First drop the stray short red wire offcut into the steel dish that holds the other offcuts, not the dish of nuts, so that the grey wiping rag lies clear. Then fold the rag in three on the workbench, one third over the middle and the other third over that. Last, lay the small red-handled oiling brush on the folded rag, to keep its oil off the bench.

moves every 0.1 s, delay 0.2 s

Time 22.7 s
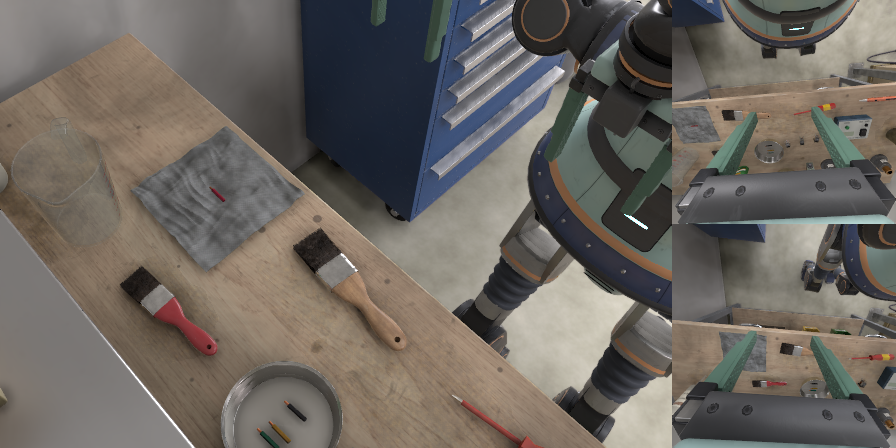C557 R520634407499600499569500427080e543593473 L563625344500600499569500428080e620576303

hold
R499500500
R496500500499502500500
R492501501497506499500
R486501502494510499500
R480503503493513499500e494517508
R475505504492517498500e491521509
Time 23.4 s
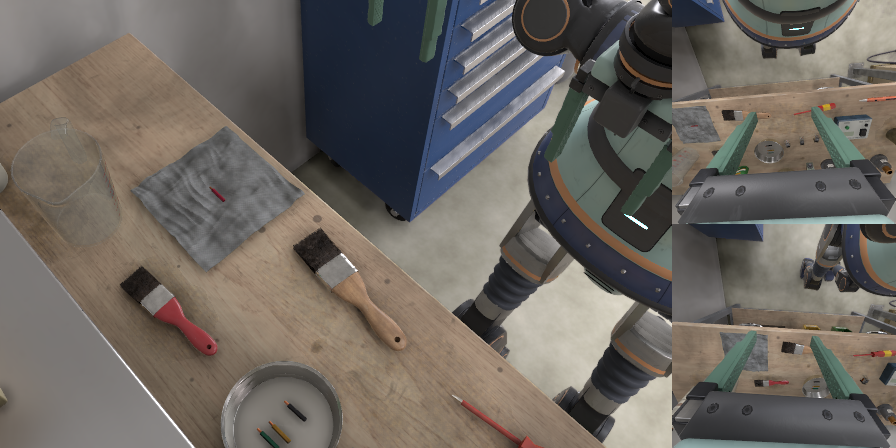C557 R518635407500600497566498425080e542594473 L563625344500600499569500428080e620576303

R470508505491520497500e489525509
R466512505491522496500e488528508
R463517505491524494500e485531505
R461522505492525493500e483532502
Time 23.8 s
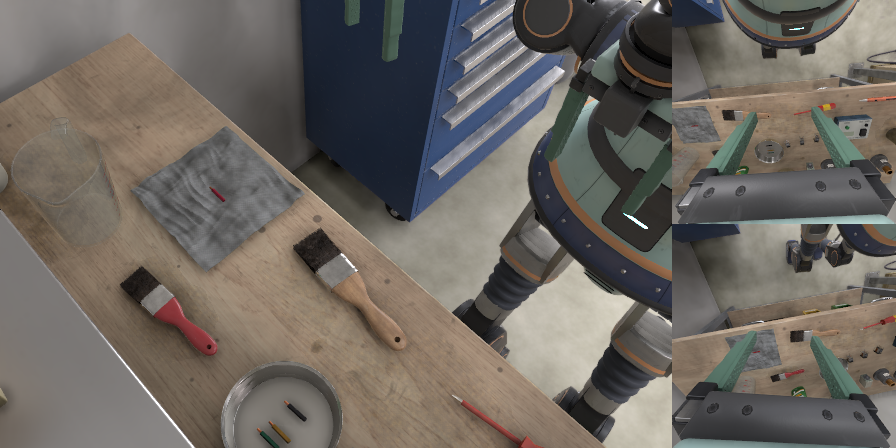C557 R507637409501599485545486412080e539603477 L563625344500600499569500428080e620576303

R460527503494526492500e481533499
R461533499496526490500e479534495
R462538495498525490500e478530490
R464541492501524490500e476529486
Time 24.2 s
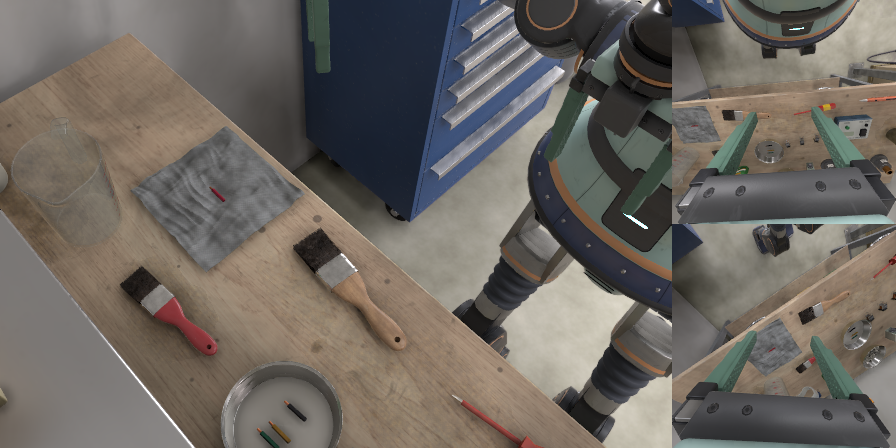C557 R490646412503596472507472404080e532617478 L563625344500600499569500428080e620576303

R467542489503523491500e476526482
R470541486505521492500e476522478
R473540484508519494500e477519475 Le500500500
R476537483510517496500e477514474
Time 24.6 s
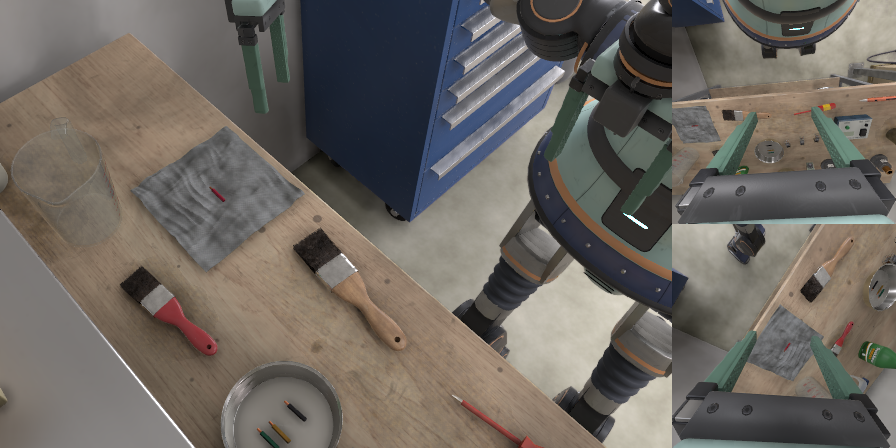C557 R475664409508595469468473409080e521630472 L563625344500600499569500428080e620576303

R477532483511516498500e479509473
R479528485511515499500e481504473
R481521488510513502500e486502477
R483516490510510503500e488499479
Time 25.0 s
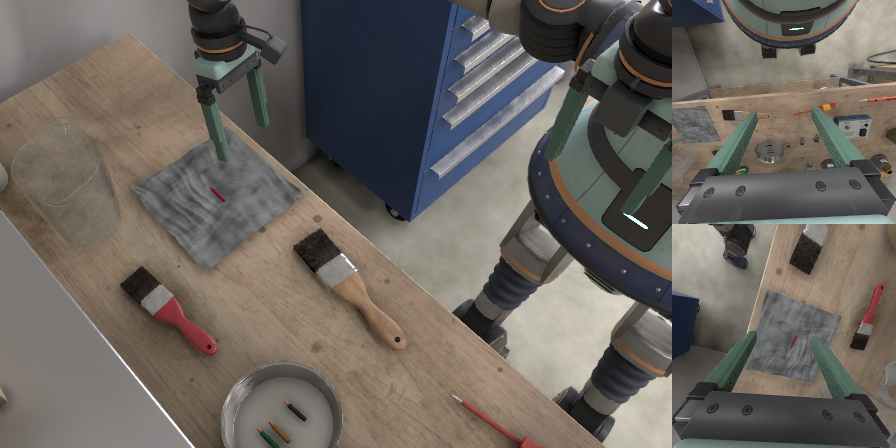C557 R465679403509597479446487417080e511636460 L563625344500600499569500428080e620576303

R486512492509509503500e490499480
R487507494507507504500e492499484
R490505497506505503500e495497489
R494502498504503502500
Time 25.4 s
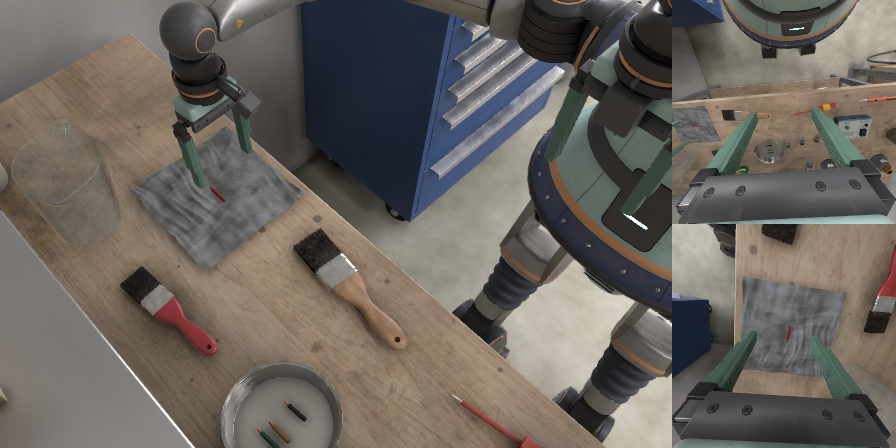C557 R456688397504600494430498428080e505637450 L563625344500600499569500428080e620576303

R497501499
R499501500500501501500
R500500500
hold
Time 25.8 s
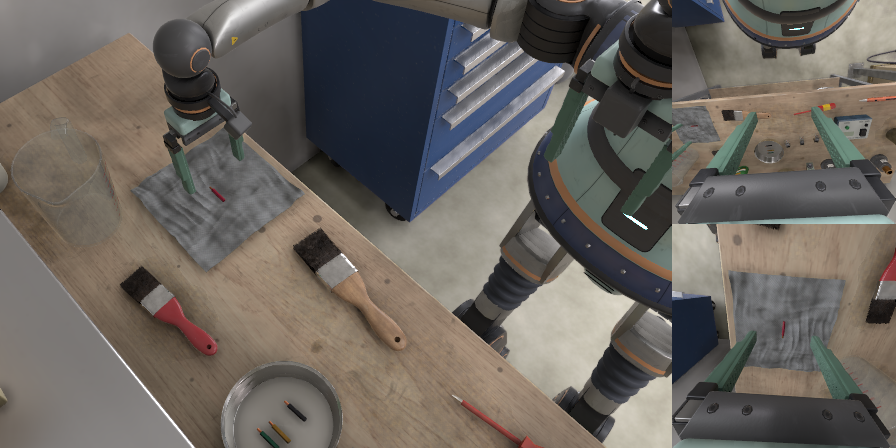C557 R453689397501600500427501432080e504636446 L563625344500600499569500428080e620576303

hold
R499505501500499500460
R498512502500499500460
R497520503500499500460
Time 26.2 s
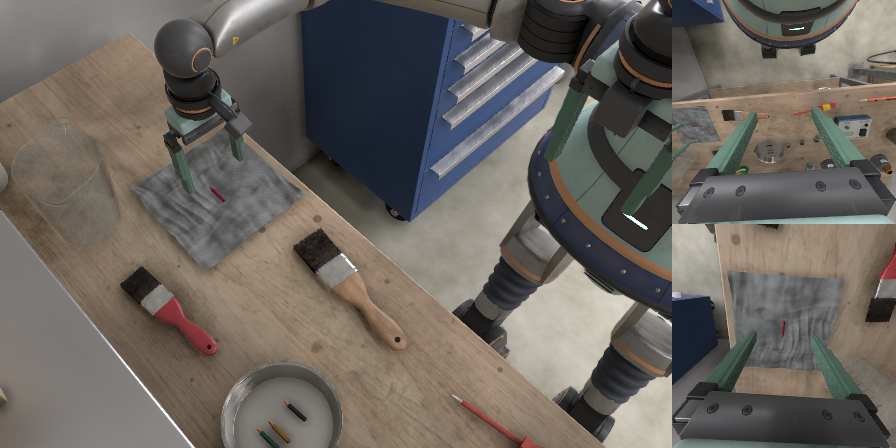C557 R453689396500600500426500432080e504636447 L563625344500600499569500428080e620576303

R496525503500499500460
R497522503500500500462
R498515501500500500500
R499507501
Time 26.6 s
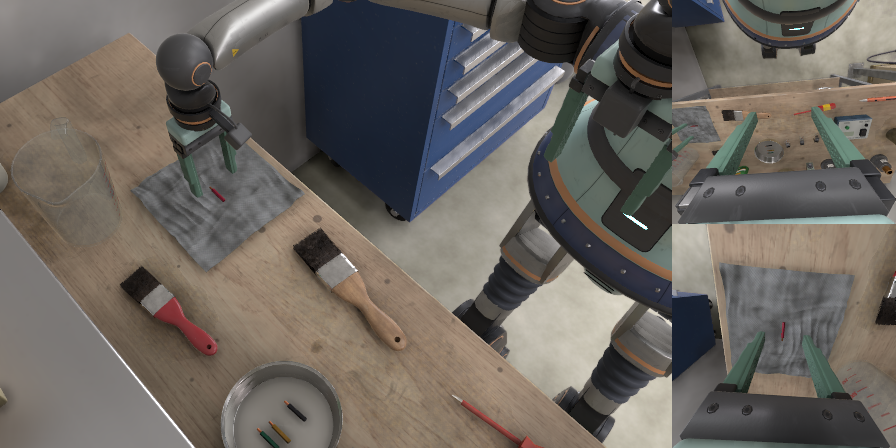C557 R452695397500600500427500431055e504638447 L563625344500600499569500428080e620576303

hold
R500500500
hold
hold
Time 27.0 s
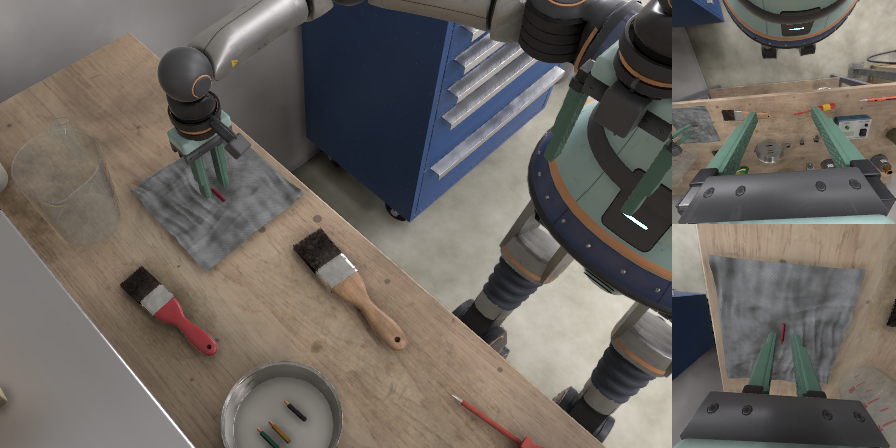C557 R452701398500600500428500431022e504639447 L563625344500600499569500428080e620576303

R500502500
R501504499
R501506500
R500506500
R500506500
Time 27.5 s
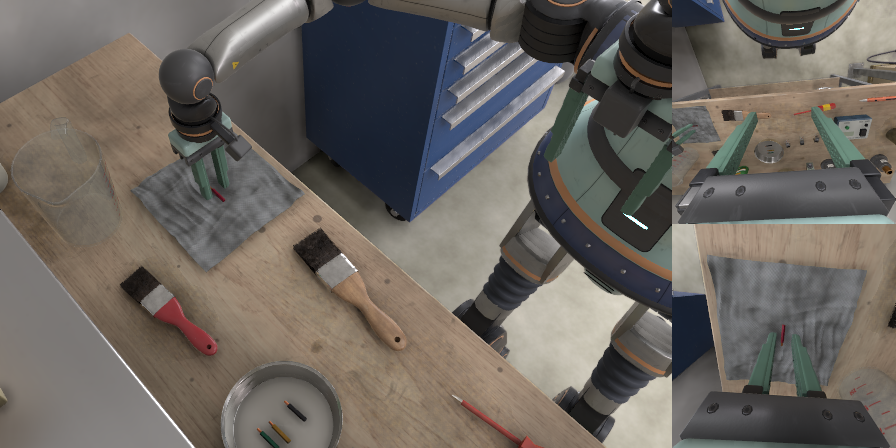C557 R452702398500600500428500431022e504639447 L563625344500600499569500428080e620576303

R500505500
R500505500
R500506500
R500506500
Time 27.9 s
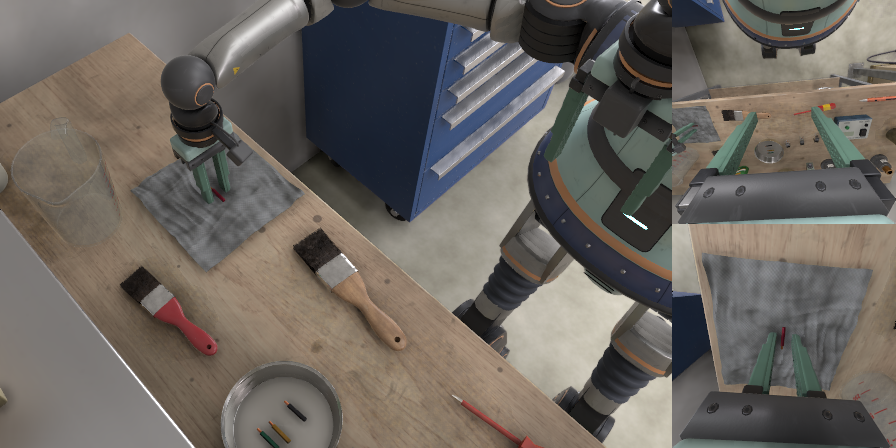C557 R452705398500600500428500431022e504640447 L563625344500600499569500428080e620576303

R500505500
R500500500
hold
hold
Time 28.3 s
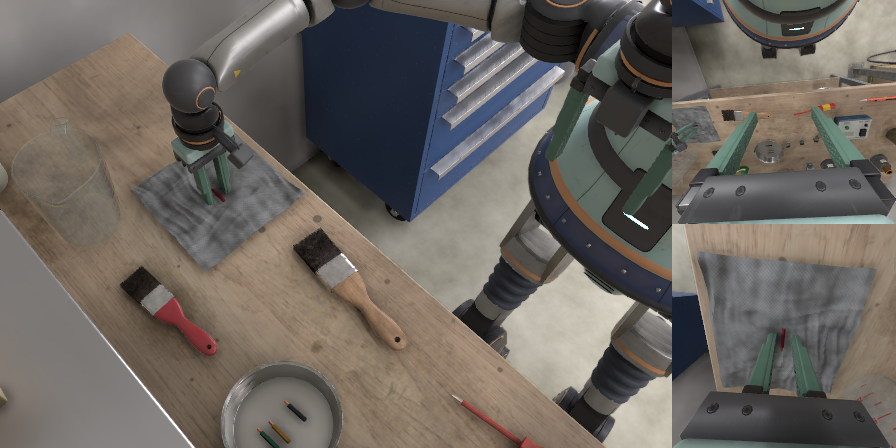C557 R452706398500600500428500431022e504640447 L563625344500600499569500428080e620576303

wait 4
R500499500
hold
hold
hold
R500500500500500500478
hold
hold
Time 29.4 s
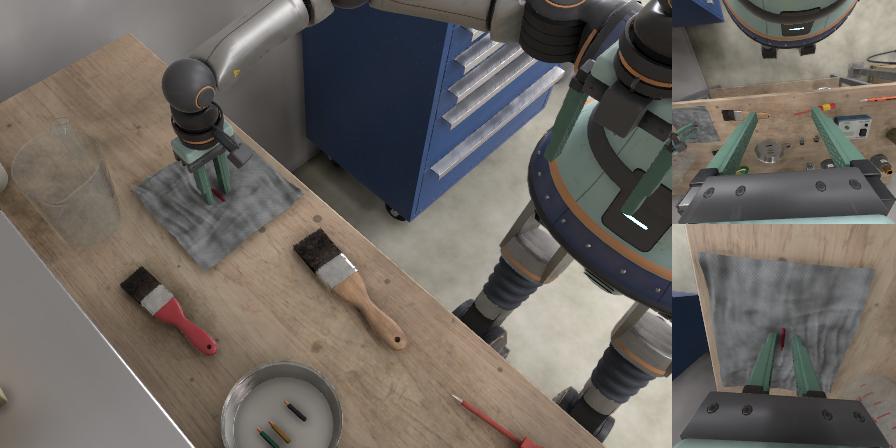C557 R452706398500600500428500431022e504640447 L563625344500600499569500428080e620576303

hold
hold
hold
R500498500
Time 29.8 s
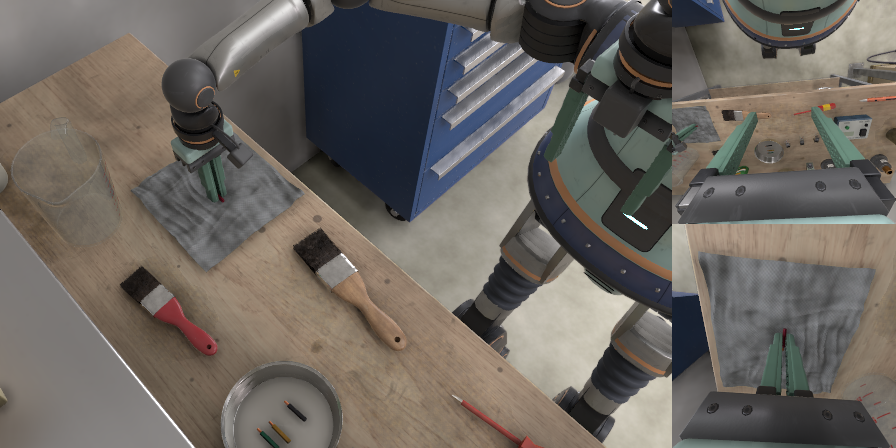C557 R452706398500600500428500431004e504640447 L563625344500600499569500428080e620576303

R500493500
R500485500
R500477500
R500476501
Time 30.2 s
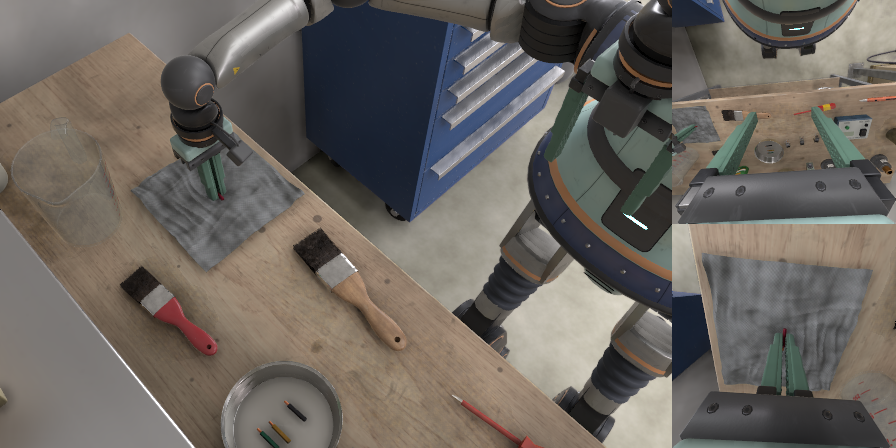C557 R452704398500600500428500431004e504640447 L563625344500600499569500428080e620576303

R500483501
R500490500
hold
hold
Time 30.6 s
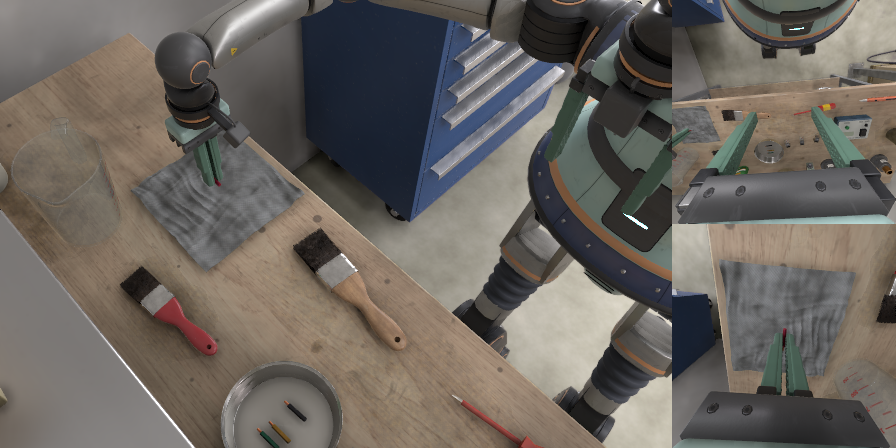C557 R452695398500600500427500431004e504638447 L563625344500600499569500428080e620576303

hold
R502496494
R505491485
R509485472499500500500
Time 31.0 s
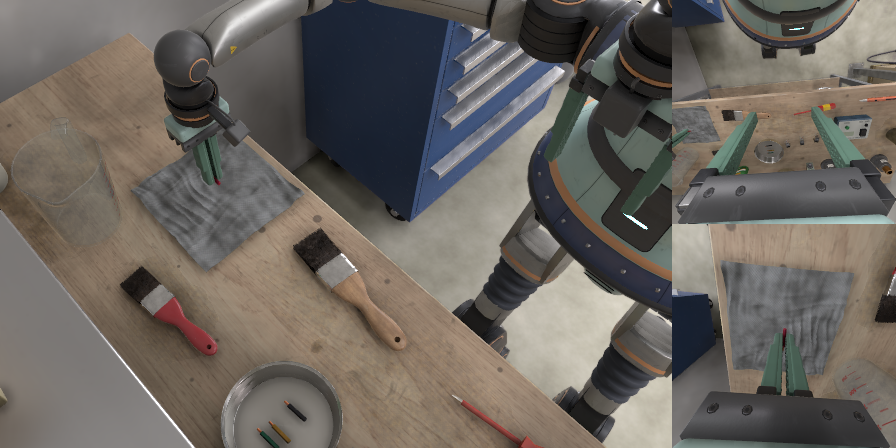C557 R452694398500600500427500431004e504637447 L563625344500600499569500428080e620576303

R513482460
R517483452499500501500
R518487447
R519492444499500501500
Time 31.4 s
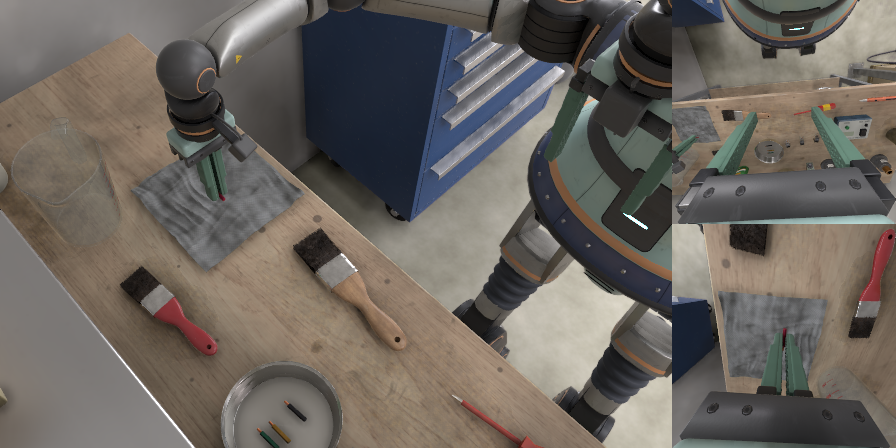C557 R456688384500600499427499431004e502637441 L563625344500600499569500428080e620576303

R518496443
R519499443499500501500
R519500444498500501500
R519500443498500501500
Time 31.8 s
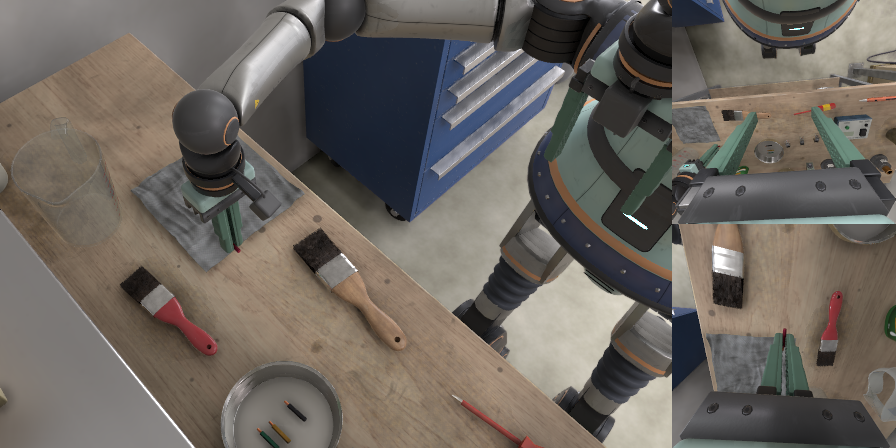C557 R464685359498600498427497431004e498636425 L563625344500600499569500428080e620576303

R518500443
R518500444499500501500
R519501445498500501500
R517507452498500501500
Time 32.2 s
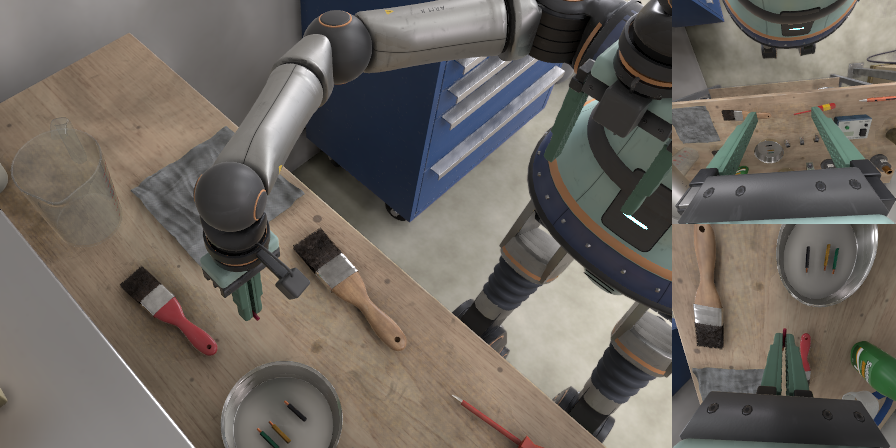C557 R472685334498600496427496431004e500636404 L563625344500600499569500428080e620576303

R513515460
R508524472
R506529481
R503526489
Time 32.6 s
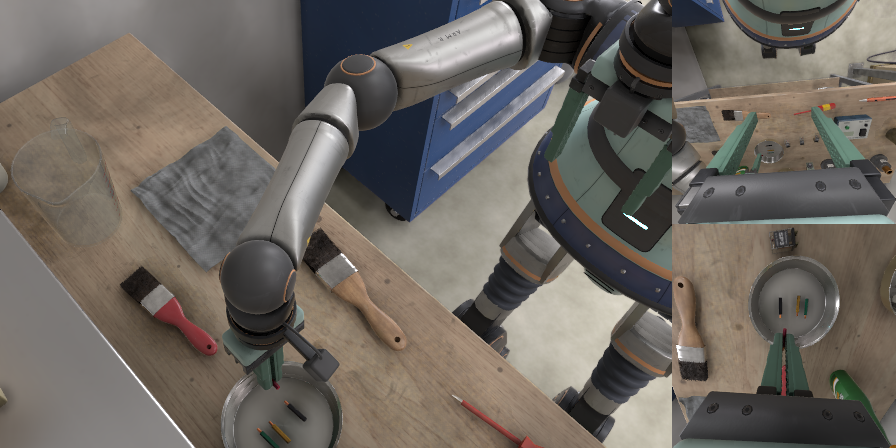C557 R478689314497600495427494431004e506636385 L563625344500600499569500428080e620576303

R502519494
R501510497
hold
hold
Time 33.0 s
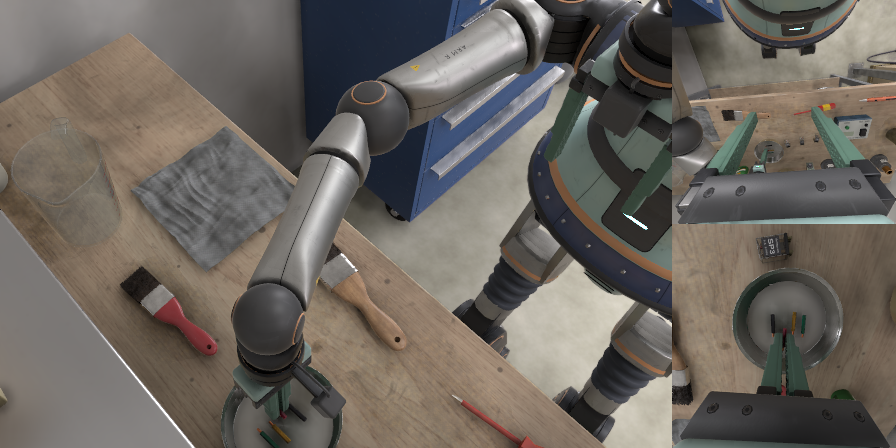C557 R480699310496600495428494431004e510640379 L563625344500600499569500428080e620576303

hold
R500500500500500500518
hold
hold
hold
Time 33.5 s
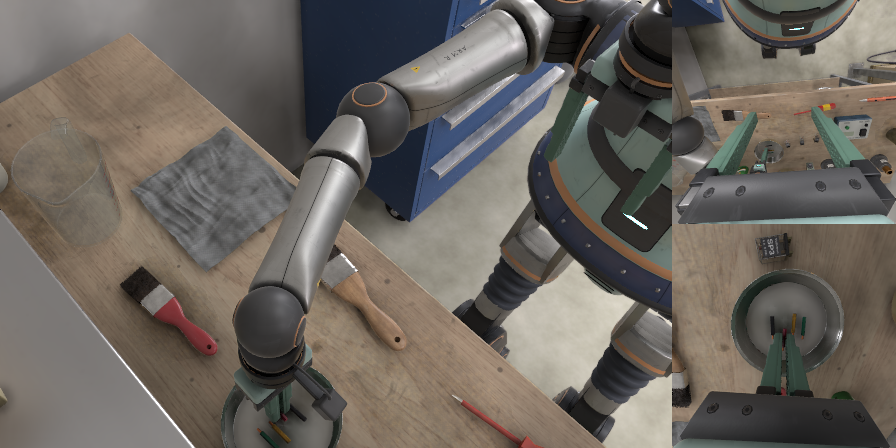C557 R480700310496600494428493431009e510640379 L563625344500600499569500428080e620576303

hold
hold
R500496502
R499489503
R498478509
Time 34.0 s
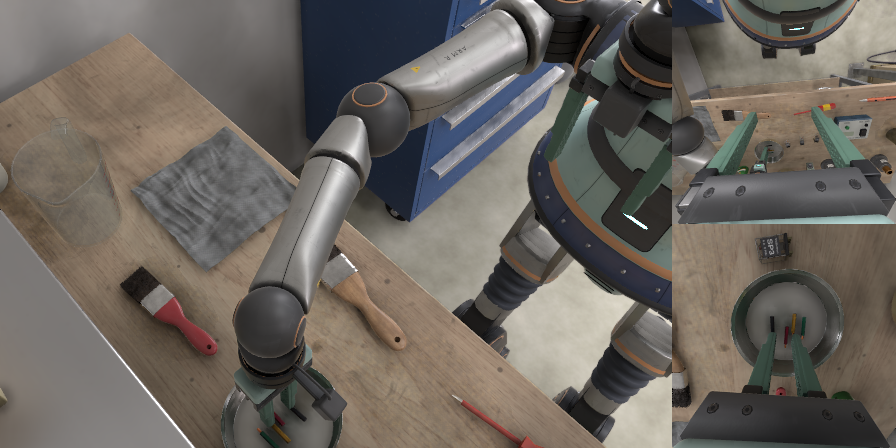C557 R480700310496600495428493431022e510640379 L563625344500600499569500428080e620576303

R498467517
R496468531
R494481547501500500500
R492494557
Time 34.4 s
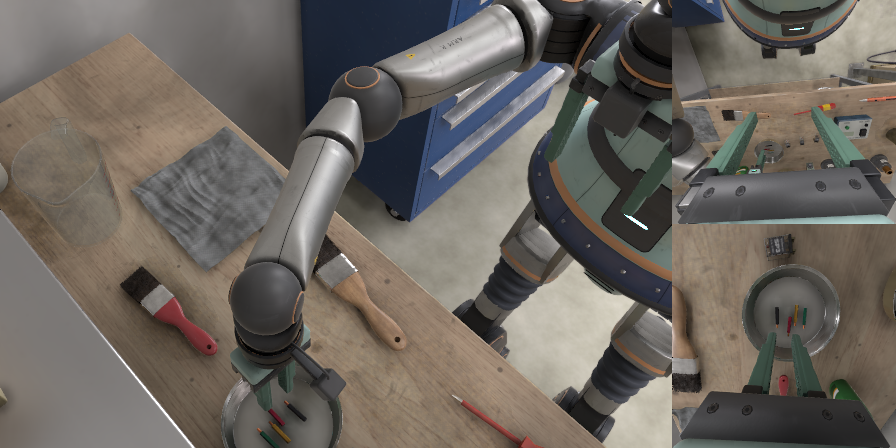C557 R479691314496600494428493431022e507637384 L563625344500600499569500428080e620576303

R492501560
R492503561
R492503561
R492503560501500499500
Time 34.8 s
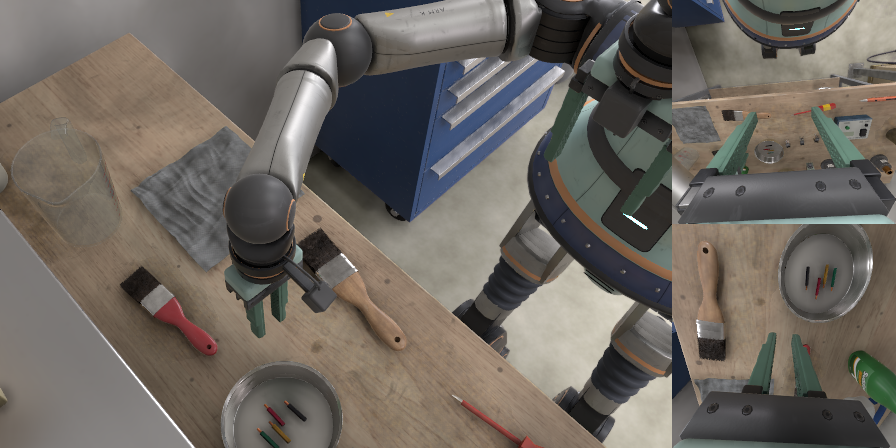C557 R477686336495600495427493431022e499637407 L563625344500600500569500428080e620576303

R492504560
R493504559e509495552
R492502559501500500500e513496549
R492502559e516496547
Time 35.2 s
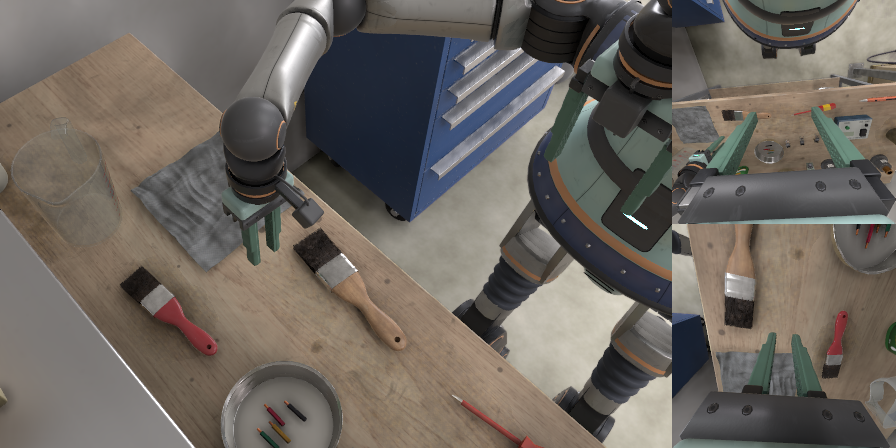C557 R473687363496600495427494431022e500638432 L563625344500600500569500428080e620576303

R492503560
R492504558
R493506558501500499500
R493511552
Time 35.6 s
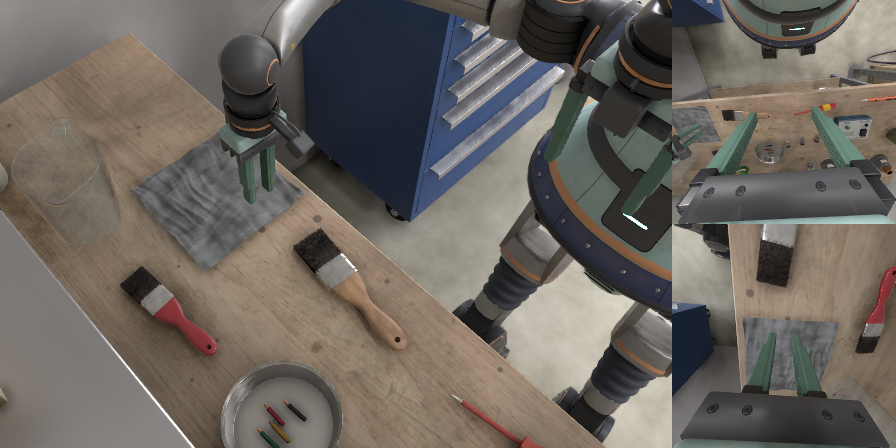C557 R470688389496600496427494431022e507636454 L563625344500600500569500428080e620576303

R494519542
R496523529
R497520518
R498512509
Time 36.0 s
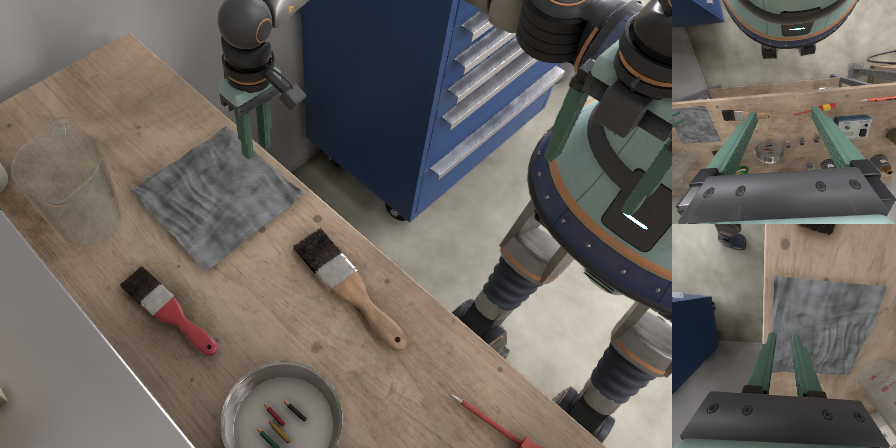C557 R468693411497600496428495431022e517635468 L563625344500600499569500428080e620576303

R499505504
hold
hold
R499506499
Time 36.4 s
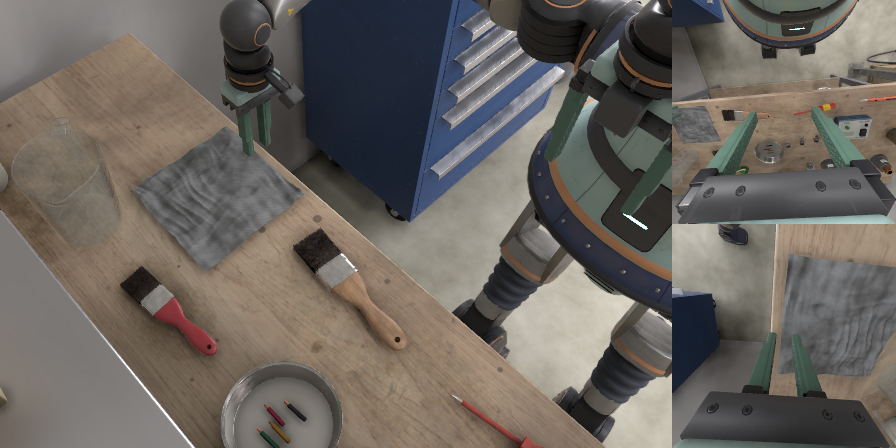C557 R467699417497600497428495431022e519634470 L563625344500600499569500428080e620576303

R499512498
R499514498
R499513499
R500512500
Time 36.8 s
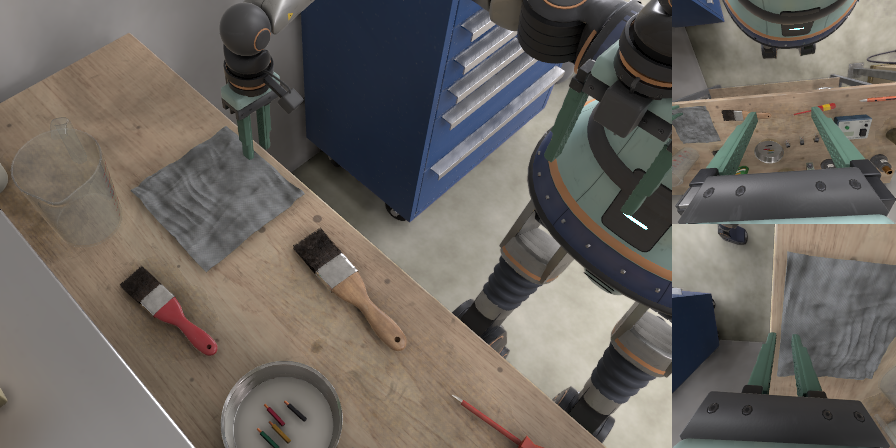C557 R467701417497600497428495431022e518635470 L563625344500600499569500428080e620576303

R500509500
R500505500
hold
hold
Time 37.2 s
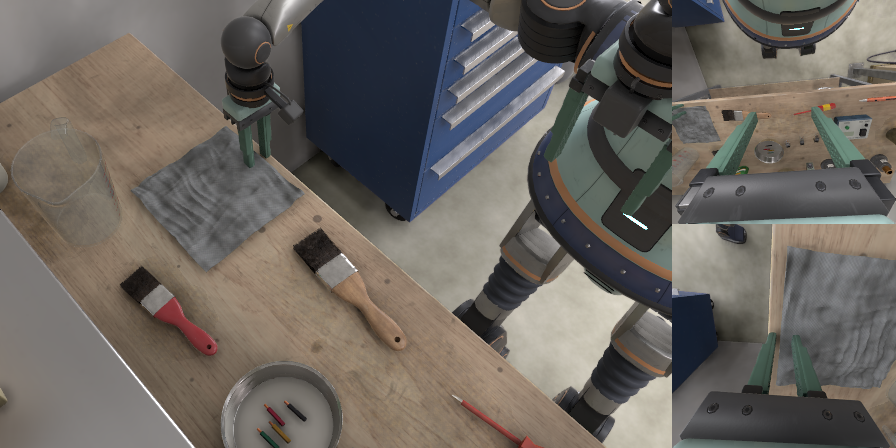C557 R467706417496600497428495431022e518635469 L563625344500600499569500428080e620576303

R500504500500499500478
hold
hold
hold
hold
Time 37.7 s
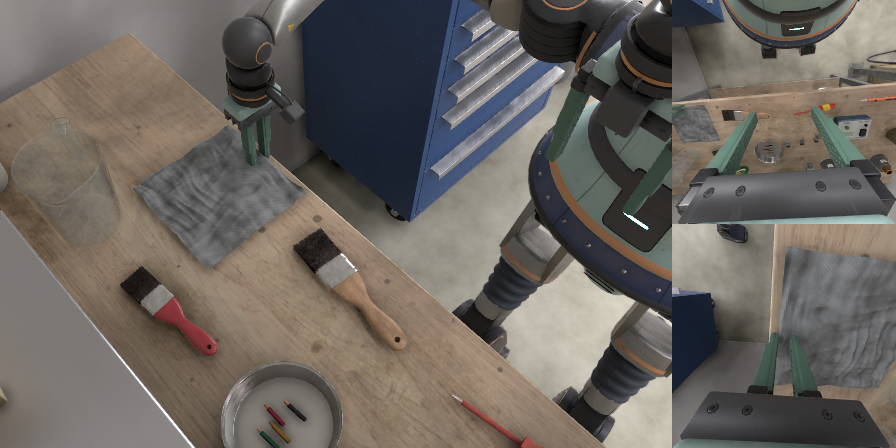C557 R467706417496600497428495431011e518635469 L563625344500600499569500428080e620576303

hold
hold
hold
hold
hold
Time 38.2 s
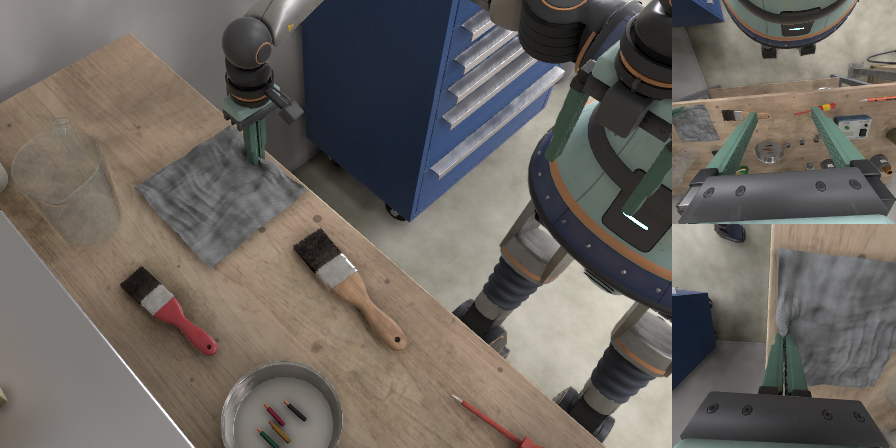C557 R466706416496600496428494431002e518635469 L563625344500600499569500428080e620576303

R499496499502500498500
R497488497503500496500
R493479493503500496500
R490476491504500496500
R486479487505500496500
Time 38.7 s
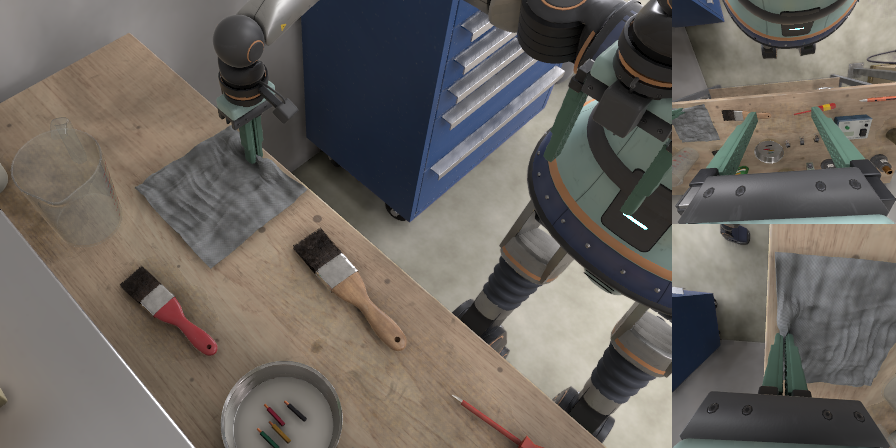C557 R465703415499600499428499431002e516636467 L563625344500600499569500428080e620576303

R482486483505500496500
R480495480505500496500
R480502480505500496500
R481510481505500496500
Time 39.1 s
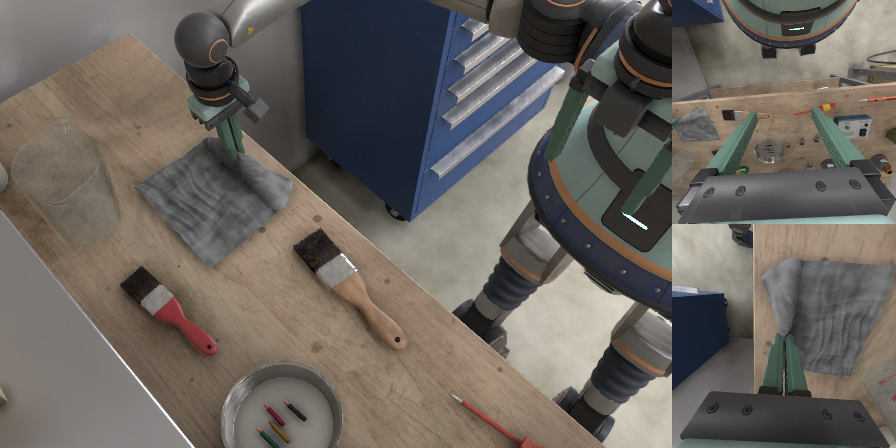C557 R459695409506600506428508431002e509637456 L563625344500600499569500428080e620576303

R483516484504500496500
R488519489504500497500
R493518494503500498500
R497510497
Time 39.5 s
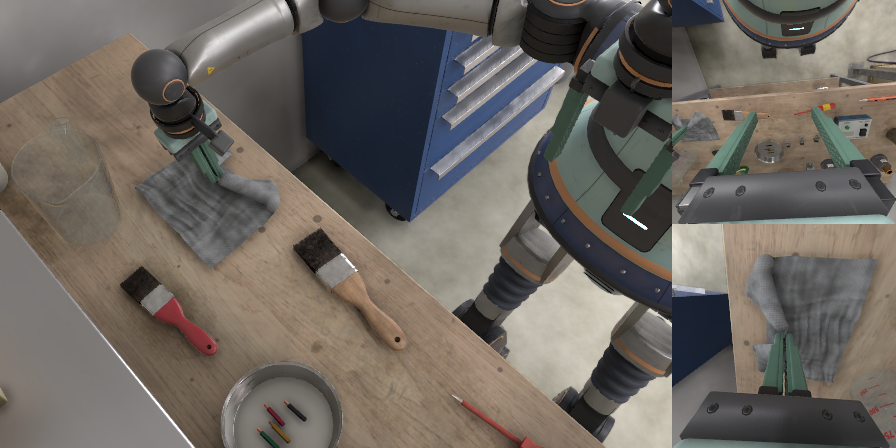C557 R451700402513598512429518432002e501640439 L563625344500600499569500428080e620576303

R499503499500500499500
hold
hold
R500500500500500500520
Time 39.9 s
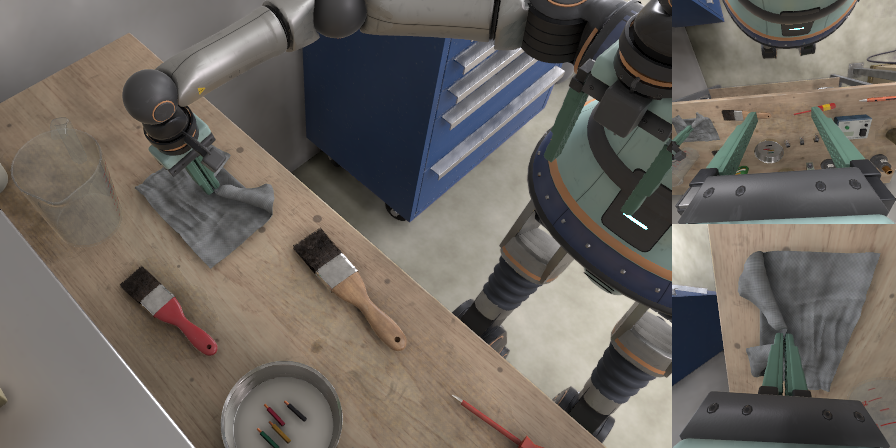C557 R450704401515598514429521432002e500641432 L563625344500600499569500428080e620576303

hold
hold
hold
hold
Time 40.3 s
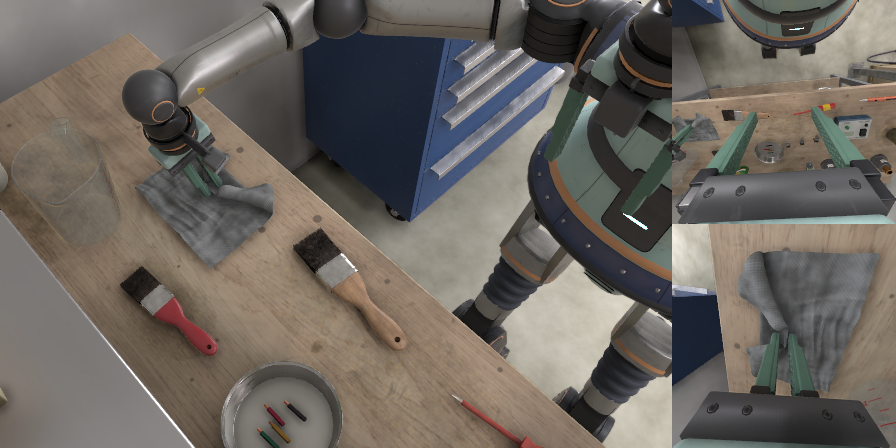C557 R450704400515598514429521432017e500641432 L563625344500600499569500428080e620576303

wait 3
R500499500
R498493498
R496486496
R495483495
R495483496
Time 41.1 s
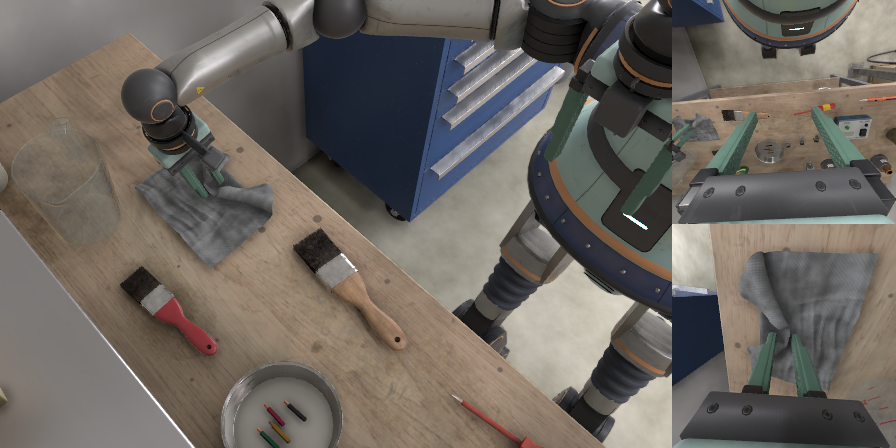C557 R450702400515598514429521432022e500641432 L563625344500600499569500428080e620576303

R498490497
hold
R500500500
hold
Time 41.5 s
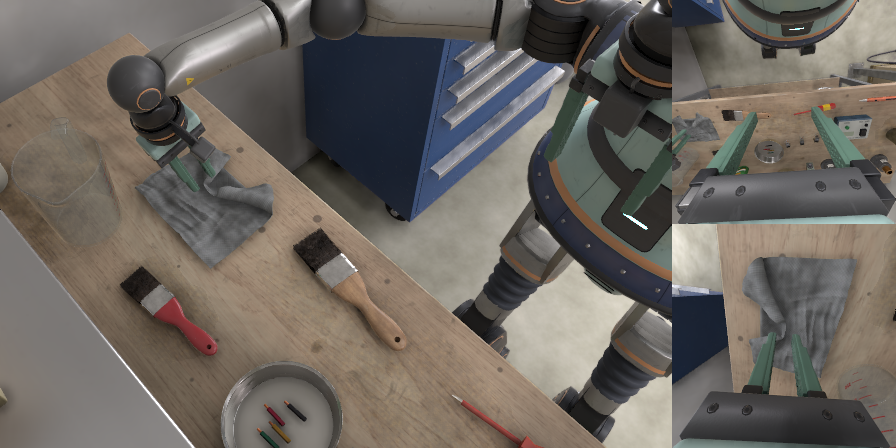C557 R448696398515598514429521432022e499639429 L563625344500600499569500428080e620576303

R501500500500499501496
R506500501498497502500
R513500503496494503500e505496530
R523500505494489505500e511496545
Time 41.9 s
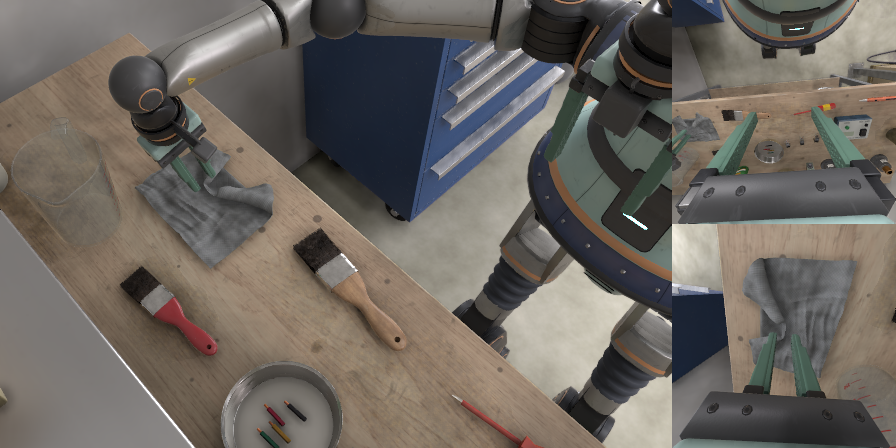C557 R448696398514598514430520431018e499639429 L563625344500600499569500428080e620576303

R530499506492486506500
R535500507490484506500
R537503507489483507500
R533509505491486505500
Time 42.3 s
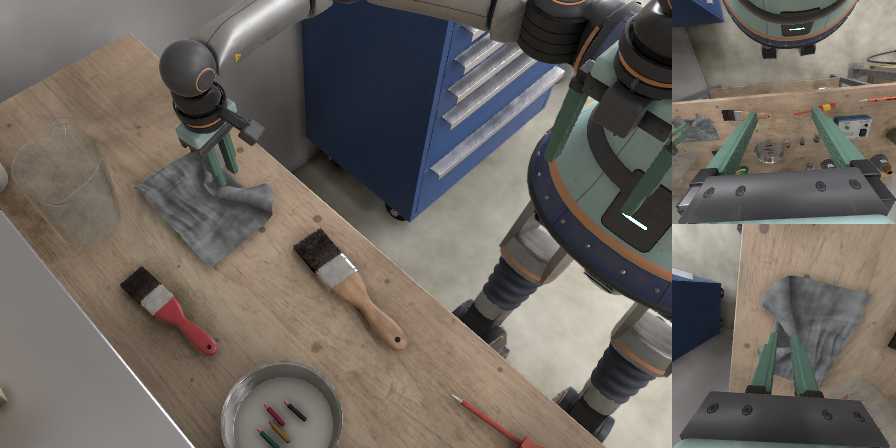C557 R459696400504600506442507419018e504638446 L563625344500600500569500428080e620576303

R523517503496493502500
R512521502
R505517501
R502512500
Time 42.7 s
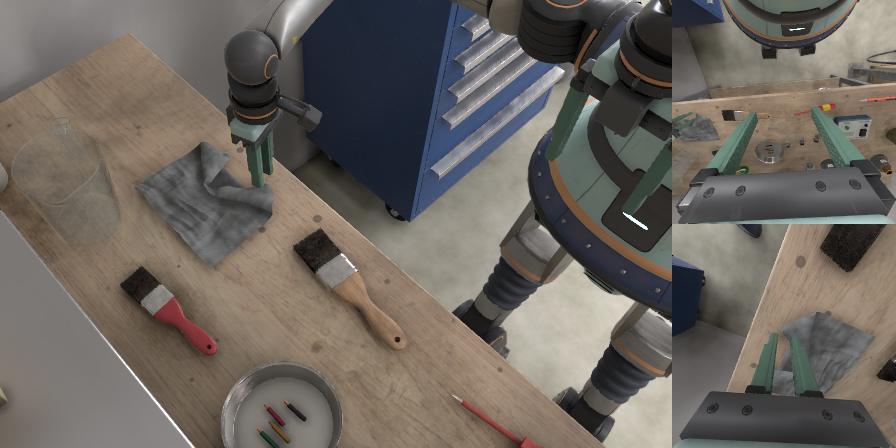C557 R471701402497600496456495410018e513637462 L563625344500600499569500428080e620576303

R501510500
R500508500
hold
hold
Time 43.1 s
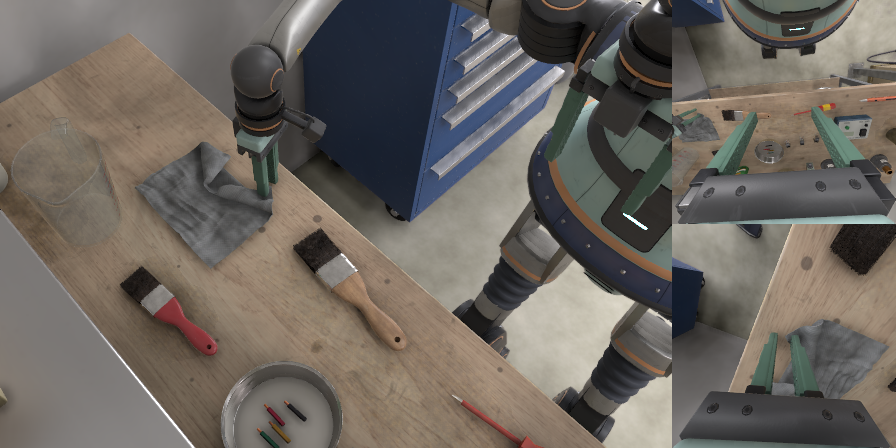C557 R472706402498600496455496411018e513637463 L563625344500600499569500428080e620576303

hold
R499503500500500500482
hold
hold
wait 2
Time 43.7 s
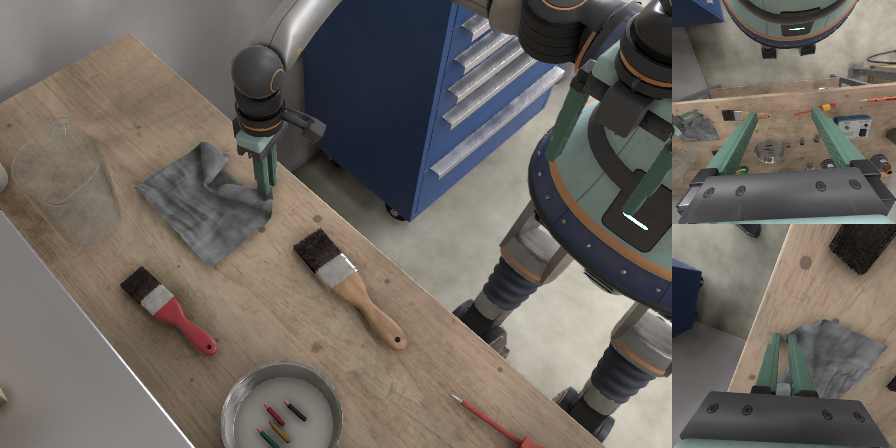C557 R471706402497600496456495411007e513637463 L563625344500600499569500428080e620576303

hold
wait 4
R500496499
R499489497
R497484495
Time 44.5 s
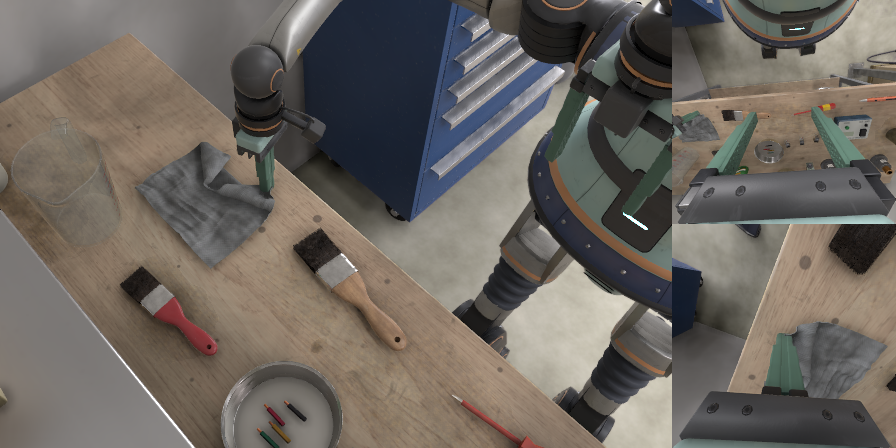C557 R471706402497600496455495411000e513637463 L563625344500600499569500428080e620576303

R498484495
R499490497
hold
hold
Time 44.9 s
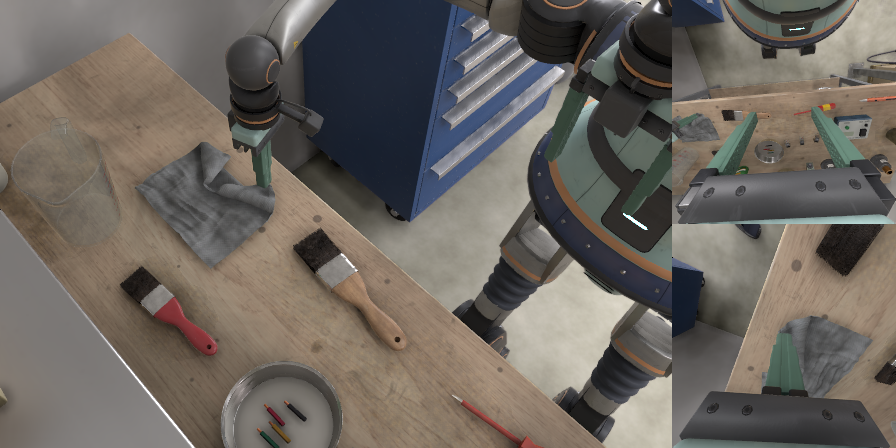C557 R471700400497600496455495411000e512637462 L563625344500600499569500428080e620576303

hold
R500500500500500500522
hold
hold
hold
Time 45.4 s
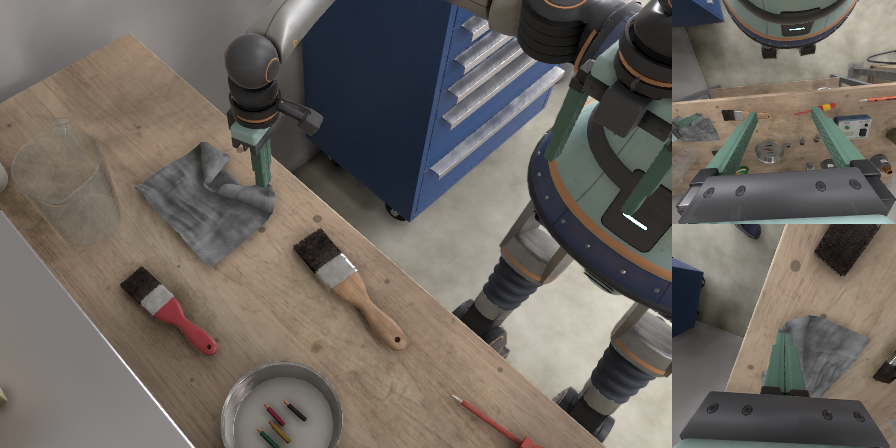C557 R471699400497600496455495411004e512637462 L563625344500600499569500428080e620576303

hold
hold
R501503501500498500500
R502507502500494500500
R502511503499493500500
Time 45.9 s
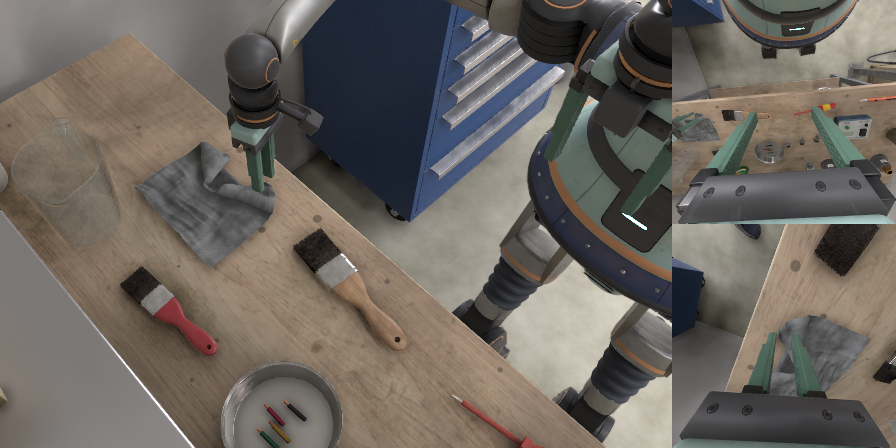C557 R471699400497600496455495411022e512637462 L563625344500600499569500428080e620576303

R501512502
R500511501
R499510500
R500508499
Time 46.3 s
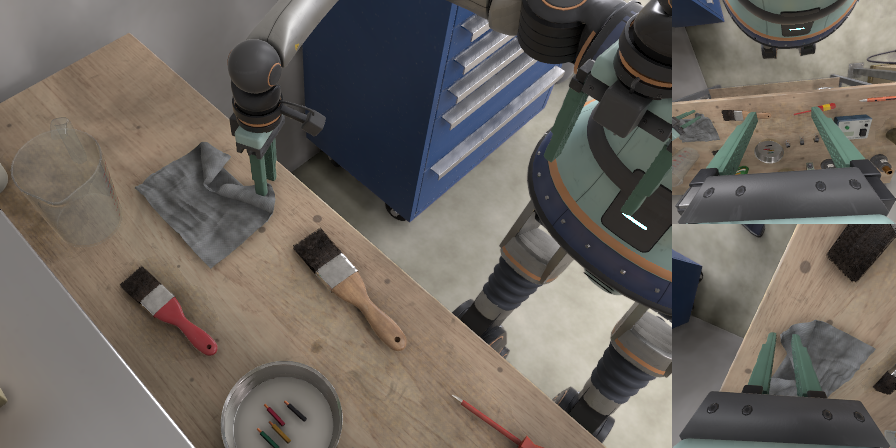C557 R471704401498600495462495408022e513637463 L563625344500600499569500428080e620576303

R500504500
hold
R500503500500500499500
hold
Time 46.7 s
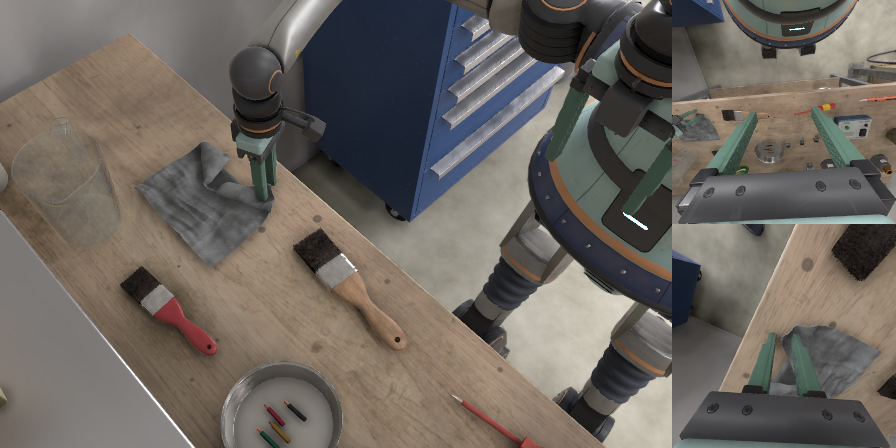C557 R471706401497600495462495408022e512638462 L563625344500600499569500428080e620576303

hold
R500503500500500500478
hold
R500503499
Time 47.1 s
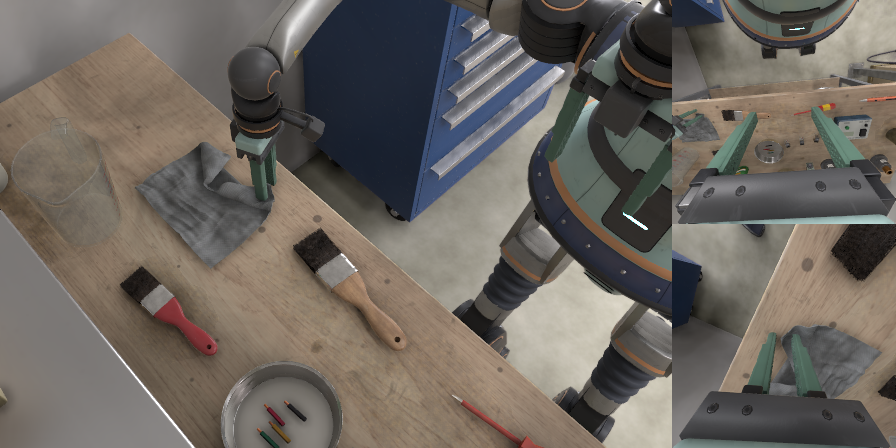C557 R471706401498600495462495408022e512638462 L563625344500600499569500428080e620576303

hold
hold
hold
hold
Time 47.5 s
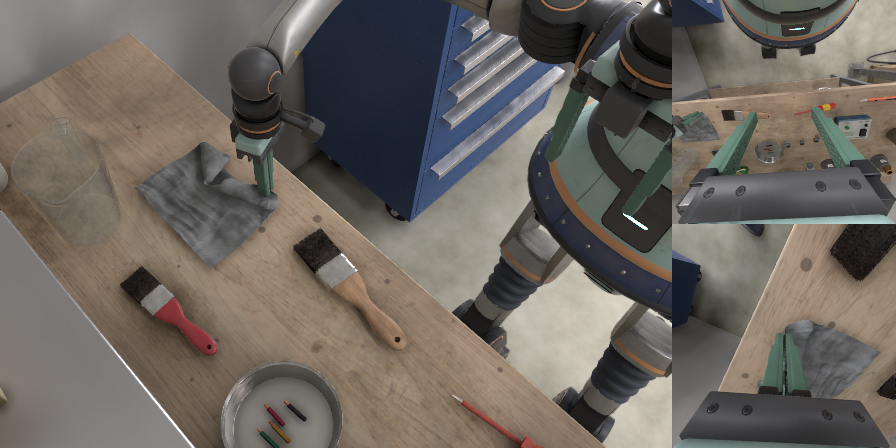C557 R471706401498600495462495408002e512638462 L563625344500600499569500428080e620576303

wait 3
R500497499502499499500
R499491496504499498500
R497484491505498498500
R496480488506497498500
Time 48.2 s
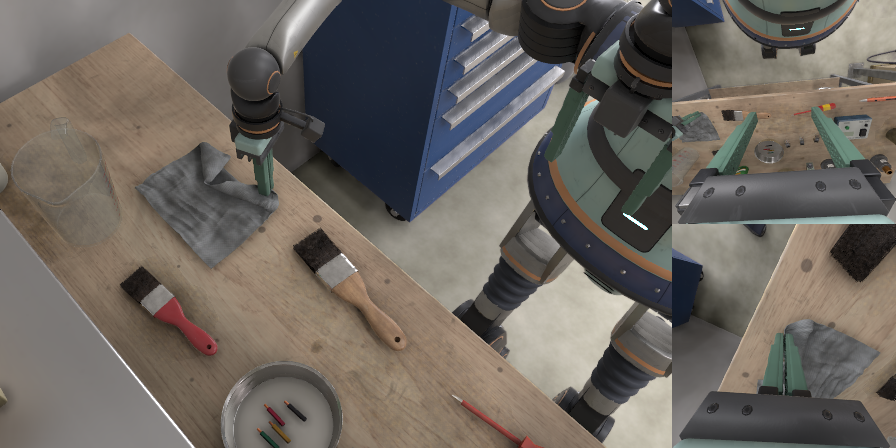C557 R471705400499600497463496407002e512638462 L563625344500600499569500428080e620576303

R495483484507497498500
R494488480507498498500
R493495478506498499500
R493501477506497499500
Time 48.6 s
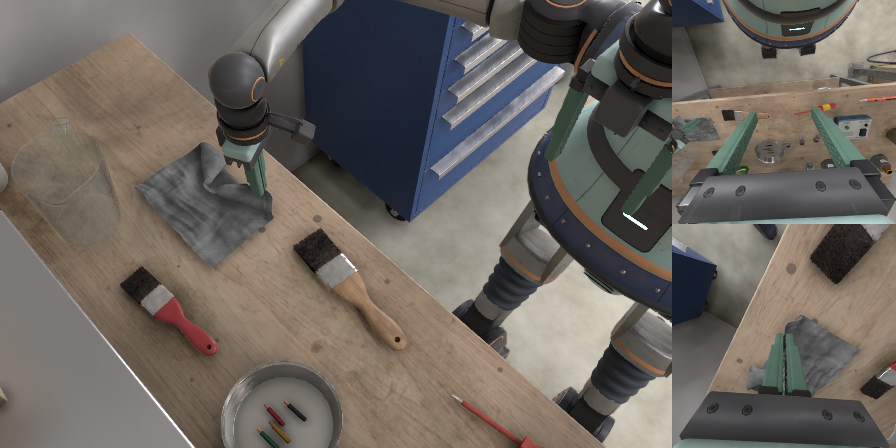C557 R469698394502600506466506406002e507638453 L563625344500600499569500428080e620576303

R494508478506497498500e489501465
R494513480506497498500
R495514486505498499500
R498513492504498499500
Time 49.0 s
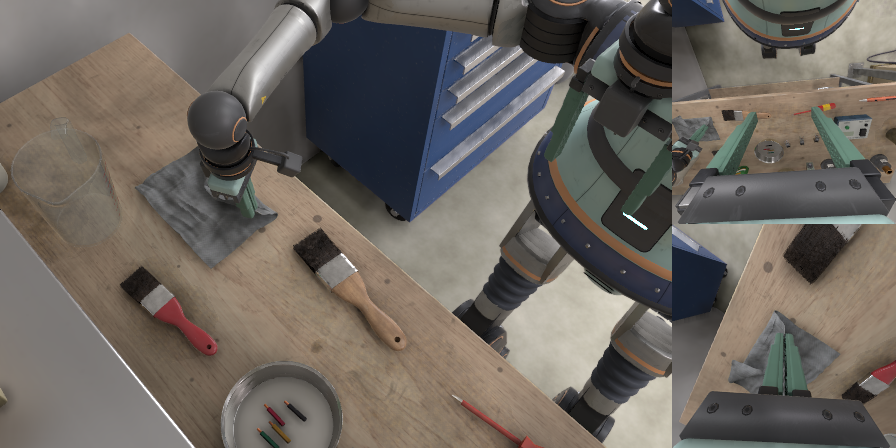C557 R466699384505599515470516406002e501639438 L563625344500600499569500428080e620576303

R499508497
hold
R500501500
hold
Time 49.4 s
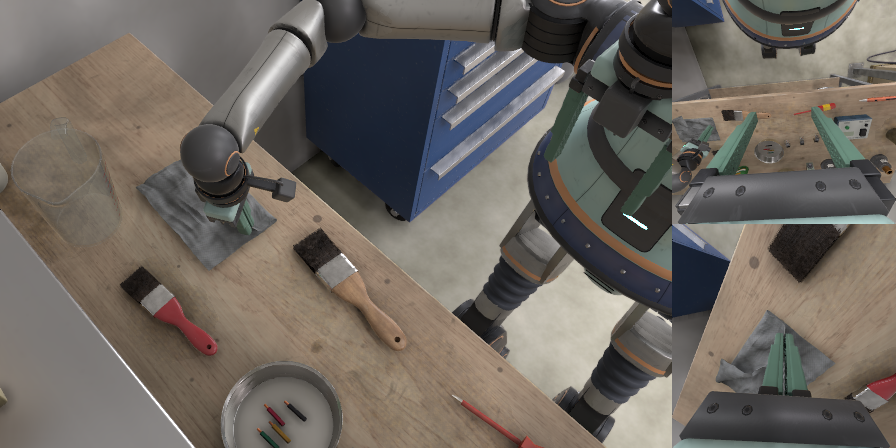C557 R465704381506598520473521406002e499641430 L563625344500600499569500428080e620576303

R500500500500500500520
hold
hold
hold
hold
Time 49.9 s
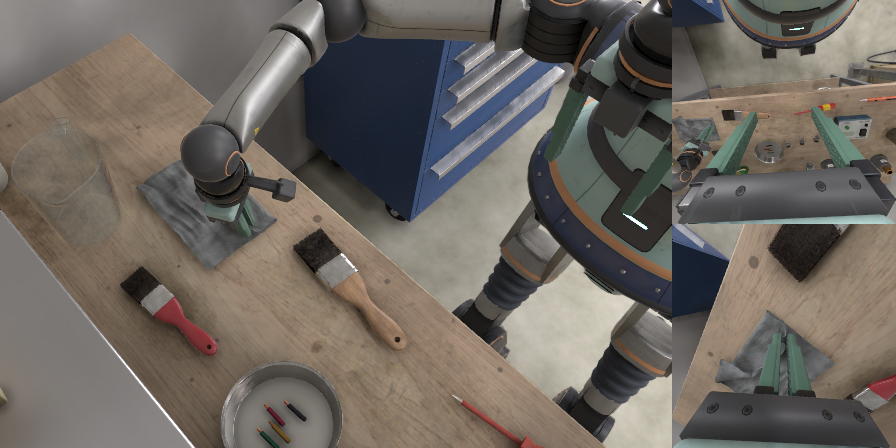C557 R465704381506598520473521406012e499641430 L563625344500600499569500428080e620576303

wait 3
R500499499500501500500
R500492498499506501500
R499485498498513502500
R496482505497522504500
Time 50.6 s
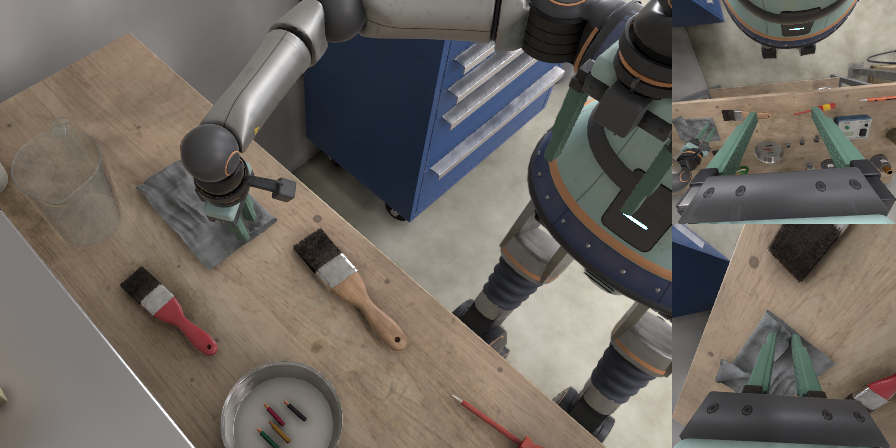C557 R465704381506598520472521406022e499641430 L563625344500600499569500428080e620576303

R493482514496529505500
R491488527496532505500
R489496536495533505500
R488500541495533505500
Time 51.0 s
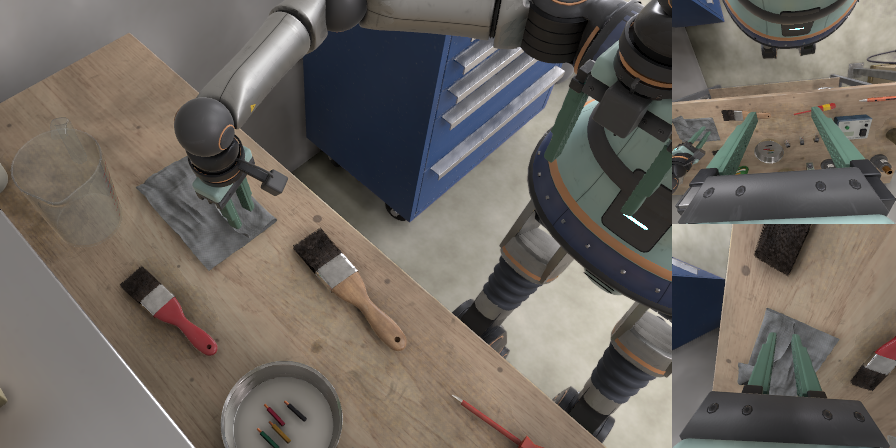C557 R463696384505599514444514419022e500639435 L563625344500600499569500428080e620576303

R488500541496533505500
R490502539496533505500
R490503537496531506500
R492506529496525505500
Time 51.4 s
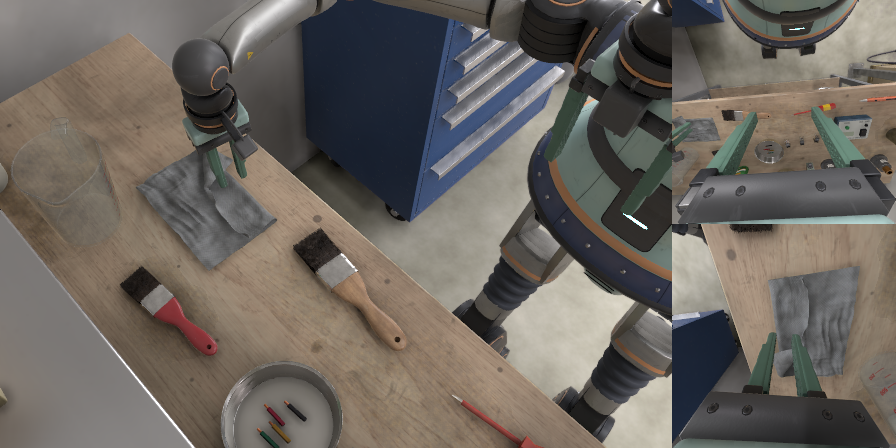C557 R459695401502600505411504455022e505638450 L563625344500600499569500428080e620576303

R494508519497518503500
R497506509499509501500
R499502503
hold
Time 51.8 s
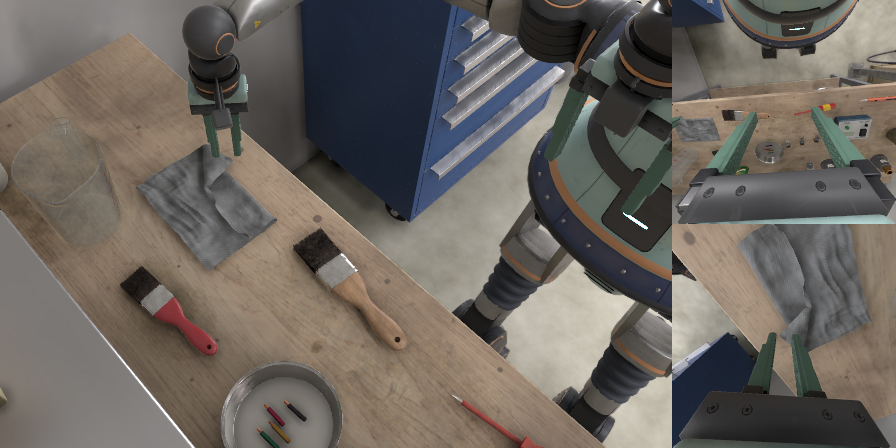C557 R455698413495600499400495492022e512637461 L563625344500600499569500428080e620576303

hold
R501507502500505500500
R501514504500509500500
R500515504500507500500
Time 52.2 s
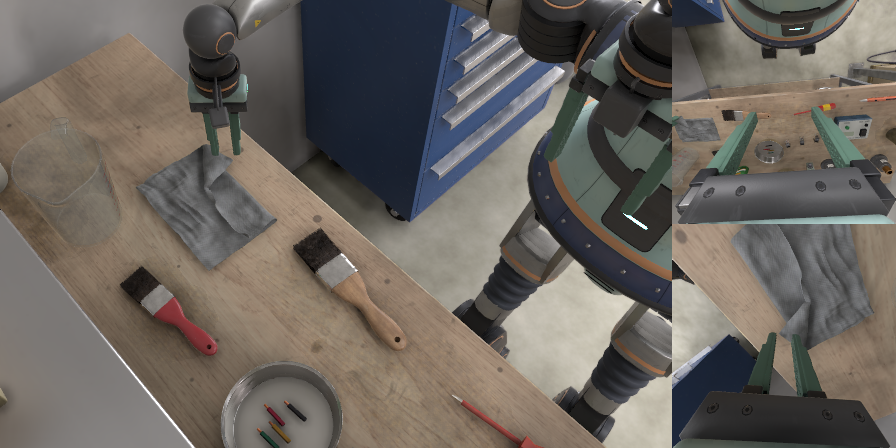C557 R455698414495600500400495495022e512637462 L563625344500600499569500428080e620576303

R500513502500504500500
R501512501
R500510500
R500505500
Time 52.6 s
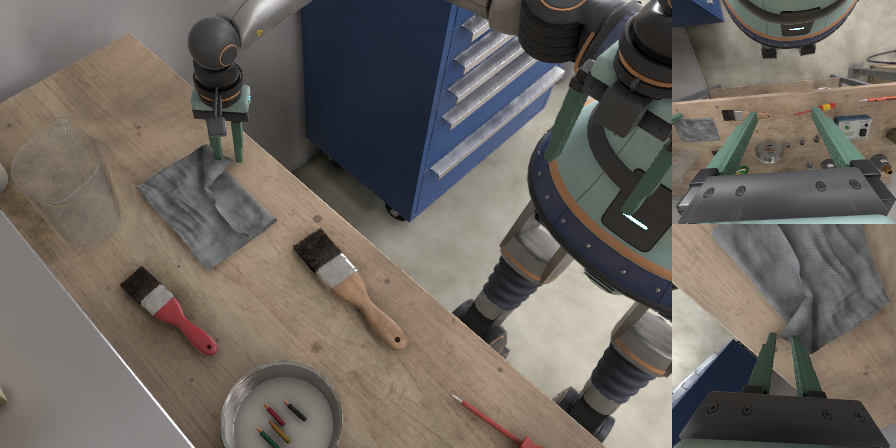C557 R455705416495600500400495504022e512637462 L563625344500600499569500428080e620576303

R500503500
hold
hold
R500503500500500500478
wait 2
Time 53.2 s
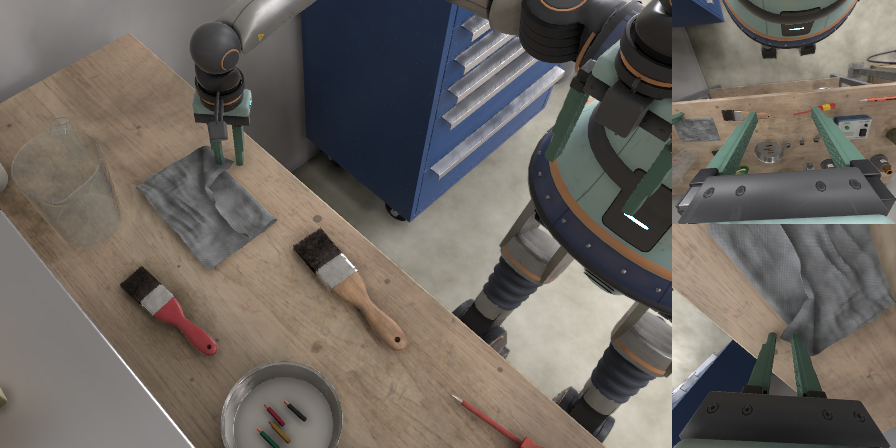C557 R455706416495600500400495504022e512638462 L563625344500600499569500428080e620576303

R501503500
hold
hold
hold
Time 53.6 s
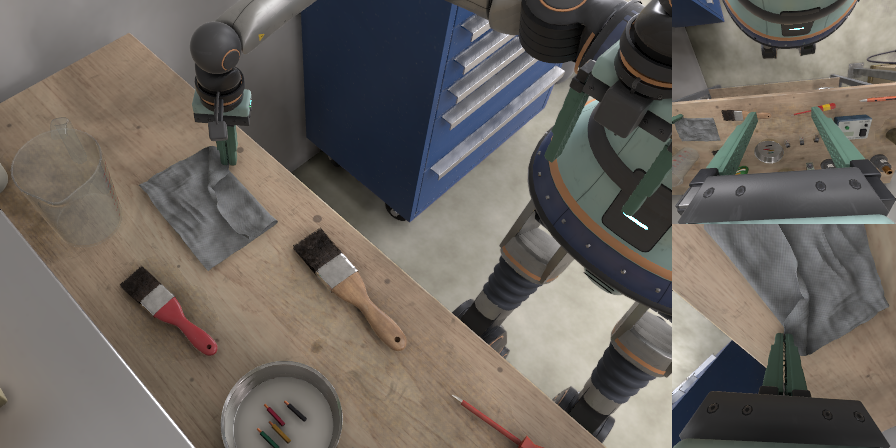C557 R455706416494600500400494505002e512638462 L563625344500600499569500428080e620576303

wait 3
R499496500501499499500
R496488499501497498500
R489480498500496498500
R484478498500496499500
R479484497500496499500
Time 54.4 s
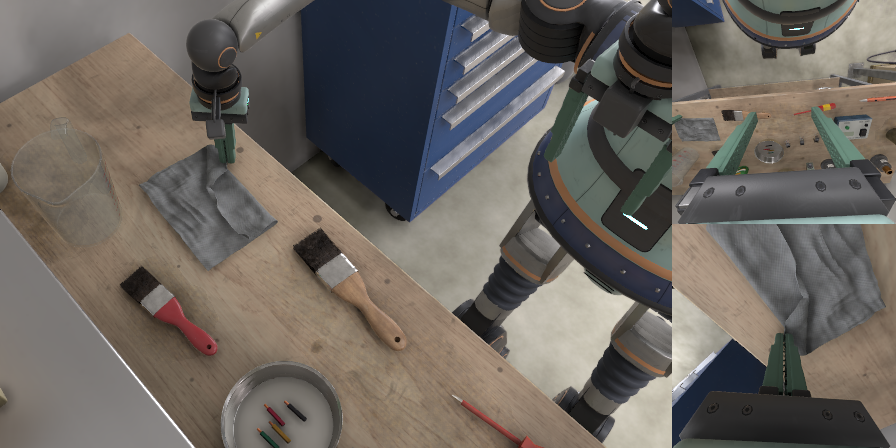C557 R454704416495600501400495503002e512638461 L563625344500600499569500428080e620576303

R475493496500496499500
R473503496500495499500
R476511497500495499500
R482516498500496499500
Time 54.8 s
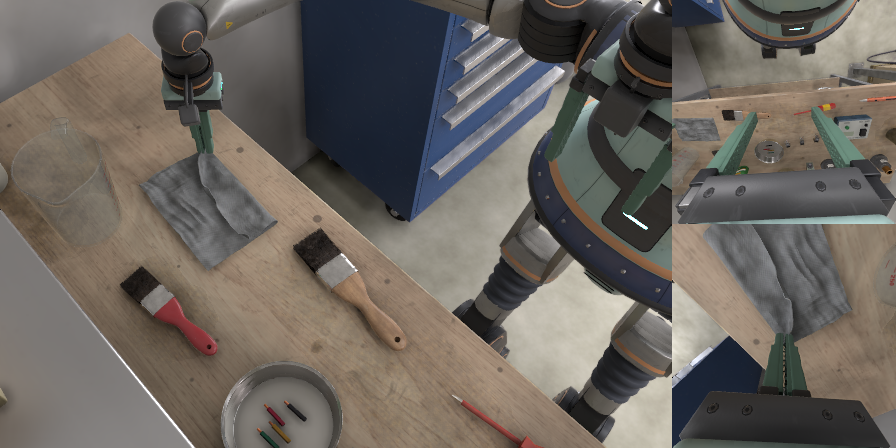C557 R447697415498600500400498497002e507638453 L563625344500600499569500428080e620576303

R489516498
R495510499501499500500
R499503500
hold
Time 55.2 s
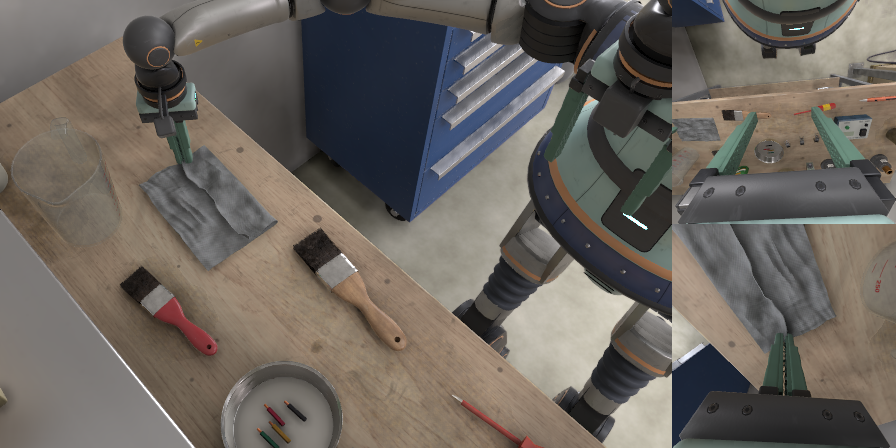C557 R438703413500600500400500491002e503641444 L563625344500600499569500428080e620576303

hold
R500500500499500500520
hold
hold
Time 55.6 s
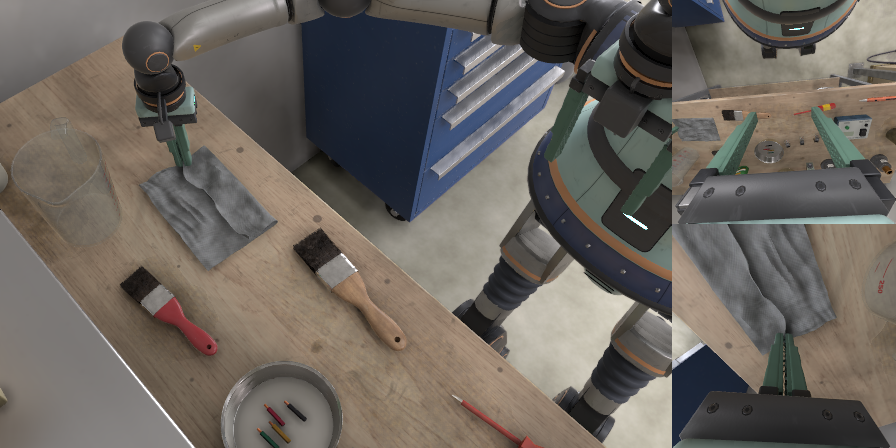C557 R438704414500600501400500491002e503641443 L563625344500600499569500428080e620576303

hold
hold
hold
R500499500500499500500
R498493498500496500500
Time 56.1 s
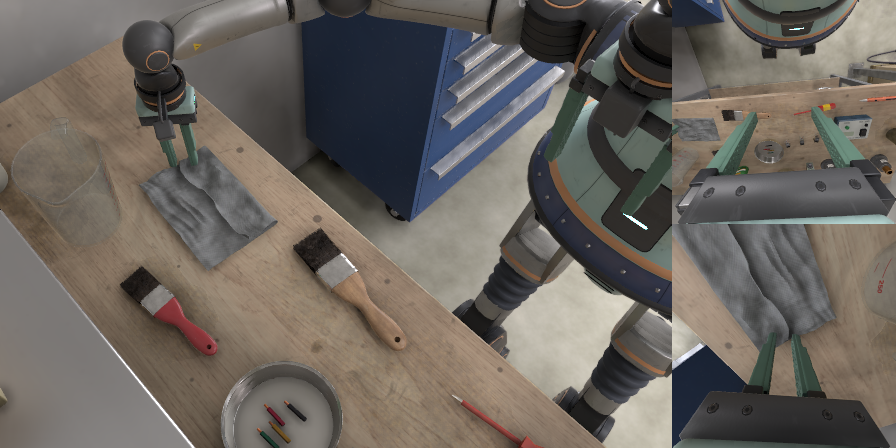C557 R438704414500600500400500491022e503641443 L563625344500600499569500428080e620576303

R496486495500493500500e496492492
R496480486501486499500
R497477477501479499500
R501484464501476499500
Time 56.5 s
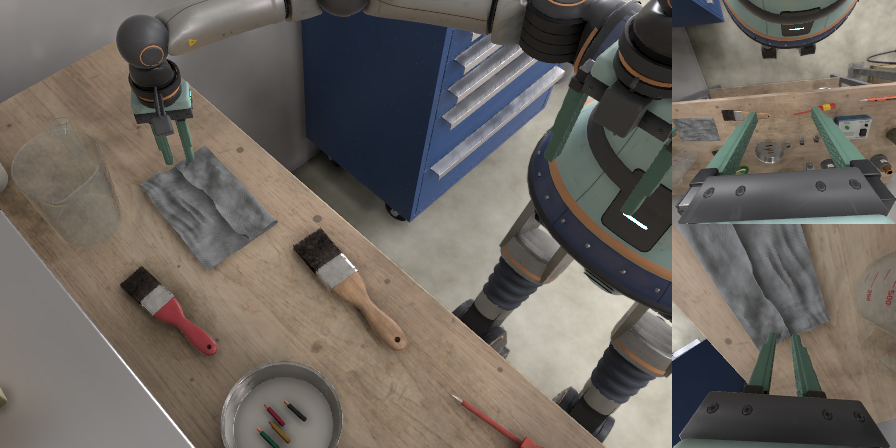C557 R437700412500600500402500483022e502639442 L563625344500600499569500428080e620576303

R506495456501476499500
R505503453501475499500
R502507458500477499500
R498510471500483499500
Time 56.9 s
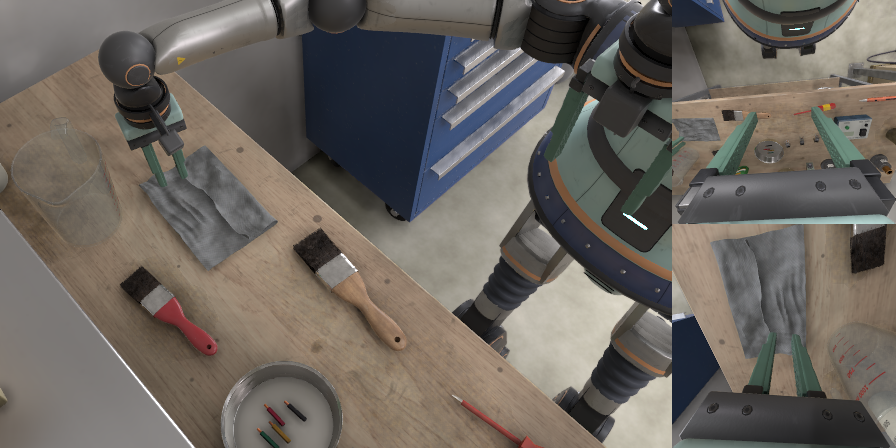C557 R437694395502600502414503449022e499637430 L563625344500600499569500428080e620576303

R495511485500489499500
R496507495500495500500
hold
hold
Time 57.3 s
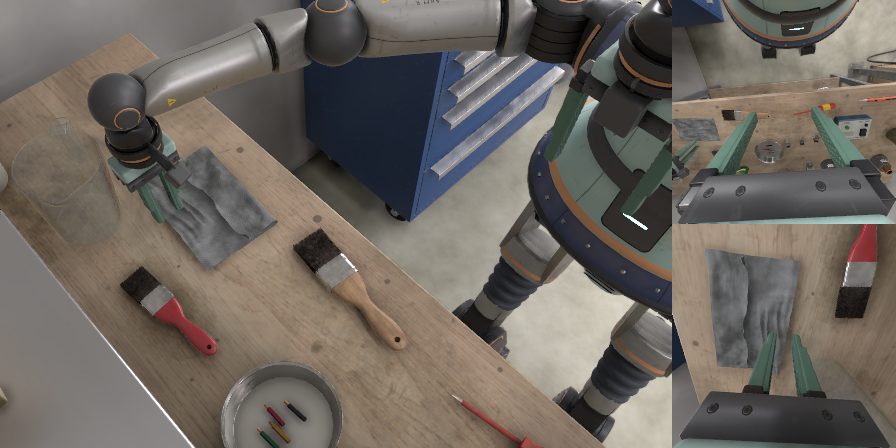C557 R436698385504600503428505431022e498638415 L563625344500600499569500428080e620576303

R500506500500503500500
R500513500500505500500
R500515500500505500500
R501514501500504500500
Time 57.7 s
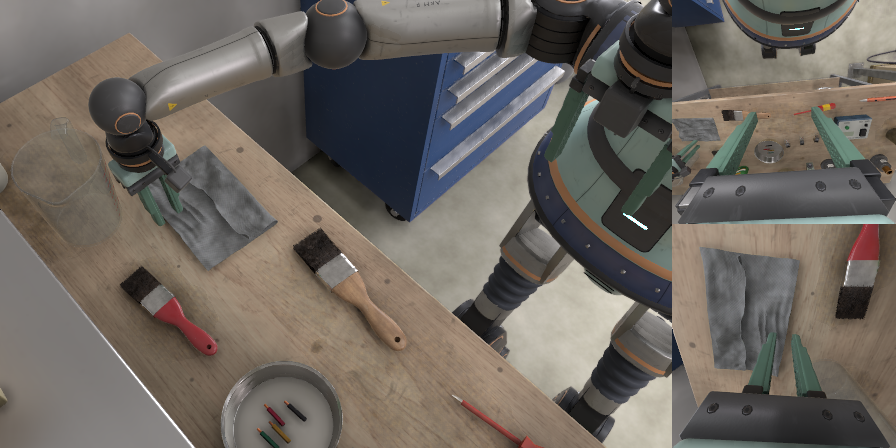C557 R436700385503600503426504432022e498638414 L563625344500600499569500428080e620576303

R501511500
R500509500
R499505500
R500502500
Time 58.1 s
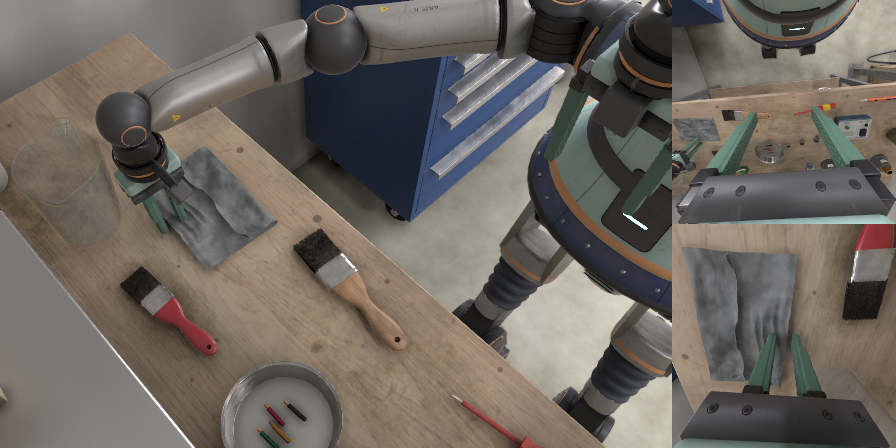C557 R436706385503600503423504436022e499641414 L563625344500600499569500428080e620576303

hold
hold
R500502500500500500478
hold
hold
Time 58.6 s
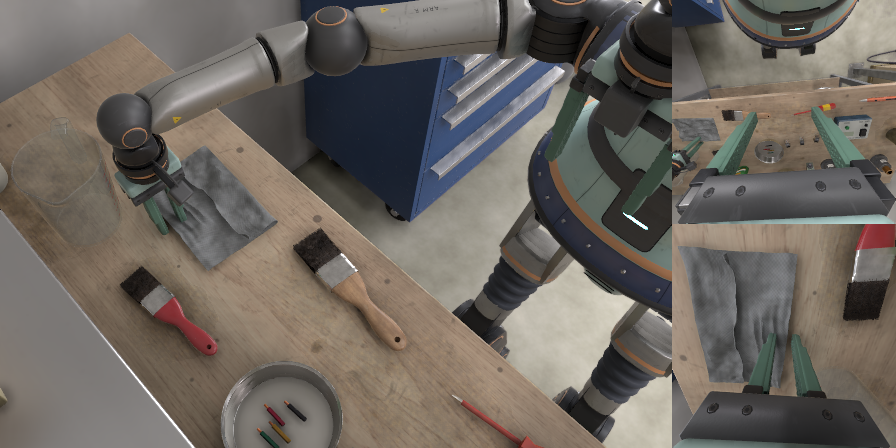C557 R436706385503600503423504436022e499642414 L563625344500600499569500428080e620576303

hold
hold
hold
hold
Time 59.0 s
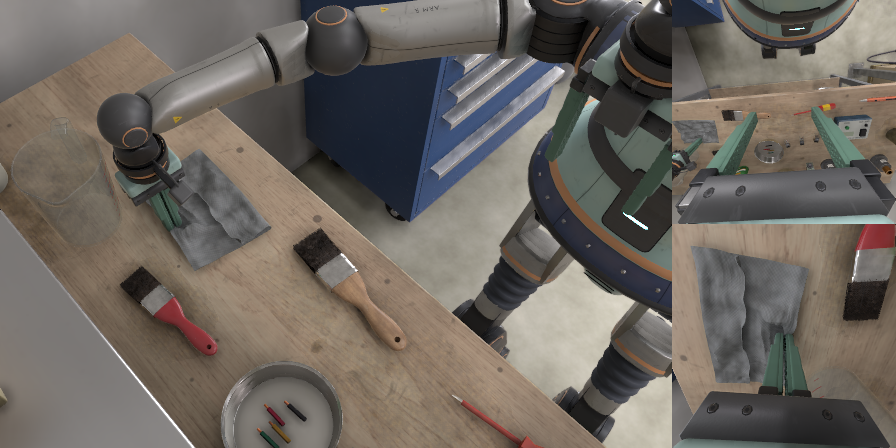C557 R436706385503600503423504436002e499642414 L563625344500600499569500428080e620576303

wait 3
R501496502498500502500
R503488504495500505500
R508482509492500508500
R512480511491500510500
R515483513490500511500
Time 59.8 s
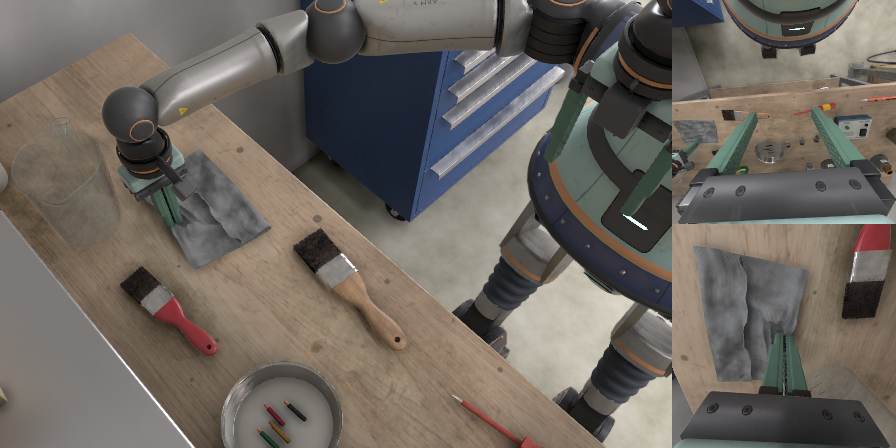C557 R437704385499600499423499436002e499641423 L563625344500600500569500428080e620576303

R520490516489500512500
R525498520488500513500
R527506521488500513500
R525511519489500512500
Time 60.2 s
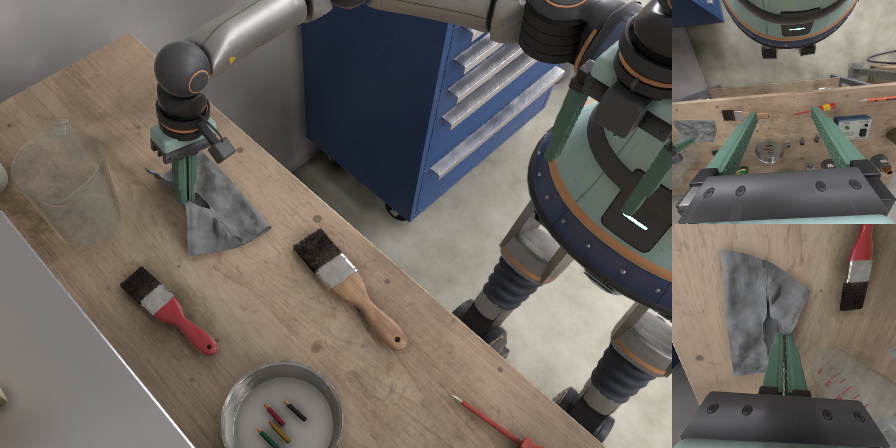C557 R443697391481597485425476438002e505639450 L563625344500600500569500428080e620576303

R519512514491500510500
R512509508493499507500
R506505503
R502502501
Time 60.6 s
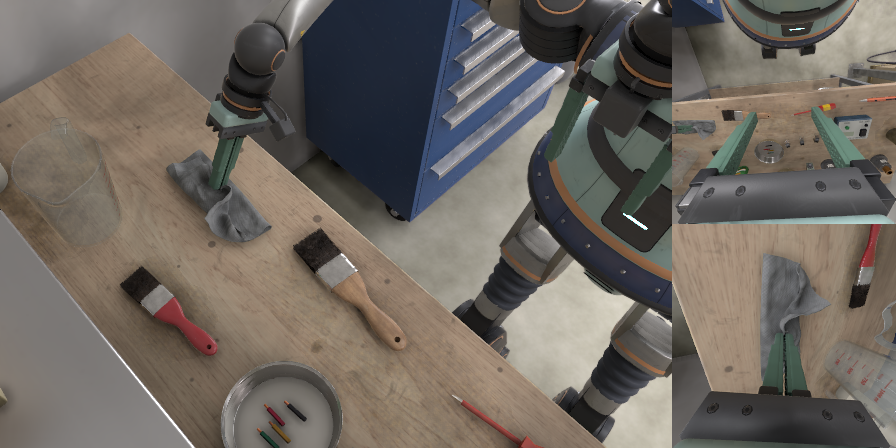C557 R452700399465589472431455443002e520634471 L563625344500600500569500428080e620576303

R500501500
hold
hold
hold
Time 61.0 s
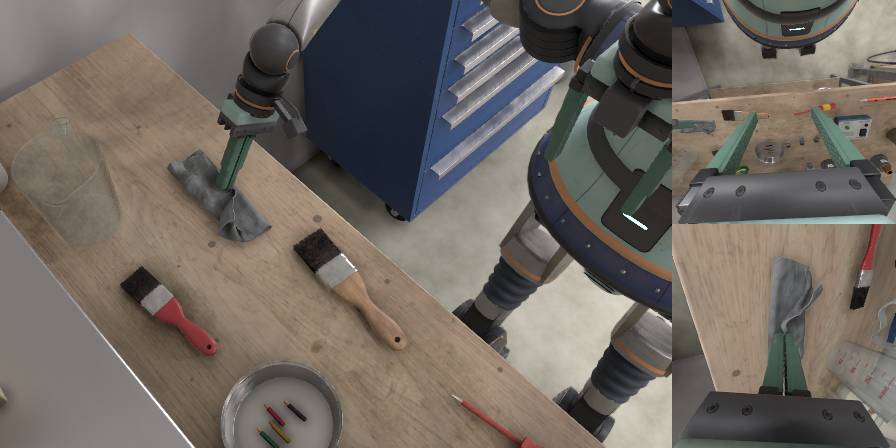C557 R455702400462587468434450444002e522633473 L563625344500600499569500428080e620576303

hold
R500500500500500500513
hold
hold
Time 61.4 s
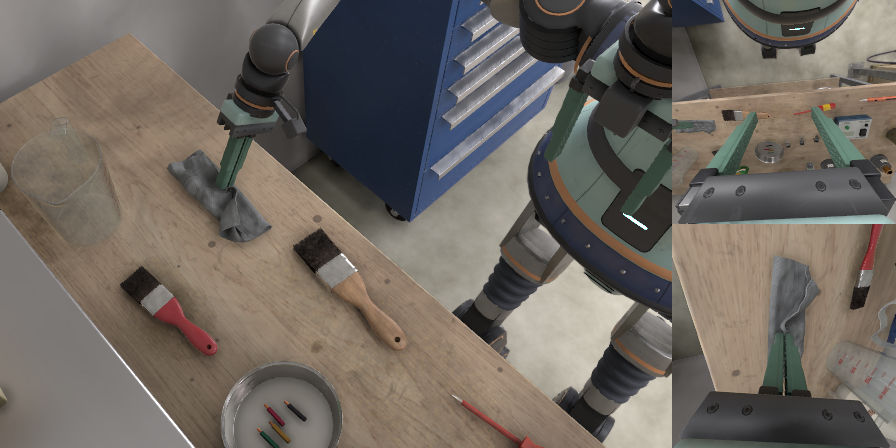C557 R455702400462587468434450444002e522633473 L563625344500600499569500428080e620576303

hold
hold
R501497501503500497500
R504492504508498492500
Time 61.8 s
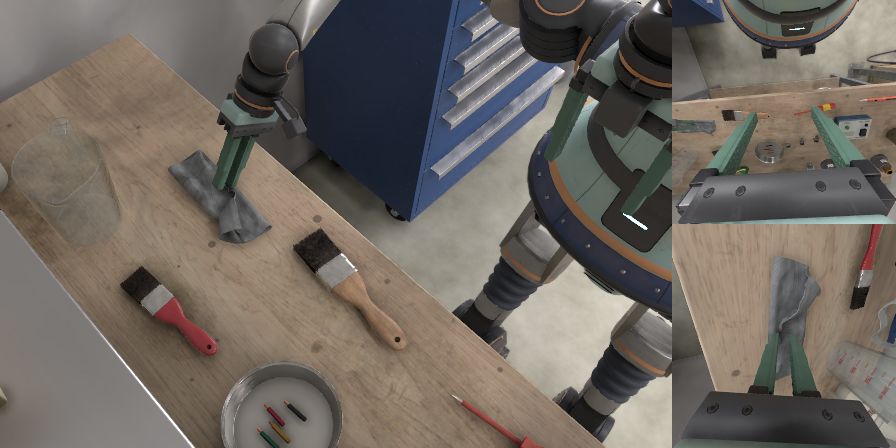C557 R455702400462587468434450444015e522633473 L563625344500600499569500428080e620576303

R505486503514496485500
R506481499520494479500
R506482495520494479500
R504485492516496483500
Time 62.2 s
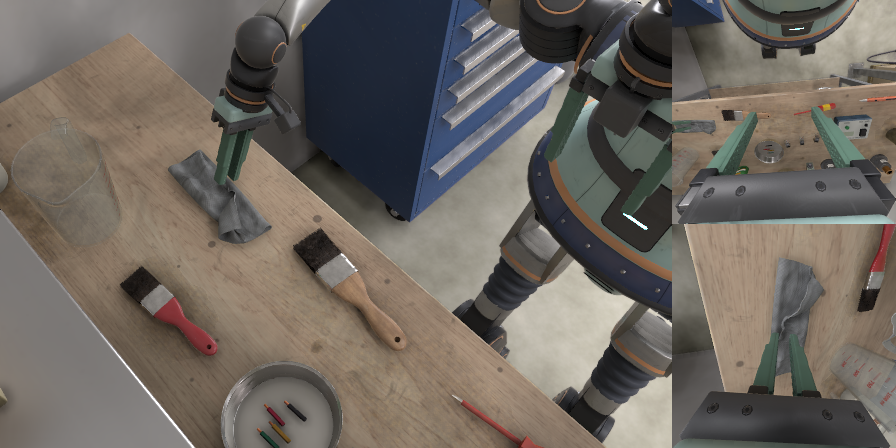C557 R456698401474594477430465438015e518635469 L563625344500600499569500428080e620576303

R502491493510498490500
R501496497505499496500
hold
hold
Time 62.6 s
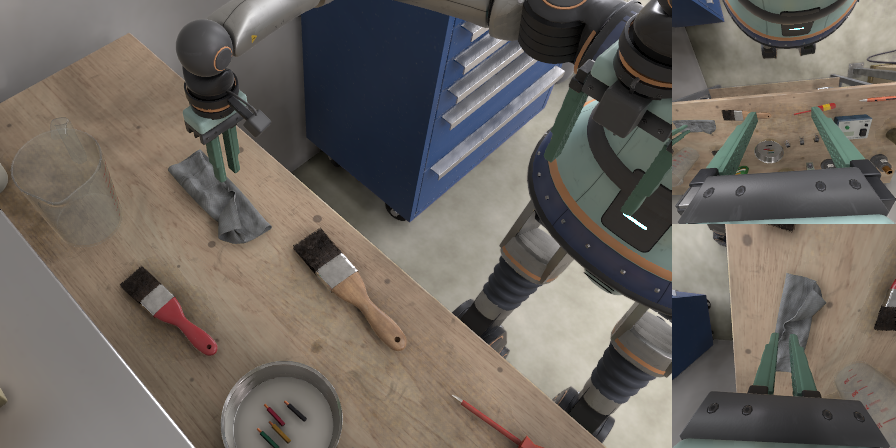C557 R458692398500600498429499429015e506639452 L563625344500600499569500428080e620576303

R500501499500500501504
R502501496497504505500
R504502493494508510500
R507503489491513516500
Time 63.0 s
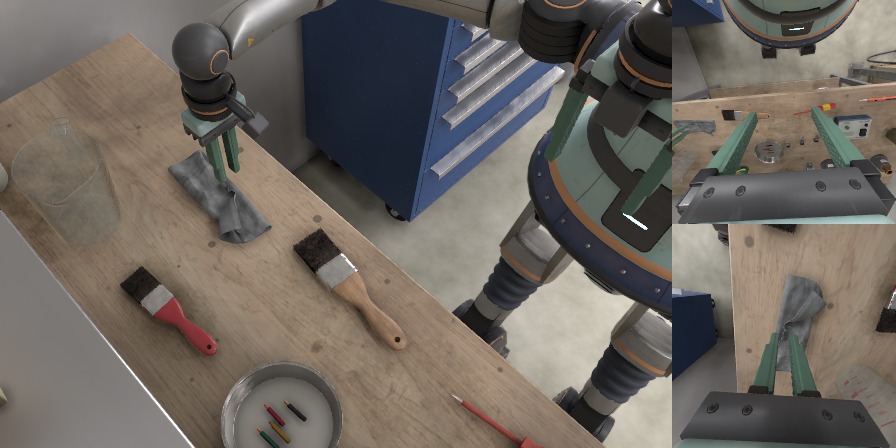C557 R458692398500600500430500429015e506639451 L563625344500600499569500428080e620576303

R510503484488518521500
R512503481486520523500
R512504481486520524500
R511505482486520523500
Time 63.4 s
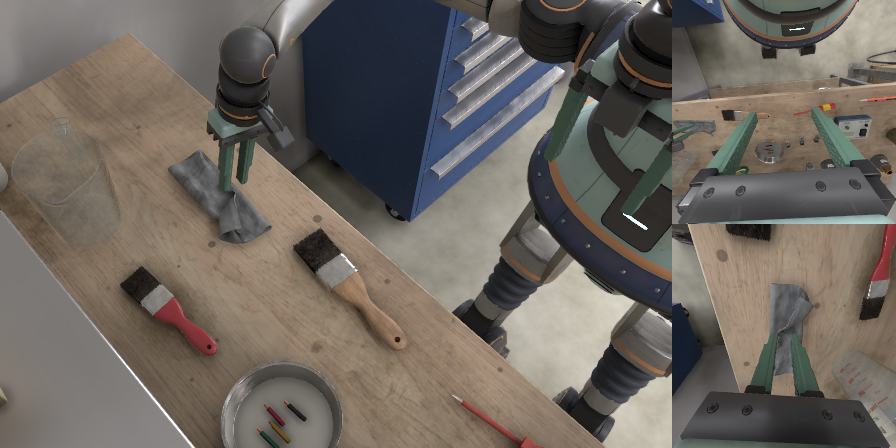C557 R460693393476596490421474445019e511638461 L563625344500600499569500428080e620576303

R509505484486518521500
R502510487490512514500
R495514491495506507500
R490514494498503503500
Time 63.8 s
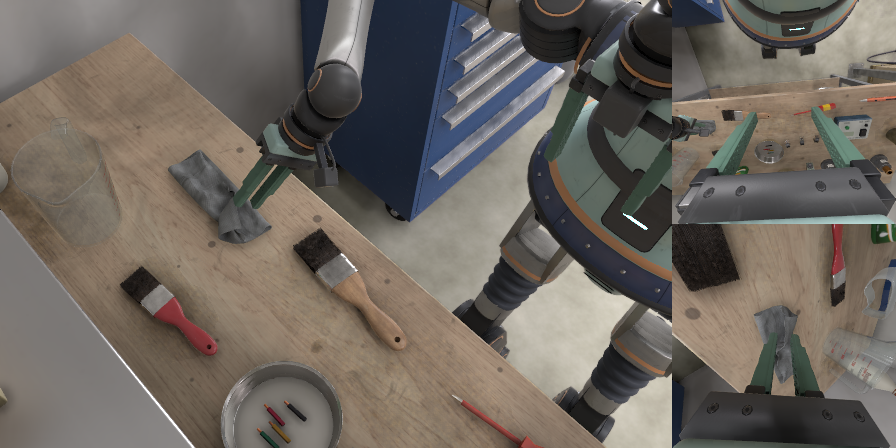C557 R465695385441579484425439476019e514638465 L563625344500600499569500428080e620576303

R488511496
R489506497e496500494
R490503498
R493501498
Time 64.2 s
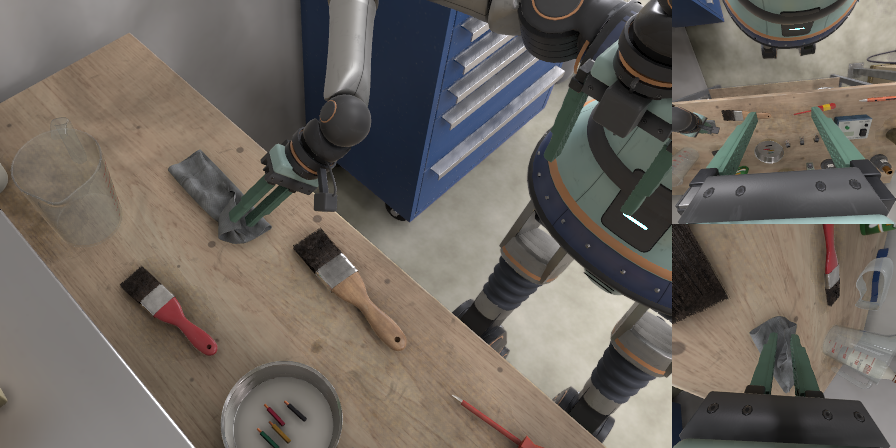C557 R462701382435574484428433483019e512641461 L563625344500600499569500428080e620576303

hold
hold
hold
R500500501500500500481
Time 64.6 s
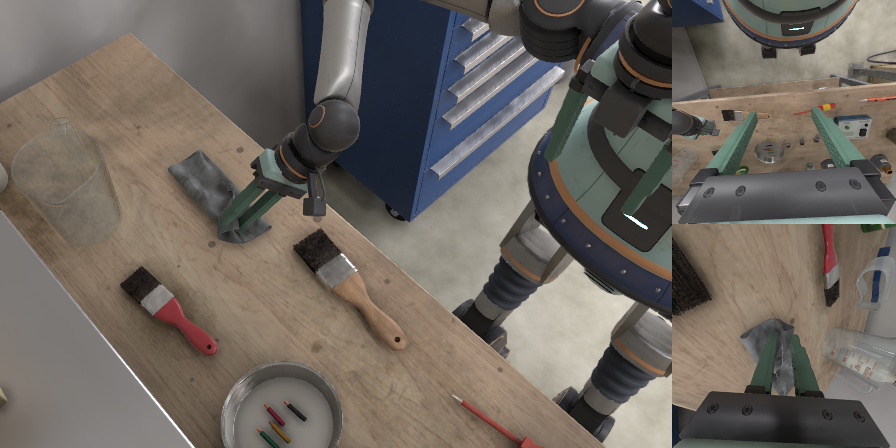C557 R459702382435574484428433483019e511641460 L563625344500600499569500428080e620576303

hold
hold
hold
hold
hold
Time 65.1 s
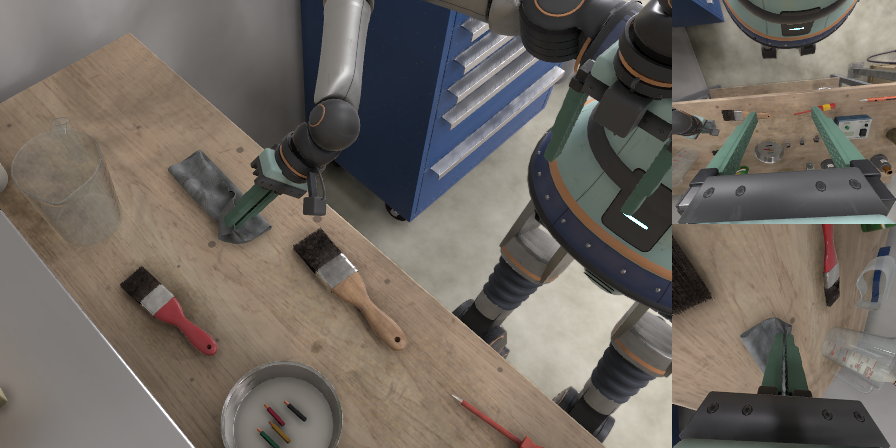C557 R459702382435574484428433483003e511641460 L563625344500600499569500428080e620576303

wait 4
R506497500501493498500
R512495500502486497500
R516496500502481496500
R518499501502478495500
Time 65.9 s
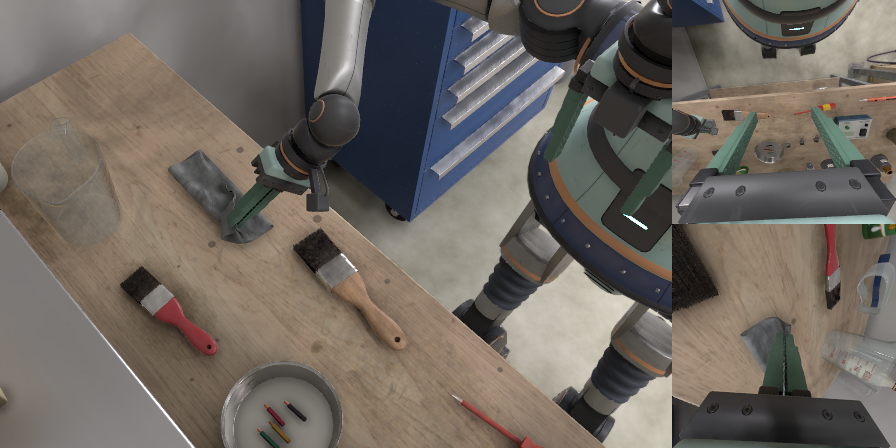C557 R461701382437575481428434477002e512640461 L563625344500600499569500428080e620576303

R517502502502479495500
R514504502502484496500
R507503501501491497500
R502501500
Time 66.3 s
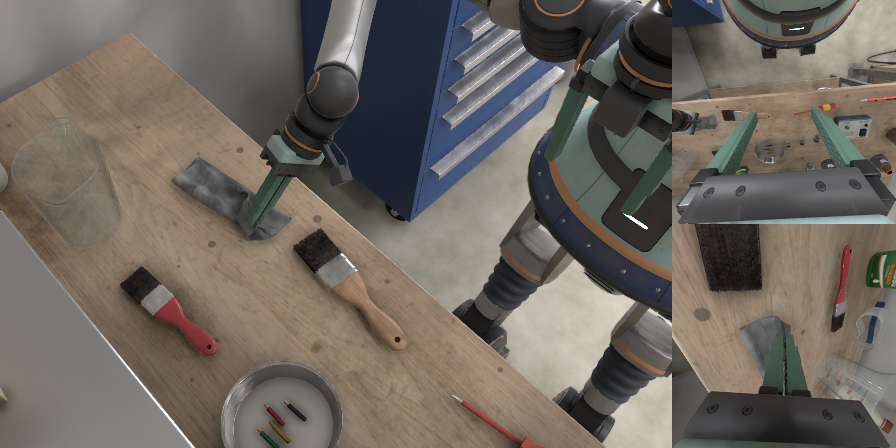C557 R468701383450580466434440455002e518636469 L563625344500600499569500428080e620576303

R500500500
hold
R500499500501499500500
R500495498503496498500
R501490495505492495500
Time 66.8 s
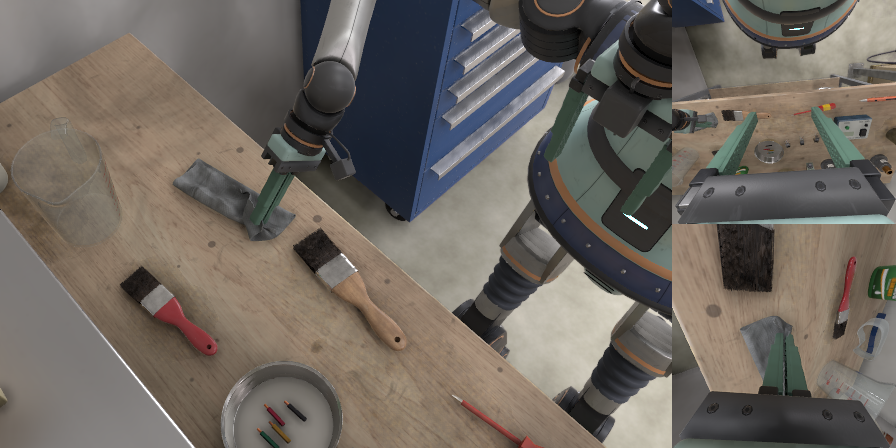C557 R469701383454581464436441451002e519635470 L563625344500600499569500428080e620576303

R503486493507489493500
R505483492508487493500
R507484493508488493500
R507488495506490494500
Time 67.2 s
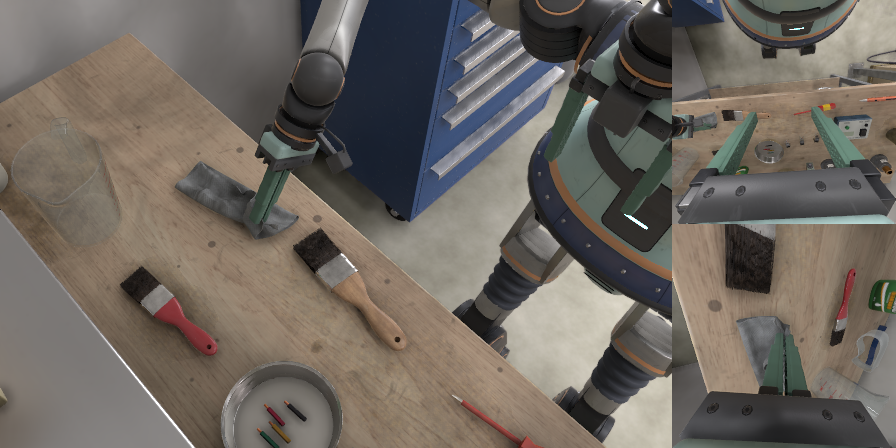C557 R469697381463586465438449441002e517636468 L563625344500600499569500428080e620576303

R504494497503494497500
hold
hold
hold
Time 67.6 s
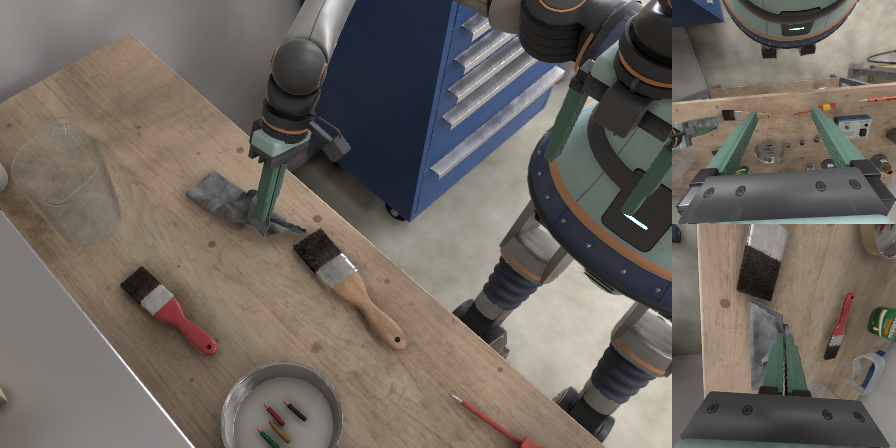C557 R472692378475591468443460428002e514637464 L563625344500600499569500428080e620576303

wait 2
R496503497498507503500
R493506493496514506500
R491508490495519508500
R491510490494522509500
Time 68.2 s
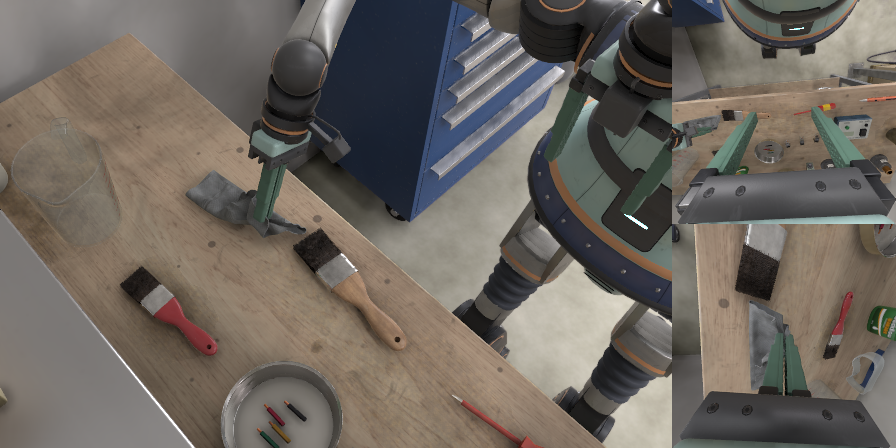C557 R471693378472591469441458431002e513637464 L563625344500600499569500428080e620576303

R492513491493523509500
R495514494493522509500
R496513496494518508500
R497510496495515506500
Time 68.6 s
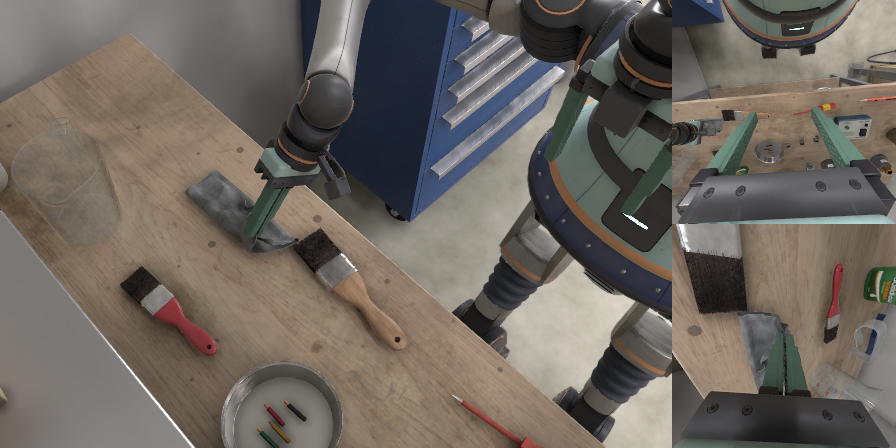C557 R468697374452583473430445455002e511640460 L563625344500600499569500428080e620576303

R498506498497509503500
hold
hold
hold
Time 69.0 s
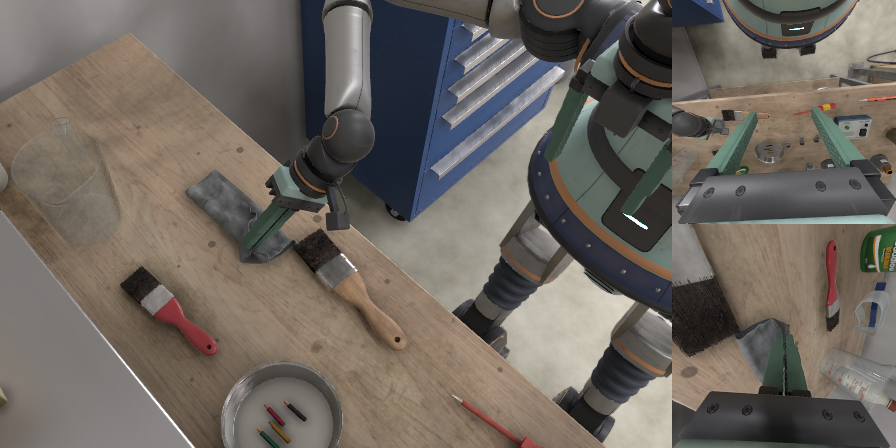C557 R467702372439577479428436474002e508644455 L563625344500600499569500428080e620576303

R500499500500500500516
hold
R500500500
hold
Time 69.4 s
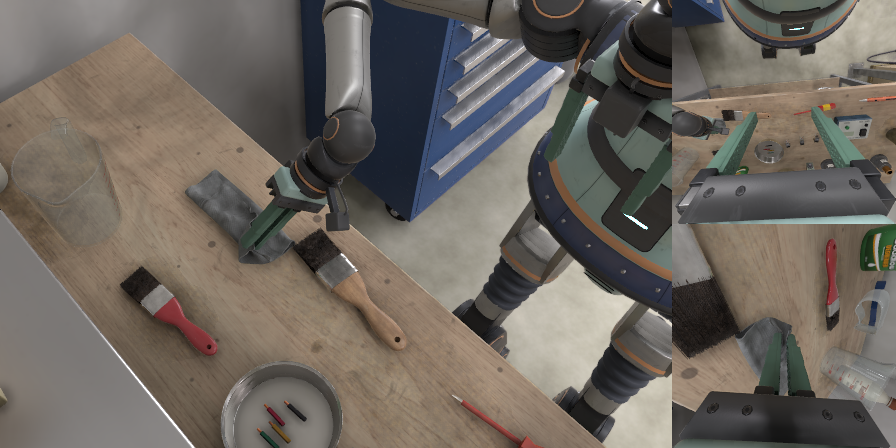C557 R467702372439577479428436475012e508644455 L563625344500600499569500428080e620576303

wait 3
R502498501
R504497502
R505496502
R505496502499499500500
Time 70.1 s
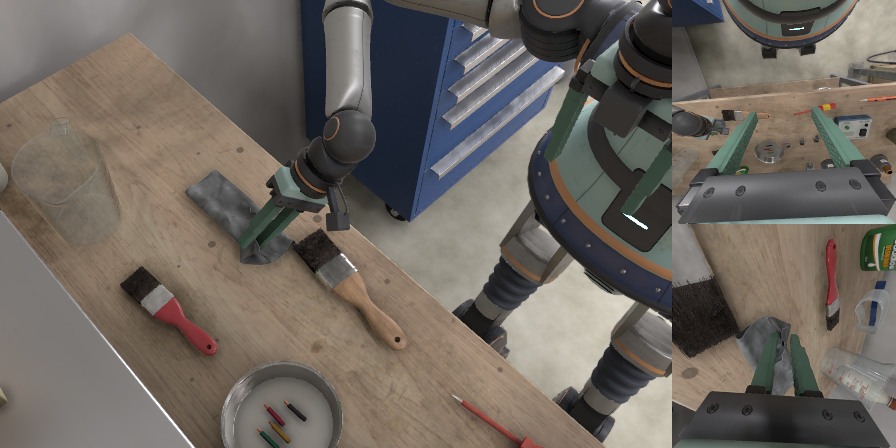C557 R467702372439577479428436475018e509644455 L563625344500600499569500428080e620576303

hold
R501499501500500500500
hold
R500500499
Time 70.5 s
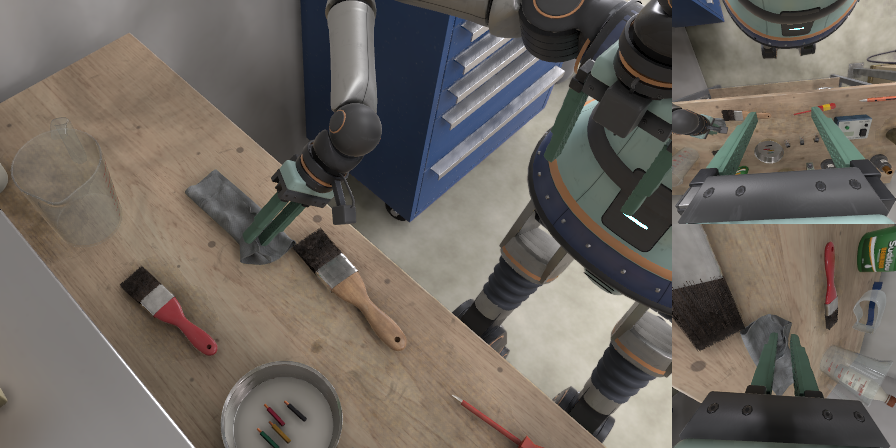C557 R469700373439576478428435475018e509643457 L563625344500600499569500428080e620576303

hold
R499500496
R499500492e495498492
R499500490e495501491
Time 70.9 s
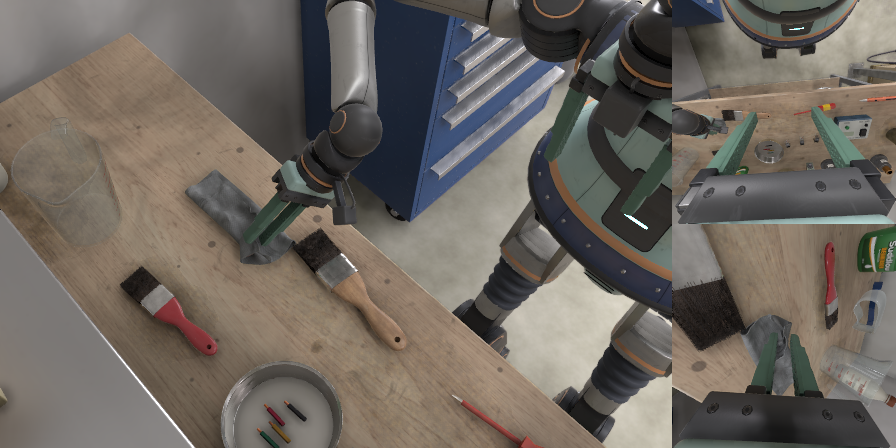C557 R469700373439576478428435475018e509643457 L563625344500600499569500428080e620576303

R499499491e496503491
R499500495
hold
hold
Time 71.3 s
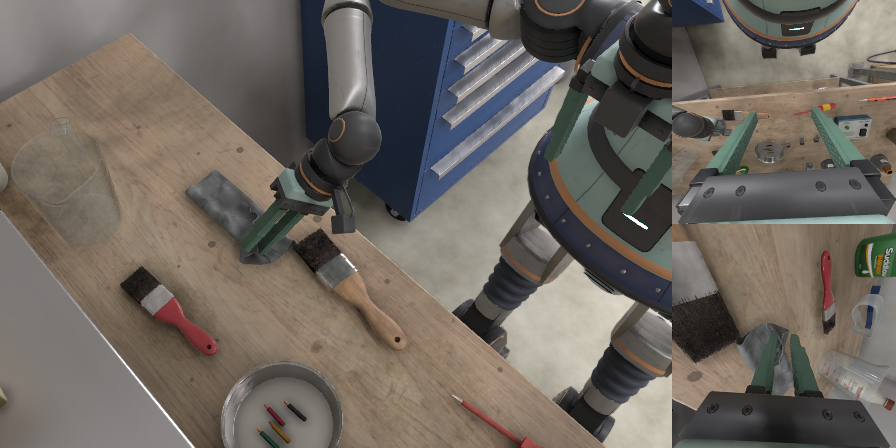C557 R468700369439576478428436475018e507644453 L563625344500600499569500428080e620576303

hold
R498500498500500500495
R496500496
hold
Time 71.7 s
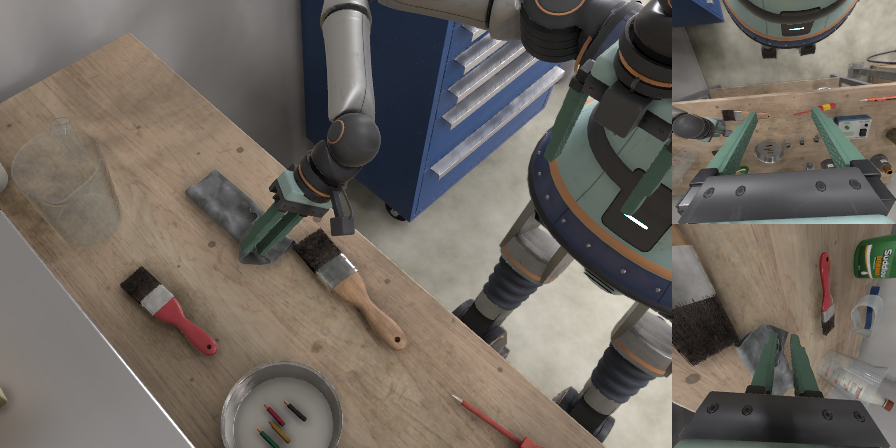C557 R468700369439576478428435475017e507644453 L563625344500600499569500428080e620576303

hold
hold
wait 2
R500500500500500500487
hold
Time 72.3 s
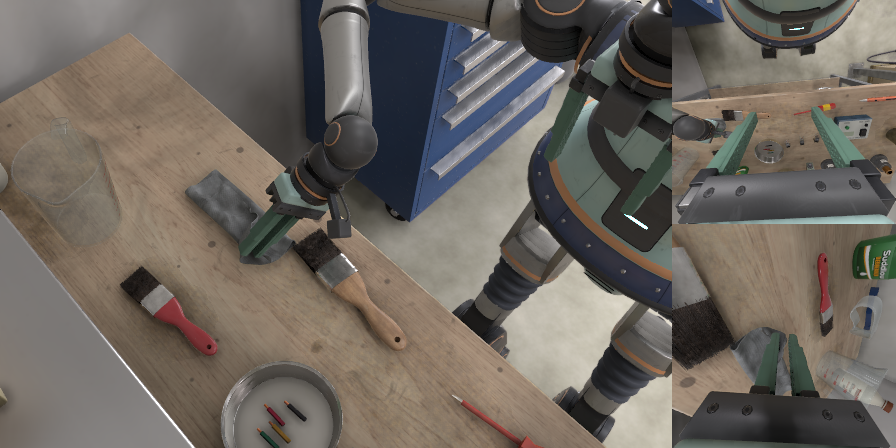C557 R467700368439576478428436475013e507644452 L563625344500600499569500428080e620576303

hold
hold
hold
hold
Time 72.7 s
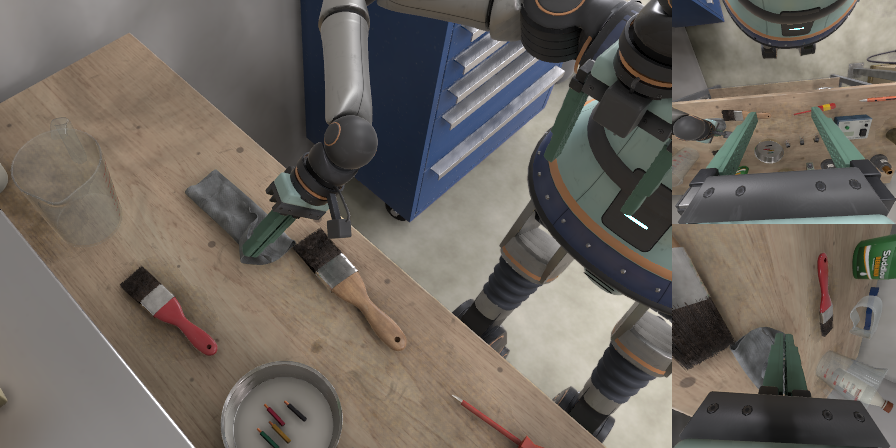C557 R467700368439576478428436475002e507644452 L563625344500600499569500428080e620576303

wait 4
R501495499
R502490499
R503489499
R503490500
R502493500
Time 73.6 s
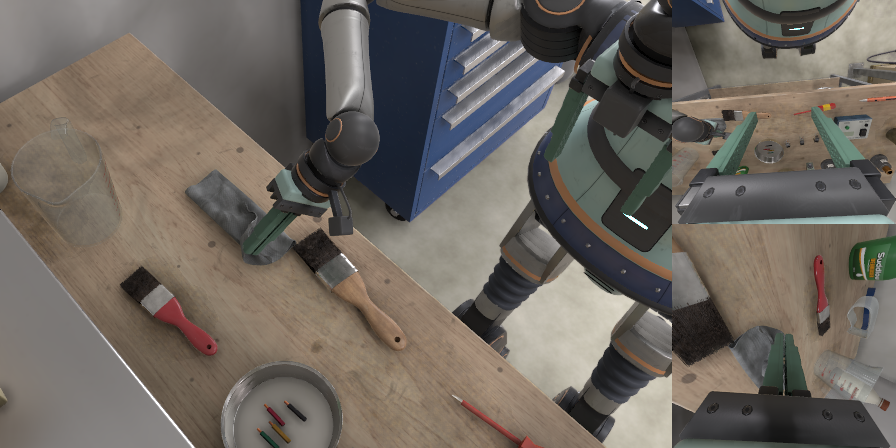C557 R468697368439576478428435475002e506644452 L563625344500600499569500428080e620576303

hold
hold
hold
R504497499501496499500
R509494499502492497500
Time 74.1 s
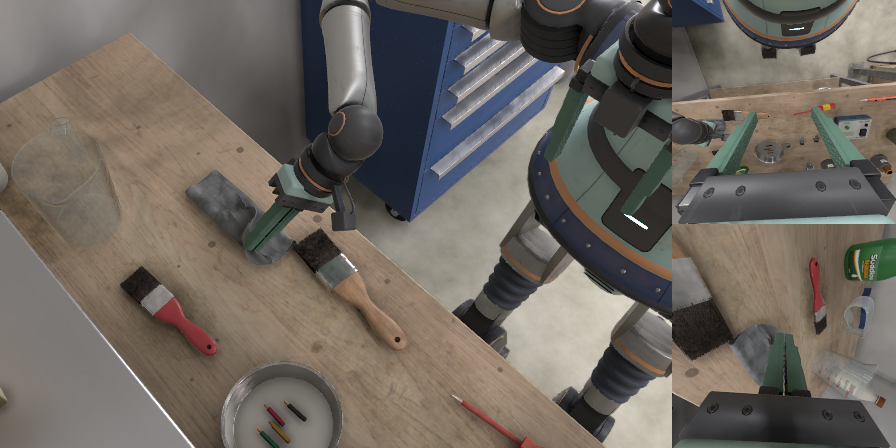C557 R468695367439576478428435475002e506643452 L563625344500600499569500428080e620576303

R513495503503489496500
R516499507503486495500
R516505510503486495500
R513510511503487495500
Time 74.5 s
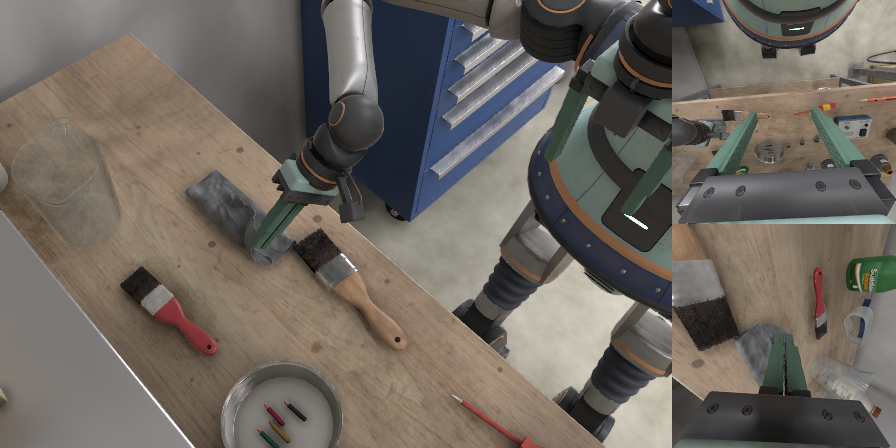C557 R472693368444579475429439466002e508641454 L563625344500600499569500428080e620576303

R511513510503488495500
R508514509503488495500
R505513506502490496500
R503511504502492497500
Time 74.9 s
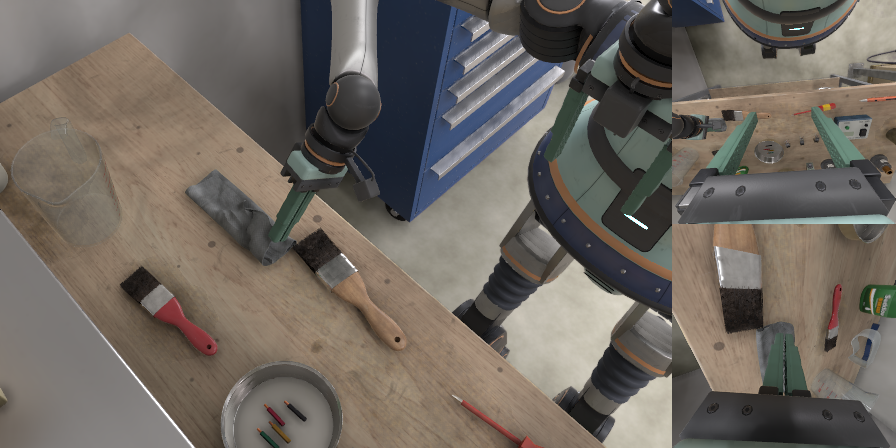C557 R478696372456584468433446449002e512639462 L563625344500600499569500428080e620576303

R501507502
hold
hold
hold
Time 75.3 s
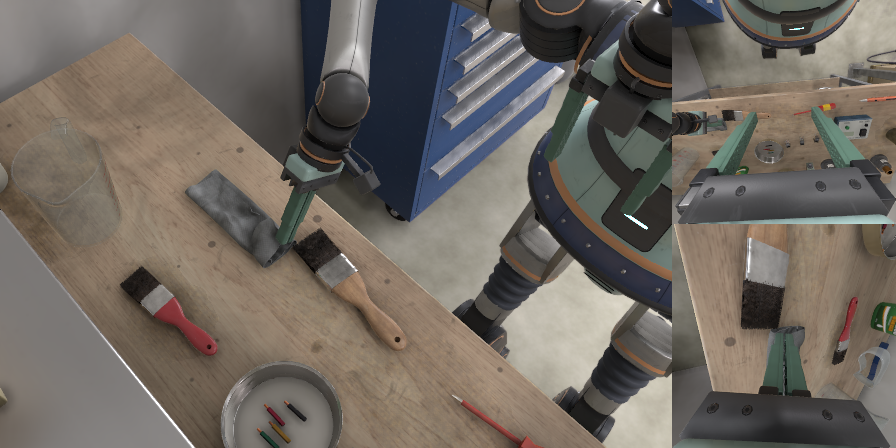C557 R479701374464587466437450440002e514638464 L563625344500600499569500428080e620576303

R503494502501499499534
R505487504503499498500
R502478502505499497500
R495472496506498495500
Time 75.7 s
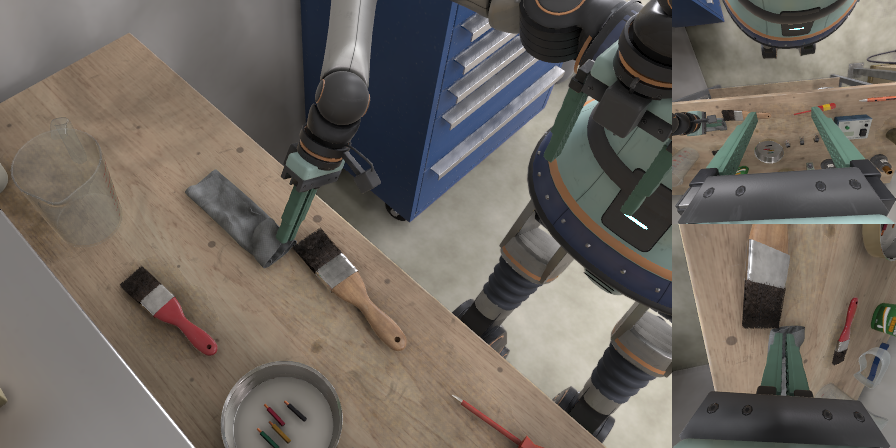C557 R480699375465588467437452439009e514638464 L563625344500600499569500428080e620576303

R481478482508498494500
R469489469509498493500
R463497462510497493500e472504437
R462500462509497493500
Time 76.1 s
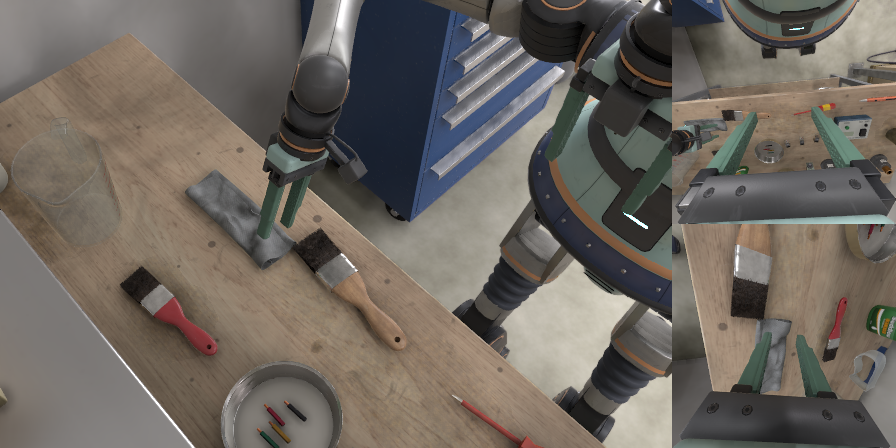C557 R475690370473593475435463434036e509638457 L563625344500600499569500428080e620576303

R463500464508498494500
R467502468508498495500
R470504471507499496500
R473509474505499497500
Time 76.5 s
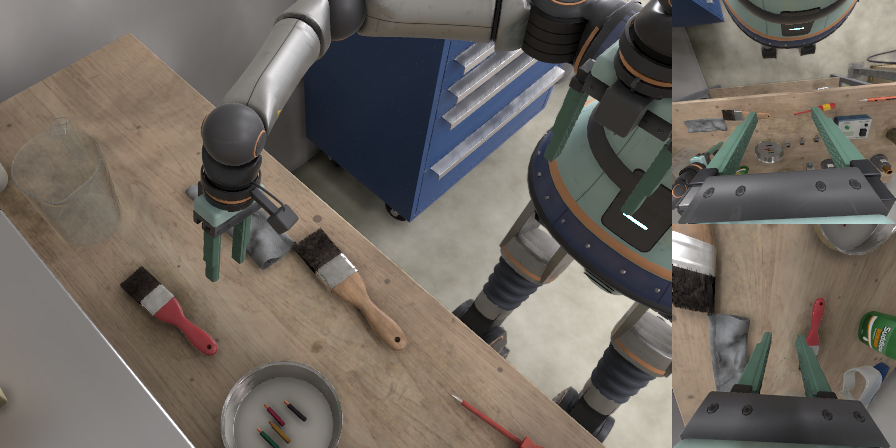C557 R459690354485598487434480427036e499640429 L563625344500600499569500428080e620576303

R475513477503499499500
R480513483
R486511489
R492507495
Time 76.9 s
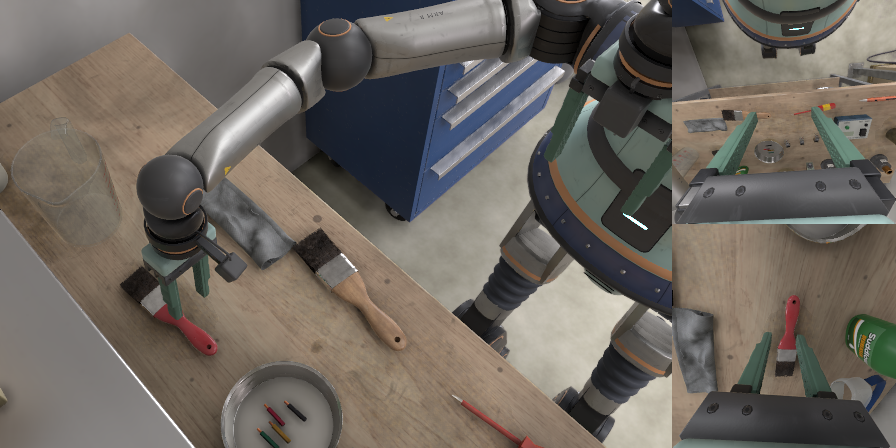C557 R448694344491599494435489425036e500638404 L563625344500600499569500428080e620576303

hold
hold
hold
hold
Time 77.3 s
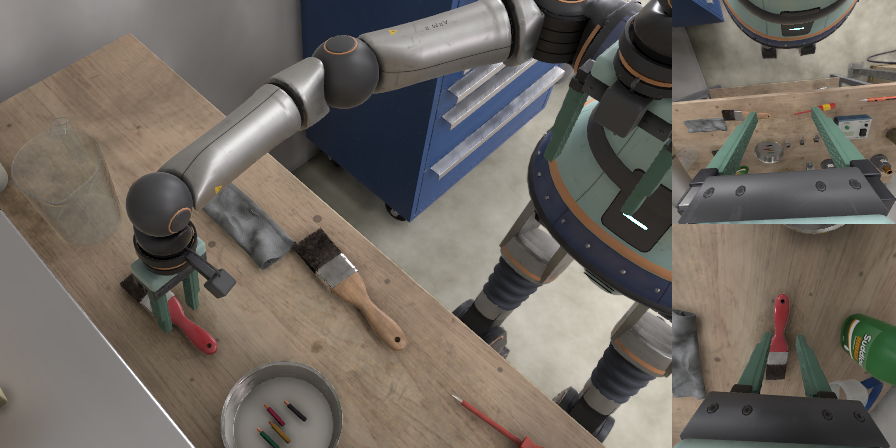C557 R446696341489599494435488425036e502639397 L563625344500600499569500428080e620576303

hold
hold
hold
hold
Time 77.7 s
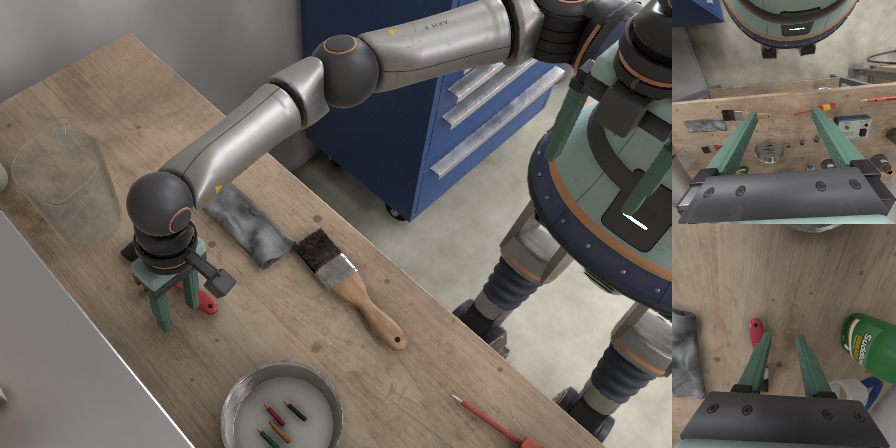C557 R446696342489599494435488425036e502639397 L563625344500600499569500428080e620576303

R499501507501500499500
R499501515502499497500
R499502525502499496500
R498502532503499496500
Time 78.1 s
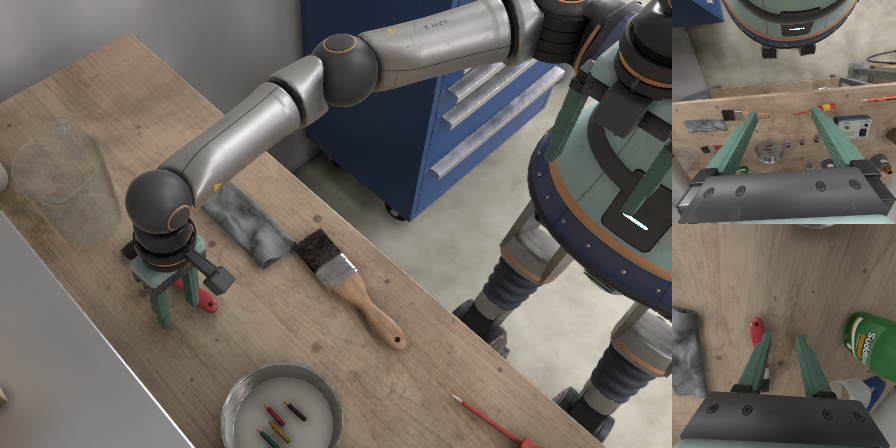C557 R445696344490599495435490425036e501639398 L563625344500600499569500428080e620576303

R498502529503499496500
R499502519502499497500
R500501509501499498500
hold
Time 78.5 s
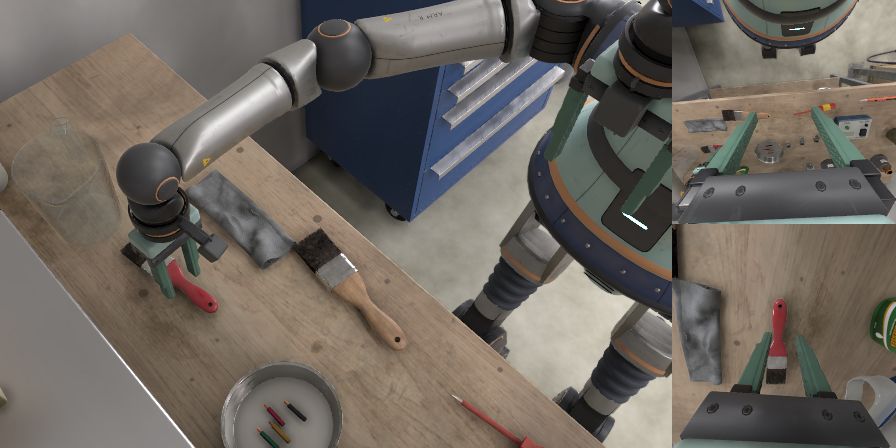C557 R445697355496600498436496423036e500639405 L563625344500600499569500428080e620576303

hold
hold
R499505500
R499511501500499501500
R499515501
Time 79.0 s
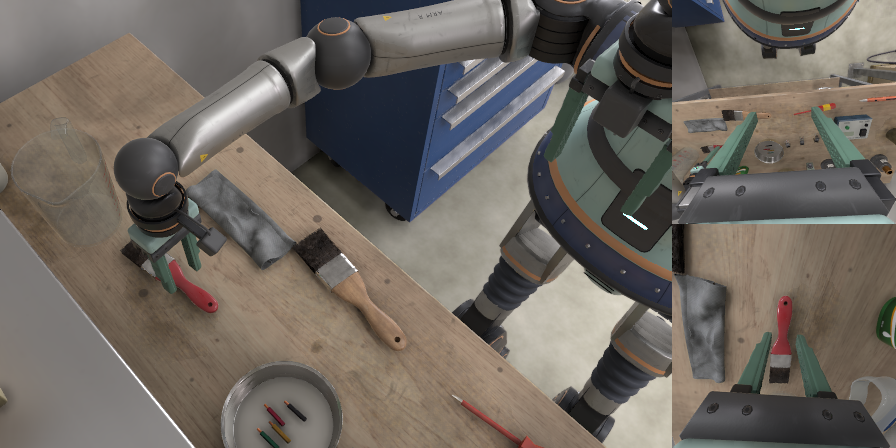C557 R445697357497600499436497423036e500639406 L563625344500600499569500428080e620576303

R499515501
R500513500
R500510500
R500506500
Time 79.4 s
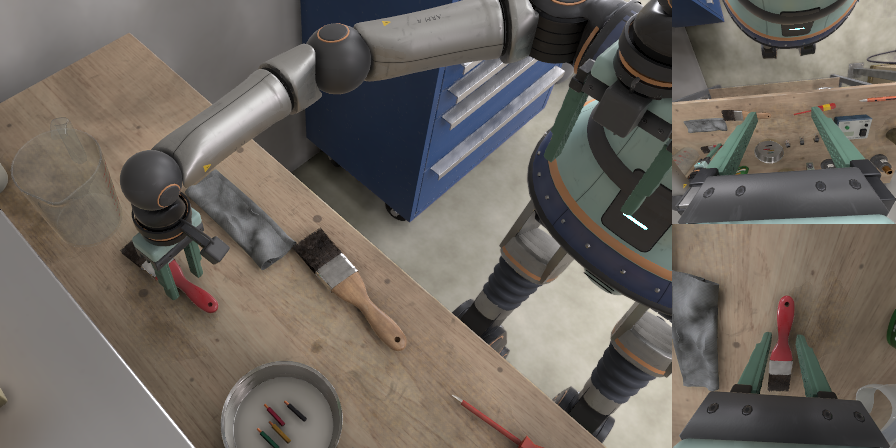C557 R445704357497600499437497422036e500642406 L563625344500600499569500428080e620576303

hold
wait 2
R499500500500500500464
hold
R500500500
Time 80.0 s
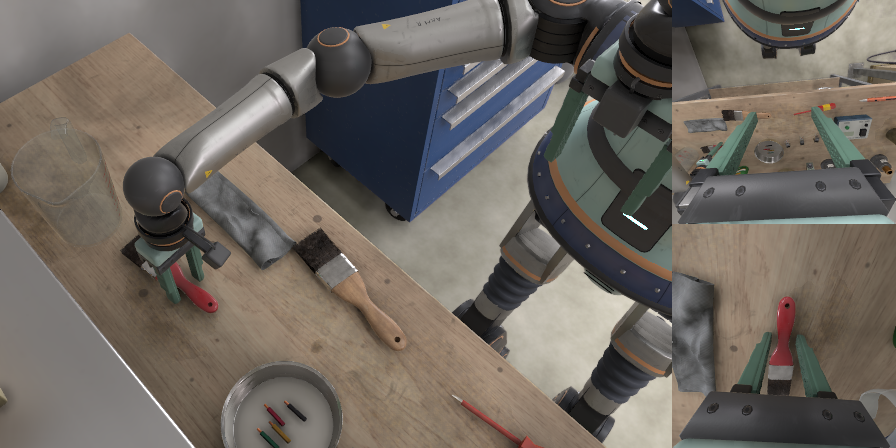C557 R445706357497600499437497422036e500643406 L563625344500600499569500428080e620576303

hold
hold
hold
R500497500
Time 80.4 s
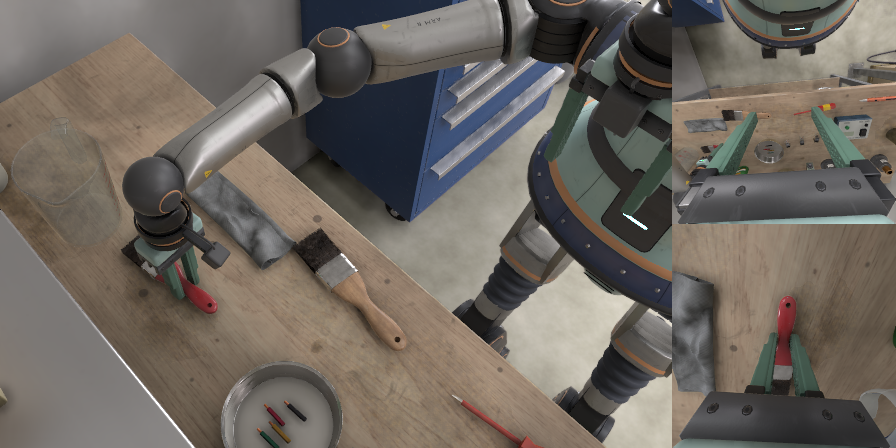C557 R445706357496600499437497422018e500643406 L563625344500600499569500428080e620576303

R500492500
R500485500500499500500
R500477501
R500476501
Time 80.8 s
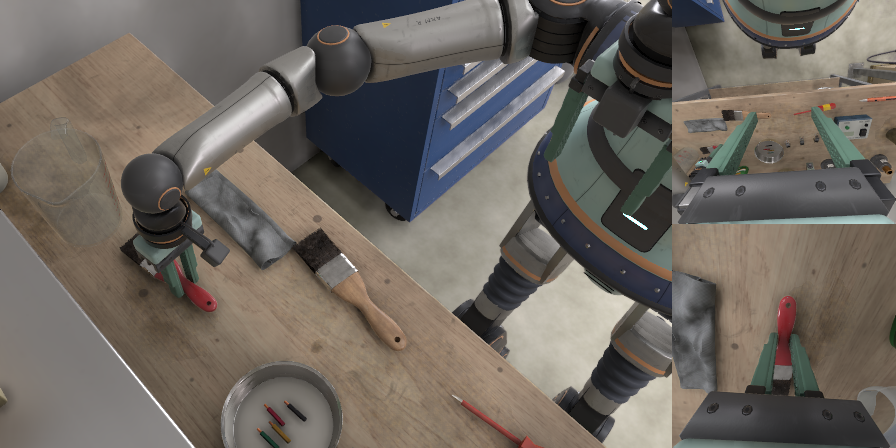C557 R445704357497600499437497422018e500642406 L563625344500600499569500428080e620576303

R500482501500500499500
R500489500
hold
hold
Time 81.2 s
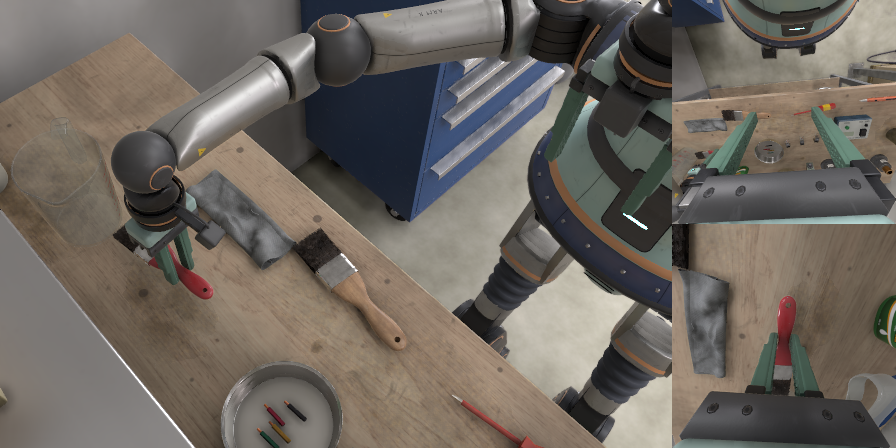C557 R444695358497600498438497422018e499638406 L563625344500600499569500428080e620576303

hold
R505496505500501500500
R512492512500502500500
R522491523500504500500
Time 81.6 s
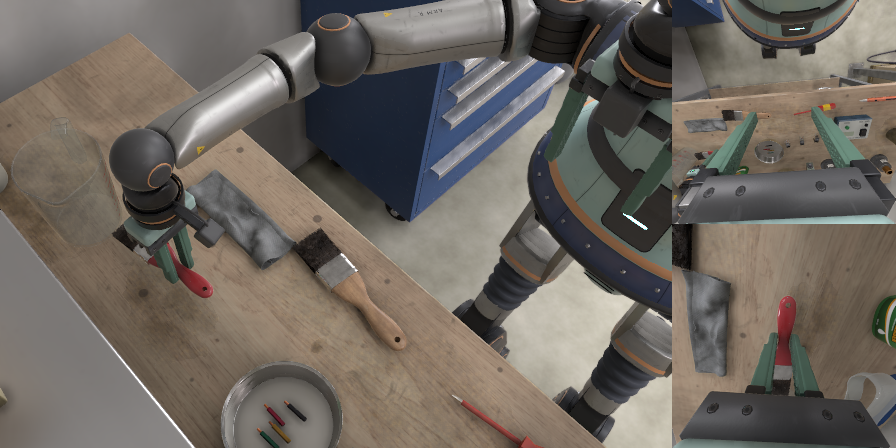C557 R445694357497600498438497422018e499638406 L563625344500600499569500428080e620576303

R530493531500505500500
R534500537500506500500
R536509543501507499500
R530519538501506499500
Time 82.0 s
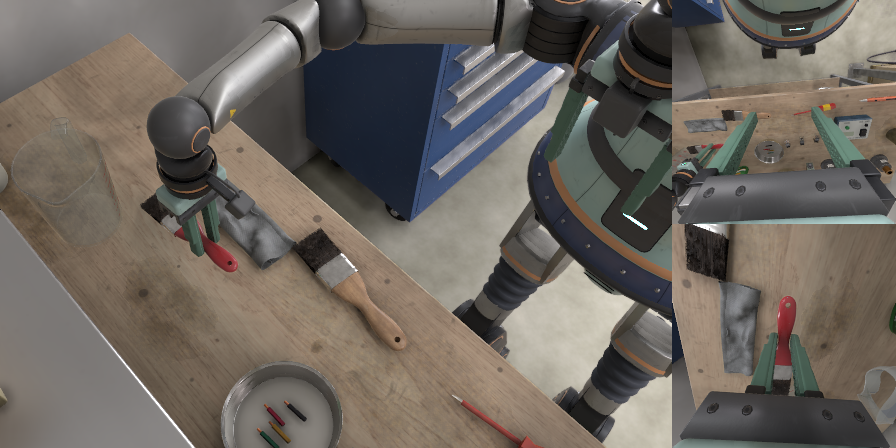C557 R455691368496600498433496426018e498638423 L563625344500600500569500428080e620576303

R520527525500504499500
R509528511
R503522504
R501513501
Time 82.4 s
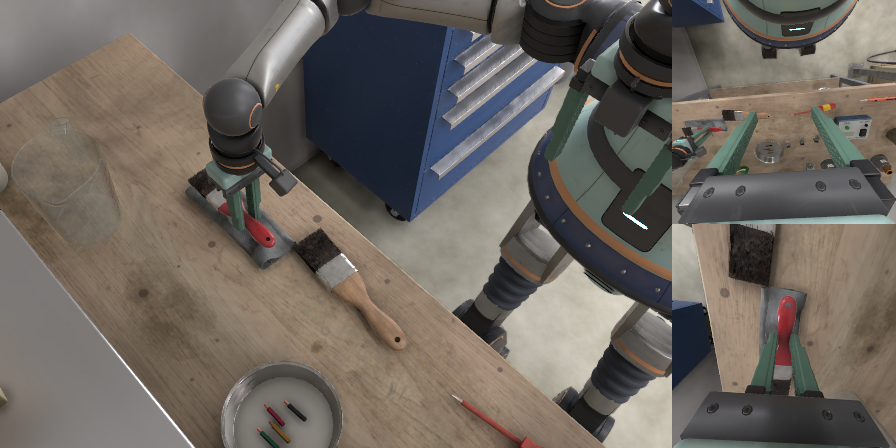C557 R466700381496600499428496431018e503641443 L563625344500600499569500428080e620576303

hold
R500501500
hold
hold
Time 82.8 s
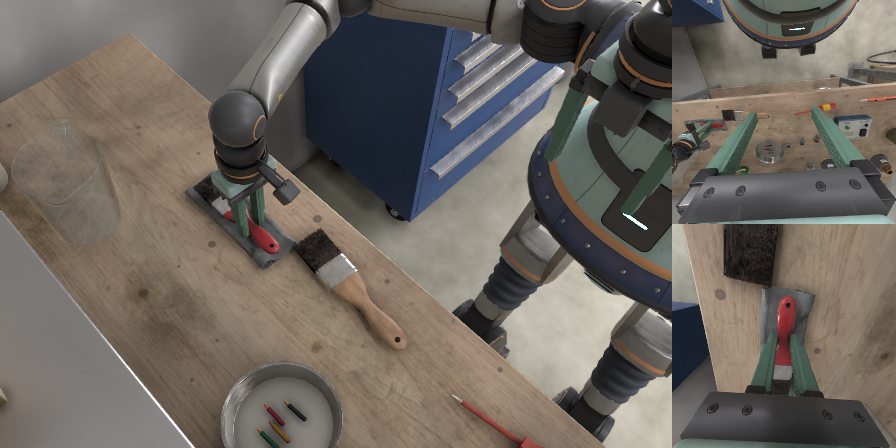C557 R466704382496600499428497431018e503642445 L563625344500600499569500428080e620576303

R500500500500500500511
hold
hold
hold
hold
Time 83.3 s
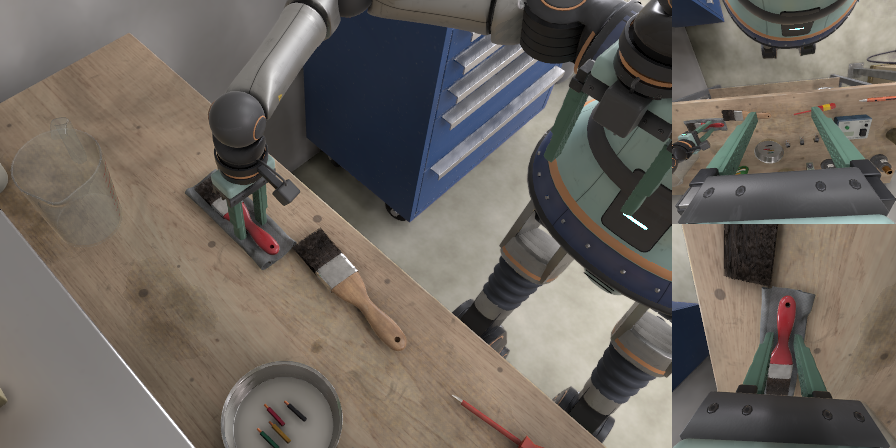C557 R466704382496600499428497431029e503642445 L563625344500600499569500428080e620576303

hold
R500496500
R500490500
R501481501
R502470501
R506462503
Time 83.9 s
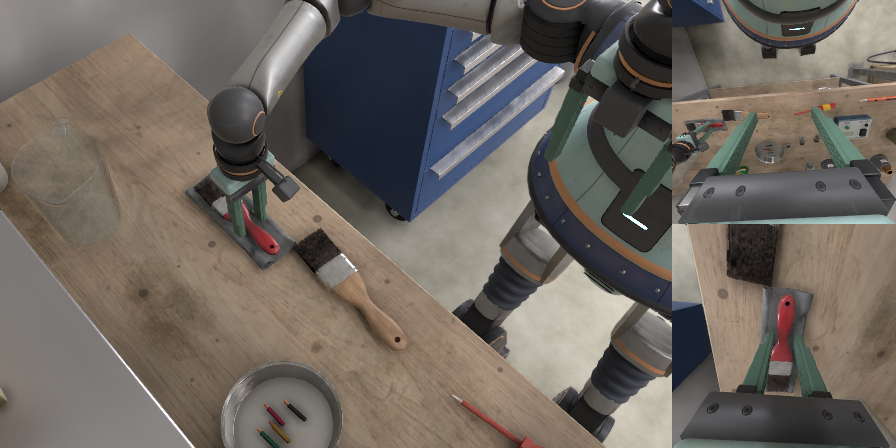C557 R466702382496600499428497431029e503642445 L563625344500600499569500428080e620576303

R513459505
R518459507
R519460508501499500500
R516467507
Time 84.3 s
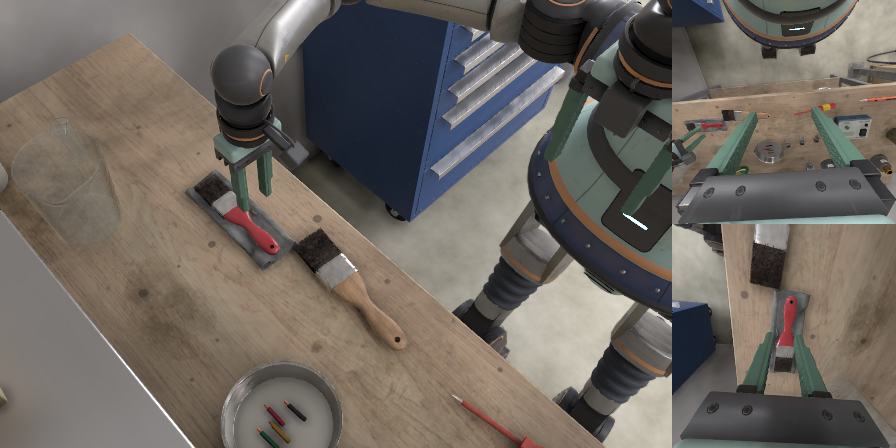C557 R470685383496600498428496431029e504638446 L563625344500600499569500428080e620576303

R512478504
R506489502
R502495501
hold
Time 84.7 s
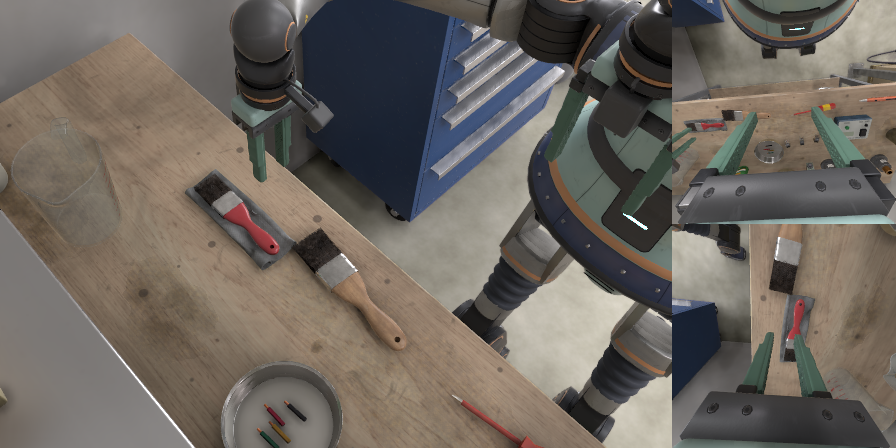C557 R477673385496600499428496431029e505635449 L563625344500600499569500428080e620576303

hold
hold
hold
hold
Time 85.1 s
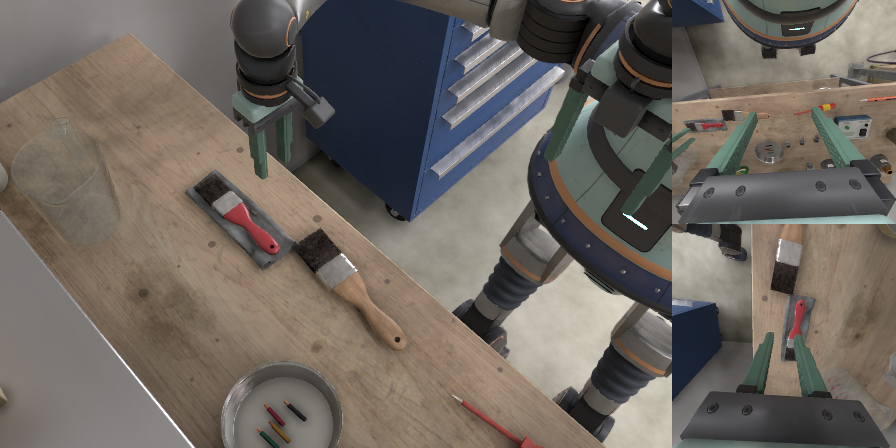C557 R477672385496600499428497431029e505634449 L563625344500600499569500428080e620576303

hold
hold
hold
hold
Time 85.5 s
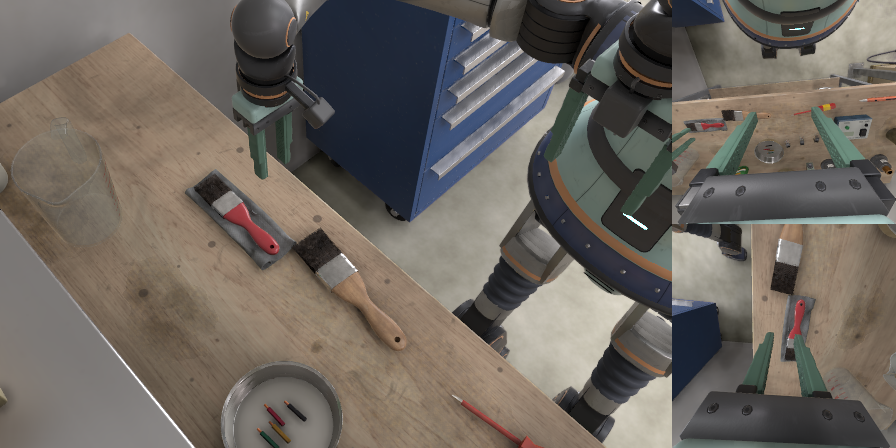C557 R477672385496600499428497431029e504634449 L563625344500600499569500428080e620576303

done
